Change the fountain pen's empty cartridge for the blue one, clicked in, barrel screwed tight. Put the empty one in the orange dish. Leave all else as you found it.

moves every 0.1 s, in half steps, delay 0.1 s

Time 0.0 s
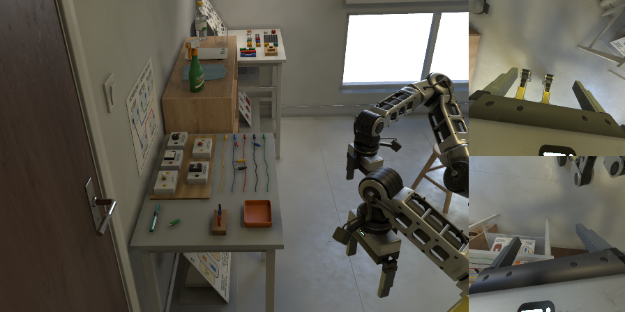C532 R586697518500600500533500406110e643638562 L565676415500600500467500594110e617652375

hold
E510509
E533531
E560556
E574570
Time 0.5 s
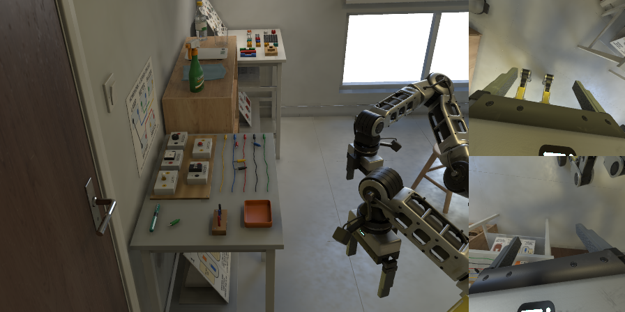C532 R586697518500600500533500406110e643638562 L565676415500600500467500594110e617652375

E566562
E542539
hold
hold
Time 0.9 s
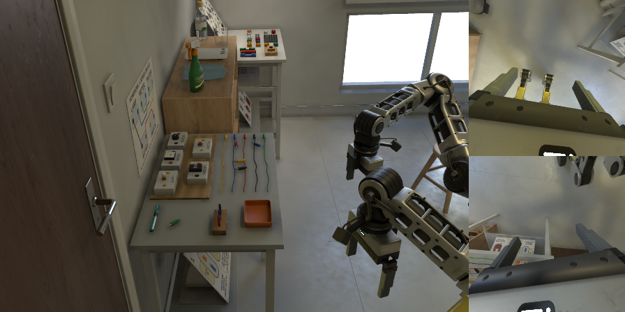C532 R586697518500600500533500406110e643638562 L565676415500600500467500594110e617652375

hold
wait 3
R500498500 L500498500
R500488500e500488500 L500488500e500488500
R500472500e500472500 L500472500e500472500
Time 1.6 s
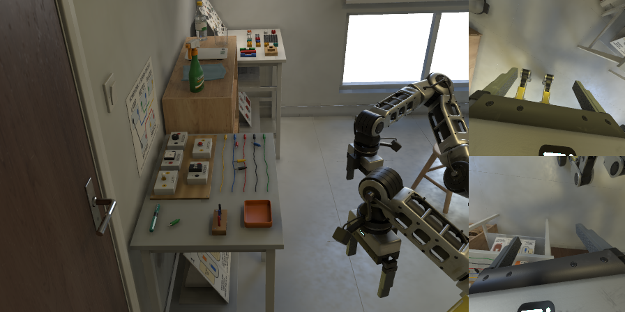C532 R586697518500600500533500406110e643638562 L565675415500600500467500594110e617652375

R500458500e500460500 L500458500e500458500
R500448500e500456500 L500448500e501452504
R500450500e500456500 L500450500e501452504
R500454500e500456498 L500454500e500456502
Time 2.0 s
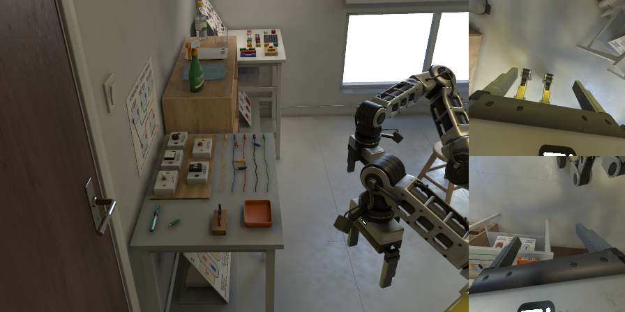C532 R586689518500600500533500406110e643631562 L565667415500600500467500594110e617644376

R500458500e500458500 L500458500e500460500
R500458500e500458500 L500458500e500458500
R500458500e500458500 L500458500e500458500
R500460500e500458500 L500460500e500458500
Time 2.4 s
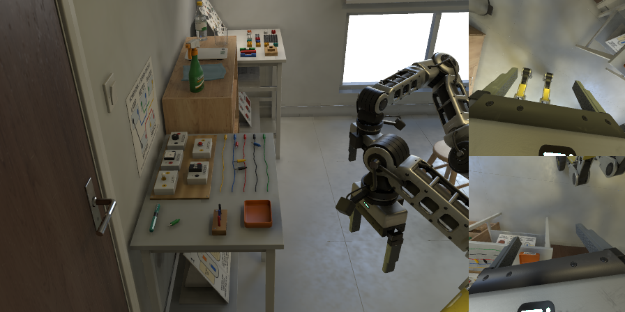C532 R586679518500600500533500406110e644622562 L565658415500600500467500594110e617634376

R500464500e500460500 L500464500e500462498
R500474500e498462502 L500474500e499468494
hold
hold
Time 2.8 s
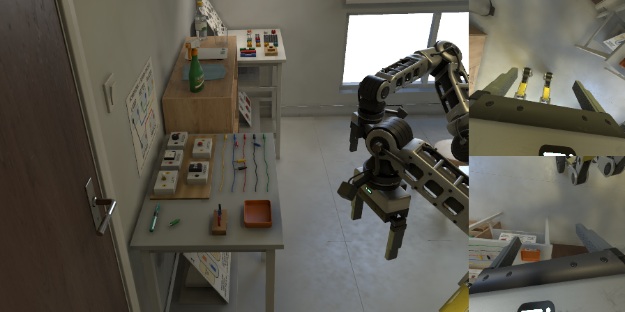C532 R586672518500600500533500406110e643613562 L565650415500600500467500594110e617626376

hold
hold
hold
hold
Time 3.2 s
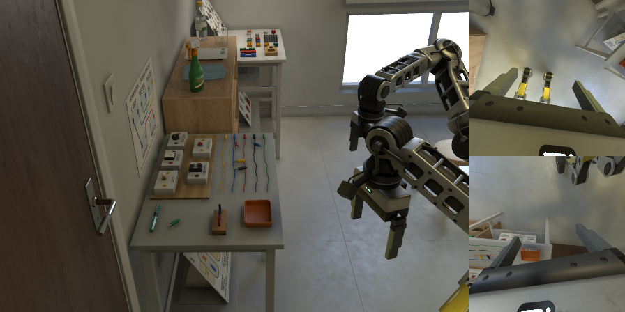C532 R586672518500600500533500406110e643613562 L565650415500600500467500594110e617626375

R498502500500502500500
R496508501500506500500e493512505
R494518501500512498500e484526512
R490526500498520498500e474538514
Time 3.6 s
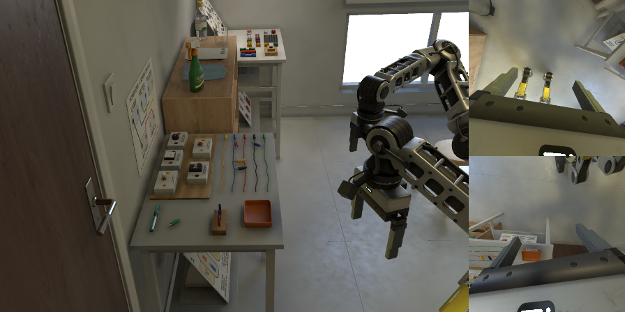C532 R585673518500600500530500405110e643613562 L565650415500600500467500594110e617626375

R486534498498526498500e467548517
R483542493500530498500e459558516
R479552489501534496500e452568513
R478556483501538496500e446576508
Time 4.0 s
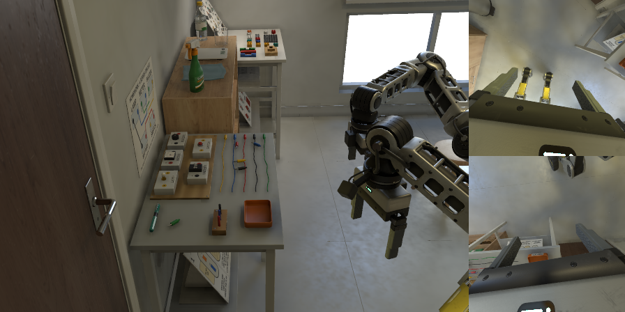C532 R582681517502600500511499401110e636623566 L565650415500600500467500594110e617626375

R477560476503540496500e443582504
R477560466502542498500e442590497
R478562460502544500500
R479558454502544500500
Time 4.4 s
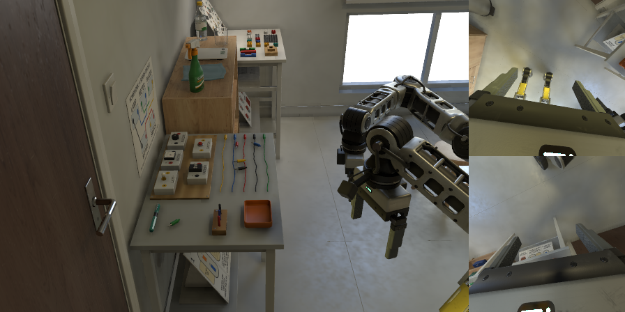C532 R577694511504600499481500402110e624641567 L565650415500600500467500594110e617626375

R481554449502542500500e449584474
R484548445502538502500
R488542446503534505500
R492536448501532504500
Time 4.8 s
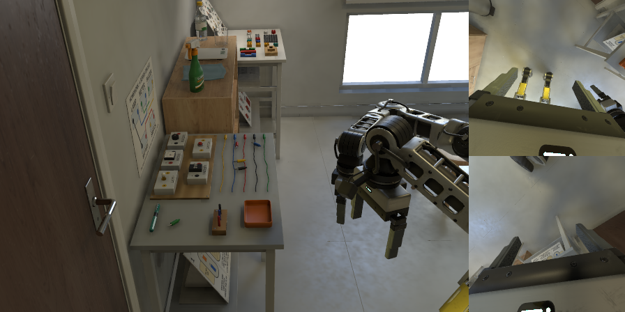C532 R573705501503600500453501412110e613659561 L565650415500600500467500594110e617626375

R493528454499528504500
R494520463499522504500
R496514473500514502500
R498506484500508502500
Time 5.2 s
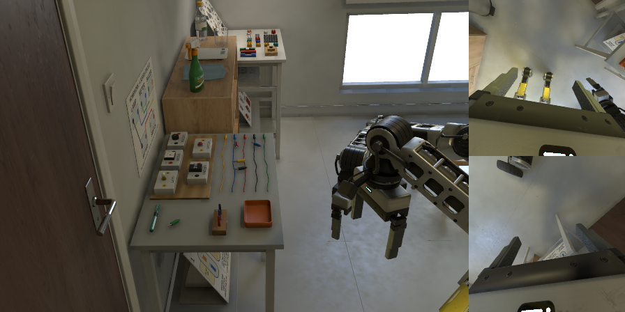C532 R572710492500600500437500422110e606669554 L565650415500600500467500594110e617626375

hold
R500500498
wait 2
B500500498
B500500493
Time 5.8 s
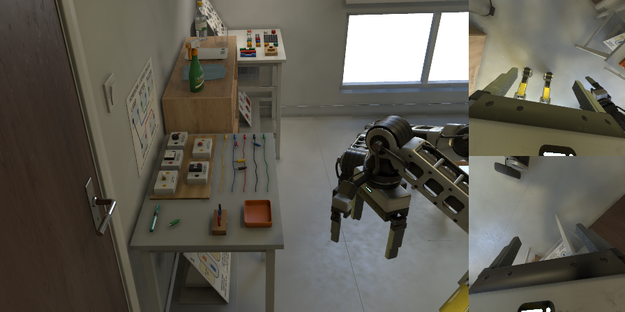C532 R572711490500600500435500424110e605671552 L565650415500600500467500594110e617626375

B500500485
B500500476
B500500468
R500500502 L500500502 B500500460
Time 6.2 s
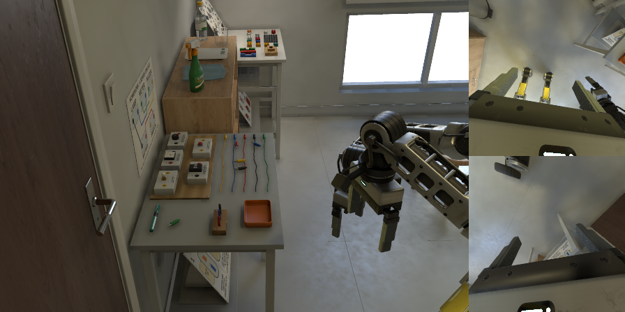C532 R574711496500600500432500427110e610671555 L563650421500600500472500596110e614626378

B500500452
B500500445
R502500502 B500500439
B500500433
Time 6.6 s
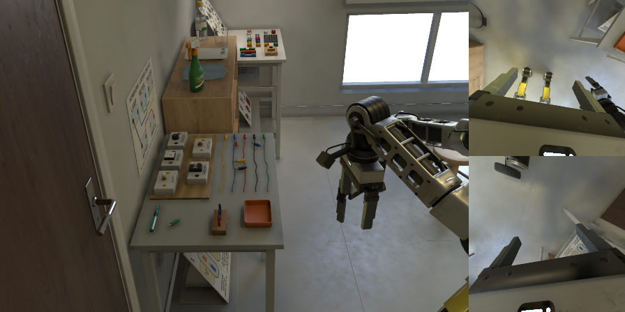C532 R582711511500600500422500438110e625671564 L561650439500600500486500599110e605626388

L500500502 B500500428
B500500424
B500500421
B500500418
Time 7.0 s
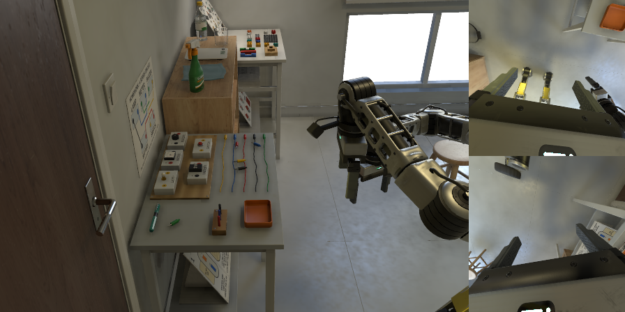C532 R598711531500600500410500456110e651671573 L561650465500600500508500600110e594626405

R500500500500502500500 B500500416
B500500415
B500500416
B500500417
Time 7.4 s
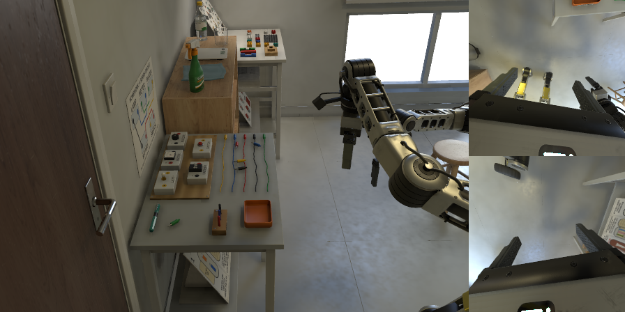C532 R621711548499600500402499481110e682671576 L569650494500600500532500595110e586626427

B500500419
B500500421
B500500425
B500500430
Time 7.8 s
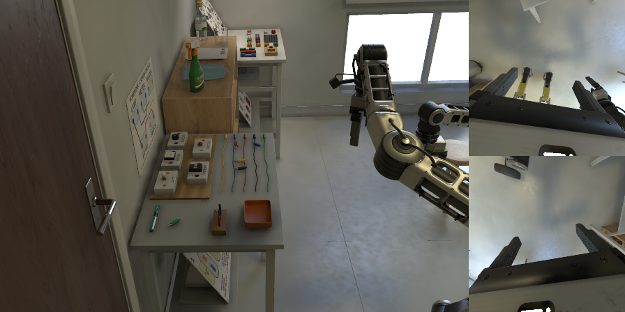C532 R646711559499600500400499505110e713671572 L583650518500600500554500584110e583626450

B500500435
B500500441
B500500448
L498500499 B500500455
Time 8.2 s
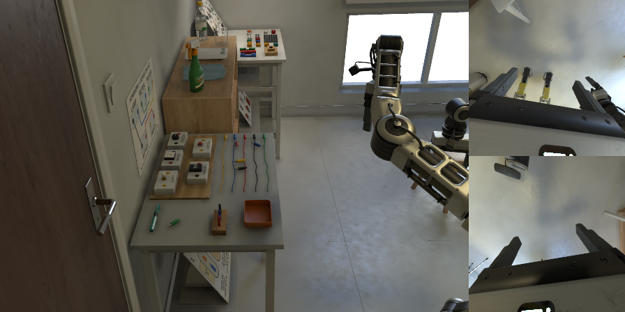C532 R668711563499600500403499523110e736671563 L598650535500600500569500573110e586626469

R498500499 B500500462
B500500470
B500500479
L498500499 B500500488
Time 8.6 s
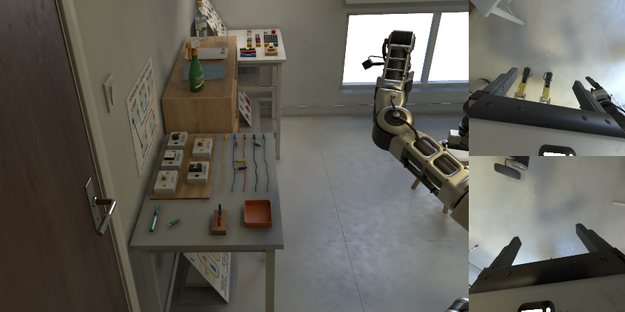C532 R679711564499600500406499533110e749671555 L607650543500600500576500565110e588626480

R497500501
B505500500
B513500500
R499502502498498499500 B522500500
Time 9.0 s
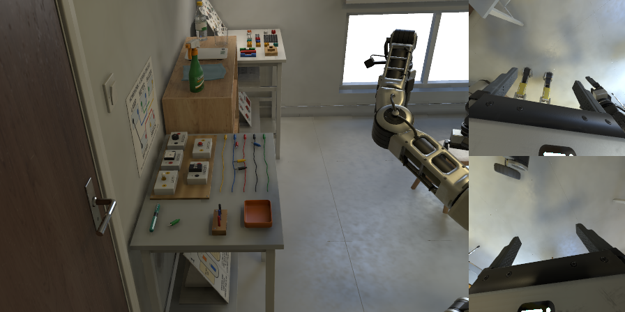C532 R680711564499600500406499534110e750671555 L608650544500600500577500564110e589626482

B529500500
B537500501
B544500501
B550500501
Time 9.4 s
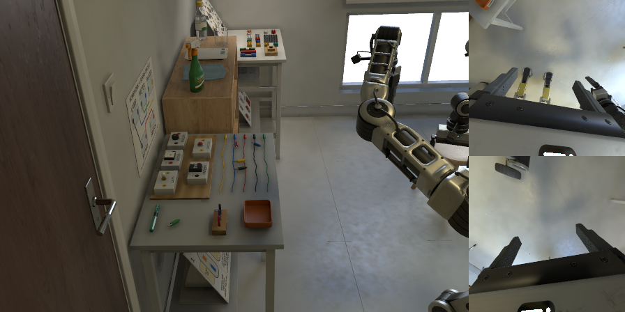C532 R671711575500600500406500533110e743671564 L599650555500600500577500564110e581626491

B555500501
B560500501
B565500501
B568500501
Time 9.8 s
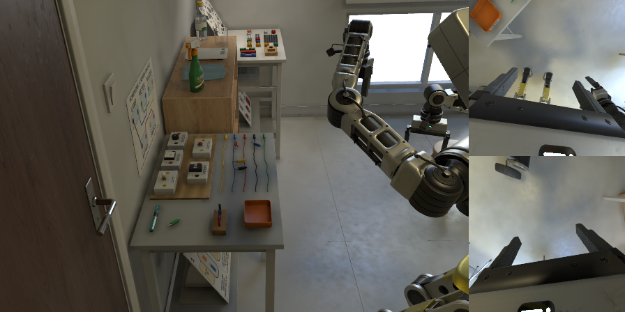C532 R655711593500600500406500533110e728671582 L583650573500600500576500565110e566626508

B571500501
B572500501
B573500502
B572500502
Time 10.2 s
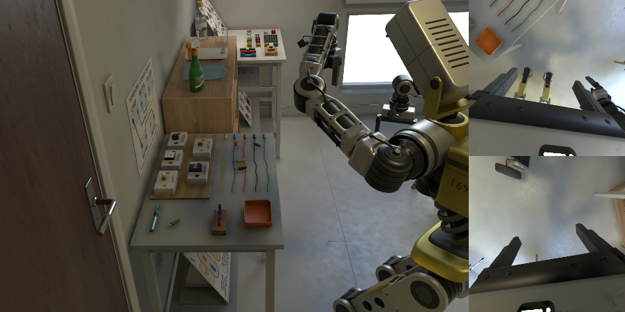C532 R635711617500600499406500533110e708671605 L563650596500600500576500565110e547626531

B571500501
B569500501
B567500501
B563500501
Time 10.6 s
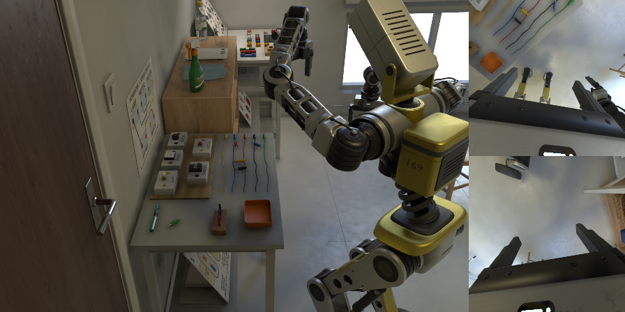C532 R615711640500600499405500532110e688671628 L543650619500600500576500565110e527626554

B558501501
L501498498 B552501501
B546500501
B539500501
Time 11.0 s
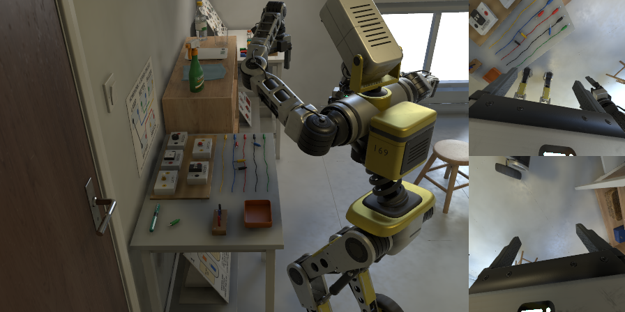C532 R599711658500600499405500532110e671671647 L527650637500600500576500565110e510626572

B532500501
B525500501
B517500500
B508500500
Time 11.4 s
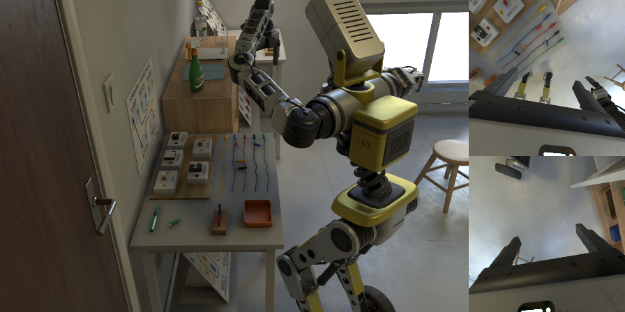C532 R590711668500600499405500532110e661671658 L518650646500600500576500566110e501626583

R501498498 B502500502
B500500507
B500500514
B500500521
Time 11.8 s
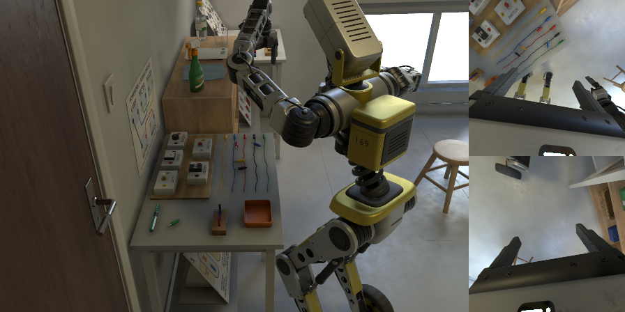C532 R588711668500600500405500531110e659671661 L517650646500600500575500566110e499626584

L498500499 B500500528
R498500499 B500500535
B500500541
B500500547
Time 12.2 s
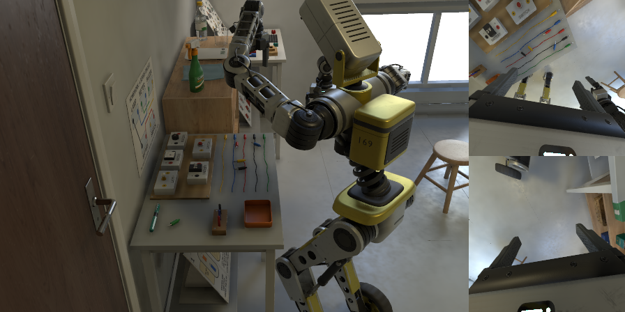C532 R578711667500600499402500522110e650671666 L508650639500600500568500573110e497626576

B500500553
L498500499 B500500559
B500500564
B500500569
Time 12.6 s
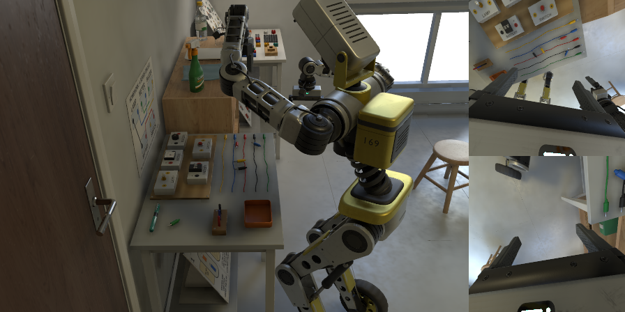C532 R559711664500600499400500506110e632671673 L495650624500600500556500583110e494626562

B500500573
R497500500 B500500576
B500500579
R500500500 B500500582
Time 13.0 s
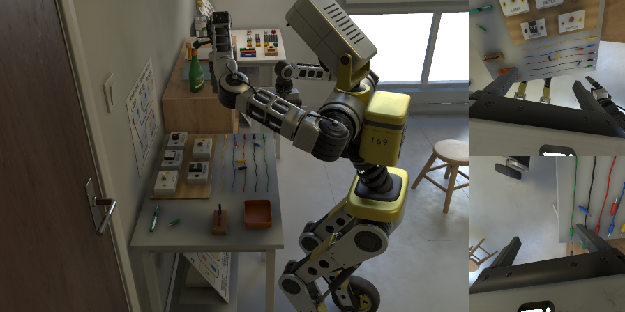C532 R536711654500600499401500484110e605671680 L482650602500600500536500593110e495626541

B500500584
B500499585
B500499586
L500500500 B500500587
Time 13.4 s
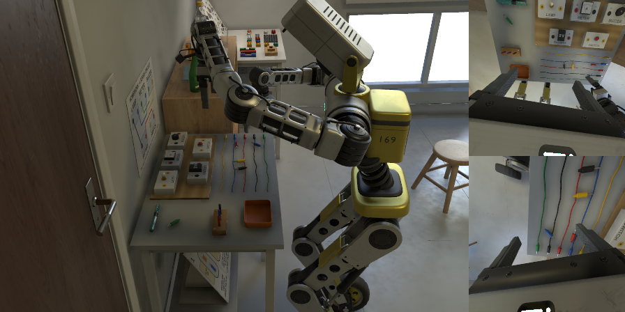C532 R512711638500600500408500460110e574672679 L473650574500600500512500599110e501626518

B500501586
B500500585
B500500584
B500500582
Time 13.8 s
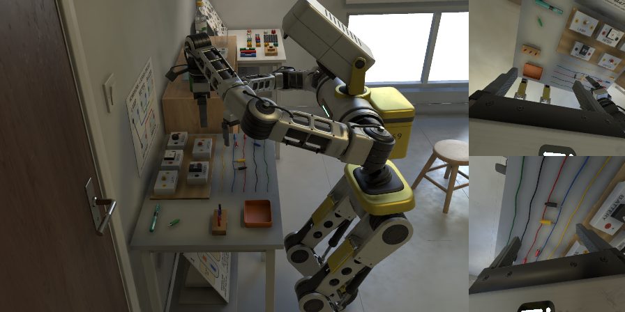C532 R493711615501600500421500438110e542672671 L472650543500600500487500599110e512626496

B500500578
B500500575
B500500572
B500500568
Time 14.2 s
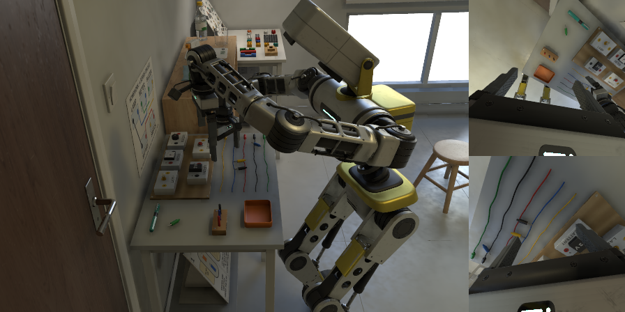C532 R482711592501600500438500422110e516672657 L477650516500600500464500593110e528626480

B500500563
B500500557
B500500552
L499500502 B500500546
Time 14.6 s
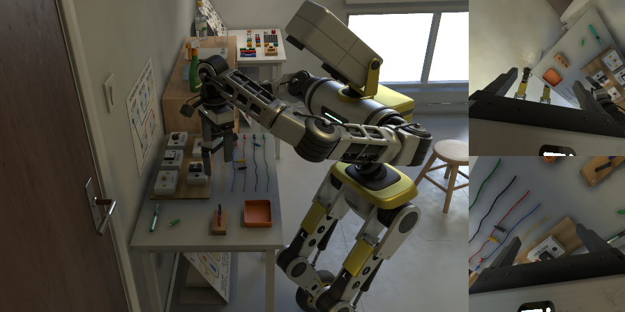C532 R477711571501600500453500412110e498672641 L486650496500600500448500585110e543626469

B500500540
R499500502 B500500533
B500500526
B500500519
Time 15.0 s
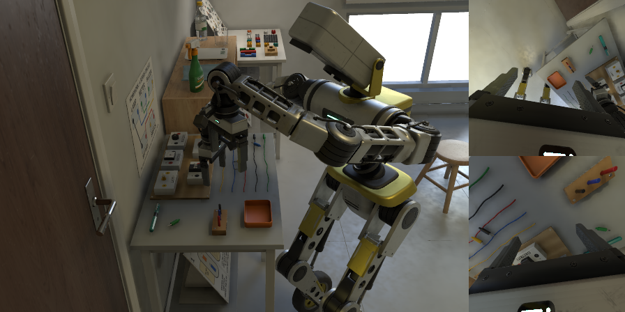C532 R475711558500600500463500407110e488671629 L493650485500600500439500579110e553626464

R502500501 L499500502 B500500512
R501500503 B500500506
hold
hold
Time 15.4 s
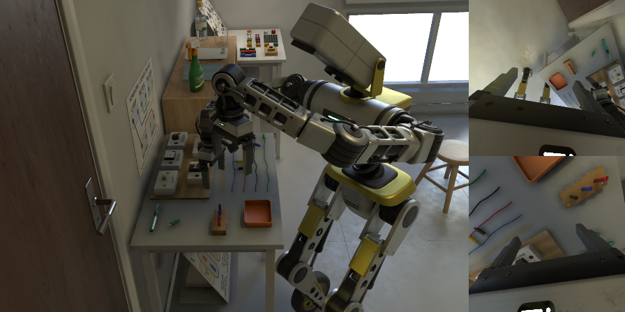C532 R475711555500600500466500406110e485671625 L495650482500600500436500577110e557626463

hold
R483502493500518500460 L507512495500518500460e510498485
R465504485500540500460 L515526490500540500460e523494471
R444506474500564500460e485510465 L526542482500564500460e537492457
R427506467502580501465e479508454 L532554479500580500460e546492450
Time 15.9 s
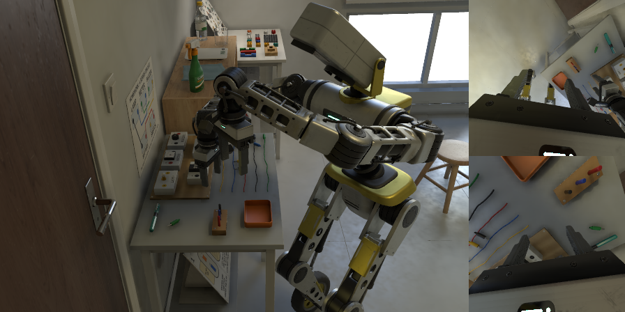C532 R472711554501600500453500412070e484672623 L496652481500600500447500585070e559625460

R418506462502590501500e479512443 L537560475500590500500e544508449
R416510463502592501500 L537562475501592498500e538528452
R408520461501586503500 L536562476501594498500
R402530462501578503500 L536560476500592500500
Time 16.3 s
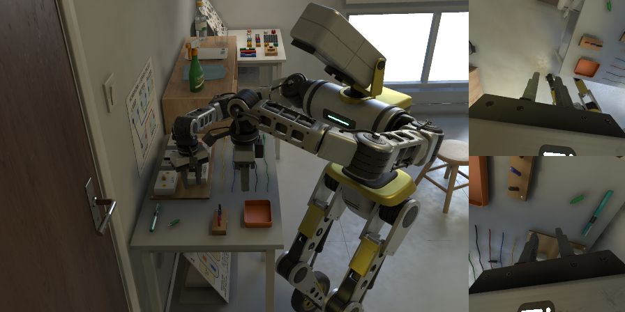C532 R455713546501600500410501456035e480675612 L503665476500600500508500600030e568627449

R405544466499558502500 L534558475500590500500
R411552471499536502500 L533556477500586500500
R431548480501516503500 L526544482500568500500e530526475
R454536488 L518530487500548500500e519512486
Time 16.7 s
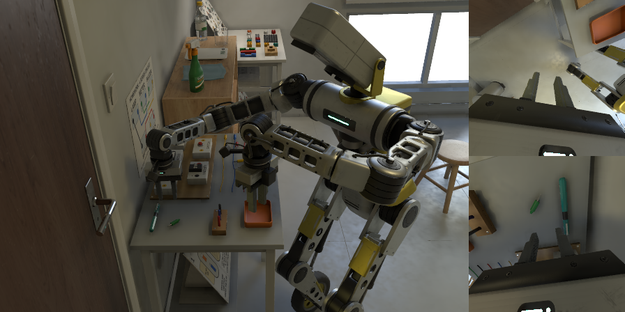C532 R435721539501600500400501498035e478678596 L511677471500600500567500574030e575636441

R478518495 L510516494501524498500
R492506498 L503506499501508498500
R498500499499500502500
hold
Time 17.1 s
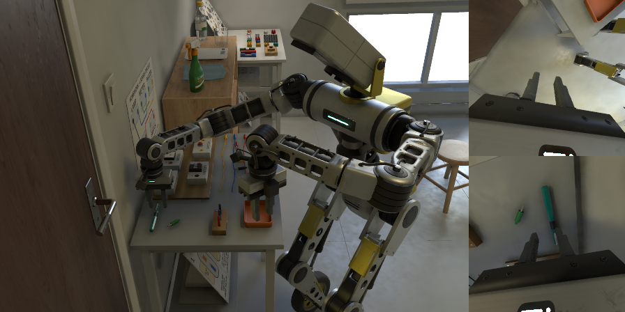C532 R429726538500600501400500500035e477678591 L513682470500600500582500557030e578638439

R497502501
R489514499
R482528495
R482536495 L500500500
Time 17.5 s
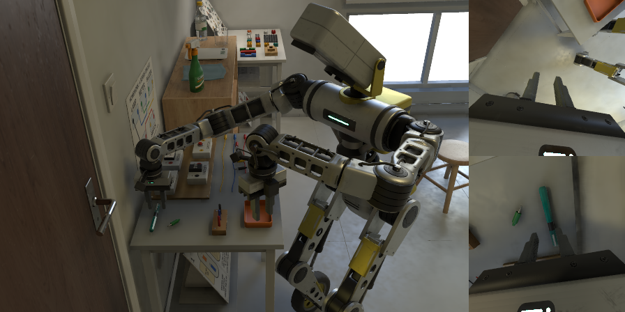C532 R428728538500600500400500501035e477678590 L513681470500600500582500557030e577638439

R489534496499498502500
R494532499
R498528499
R500518500
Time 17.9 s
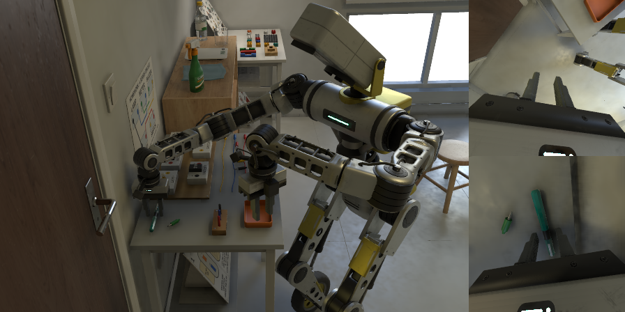C532 R426735537500600500400500500035e478680587 L513681470500600500582500557030e577638439

hold
hold
R501500503500500500465
hold
R500500500
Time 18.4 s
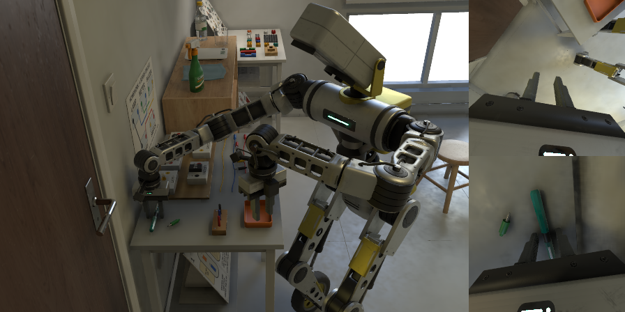C532 R426736537500600500400500500026e478680587 L513681470500600500582500557030e577638439

hold
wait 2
R500502500500500500513
hold
hold
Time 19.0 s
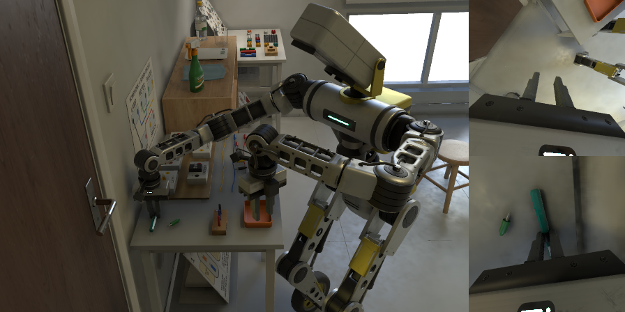C532 R426736537499600500400499500019e478680587 L513681470500600500582500557030e577638439

hold
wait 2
R499494497
R499488497
R499496497
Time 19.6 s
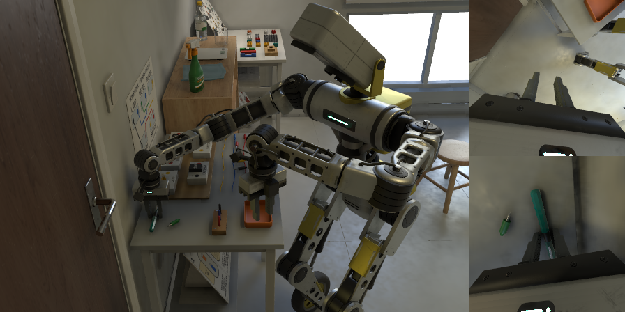C532 R426736537500600500400500500026e478680587 L513681470500600500582500557030e577638439

R500508500
R500510500
hold
hold
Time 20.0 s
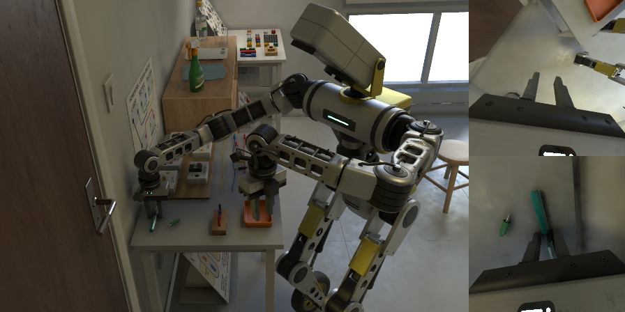C532 R426736537500600500400500500026e478680586 L513681470500600500582500557030e577638439

R500500500500500500474
hold
hold
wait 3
R504480497
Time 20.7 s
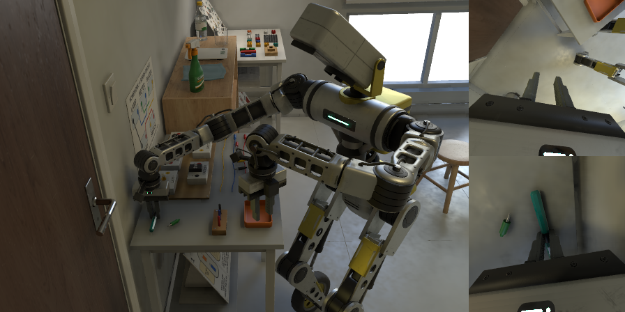C532 R426736537500600500400500500011e478680586 L513681470500600500582500557030e577638439

R510456494
R517426489498500499500e490476515
R528410481496498495500
R549414470486488483500
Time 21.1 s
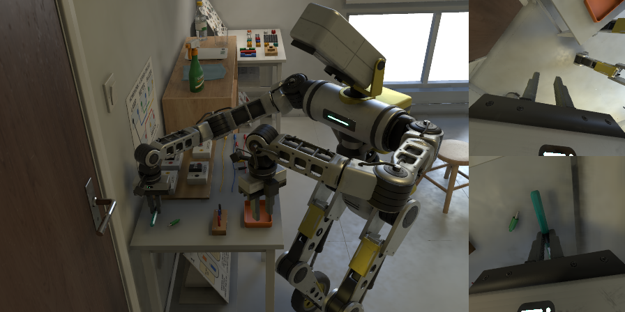C532 R428728535500600499400500500011e477678588 L513681470500600500582500557030e577638439

R567432457478478470500
R577458451472472464500
R579480448466470463500 L500500500500502500500
R580492450461470463500 L500500500500518500500
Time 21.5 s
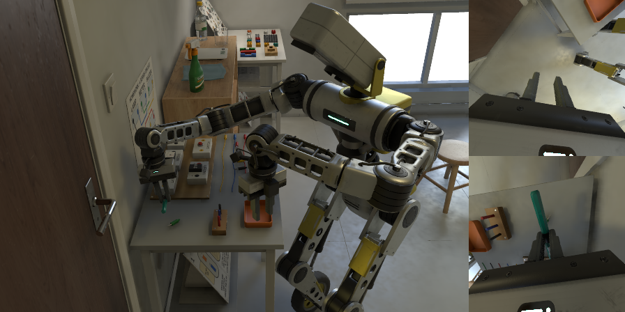C532 R440713527518598486402515485011e476676588 L513681470500600500582500557030e577638439

R577494451458472463500 L500500500500538500500
R577494451458474465500 L500500500500560500500
R576492453456474469500 L500500500499576502500
R574490452453476470500 L500500500499586502500
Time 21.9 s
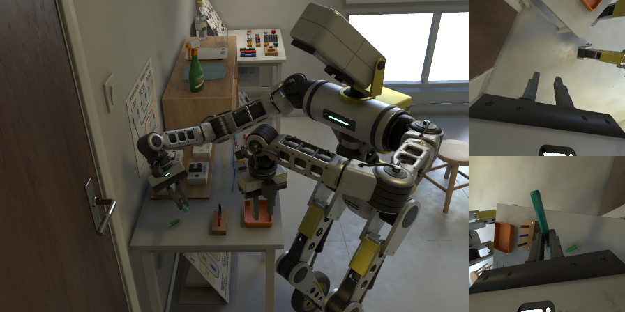C532 R457712517546582466414531458011e479683587 L513681470500600500594500535030e577639439

R574490452450480470500 L500500500500590500500
R573490454450482470500 L500500500500590500500e500500500
R572488455449482472500 L498500504500590500500
R571488454448486474500 L486494517500588500500
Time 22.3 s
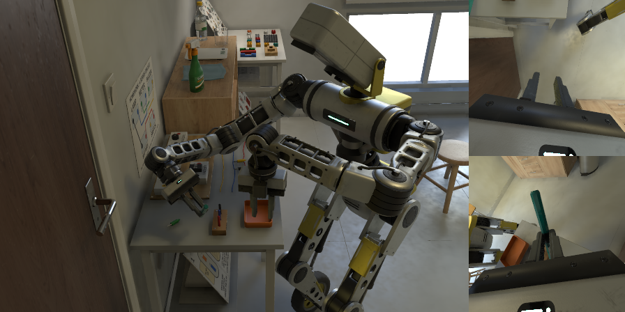C532 R473709507568555451430528435011e485692584 L513681470500600500596500471030e577640439

R571488454447490476500 L471492536500584500500
R567488457447492476500 L451486560500580500500
R562488461451494477500 L435484576500578500500e430482562
R548492471461498483500e537528482 L430486582499574502500
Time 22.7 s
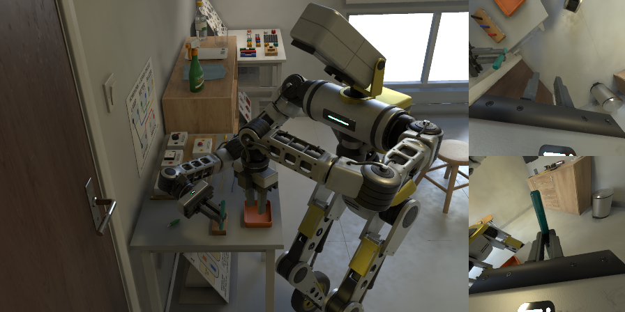C532 R488707497579520443440511421011e495702579 L507680477500600501561500421030e570640444

R533494482473500487500e525518488 L437496577499566502500
R516496491486500492500 L459516550499544502500
L480532523500520500500
L493524505500506500500
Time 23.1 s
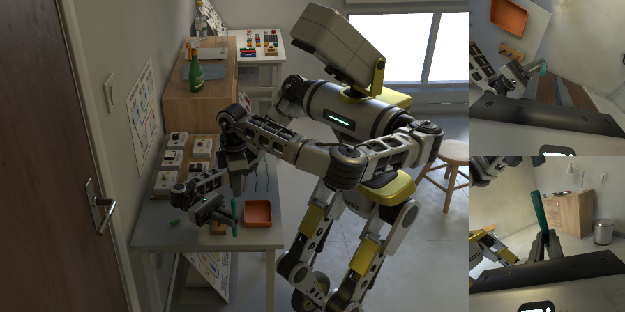C532 R495705492581499441441500419011e501707576 L495679492500600500520500402030e557638458

hold
R500500500 L500500500
hold
hold
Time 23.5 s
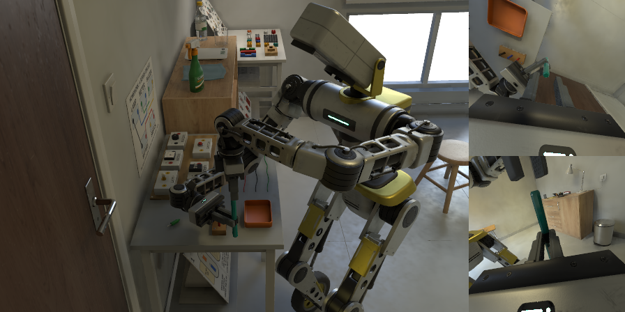C532 R495705492581499442442500419011e501707576 L494682493500600500517500401030e556639459

hold
B500500497
B500500488
B500500474
B500500460
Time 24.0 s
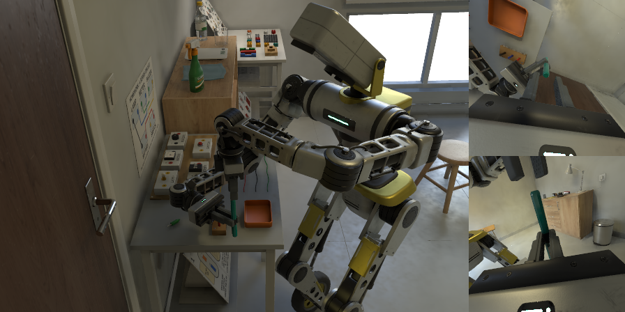C532 R494705493580500440440500420011e501707577 L493682494500600500516500401030e555639459

R499500502 L499500502 B500500449
L499500502 B500500439
R499500502 L499500502 B500500431
B500500426
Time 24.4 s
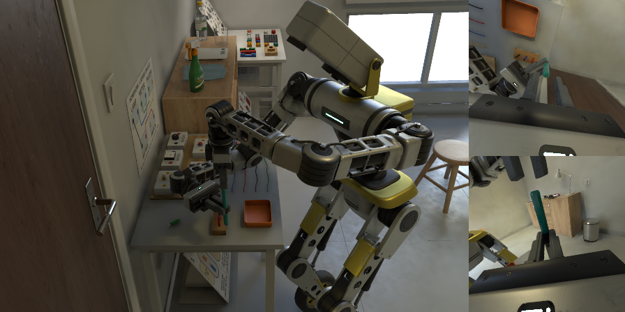C532 R487705508571500430430500429011e506707590 L486682509500600500501500400030e542639465

B500500424
B500500424
B500500427
B500500433
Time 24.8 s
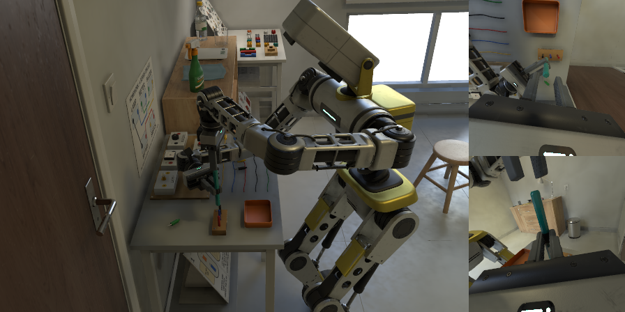C532 R479705532554500416416500446011e516707608 L479682533500600500479500402030e524639478

B500500441
B500500450
B500500462
B500500475
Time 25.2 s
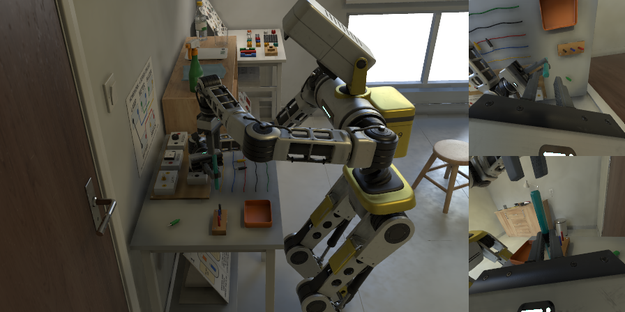C532 R477705553538500407407500462011e527707620 L477682554500600499462500408030e511639492

R500500498 L500500498
R500500496
hold
hold
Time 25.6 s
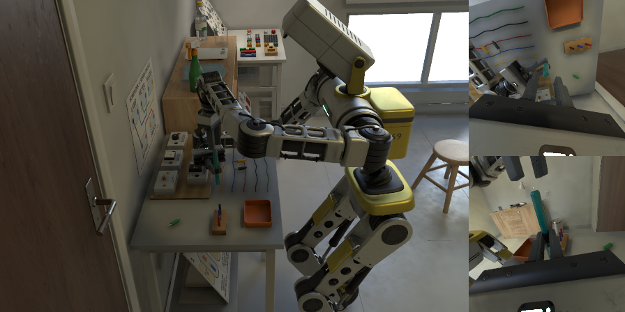C532 R477705557534500406406500466011e530707623 L477682558500600499458500409030e509639495

L500500500
hold
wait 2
L500514502500498500500
L498528502
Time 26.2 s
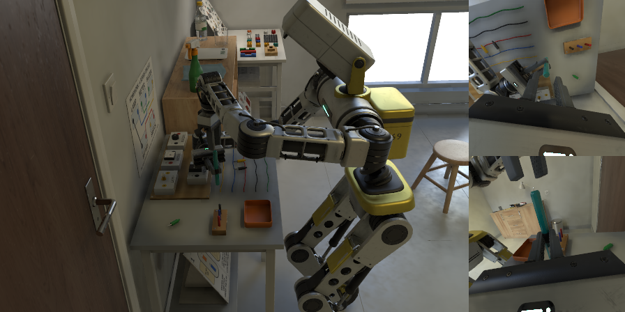C532 R477705557534500406406500466011e530707623 L477682558500600500458500409030e509639495

L498540502
L500542500
L502540500
L500530500
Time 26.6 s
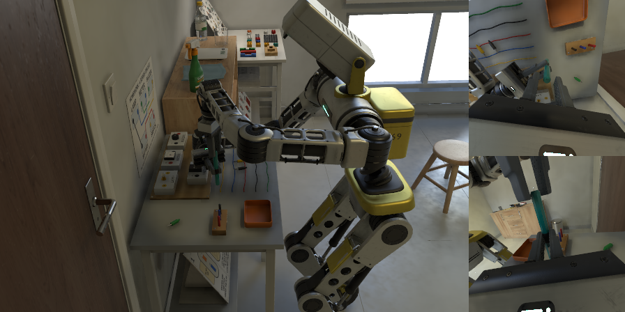C532 R477705557534500406406500466011e530707623 L477690559500600499459500409030e508643495

L500516500
hold
L500500500500498500500
L500500500500498500470
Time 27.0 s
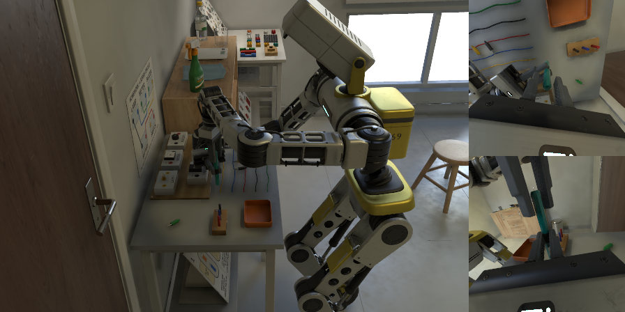C532 R477705557534500406406500466011e530707623 L477694559500600500459500409030e508646494

hold
hold
hold
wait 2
L500500500500452500500
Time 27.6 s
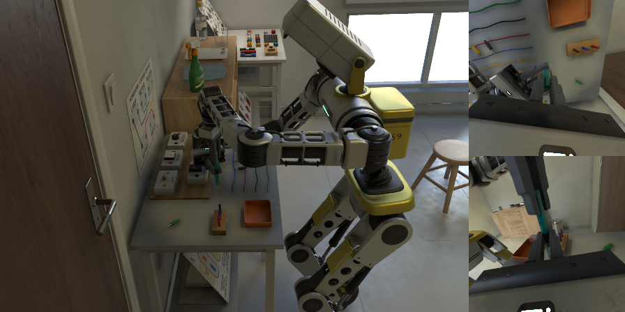C532 R477705557534500406406500466011e530707623 L477694559500600500460500409013e508646494

L500500500500404500500e500496500
L498500500500382500500
L498500500500380500500
L500500500500380500500
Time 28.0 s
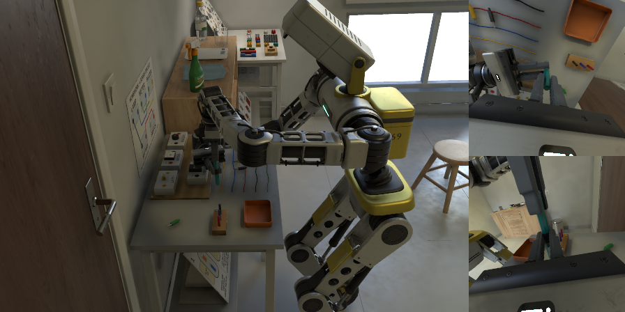C532 R477705557534500406406500466011e530706623 L477694559500600500513500401013e508645494

L500500500500382500500e500494500
L500500500500382500500
L500498500500380500500
L500498500500380500500
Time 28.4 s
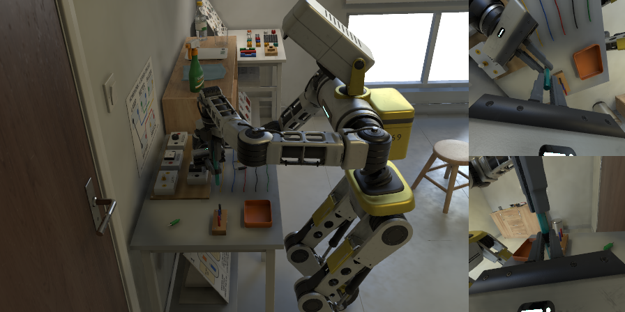C532 R477705557534500406406500466011e530707623 L477694559501600500584499446013e508645494

L500500500500380500500
L500500500500380500500e500496498
L500500500498382500500
L500500500498382500500
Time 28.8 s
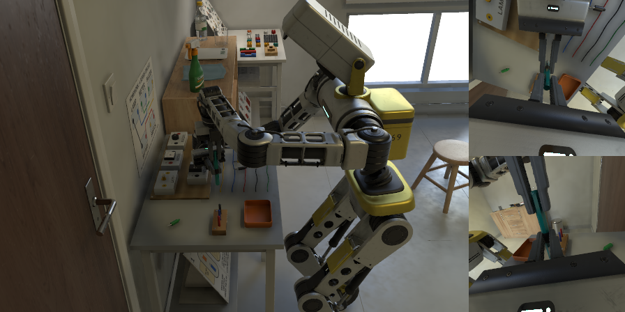C532 R477705557534500406406500466011e530707623 L477694559500600500595500531013e508645494

L500502500500380500500e500496500
L500500500500380500500
L500498500500382500500
L500498500500382502500
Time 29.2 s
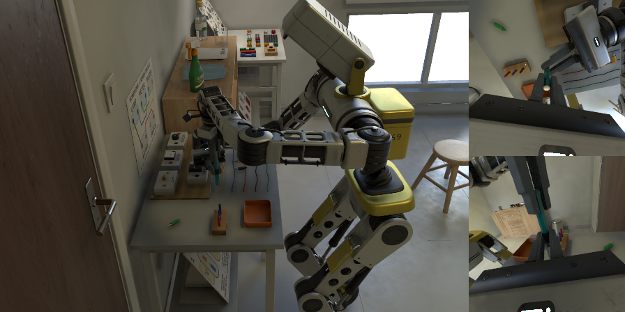C532 R477706557534500406406500466011e530707623 L477694559501600500538500593013e508645494

L500500500500380502500
L500500500500380500500e500494500
L500500500500380500500
L500500500500382500500
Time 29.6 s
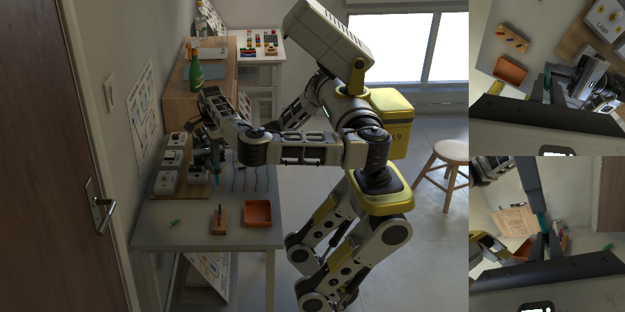C532 R477705557534500406406500466011e530707623 L477694558500600500454500589013e508645494

L500500500500382500500
L500500500500380500500
L500500500498388500500e500492502
L500500500500430500500
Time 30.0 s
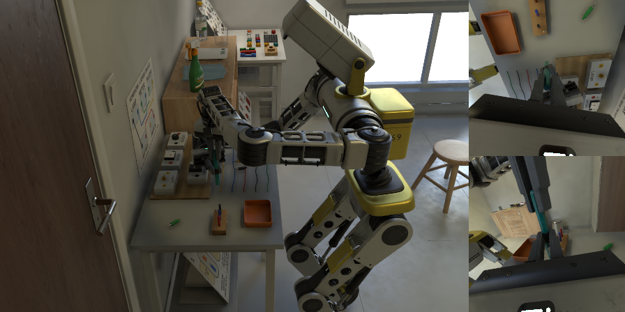C532 R477705557534500406406500466011e530707623 L477693558501600500402501522013e508645494

L500500500500474500500
hold
hold
L500500502500500500510
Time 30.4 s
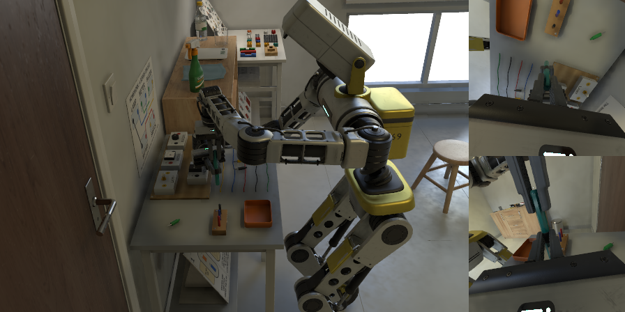C532 R477705557534500406406500466011e530707623 L477693558501600500400501490013e508644494

hold
L500500500
hold
L500500500500508500500
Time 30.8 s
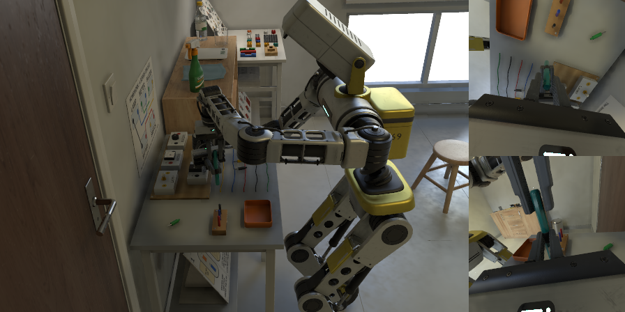C532 R477705557534500406406500466011e530707623 L477693559501600500400501490023e508644494

L500500500500546500500
L500500500500588500500
L500500500500610500500
L500500500502616500500
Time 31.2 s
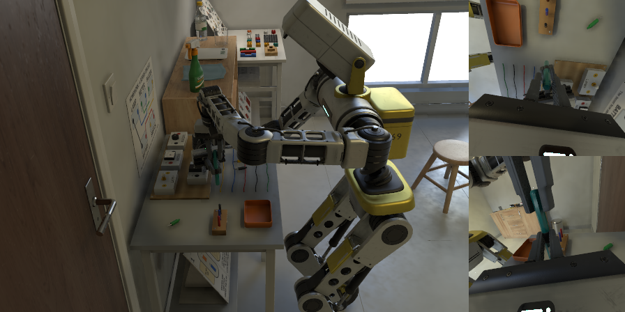C532 R477705557534500406406500466011e530707623 L477693559501600500403501523023e508644494

L500500500502616500500e500498498
L500500500500616500500
L500500500500616500500
L500500500500616500500
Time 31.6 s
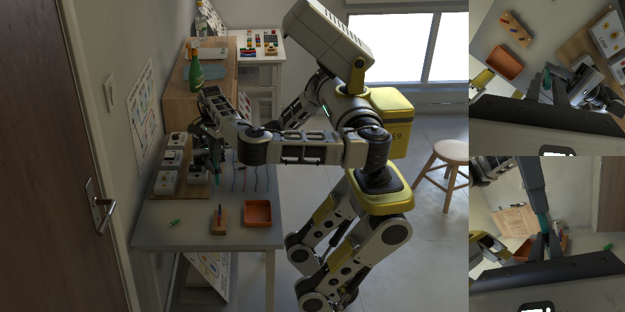C532 R477705557534500406406500466011e530707623 L477693559500600500452500588023e508645494

L500500500500616500500e500500500
L500500500500616500500
L500500500500616500500
L500500500500614498500e500500502
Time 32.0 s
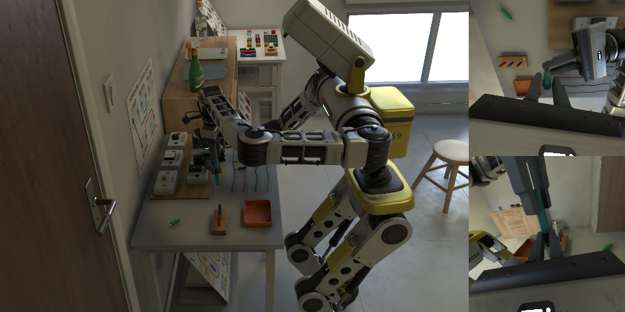C532 R477705557534500406406500466011e530706623 L477693559500600500535500594023e508645494

L500500500500614500500
L500500500500616500500
L500500500500616500500e500496502
L500500500500616500500
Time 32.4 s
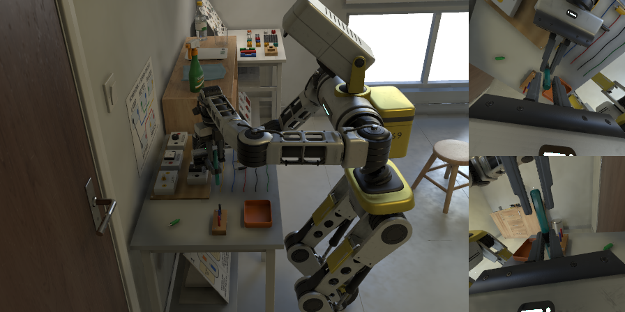C532 R477705557534500406406500466011e530706623 L477693559500600500593500537023e508646494

L500500500500616500500
L500498500502616500500
L500500500500614498500e500494502
L500500500500614500500
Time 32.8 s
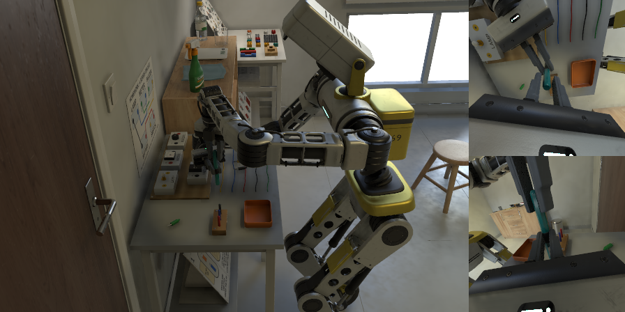C532 R477705557534500406406500466011e530708623 L477693559500600500589500454023e508646494

L500500500500616500500
L500502500502616500500
L500500500500616500500e500498500
L500500500500616500500
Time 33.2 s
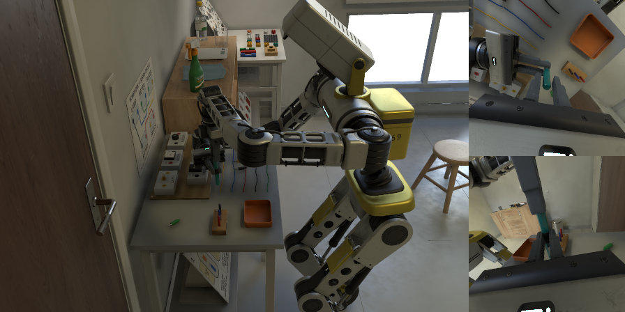C532 R477705557534500406406500466011e530707623 L477693559500600500525500403023e508646494

L500500500500616500500
L500502500500608500500
L500500500500568500500
L500498500500526500477
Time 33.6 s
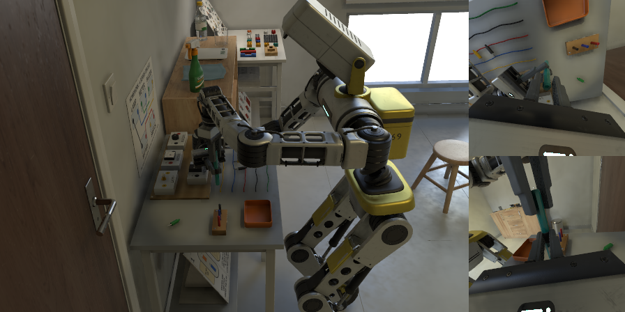C532 R477705557534500406406500466011e530707623 L477694559500600499446500416023e508646494

hold
L500500500
hold
L500500500500492500500
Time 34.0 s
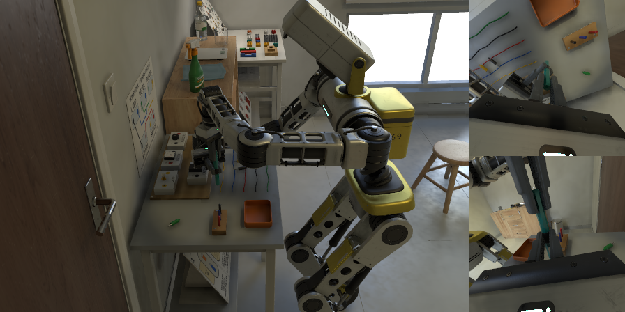C532 R477705557534500406406500466011e530707623 L477693559500600499436500423013e508646494

L500500500500452500500e500494500
L500500500500410500500
L500500500500388500500
L500500500500384500500e500496500
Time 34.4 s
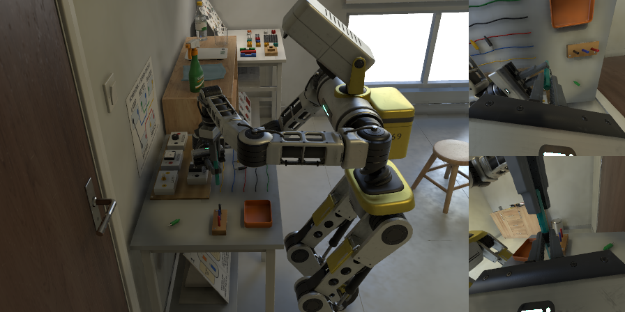C532 R477705557534500406406500466011e530707623 L477693559500600500475500403013e508645494

L500500500500384500500
L500498500500384500500
L500500500500384500500
L500500500500384500500e500494500
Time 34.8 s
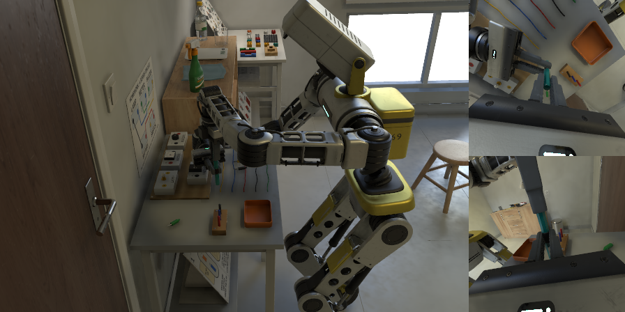C532 R477705557534500406406500466011e530707623 L477693558500600500556500417013e508645494

L500500500500384500500
L500498500500384500500
L500498500500384500500
L500500500500384500500
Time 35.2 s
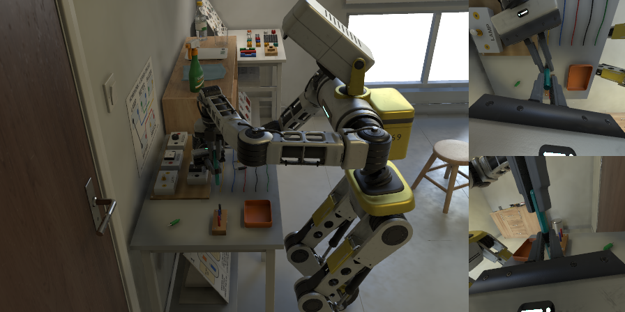C532 R477705557534500406406500466011e530707623 L477693558500600500599500488013e508645494

L500500502500384500500e500496500
L500500502498386500500
L500500500498386500500
L500500500500384500500
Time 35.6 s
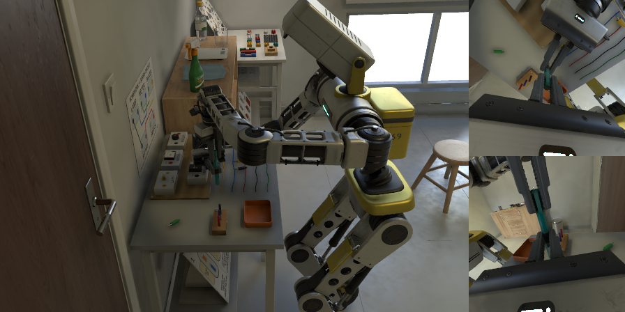C532 R477705557534500406406500466011e530707623 L477693559501600499575500566013e508645495

L500500500500384502500e500500498
L500500500500384502500
L500500500500384500500e500492500
L500500500500384500500
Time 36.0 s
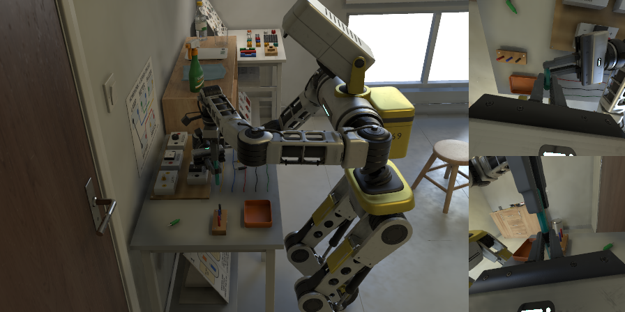C532 R477705557534500406406500466011e530706623 L477693559500600500501500600013e508645494

L500498500500384500500
L500498500500384502500
L500500500500384500500
L500500500500384500500e500492500
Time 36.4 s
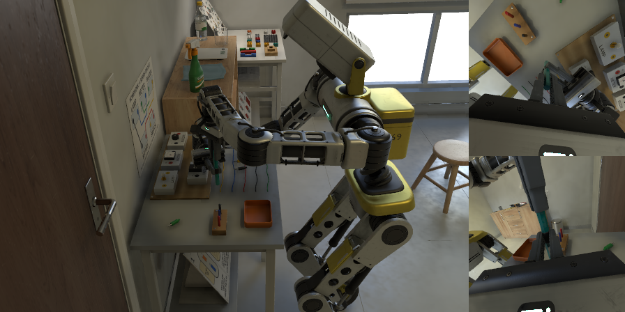C532 R477705557534500406406500466011e530707623 L477693559500600500425500566013e508645494

L500500500498384500500
L500498500498392500500
L500500500500430500500
hold
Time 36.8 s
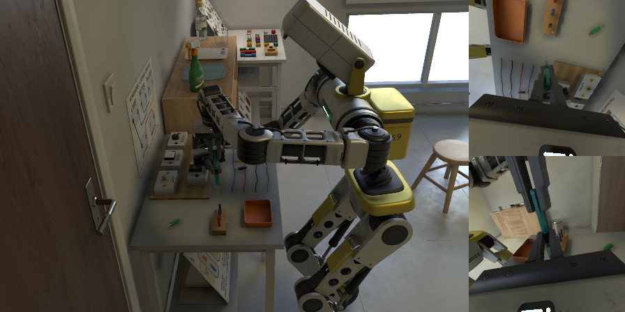C532 R477705557534499406406500466011e530707623 L477693559501600500400501494013e508644494

hold
hold
L500500500500500500510
hold
hold
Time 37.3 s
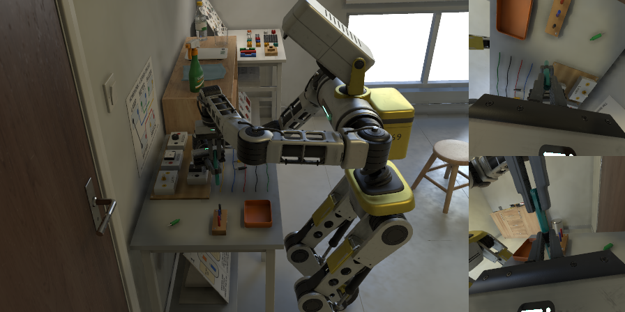C532 R477705557534500406406500466011e530707623 L477693559501600500401500489013e508644494

hold
L500500500500526500500
L500500500500570500500
L500500500500602500500
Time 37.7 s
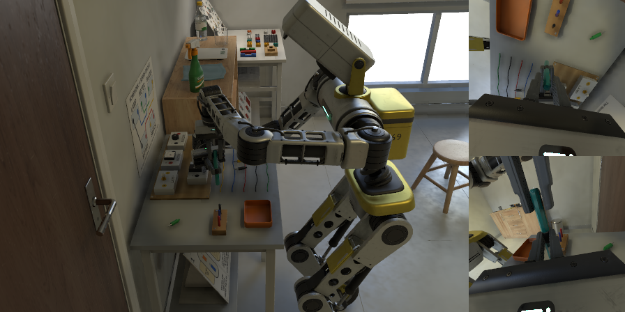C532 R477705557534500406406500466011e530707623 L477693559500600500400500496023e508644494

L500500500500614500500e500498500
L500500500500616500500
L500500500502616500500
L500500500502616498500
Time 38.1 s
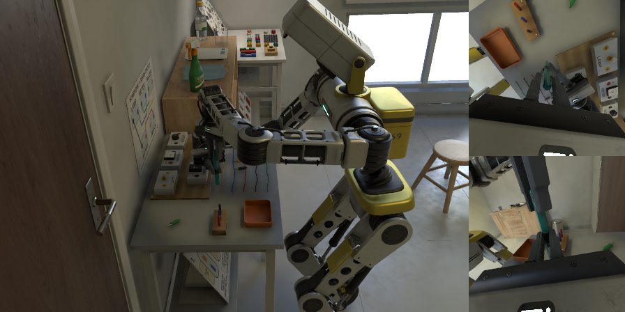C532 R477705557534500406406500466011e530706623 L477693559500600499426500568023e508644494

L500500500500616500500e498496504
L500500500500616500500
L500500500500616500500
L500500500500614500500
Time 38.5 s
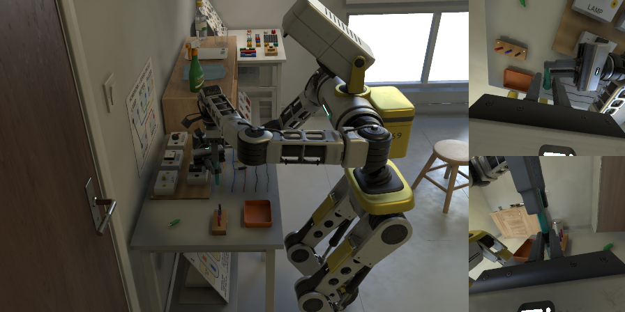C532 R477705557534500406406500466011e530706623 L477693559500600500502500600023e508644494

L500500500500614500500
L500500500500616500500e500494500
Re500504500 L500500500500616500500
L500500500500616500500
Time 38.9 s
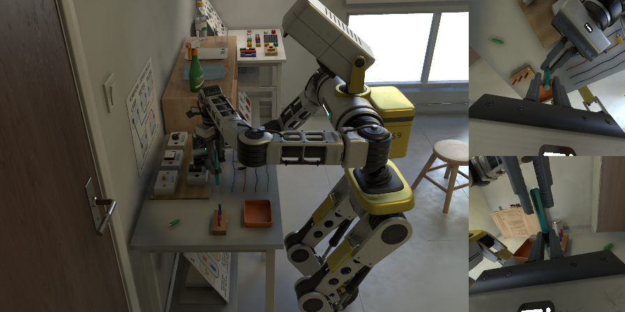C532 R477705557534500406406500466011e530706623 L477693559500600500576500565023e508645494

L500500500500616498500
L500498500500616498500e500500502
L500500500500614500500
L500500500502614500500
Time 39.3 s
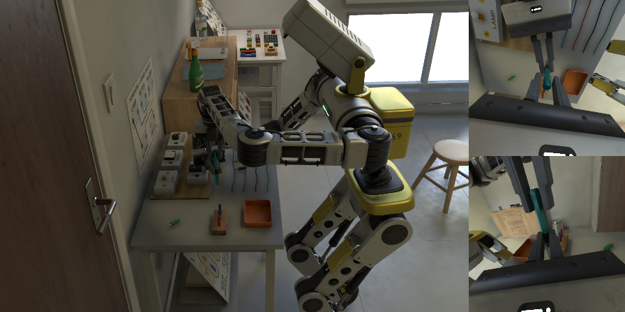C532 R477705557534500406406500466011e530707623 L477693559501600499599499486023e508645495

L500500500502616500500e500498498
L500500500500616500500
L500500500500616500500
L500502500500616500500
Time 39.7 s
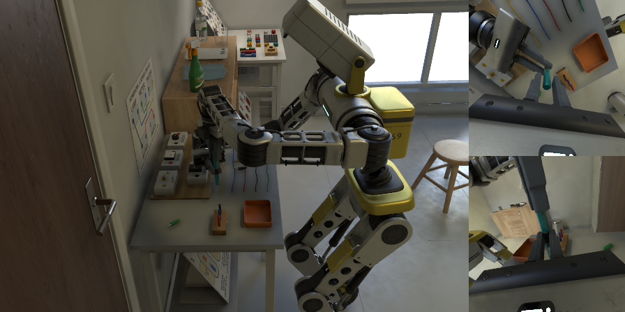C532 R477705557534500406406500466011e530706623 L477693559500600500555500417023e508645494

L500500500500616500500e500498500
L500500500502616500500
L500500500502614500500
L500500500500590500500
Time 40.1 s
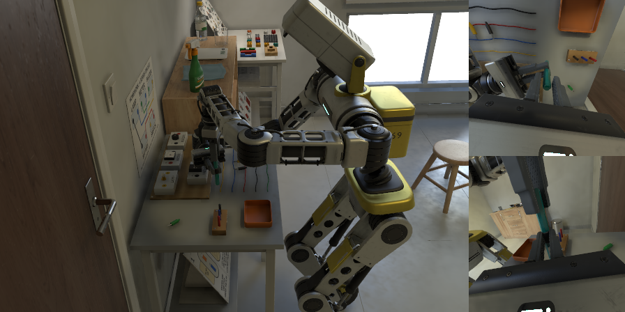C532 R477705557534500406406500466011e530706623 L477693559500600500474500403023e508645494

L500500500500546500500
L500500500500512500477
hold
hold
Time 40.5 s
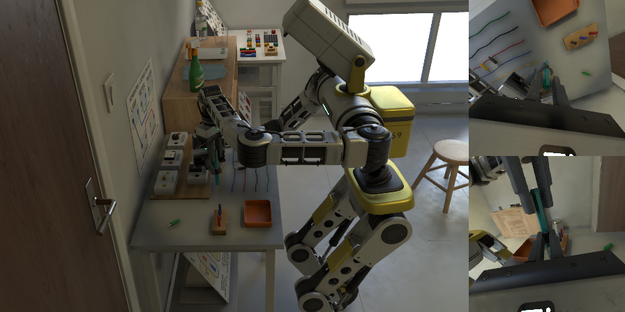C532 R477705557534500406406500466011e530706623 L477693559500600500437500422013e508646494

hold
L500500500500474500500e500492500
L500500500500430500500
L500500500500398500500
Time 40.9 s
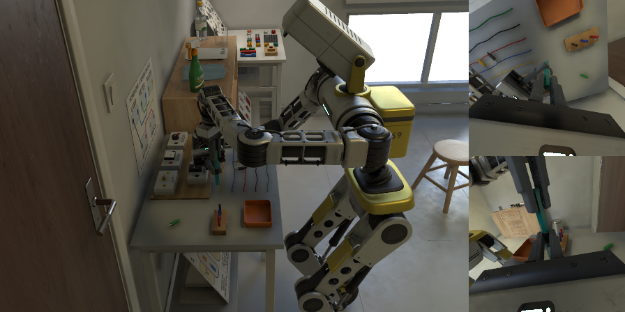C532 R477705557534500406406500466011e530706623 L477693559500600500449500414013e508645494

L500500500500386500500
L500500500498384500500e500494504
L500500500498384500500
L500498500500384500500
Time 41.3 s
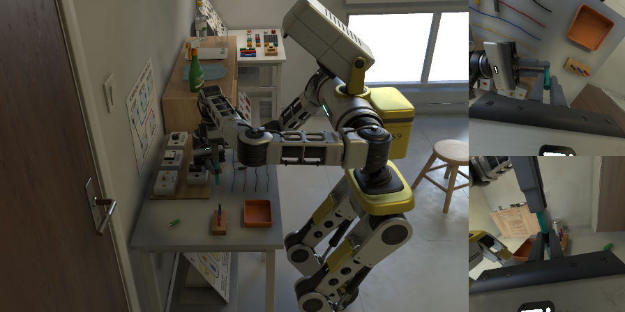C532 R477706557534500406406500466011e530707623 L477693558500600499529499404013e508645494

L500496500500386500500
L500500500500386500500
L500500502500384500500e500494500
L500500500500384500500
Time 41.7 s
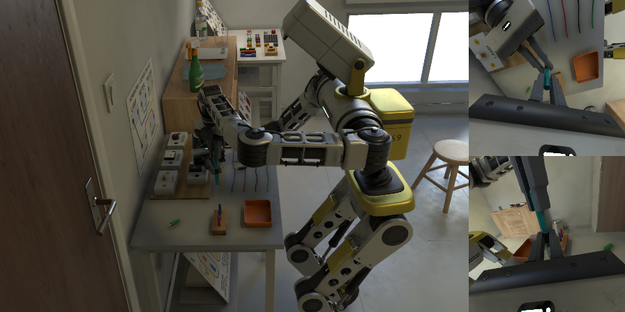C532 R477705557534500406406500466011e530708623 L477693559500600500590500457013e508646494

L500500500500384500500
L500502500500384500500
L500500500500384500500e500494500
L500500500500384500500
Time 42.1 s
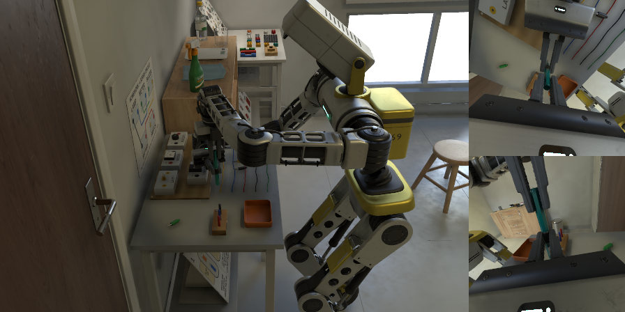C532 R477705557534500406406500466011e530707623 L477693559500600500592500540013e508645494

L500498500500384500500
L500498500500386500500
L500500500500386500500
L500500500500384500500e500498498
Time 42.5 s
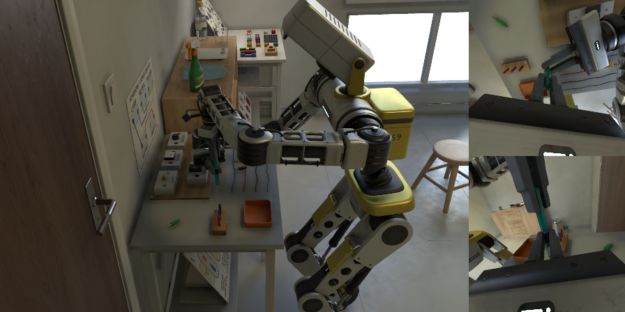C532 R477705557534500406406500466011e530707623 L477693558501600500532500595013e508645494

L500500500500384502500
L500500500498384502500
L500500500500384500500e500496500
L500500500500384500500
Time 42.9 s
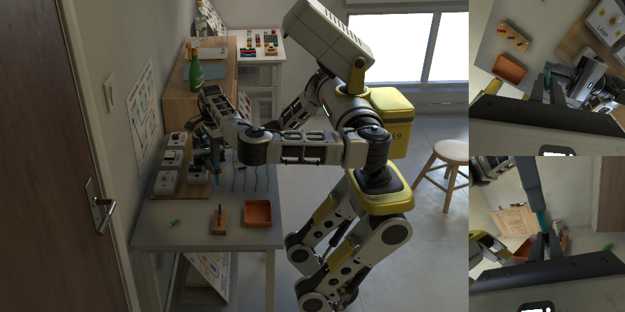C532 R477705557534500406406500466011e530707623 L477693559500600499450501586013e508645494

L500500500500386500500
L500498500500386500500
L500500500498384500500e500494502
L500500500498408500500
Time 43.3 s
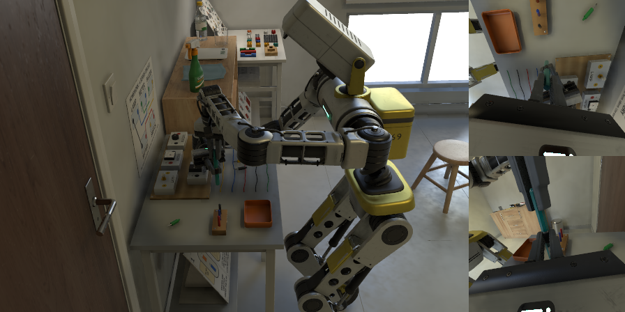C532 R477705557534500406406500466011e530707623 L477693559501600500402501520013e508645494

L500500500500454500500
L500500500
hold
hold
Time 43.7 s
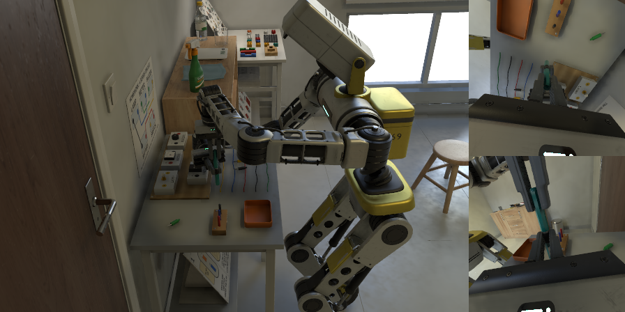C532 R477705557534500406406500466011e530707623 L477693559501600500401501489013e508644494

L500500500500500500510
hold
hold
hold
L500500500500528500500
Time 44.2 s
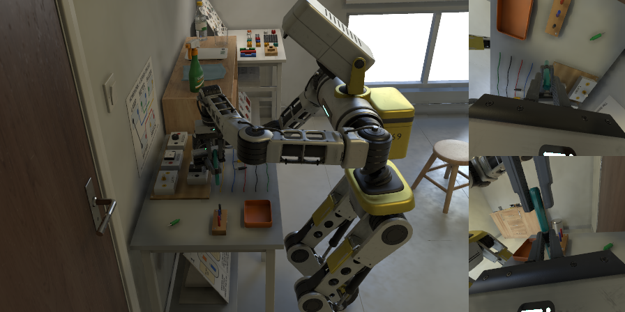C532 R477705557534500406406500466011e530707623 L477693559501600500401501489023e508644494

L500500500500574500500
L500500500500608500500
L500500500500620500500e500500500
L500500500502624500500
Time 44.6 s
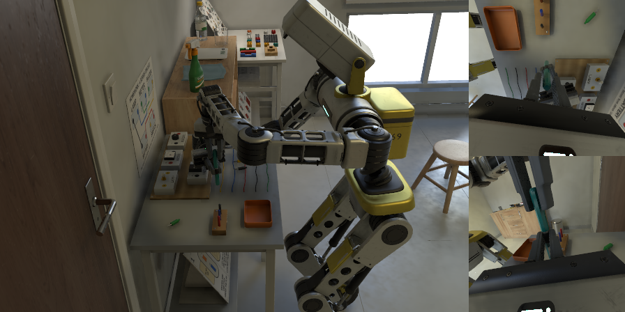C532 R477705557534500406406500466011e530707623 L477693558501600500406501534023e508644494

L500500500502624500500
L500500500500622500500e500496502
L500500500500622500500
L500500500500622500500
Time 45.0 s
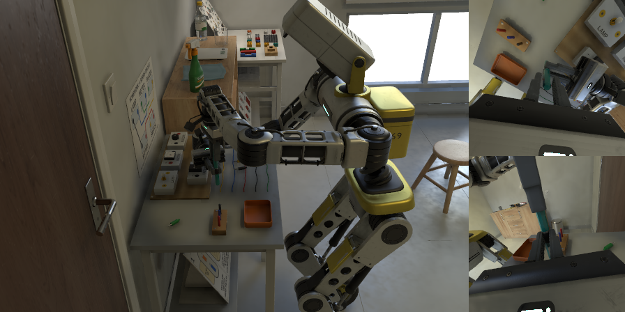C532 R477705557534500406406500466011e530707623 L477693558500600500468500595023e508644494

L500500500500622500500
L500500500500624500500e500498500
L500500500500624500500
L500500500500622500500
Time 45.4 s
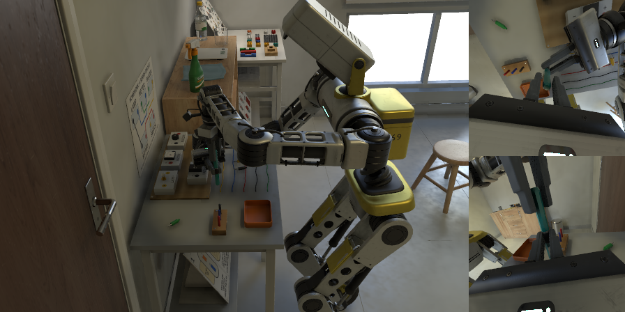C532 R477705557534500406406500466011e530707623 L477693559500600500555500584023e508645494

L500502500500622498500
L500500500500596498500e500498502
L500500500500548500500
L500498500500514500477
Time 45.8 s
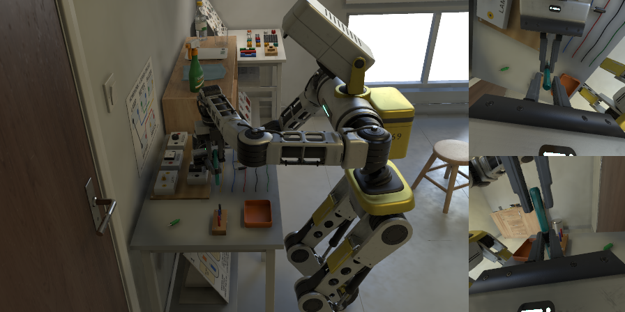C532 R477705557534500406406500466011e530707623 L477693559501600500599499517023e508645494

hold
hold
hold
L500500500500474500500
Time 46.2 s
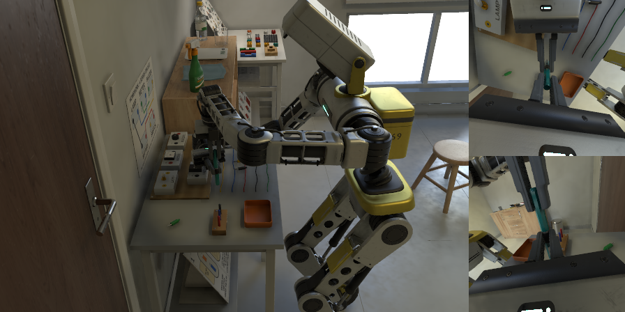C532 R477705557534500406406500466011e530707623 L477693559501600500599499510013e508645494

L500500500500428502500
L500500500500396502500
L500500500500386500500e500494500
L500500500500384500500
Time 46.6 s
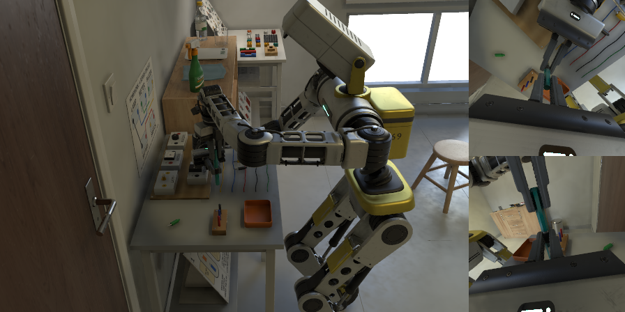C532 R477705557534500406406500466011e530707623 L477693559500600500580500560013e508645494

L500500500500384500500
L500500500500384500500
L500500500500384500500e500494500
L500500500500386500500
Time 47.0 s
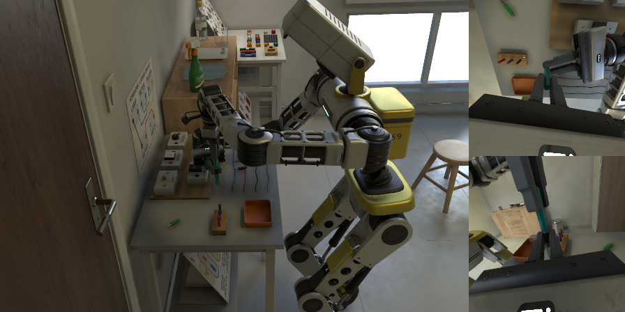C532 R477705557534500406406500466011e530707623 L477693559501600500507500600013e508645494

L500498500500386500500
L500498500500384500500
L500500500498384500500
L500500500498384500500e500494502
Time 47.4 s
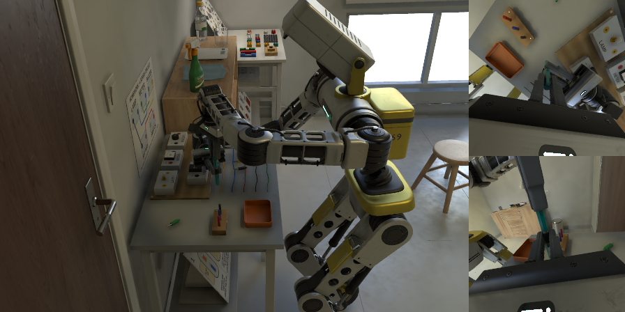C532 R477705557534500406406500466011e530707623 L477693558501600500430500572013e508644494

L500500500500384500500
L500496500500410500500
L500492500500454500500
L500490500
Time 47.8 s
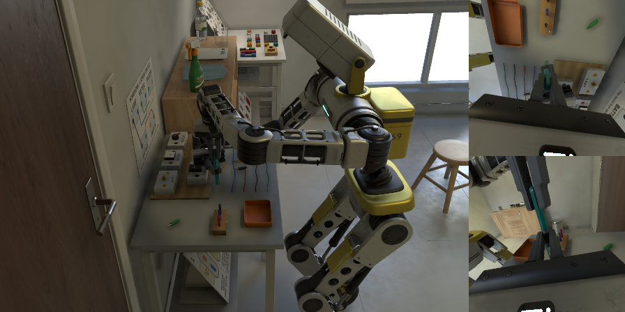C532 R477705557534500406406500466011e530707623 L477692558501600500400501509013e508644494

hold
L500498500
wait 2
L500478500
L500454500
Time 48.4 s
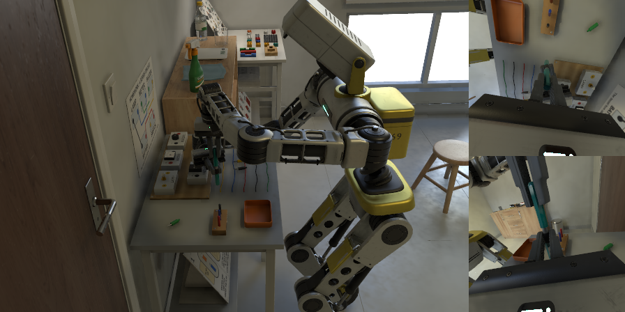C532 R477705557534500406406500466011e530707623 L477691558501600500400501507013e508643494

L500430500500502500500
L496424498500510500500
L483462488500538500500e504474502
L470516479500566500500
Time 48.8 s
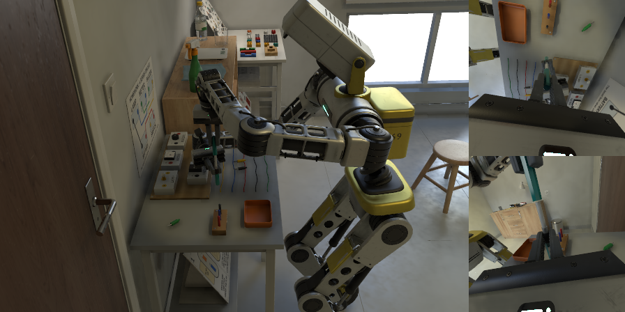C532 R477705557534500406406500466011e530707623 L476678558501600500401501510013e509637496

L463558472500582500500
L461576470500588500500
L461582470500590502500
L461582470500590502500
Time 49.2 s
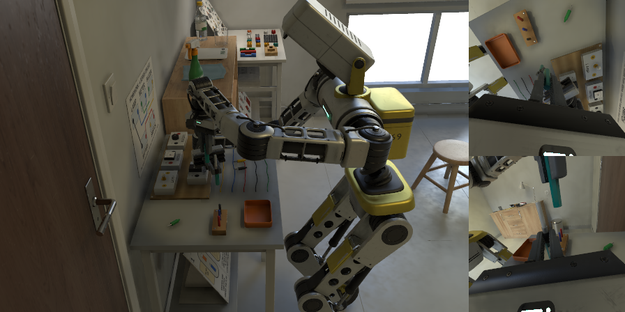C532 R477705557534500406406500466011e530707623 L469687553501600500421501561013e509641494

L461582472500590500500e500534496
L461582472500588500500
L463582474500588502500
L465584473500584502500
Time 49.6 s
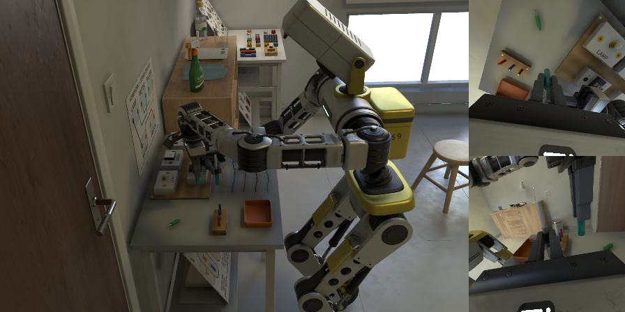C532 R477705557534500406406500466011e530707623 L461704547501600500474500596013e508650493

L474584481500560500500
L487578489500532500500
L496556498500512502500
L498534500500504502500
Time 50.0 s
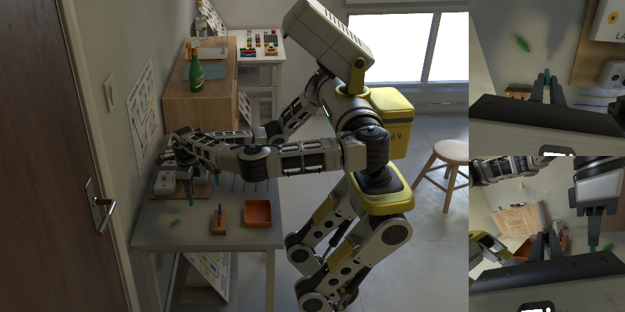C532 R477705557534500406406500466011e530707623 L456722543501600500517500598013e509659495

L500520500
L500514500
L500508500
hold
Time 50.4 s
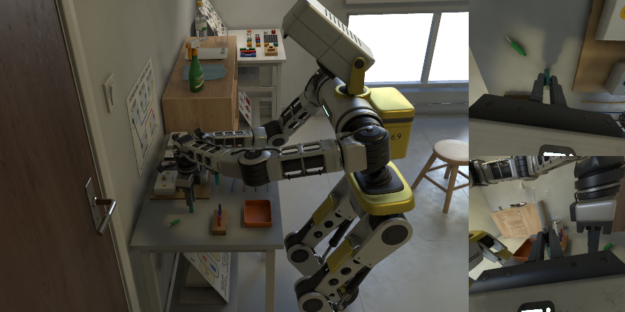C532 R477705557534500406406500466011e530707623 L455727543500600500519500598013e510662496

hold
L500504500500500500517
hold
hold
hold
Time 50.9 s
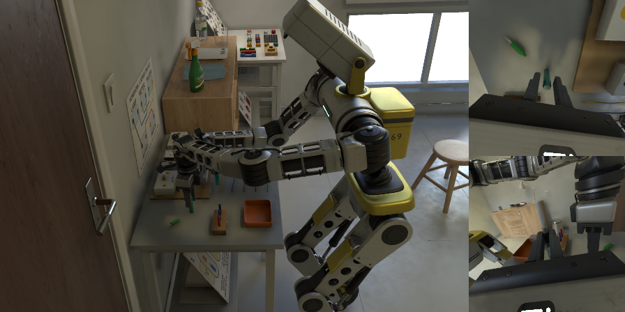C532 R477705557534500406406500466011e530707623 L455728543500600500519500598030e510662496

hold
L500498500
hold
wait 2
L500474500
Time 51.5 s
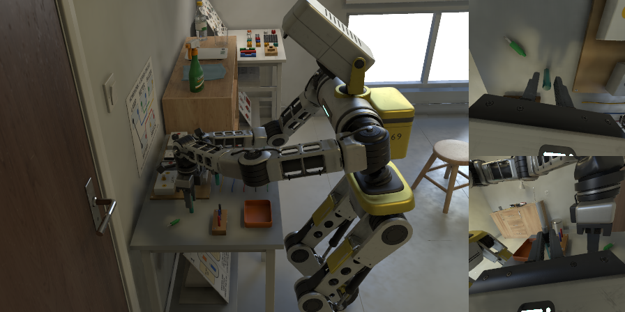C532 R477705557534500406406500466011e530707623 L455728543500600500519500598030e510662496

L500446500500498500492e495468490
L504420504500496500500e495456486
L513408511500492500500e495450486
L533402525500478498500e497448488
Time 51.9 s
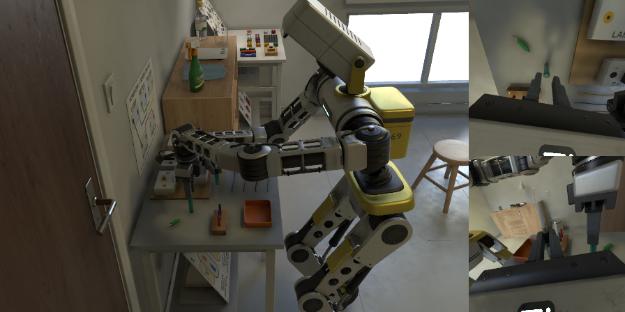C532 R477705557534500406406500466011e530706623 L456715543499600500517500598022e509657494

L550402535500466498500
L559404544500458500500
L563406546500456500500
L565418548500454498500
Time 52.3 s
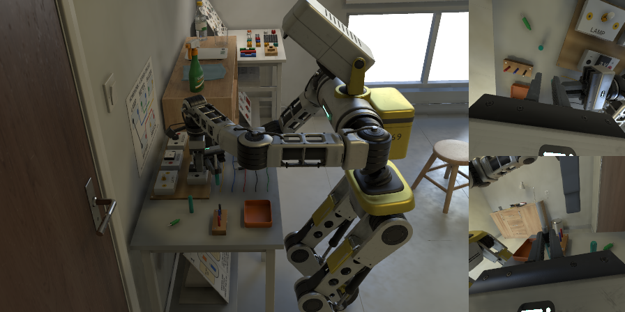C532 R477705557534500406406500466011e530707623 L466695551499600500492500600022e508646492

L561440546500458498500
L539496530500472498500
L515548511
L502566500e498526496
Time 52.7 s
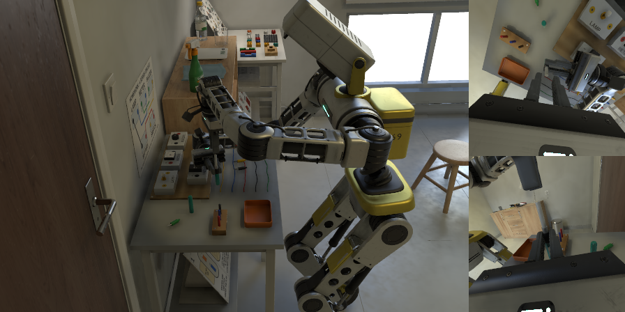C532 R477705557534500406406500466011e530707623 L477687559500600500468500595022e509641495

L500550500e499520494
L500526500
L500510500500500500478
hold
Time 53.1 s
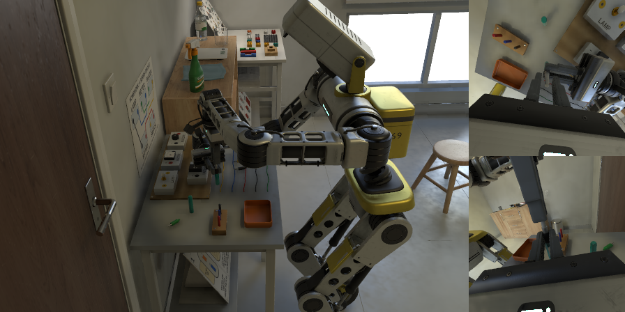C532 R477705557534500406406500466011e530706623 L477696559500600500468500595022e508646494

hold
hold
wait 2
L500490500
L500478500
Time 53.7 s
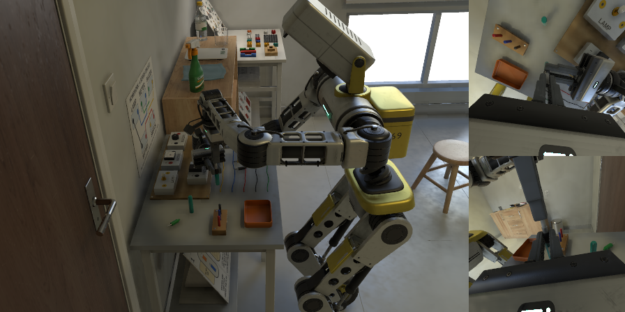C532 R477705557534499406406500466011e530706623 L477696559500600500468500595006e508646494

L500466500
L502462498500500498500
L517470488503500488500
L538484474508500477500
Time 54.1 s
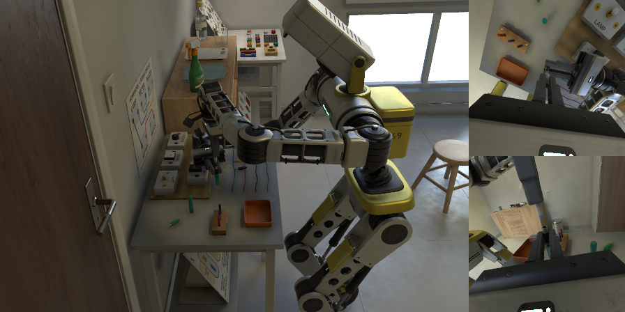C532 R477705557534500406406500466011e530706623 L477689558502600500468501595006e508643494

L556518460512500465500
L570550453516500456500
L575566450517500452500
L577566450517498452500e521570434
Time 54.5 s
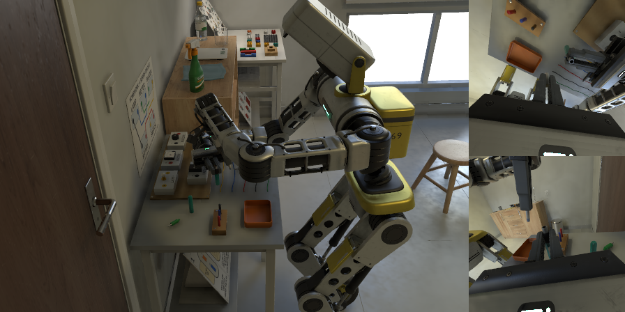C532 R477705557534500406406500466011e530706623 L490695550528596509468500595006e509650484

L575564450517498452500e528566437
L571564451515500452500
L562568456514500458500
L547572465511500469500
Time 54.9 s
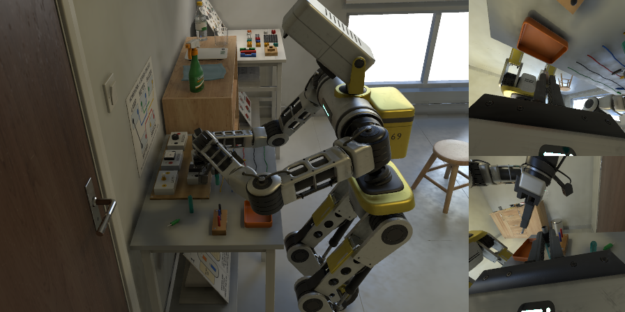C532 R477705557534500406406500466011e530706623 L505709539558579520467500594006e515665471

L526564481506500483500
L511548493501500494500
L502526500
L500508500
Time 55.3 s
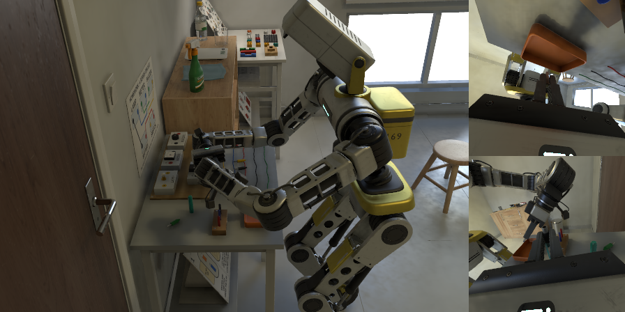C532 R477705557534500406406500466011e530706623 L510721535567571523467500594006e520674467

hold
hold
L500518500
L502534500
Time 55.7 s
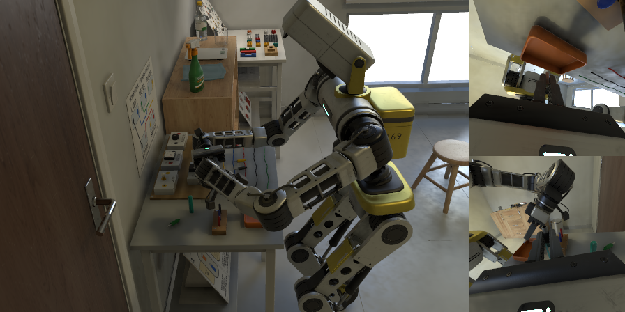C532 R477705557534500406406500466011e530706623 L510721536566571523467500594006e520675467

L502542502
L500536502
L502524502
L500508500500500500514
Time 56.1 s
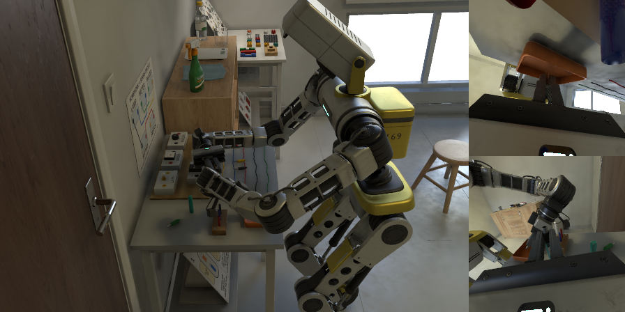C532 R477705557534500406406500466011e530706623 L511729536567571523467500594006e521678469

hold
hold
hold
hold
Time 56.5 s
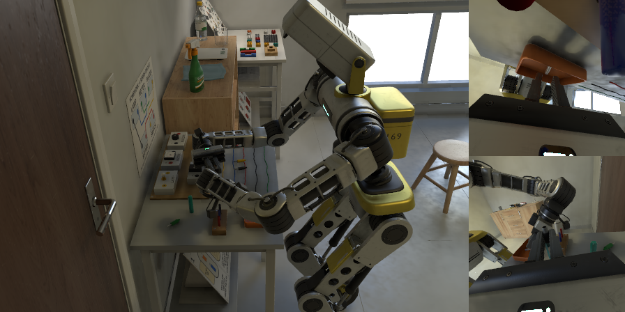C532 R477705557534500406406500466011e530706623 L511730536567571523467500594020e521679469

hold
L487486495
L475468490
L473446491
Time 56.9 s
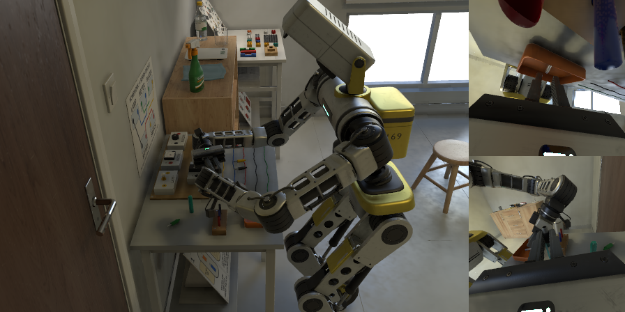C532 R477705557534500406406500466011e530706623 L509728535567571523467500594020e520678469

L479434492498500502500e487462493
L471436491489494515500
L458448486479488530500
L446466483472482541500
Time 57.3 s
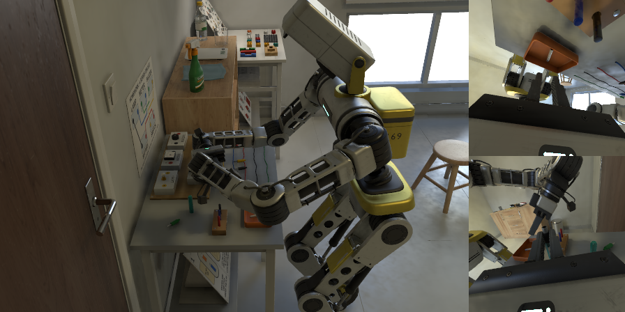C532 R477705557534500406406500466011e530706623 L503715533560577521464502593020e518671468

L442482482470480545500
L440490482473478547500
L438492482475478549500
L438500482477478549500
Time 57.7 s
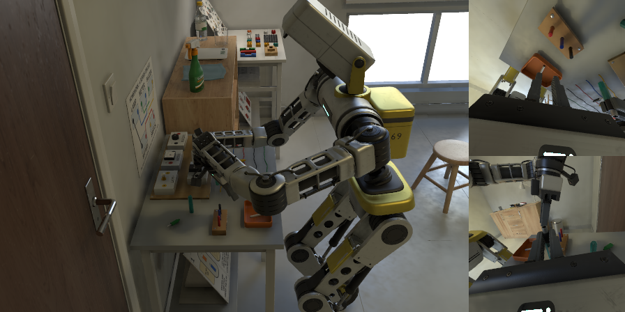C532 R477705557534500406406500466011e530706623 L491711529529595510449506586020e516661465

L444512482480480544500
L463530488487486529500
L481538494494492517500e502506498
L494528499499498506500
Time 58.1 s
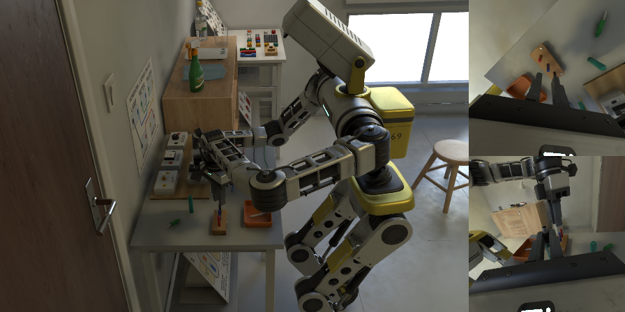C532 R477705557534500406406500466011e530706623 L481715526502600500437501578020e516657464

L500510498
hold
hold
L500514502
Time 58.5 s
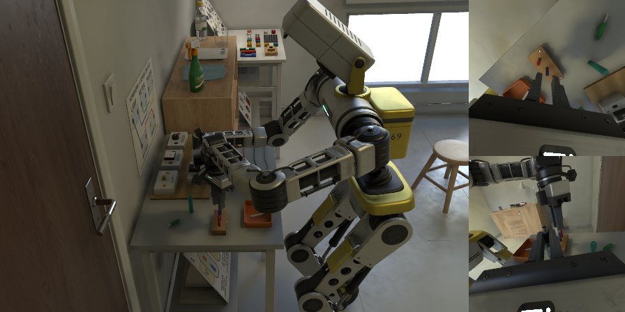C532 R477705557534500406406500466011e530707623 L480717526500600500437500578020e517658464

L500528502
L500536502
L500536502
L500536500
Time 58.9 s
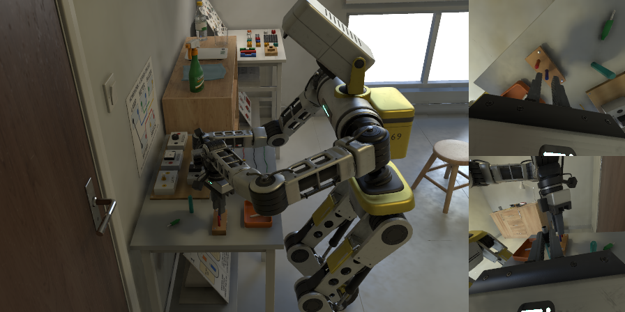C532 R477705557534500406406500466011e530707623 L480723526500600500437500578020e517661465

L500530500
L500516500
hold
hold
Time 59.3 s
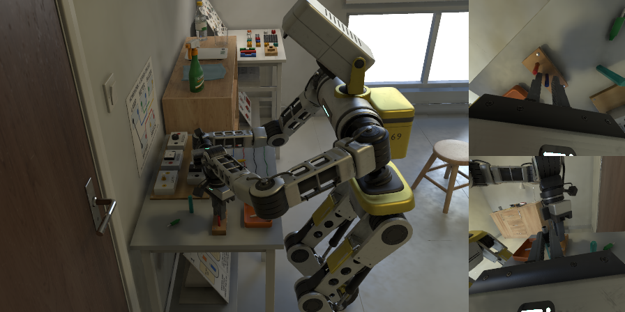C532 R477705557534500406406500466011e530707623 L480728526500600500437500578020e517664465

L500500500500500500480
hold
hold
hold
hold
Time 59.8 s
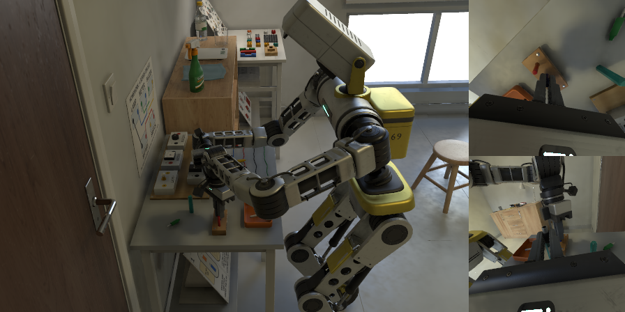C532 R477705557534500406406500466011e530707623 L480728526500600500437500578006e517664465

hold
L500484500
L500466500
L500444500
L500428504e494462499
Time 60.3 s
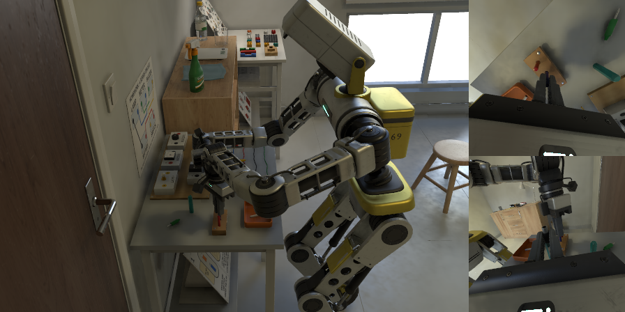C532 R477705557534500406406500466011e530707623 L480723526500600500437500578006e517662465

L498416516500504500500e489456509
L495414535500510500500e484456524
L494420557500518498500e475460551
L492426577500524498500e471462571
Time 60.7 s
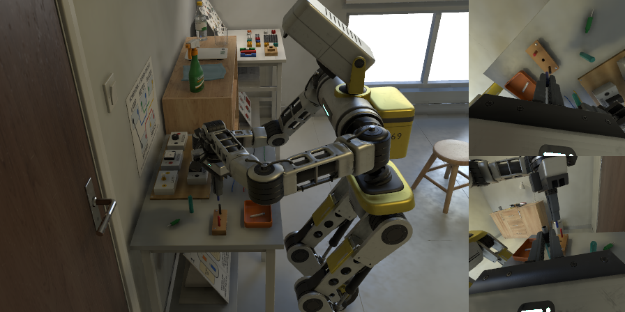C532 R477705557534500406406500466011e530706623 L480706531500600500441500581006e515654467

L491432587500528500500e472464581
L489434588500528500500e480460584
L491448585500528500500
L492466579500526500500
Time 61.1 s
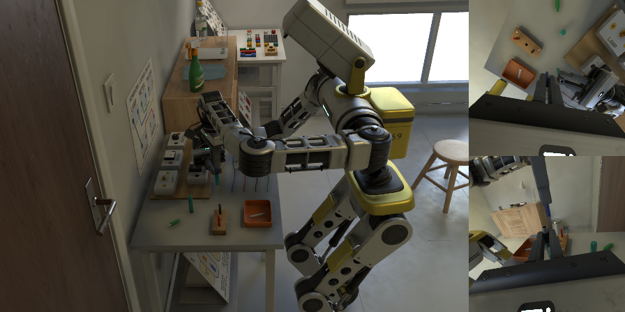C532 R478706557534500406406500466011e530707623 L478691549501600500458501591006e509646483

L493498551500516500500
L496526521
L498526502
hold
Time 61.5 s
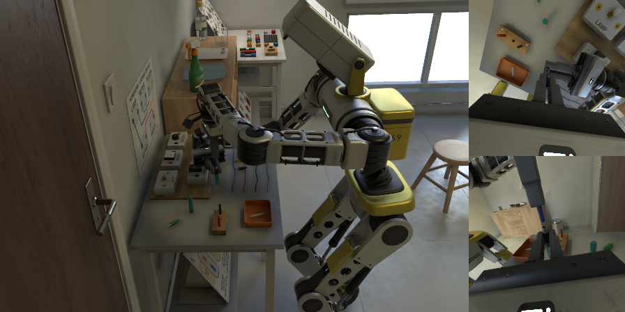C532 R477705557534500406406500466011e530707623 L477692559501600499467501594006e508644495

hold
hold
L500508500
L502514500
L502516500
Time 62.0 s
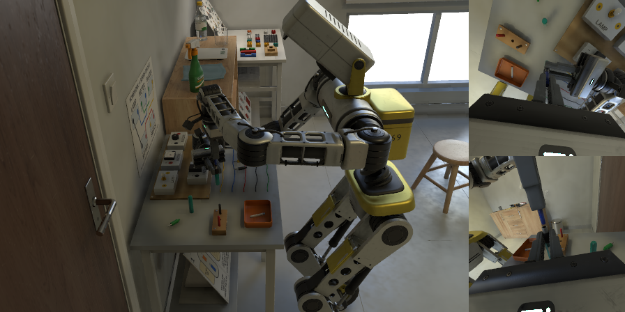C532 R477705557534500406406500466011e530707623 L477693559501600500467501594006e508645495

L500514500
hold
hold
L500500500
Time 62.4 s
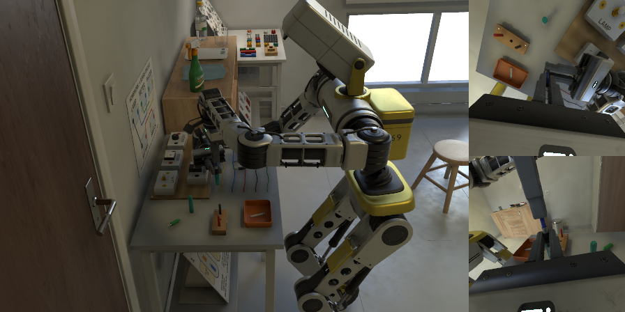C532 R477705557534500406406500466011e530707623 L477696559501600499467501594006e508647494

hold
L500502500
L500508500
L500516500
L500522500
L500528500
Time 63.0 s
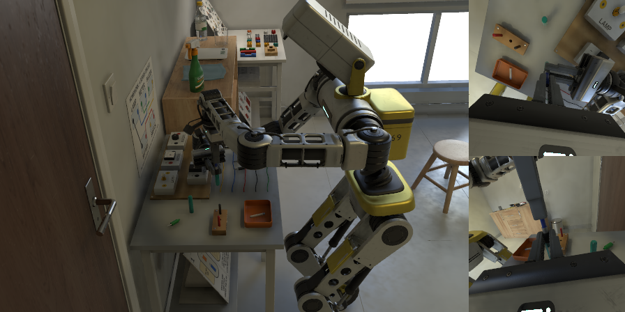C532 R477706557534500406406500466011e530708623 L477697559501600500467501594006e508648494

L500532500
L500534498
L500530498
hold
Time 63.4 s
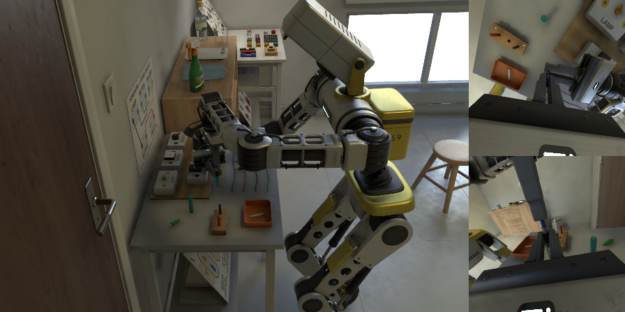C532 R477708557533502406406501467011e530708623 L477699559501600500467500594006e508649494

L500526498
hold
L500524498
L500512498
L500500498
L500492498
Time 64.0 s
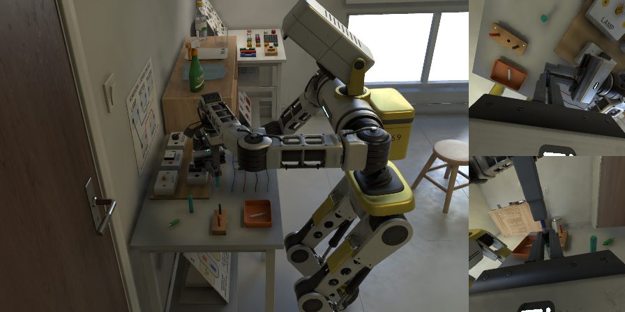C532 R477708557533502406406501467011e530708623 L477699559501600500467500594006e508649494

L500488498
L500494500
hold
hold
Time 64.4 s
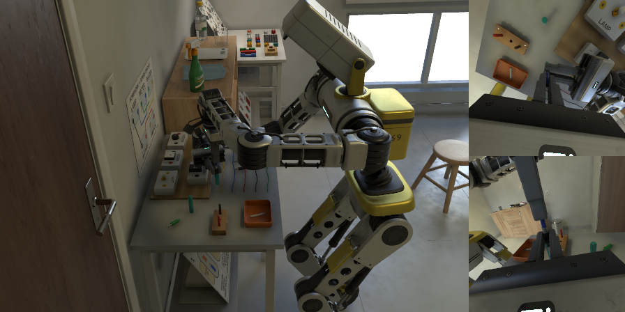C532 R477705557534499406406500466011e530707623 L477696559501600500467501594006e508648494

L502500500500502500518
hold
hold
hold
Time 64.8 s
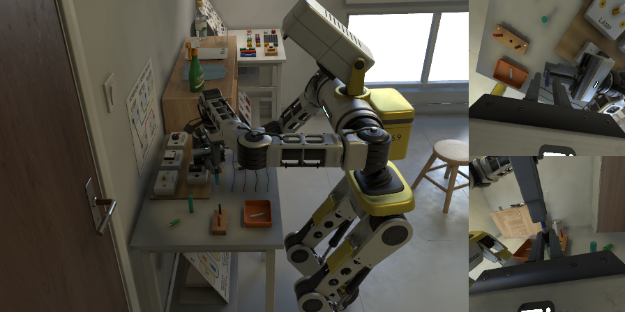C532 R477705557534499406406500466011e530707623 L477696559501600499468501595024e508648494

hold
hold
L498478500
L496458498500500500506
L487448489500510502500e500466500
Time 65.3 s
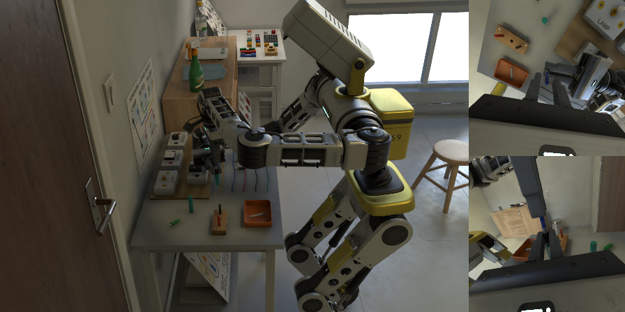C532 R477705557534500406406500466011e530707623 L477693558501600499468501595024e508647495

L472460479502520500500
L454504466502532500500
L441554458500540500500
L437578454500544502500
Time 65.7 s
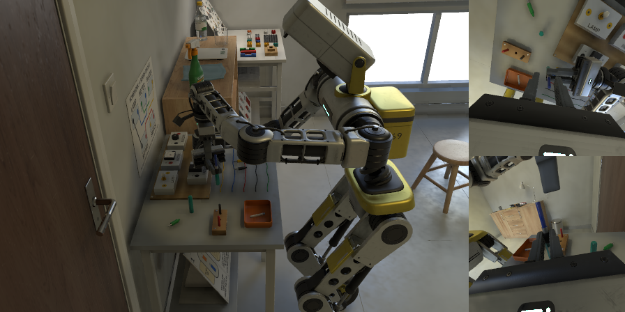C532 R477705557534500406406500466011e530706623 L470690553501600500485500599030e508643494

L437580454500544502500
L448582461500538502500
L459582470500530500500
L476570484500518500500
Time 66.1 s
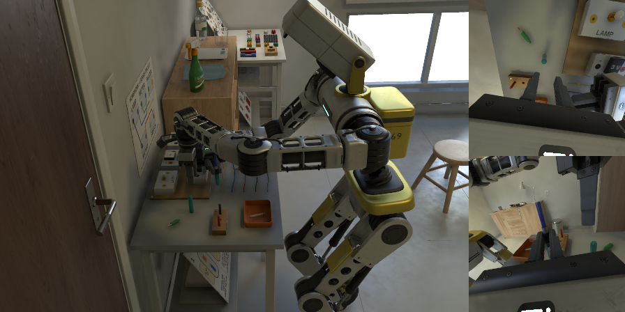C532 R477705557534500406406500466011e530706623 L458707544500600500514500599030e508651493

L489550495
L498526500
L500508500500500502500
hold
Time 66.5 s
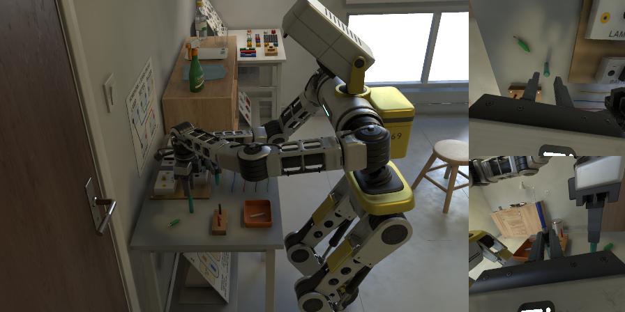C532 R477705557534500406406500466011e530706623 L455716543501600500519500598030e509657495

hold
L500512500
L500528500e500504502
L500540500e501512506
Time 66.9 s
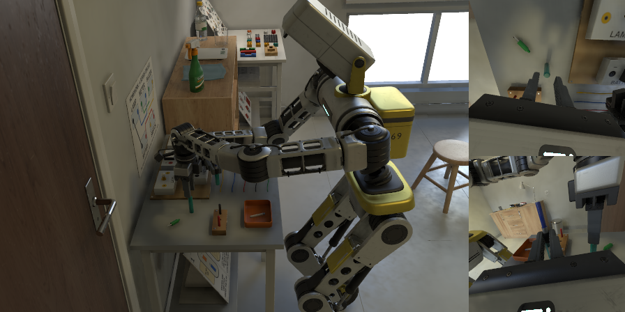C532 R477705557534500406406500466011e530706623 L455718543500600500519500598030e509658495

L500540502
L500536502
L500532500
L500518500
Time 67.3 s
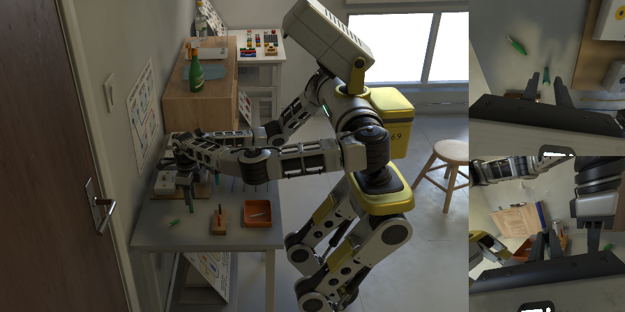C532 R477705557534500406406500466011e530707623 L455726543500600500519500598030e509661496

hold
hold
hold
L500500498500500500470
hold
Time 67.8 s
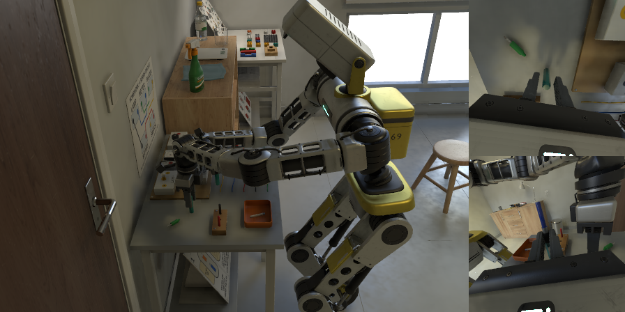C532 R477705557534500406406500466011e530707623 L455727543500600500519500598030e510662497

L500500500
hold
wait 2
L500478500
L500454500
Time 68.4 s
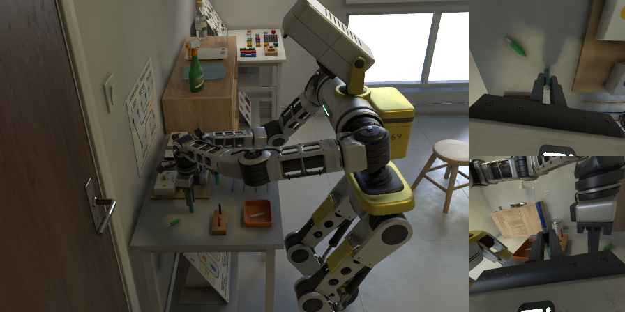C532 R477705557534500406406500466011e530707623 L455727543500600500519500598013e510662496

L506430503500494500500
L515416511500490500500
L526406521500482500500
L537404526500474498500e495448494
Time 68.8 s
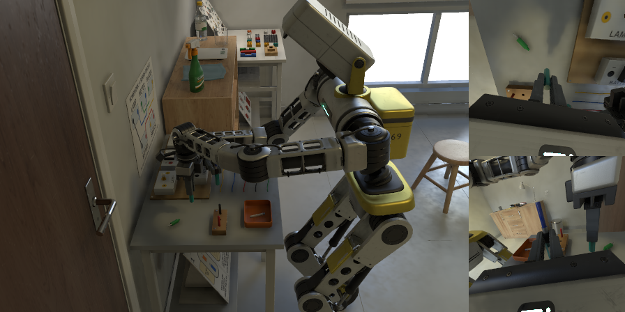C532 R477705557534500406406500466011e530707623 L457714544499600500516500599013e509656494

L545404532500468498500
L546406534498468498500
L546406534500468498500
L546408536500468498500
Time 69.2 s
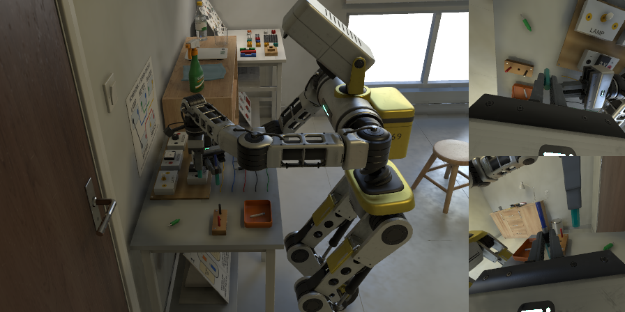C532 R477705557534500406406500466011e530707623 L465694550500600500494500600013e508646493

L548418533500468500500
L545436532500470500500e504460516
L530478521500480498500
L511518509500490498500
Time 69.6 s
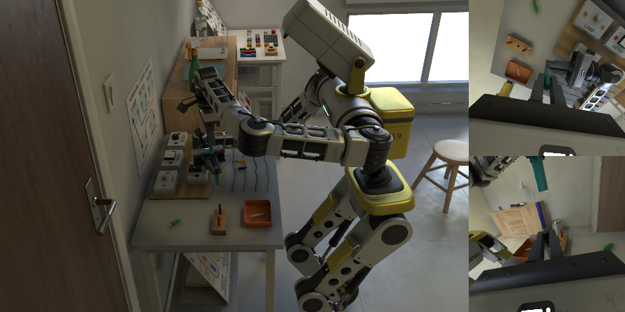C532 R477705557534500406406500466011e530707623 L475676557500600500472500596013e509637495

L500526502
hold
hold
L500500500
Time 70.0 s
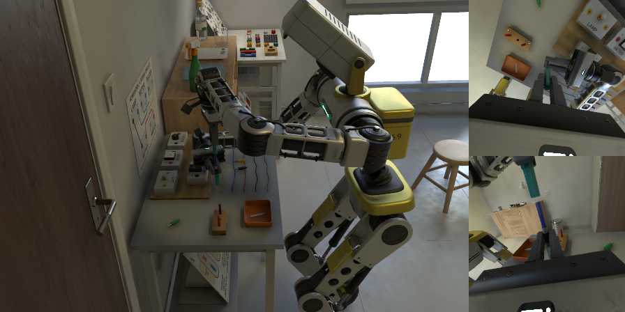C532 R477705557534500406406500466011e530707623 L477679559501600500467500594013e509638496

L500502500
L500508500
L500516500
L500524500
L500530500
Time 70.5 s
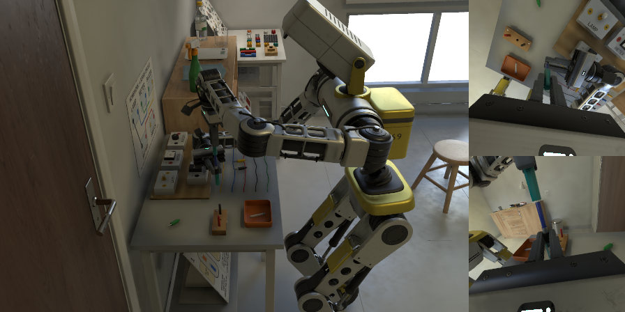C532 R477705557534500406406500466011e530707623 L477681559501600500467500595013e509639496

L500536500
L500538500
L500530500
L500520500
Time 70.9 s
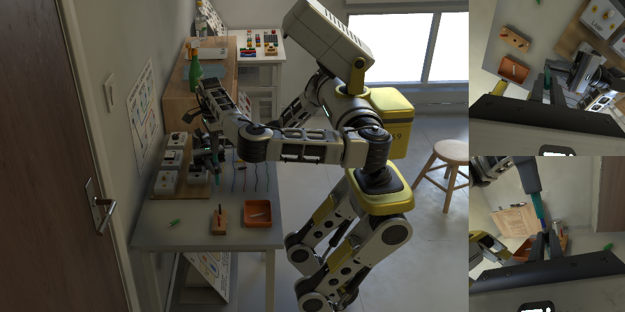C532 R477705557534500406406500466011e530707623 L477688559501600500467500594013e508643495

L500510500
hold
hold
hold
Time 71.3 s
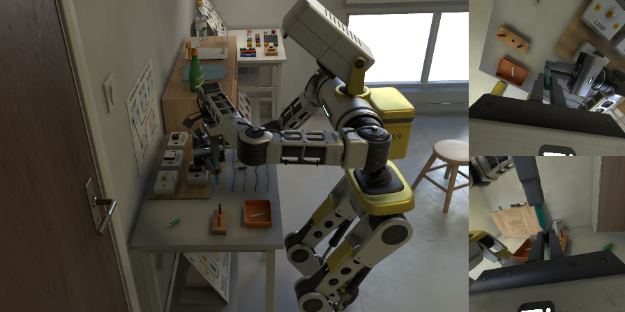C532 R477705557534500406406500466011e530707623 L477691559501600500467500595013e508645495

L500504500
L500508500
L500512500
L500510500
L500506500
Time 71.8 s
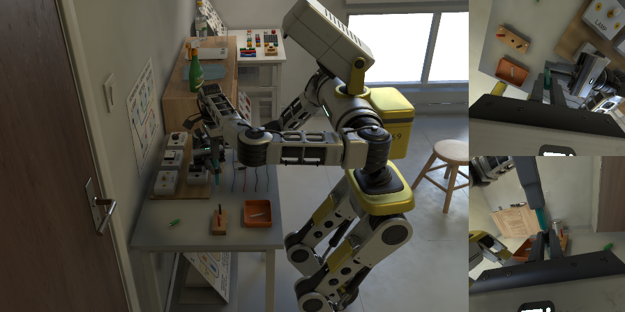C532 R477705557534500406406500466011e530707623 L477692559501600500467500595013e508645494

hold
hold
L500502500500548500500
L500502500500598500500e500496500
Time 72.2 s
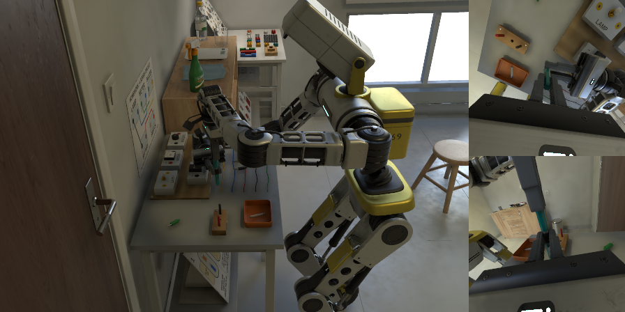C532 R477706557534500406406500466011e530707623 L477693559501600500471500596013e508646494

L500502500500618500500
L500502500500620500500
L500504500500620500500
L498502500500620500500
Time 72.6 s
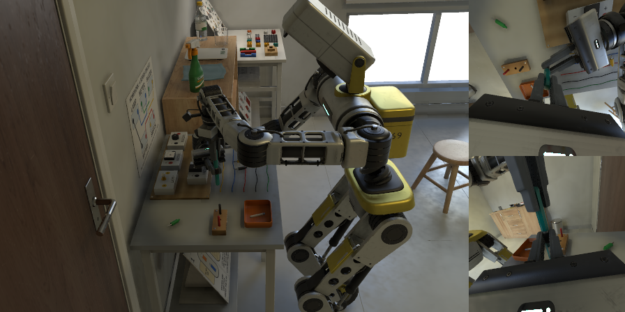C532 R477706557534500406406500466011e530706623 L477693559500600500553500585013e508646494

L500502500500620500500e500496502
Re500504502 L500502500502620500500
L500500500502620500500
L500500500500620500500
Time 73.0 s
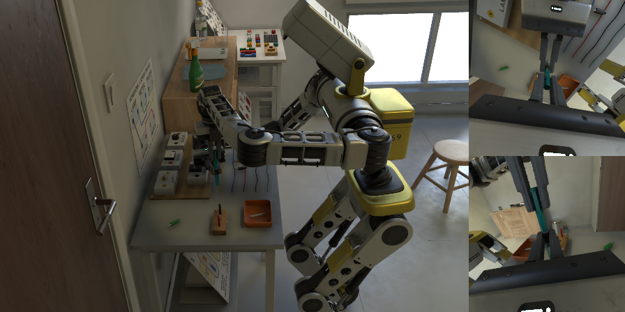C532 R477705557533500406406500467011e530707623 L477693558501600500599499514013e508645494

L500504502500618500500
L500502502500618500500
L500502500502620500500
L500502500502620500500e500498498
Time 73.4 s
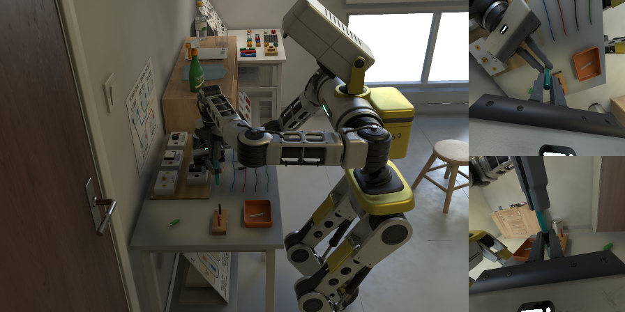C532 R477705557534500406406500466011e530707623 L477693559501600499574499433013e508646495

L500502500500620500500
L500502500500620500500
L500502500502620500500
L500502500502620500500e500498498
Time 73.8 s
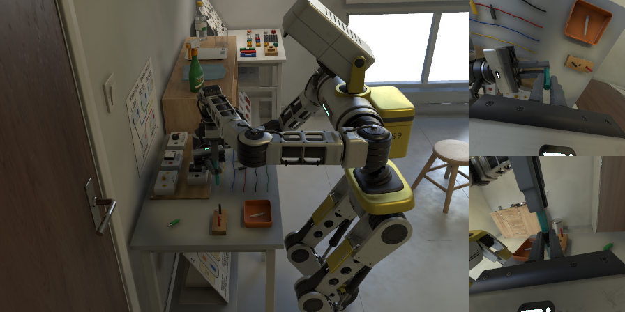C532 R477705557534500406406500466011e530706623 L477693559501600500496500400013e508646495

L500502500500620500500
L500502500500612500500
L500502500500570500500
L500502500500526500500
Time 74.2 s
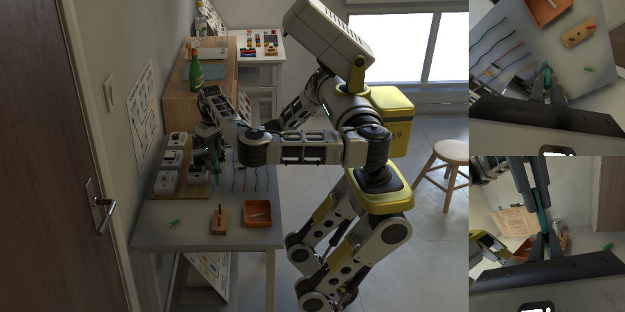C532 R477706557534500406406500466011e530706623 L477693559500600499425500434013e508646495

hold
hold
L500502500500500500510
hold
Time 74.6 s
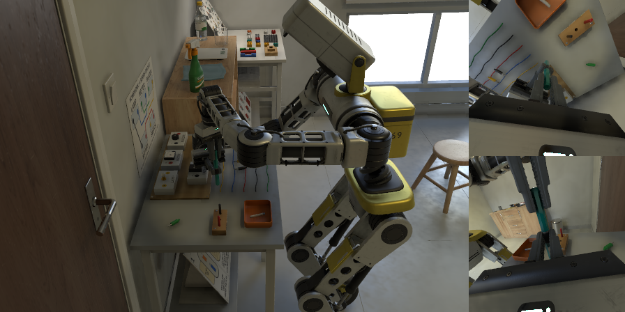C532 R477705557534500406406500466011e530706623 L477693559500600499421500438013e508646495

hold
hold
L500500500500492500500
L500500500500452500500
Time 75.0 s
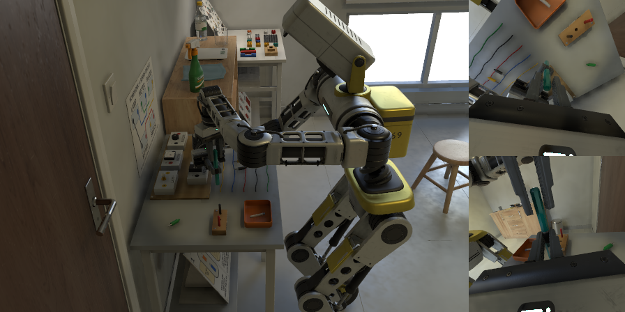C532 R477705557534500406406500466011e530706623 L477693559500600499422500438023e508646495

L500498500500410500500
L500498500500390500500
L500500500500386500500e502498498
L500500500500384500500
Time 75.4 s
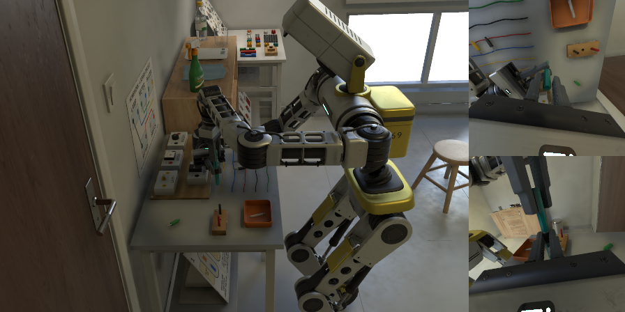C532 R477705557534500406406500466011e530706623 L477693559501600500474500403023e508647495

L500500500498384502500
L500500500498384500500
L500500500500384500500e498500500
L500500500500384500500
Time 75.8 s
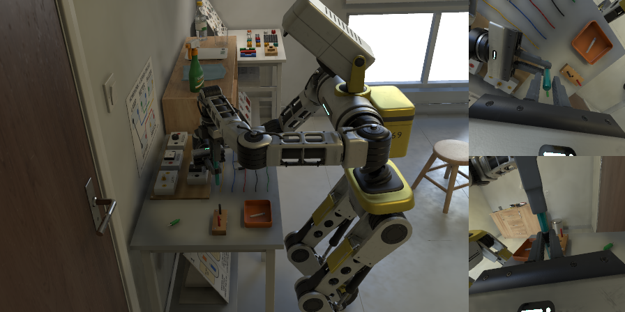C532 R477705557534500406406500466011e530706623 L477693559500600500555500417023e508647495

L500500500498384500500
L500500500498384500500e500500500
L500500500500386500500
L500500500500386500500
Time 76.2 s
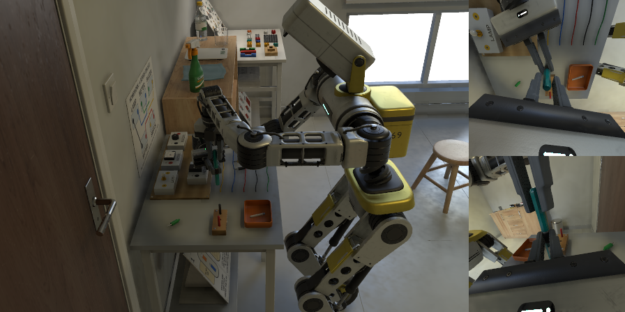C532 R477705557534500406406500466011e530706623 L477693559500600499599500486023e508647495

L500500500500384500500e498498500
L500500500500384500500
L500500500500384500500
L500500500500384500500
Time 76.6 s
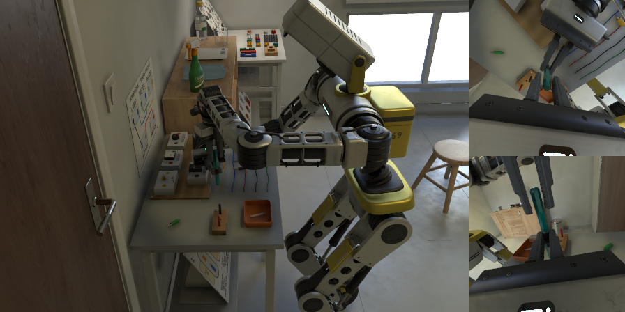C532 R477705557534500406406500466011e530706623 L477693559500600500576500565023e508647494

L500500500498384500500
L500500500498384500500e500500502
L500500500500386500500
L500500500500386500500
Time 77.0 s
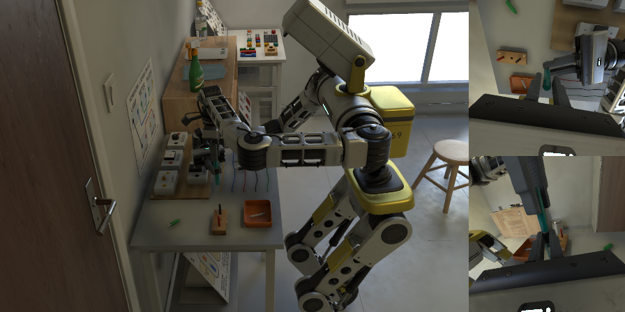C532 R477705557534500406406500466011e530706623 L477693559500600499501501600023e508648495

L500502500500384500500e500498498
L500500500500384500500
L500498500500384500500
L500500500500384500500
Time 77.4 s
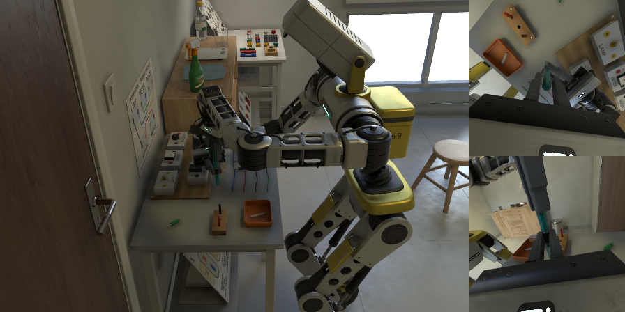C532 R477705557534500406406500466011e530706623 L477693559501600500426500568023e508648495

L500500500498392500500
L500500500498432500500
L500500500500474500477
hold
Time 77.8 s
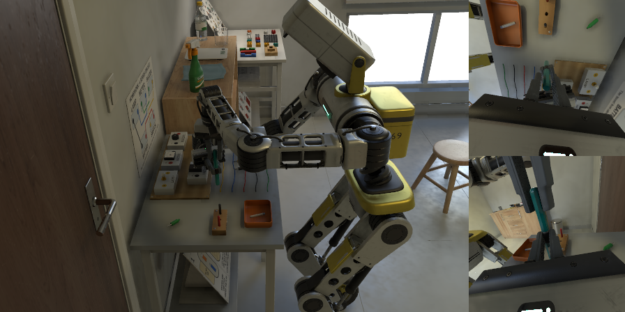C532 R477705557534500406406500466011e530706623 L477693559501600499401501512023e508650495

L500500500
hold
L500500500500508500500
L500500500500548500500
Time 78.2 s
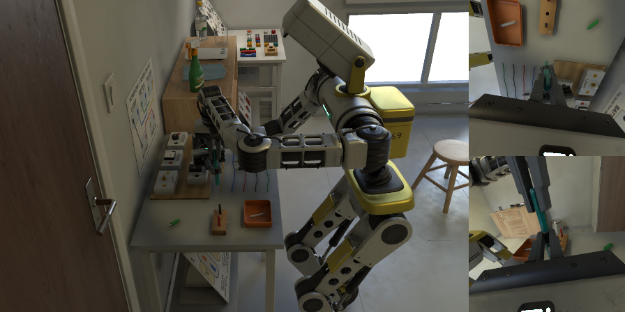C532 R477705557534500406406500466011e530706623 L477693559501600500401501512013e508650495

L500500500500590500500e500494500
L500500500500610500500
L500500500500614500500
L500502500500616500500e500492498
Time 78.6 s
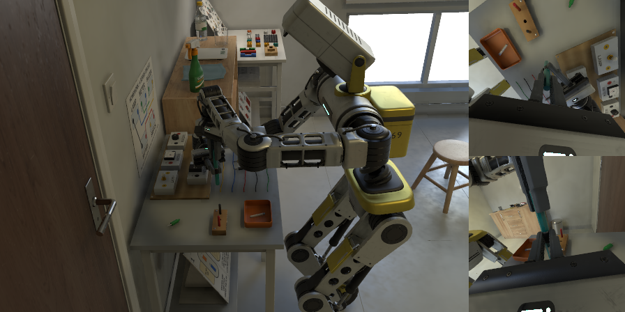C532 R477705557534499406406500466011e530706623 L477693559500600500427500569013e508649495

L500500500500616500500
L500500500500616500500
L500500500500616500500
L500500500500616500500
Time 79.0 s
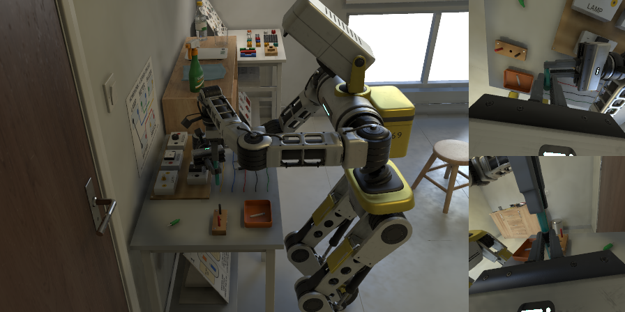C532 R477705557534500406406500466011e530706623 L477693559500600500504500600013e508648495

L500500500500616500500e500492498
L500500500500616500500
L500500500500614500500
L498500500500614500500
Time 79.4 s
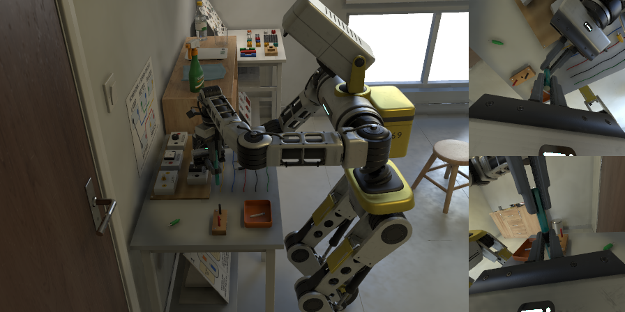C532 R477705557534500406406500466011e530706623 L477693559500600500577500563013e508647495

L498500500500616500500
L500500500502616500500e500496496
L500500500502616500500
L500500500500616500500
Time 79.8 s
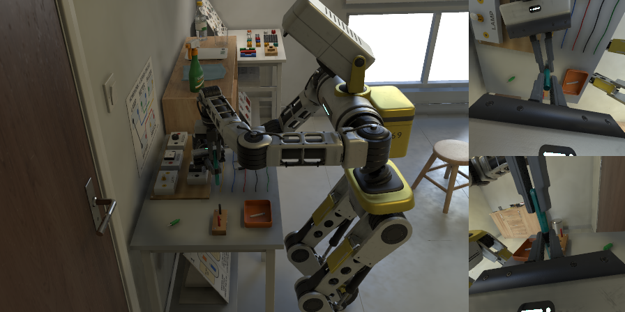C532 R477705557534500406406500466011e530706623 L477693558501600500599499485013e508647495

L500500500500616500500
L500500500502616500500e498496498
L500500500502616500500
L500500500502616500500
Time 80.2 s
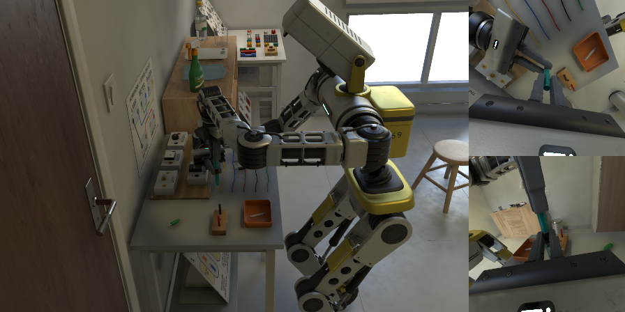C532 R477705557534500406406500466011e530706623 L477693558501600500554499416013e508647495

L500500500500614500500
L500500500500614500500e500496498
L500500500502616500500
L500500500502616500500
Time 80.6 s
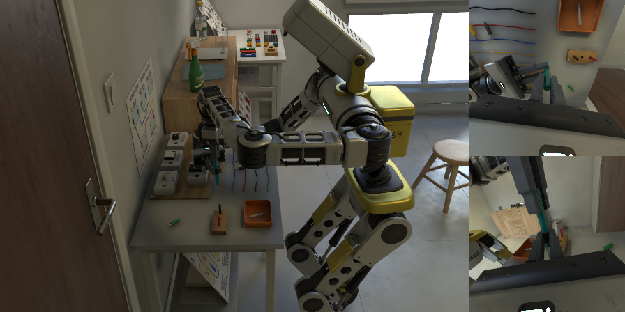C532 R477705557534500406406500466011e530705623 L477693559500600499473500404013e508647495

L500500500500608500500
L500500500500568500500
L500500500500526500500
hold
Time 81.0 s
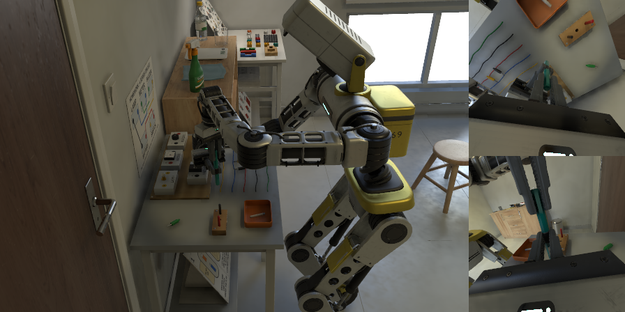C532 R477705557534500406406500466011e530705623 L477694559500600500422500437013e508647495

hold
L500500500500500500510
hold
hold
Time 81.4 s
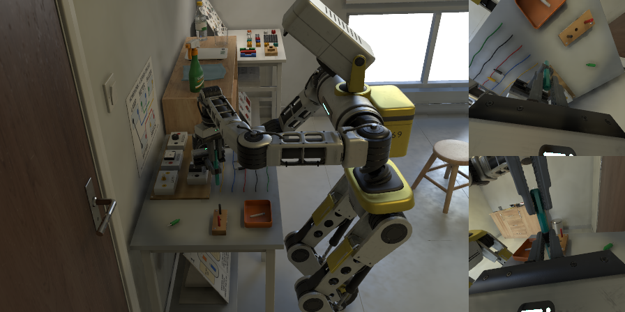C532 R477705557534500406406500466011e530705623 L477694558500600500421500438023e508647494

hold
L500500500500492500500
Re500502500 L500500500500452500500e500494500
L500500500500410500500
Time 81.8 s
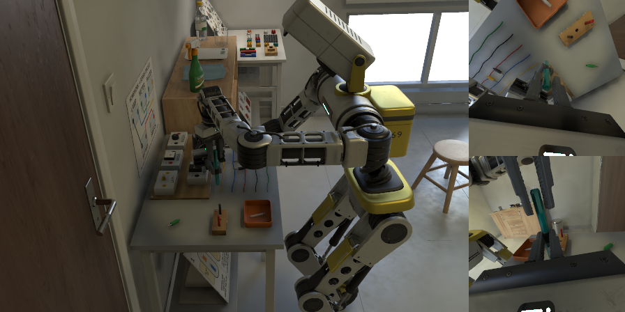C532 R477705557534500406406500466011e530705623 L477694559500600500425500433023e508647494

L500500500500390500500
L500500500500386500500
L500500500500384500500e498498500
L500500500500384500500
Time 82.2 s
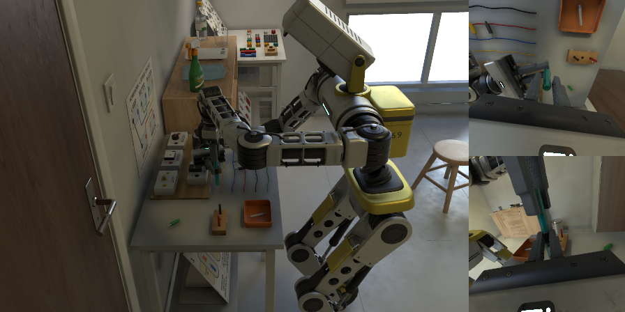C532 R477705557534500406406500466011e530705623 L477694558500600500495500400023e508647494

L500500500498384500500
L500500500498384500500
L500500502500384500500e498498500
L500500500500386500500
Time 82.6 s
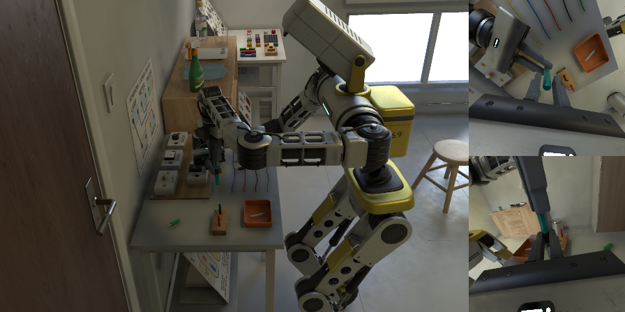C532 R477705557534500406406500466011e530705623 L477694559500600500572500431023e508648495

L500500500500386500500
L500500500500384500500
L500500500500384500500e500498498
L500500500498384500500
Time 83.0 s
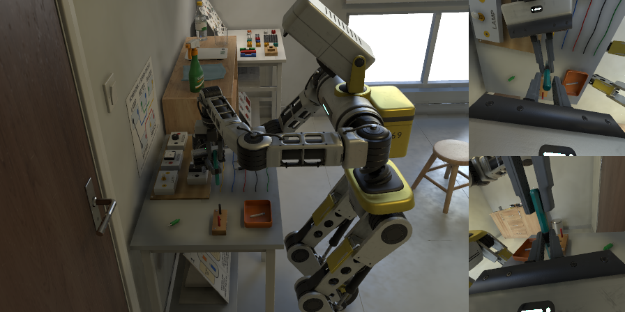C532 R477705557534500406406500466011e530706623 L477694559500600500600500508023e508648494

L500500500498384500500
L500500500500384500500
L500500500500384500500e500502500
L500500500500384500500
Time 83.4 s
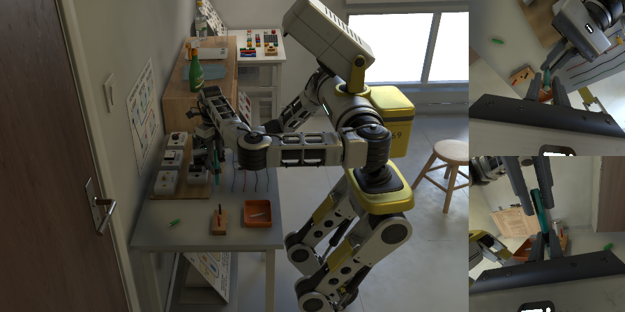C532 R477705557534500406406500466011e530706623 L477694559500600500560500580023e508648495

L500500500500386500500
L500500500500386500500e500502500
L500500500500384500500
L500500500500384500500
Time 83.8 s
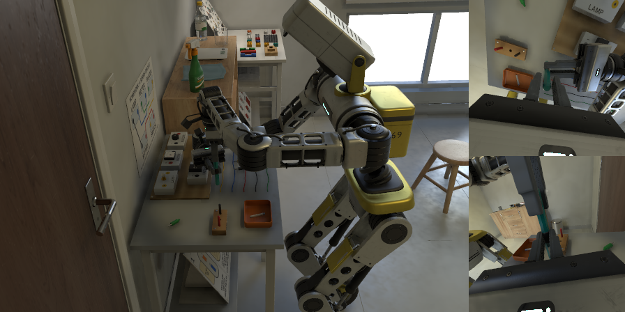C532 R477705557534500406406500466011e530705623 L477694559500600500481500598023e508649495

L500500500500384500500e500498498
L500500500500384500500
L500500500498384500500
L500500500498392500500
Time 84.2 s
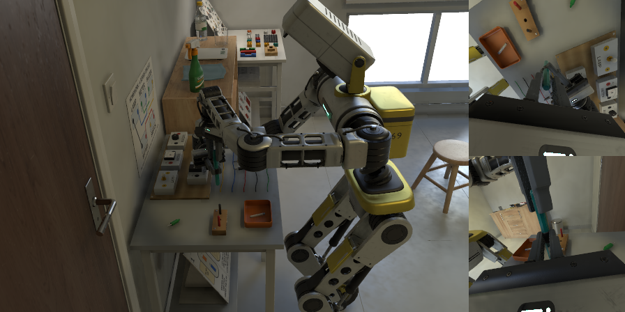C532 R477705557534500406406500466011e530706623 L477694559500600500413500550023e508649495

L500500500500432500500
L500500500500474500477
L500500500500496500500
hold
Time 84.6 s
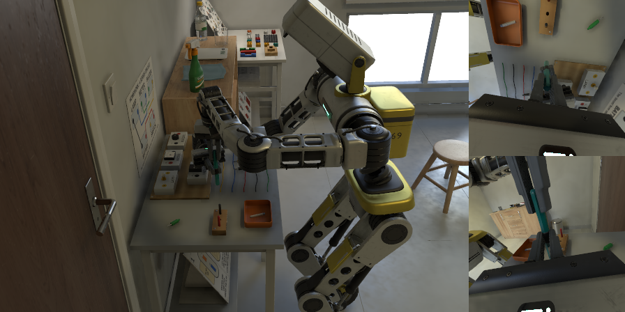C532 R477705557534499406406500466011e530706623 L477694559501600500401501511013e508650495

hold
L500500500500508500500
L500500500500548500500
L500500500500590500500
L500500500502610500500e500490496
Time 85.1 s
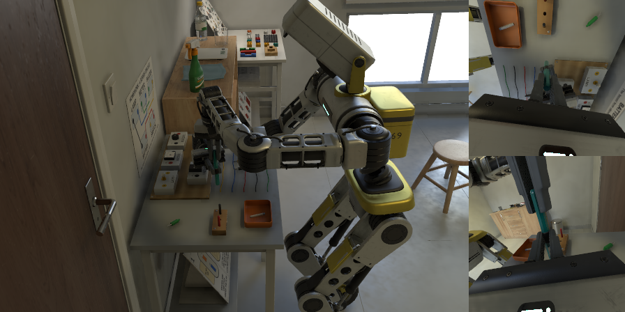C532 R477705557534499406406500466011e530706623 L477694559500600500403501525013e508650495

L500500500502614500500
L500500500500616500500
L500500500500616500500
L500500500500616500500
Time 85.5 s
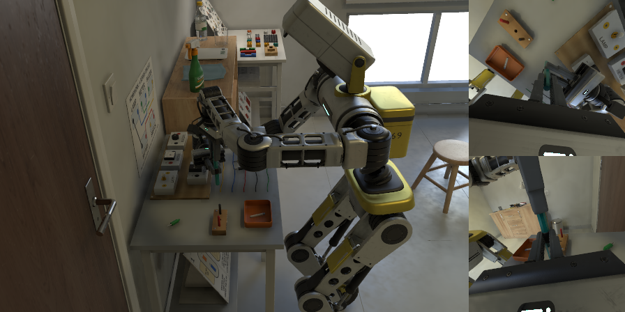C532 R477705557534500406406500466011e530706623 L477694559500600500453500588013e508649495

L500500500500616500500e500496500
L500500500500616500500
L500500500500616500500
L500500500500616500500e500496500
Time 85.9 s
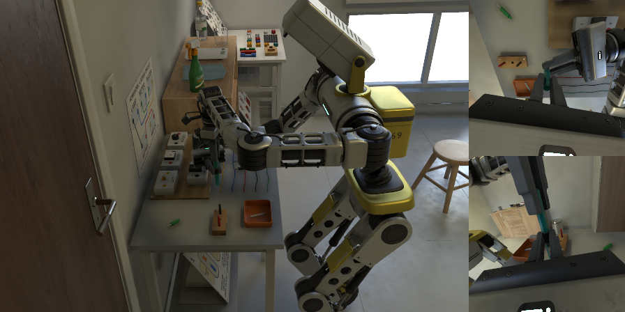C532 R477705557534500406406500466011e530706623 L477694559501600500535500594013e508648495

L500500500500616500500
L500500500500616500500
L500500500502616500500e500494496
L500500500502616500500
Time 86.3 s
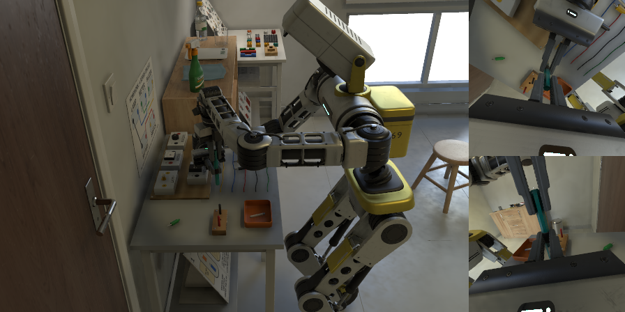C532 R477705557534500406406500466011e530706623 L477694559501600500593500536013e508648495

L500500500500614500500
L500500500500614500500
L498500500502616500500
L500500500502616500500e498496498
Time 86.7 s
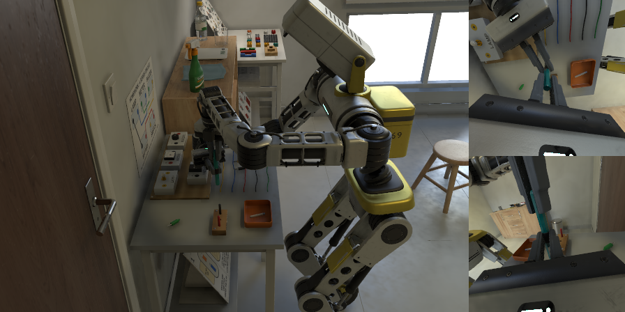C532 R477705557534500406406500466011e530706623 L477694559501600499589499455013e508647495

L500500500502616500500
L500500500502616500500
L500500500502616500500
L500500500502616500500e498496498
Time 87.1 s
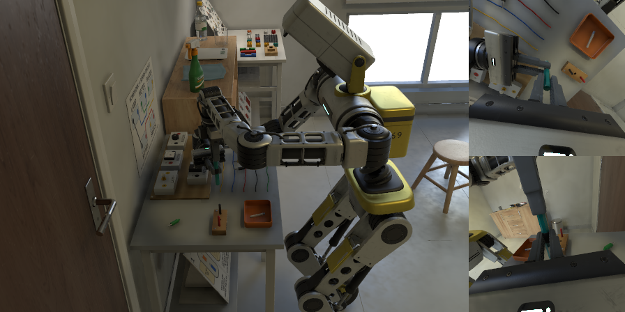C532 R477705557534500406406500466011e530706623 L477694558501600500525499403013e508647495

L500500500500616500500
L500500500500616500500
L500500500502608500500
L500500500502568500500
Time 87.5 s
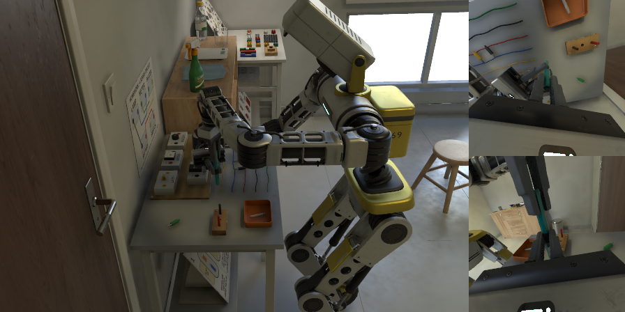C532 R477705557534500406406500466011e530705623 L477694559500600499444500417013e508647495

L500500500500526500500
hold
hold
L500500500500498500510
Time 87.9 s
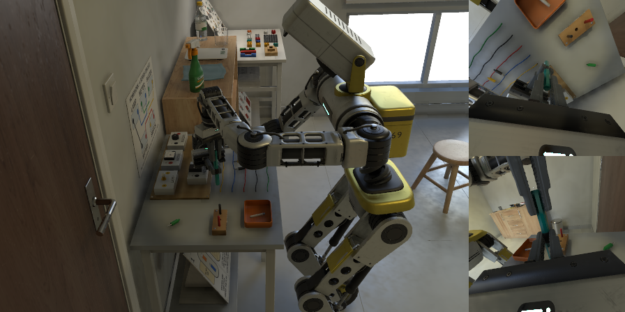C532 R477705557534500406406500466011e530705623 L477694559500600500421500438013e508647494

hold
L500500500500492500500e498494500
L500500500500452500500e498496500
L500500500500408500500
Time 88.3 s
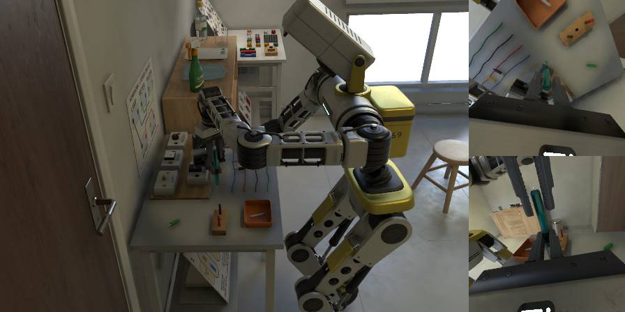C532 R477705557534500406406500466011e530705623 L477694559500600500423500436023e508647494

L500500500500386500500e498502500
L500500500500382500500
L500500500498380500500
L500500500498380500500e500500500
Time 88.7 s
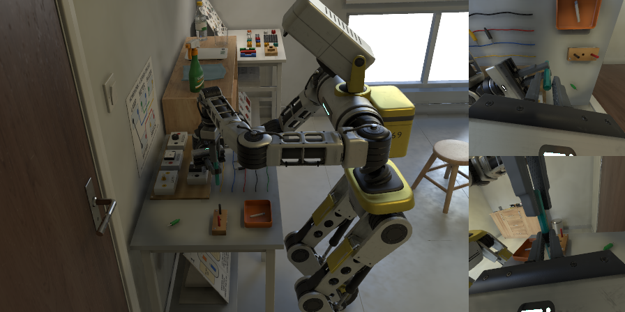C532 R477705557534500406406500466011e530706623 L477694559500600500487500401023e508647494

L500500500500380500500
L500500500500382500500
L500500500500382500500e498498500
L500500502498380500500
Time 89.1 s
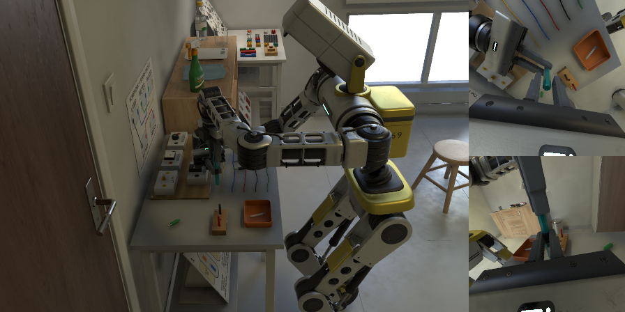C532 R477705557534500406406500466011e530706623 L477694558501600500568500426023e508648494

L500500500498380500500
L500500500500380500500
L500500500500382500500e500498498
L500500500500382500500
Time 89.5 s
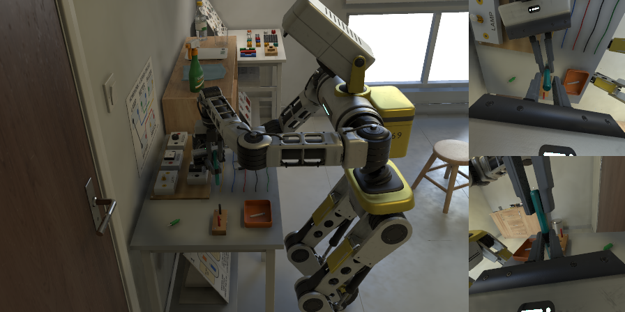C532 R477705557534500406406500466011e530706623 L477694559500600500600500505023e508648495

L500500500498380500500
L500500500500380500500
L500500500500380500500e500498498
L500500500500390500500
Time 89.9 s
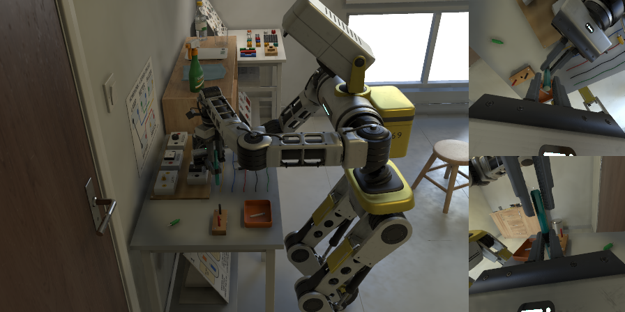C532 R477705557534500406406500466011e530706623 L477694559500600500561500580023e508648495

L500500500500430500500
L500500500500472500477
hold
hold
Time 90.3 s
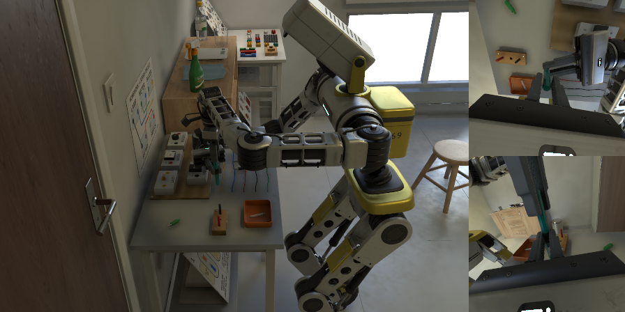C532 R477705557534500406406500466011e530706623 L477694559500600500511500599013e508648495

hold
L500500500500508500500
L500500500500548500500
L500500500500590500500
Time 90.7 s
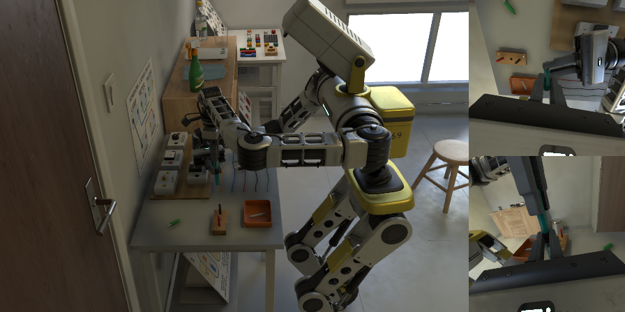C532 R477705557534500406406500466011e530706623 L477694559500600500517500599013e508648495

L500500500500610500500
L500500500500612500500
L500500500500614500500e500490498
L500500500500614500500
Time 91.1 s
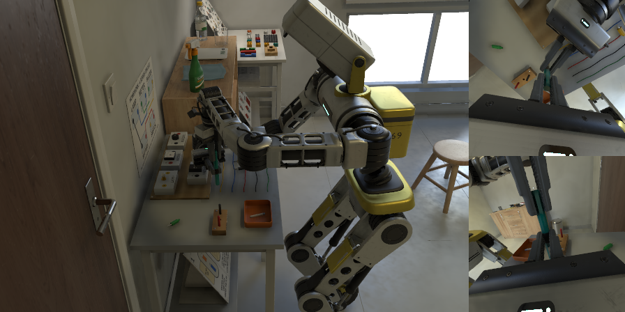C532 R477705557534500406406500466011e530706623 L477694559501600500582500557013e508649495

L500500500500614500500
L500500500500614500500
L500500500500614500500
L500500500502614500500
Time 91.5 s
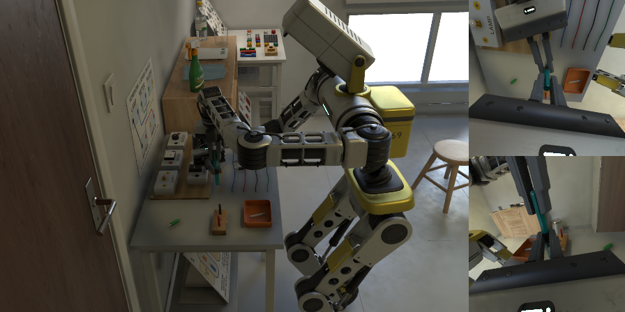C532 R477705557534500406406500466011e530706623 L477694559501600500597499478013e508648495

L500500500502614500500e500494496
L500500500502614502500
L500500500500614502500
L498500500500614500500
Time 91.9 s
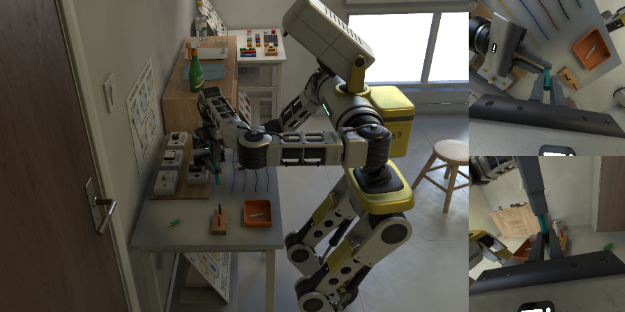C532 R477705557534500406406500466011e530706623 L477694559501600500549500413013e508647494

L498500500502614500500
L498500500502614500500e500496496
L500500500502614500500
L500500500502608500500
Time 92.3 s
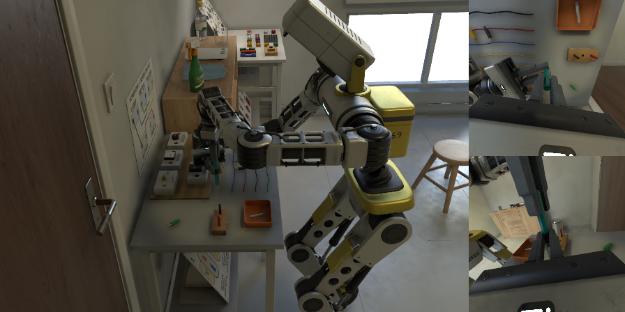C532 R477705557533500406406500467011e530706623 L477694558501600499468500405013e508647495

L500500500502570502500
L500500500500528502500
hold
R502500500500496500500
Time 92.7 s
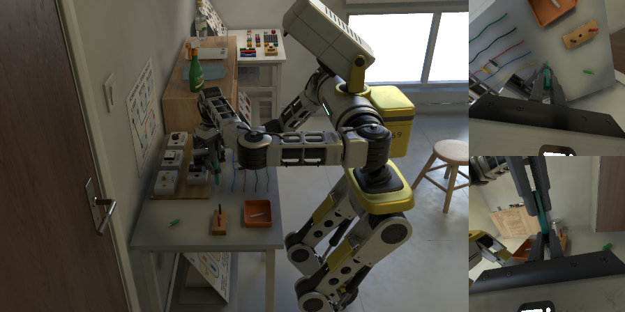C532 R477705557533500405405500467012e530706623 L477694559500600500433500425013e508647494

hold
hold
hold
L500500500500502500500 B500500505
B500500517
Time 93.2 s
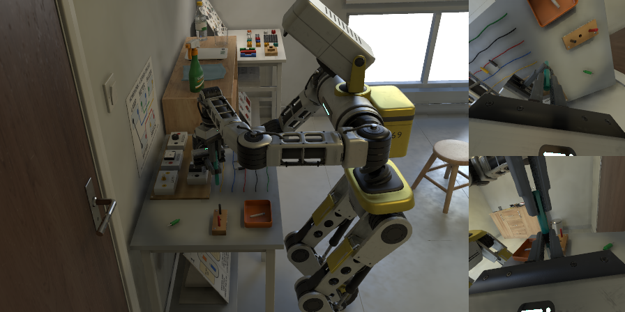C532 R477705557533500406406500467012e530706623 L477694558500600500434500425013e508647494

B500500535
R500500498 L500500498 B500500551
B500500561
R502500498 L500500498 B500500565
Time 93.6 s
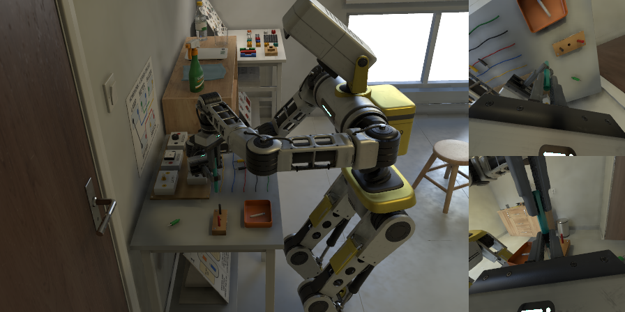C532 R478705544544499410410500456012e524705617 L477694545500600500443500418013e514647487

B500500563
B500500554
B500500540
B500500522
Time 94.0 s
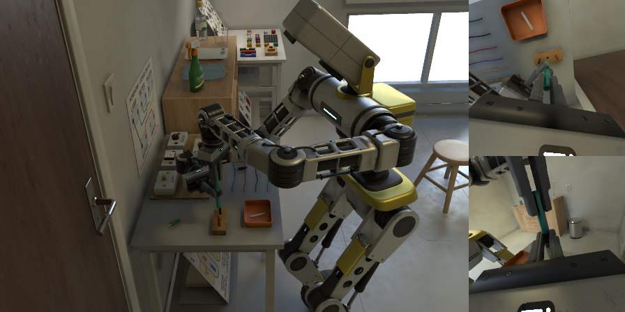C532 R481705524559500419419500441012e513705603 L480694526500600500458500409013e527647474

R500500502 L500500502 B500500512
R499500504 L499500504 B500500517
R500500500 L500500502 B500500533
L500498498 B500500550
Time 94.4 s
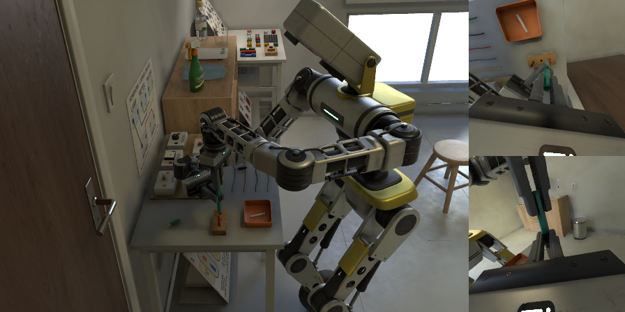C532 R483705519563499423423500437012e510705599 L481694520500600500463500407013e532647471

L501498496 B500500561
B500500565
R502500501 B500500563
B500500554
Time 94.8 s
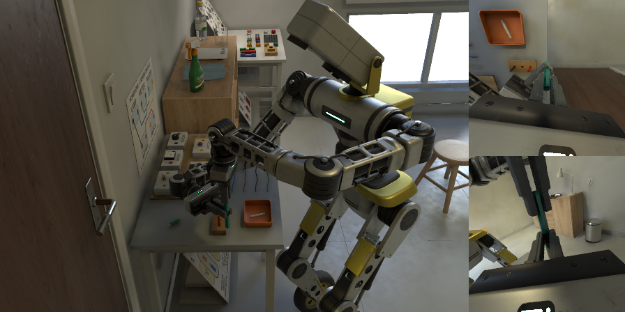C532 R490705500576499435435500424012e504705585 L489694501500600500480500402013e546647462

B500500540
L499500502 B500500523
R499500502
R498500503 L498500503
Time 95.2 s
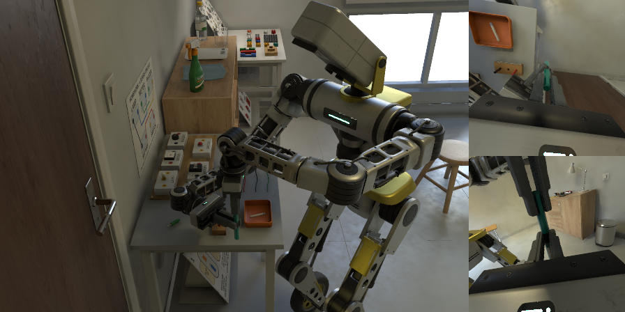C532 R497705490582500443443500418012e501705574 L495694490500600500490500400013e558647457

hold
hold
hold
R500500500 L500500500500500500517
hold
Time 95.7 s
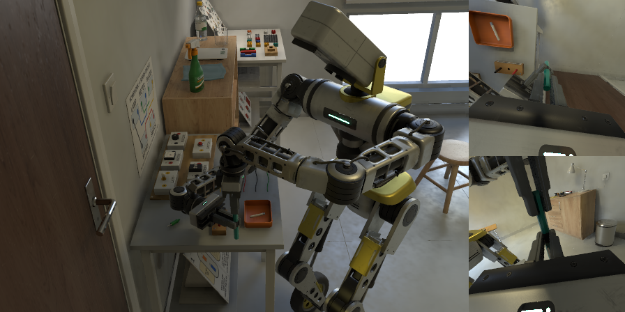C532 R496705490582500443443500418012e500705574 L495694491500600500490500401013e558647457

hold
hold
L500498500
R500500500500502500500 L500480500
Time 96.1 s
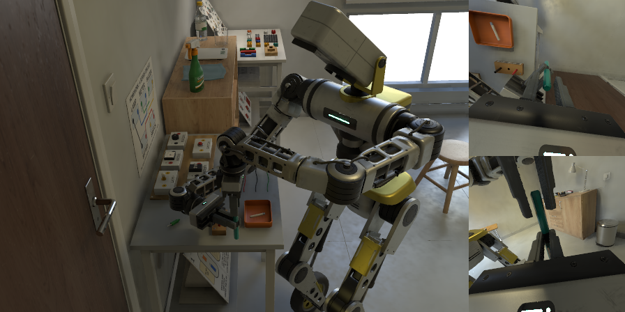C532 R496705490583500444444500417012e500705574 L495694491500600500490500401030e558647457

L501458498
L503434495
R497500501502500501500 L512422486
R486502508511500504500 L534444462
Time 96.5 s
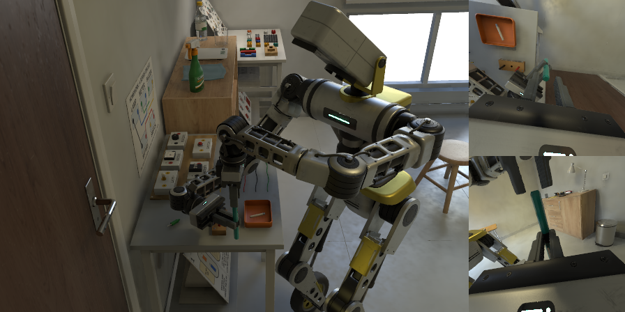C532 R496705490582500443443500418012e500705574 L495684490500600500490500401030e558643458

R471506518524500511500 L555480437
R452510530538502518500 L564506426e566506434
R438512540549506524500 L561514431
R429512547554508527500 L546512448
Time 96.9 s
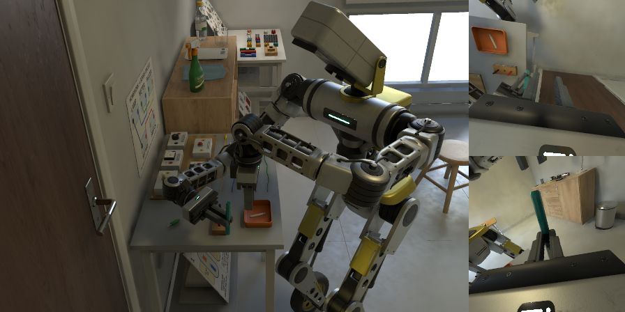C532 R489707495581519444442512420012e495702577 L506680477500600500490500401030e567641448

R426512548554512527500 L530508464
R424512548554514527500 L515504481
R424512551553516528500
R423512550552520530500
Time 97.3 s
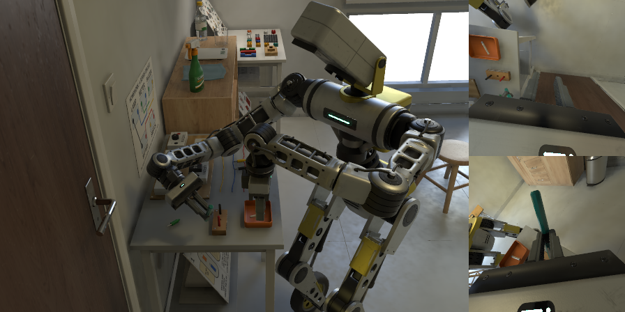C532 R473709505569555452431529434012e485692583 L512681471500600500490500401030e575643441

R423510550549522531500
R423508550548524532500
R422508552546526533500
R420506551542528536500
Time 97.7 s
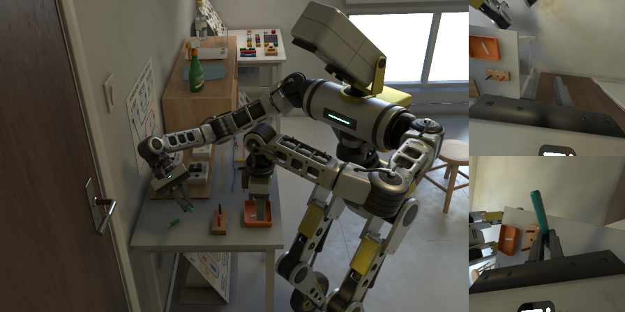C532 R457712516546583468414532459012e479682586 L512681471500600500490500401030e575643441

R419506553541530537500
R419508553540530539500
R419516553535530539500
R424544548528526535500
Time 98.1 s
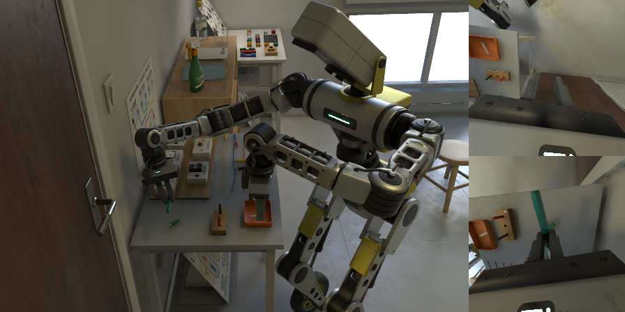C532 R439713528516598488402515487012e476676588 L512681471500600500490500401030e575643441

R434570543520520525500
R452586530511510513500
R471582518
R488562509501500503500e505512499
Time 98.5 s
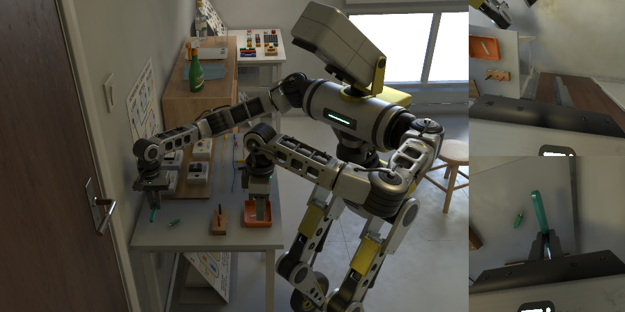C532 R427728536500600500400500500012e476677588 L512681471500600500490500401030e575643441

R495538504
R497522501
R501518498
hold
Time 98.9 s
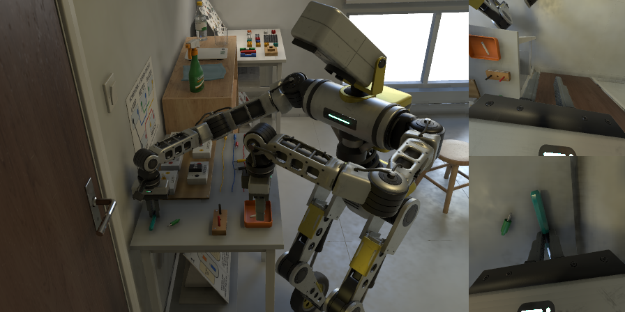C532 R426735536499600500400499500012e477679587 L512681471500600500490500401030e575643441

R500504500
hold
hold
R500500500500500500523
hold
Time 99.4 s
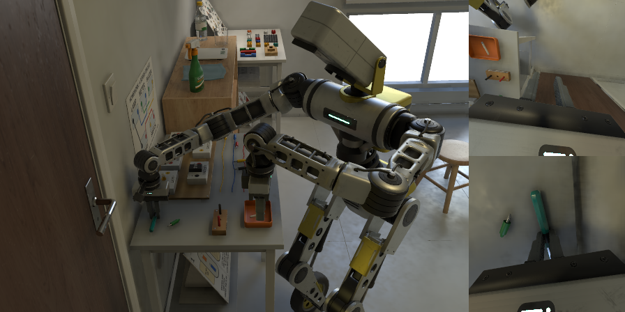C532 R426736536499600500400499500012e477679587 L512681471500600500490500401030e575643441

hold
hold
R500496500
R500480500
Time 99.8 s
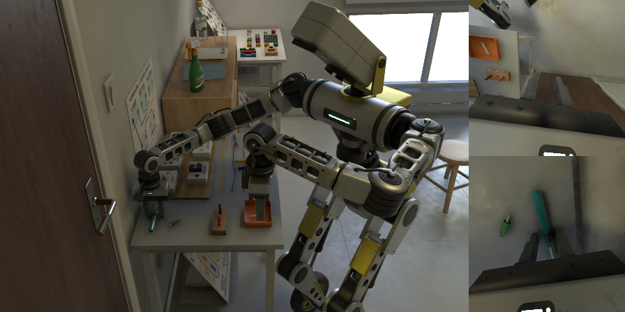C532 R426736536499600500400499500035e477679587 L512681471500600500490500401030e575643441

R500458500
R505432499
R512412491
R526410483
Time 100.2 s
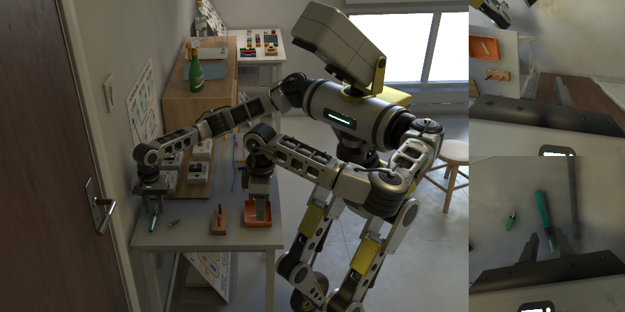C532 R426728536499600500400499500035e476677588 L512681471500600500490500401030e575643441

R537420475
R535442479
R523460483
R512482491
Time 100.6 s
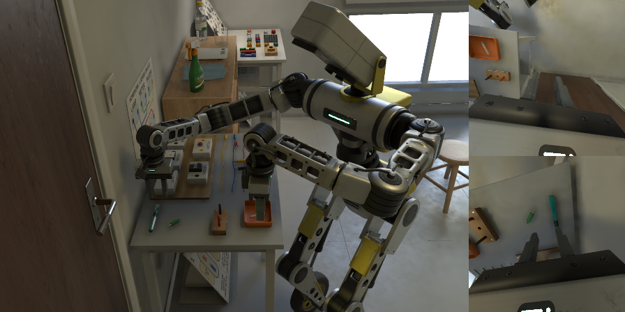C532 R432711532499600500400499500035e475673588 L512681471500600500490500401030e575643441

R505494496
hold
hold
hold
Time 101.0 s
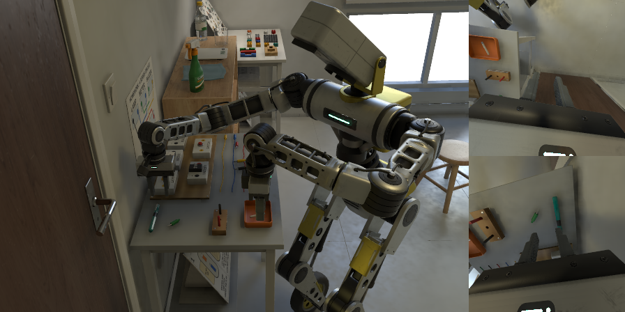C532 R434709531499600500400499500035e475673588 L512681471500600500490500401030e575643441

hold
hold
hold
hold
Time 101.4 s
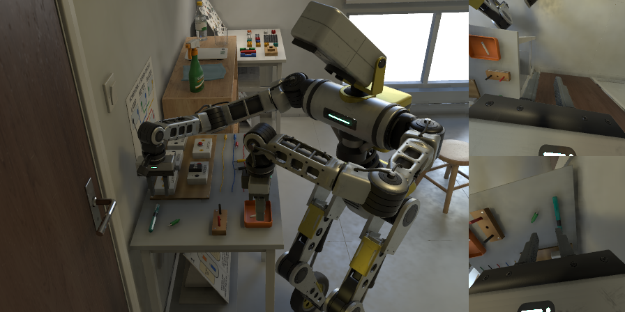C532 R434709531499600500400499500035e475673588 L512681471500600500490500401030e575643441

hold
hold
hold
hold
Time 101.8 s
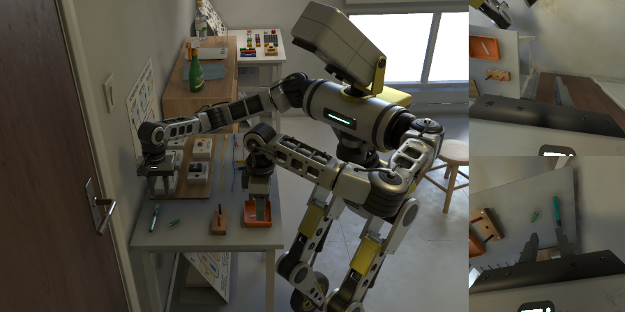C532 R434709531499600500400499500035e475673588 L512681471500600500490500401030e575643441

done
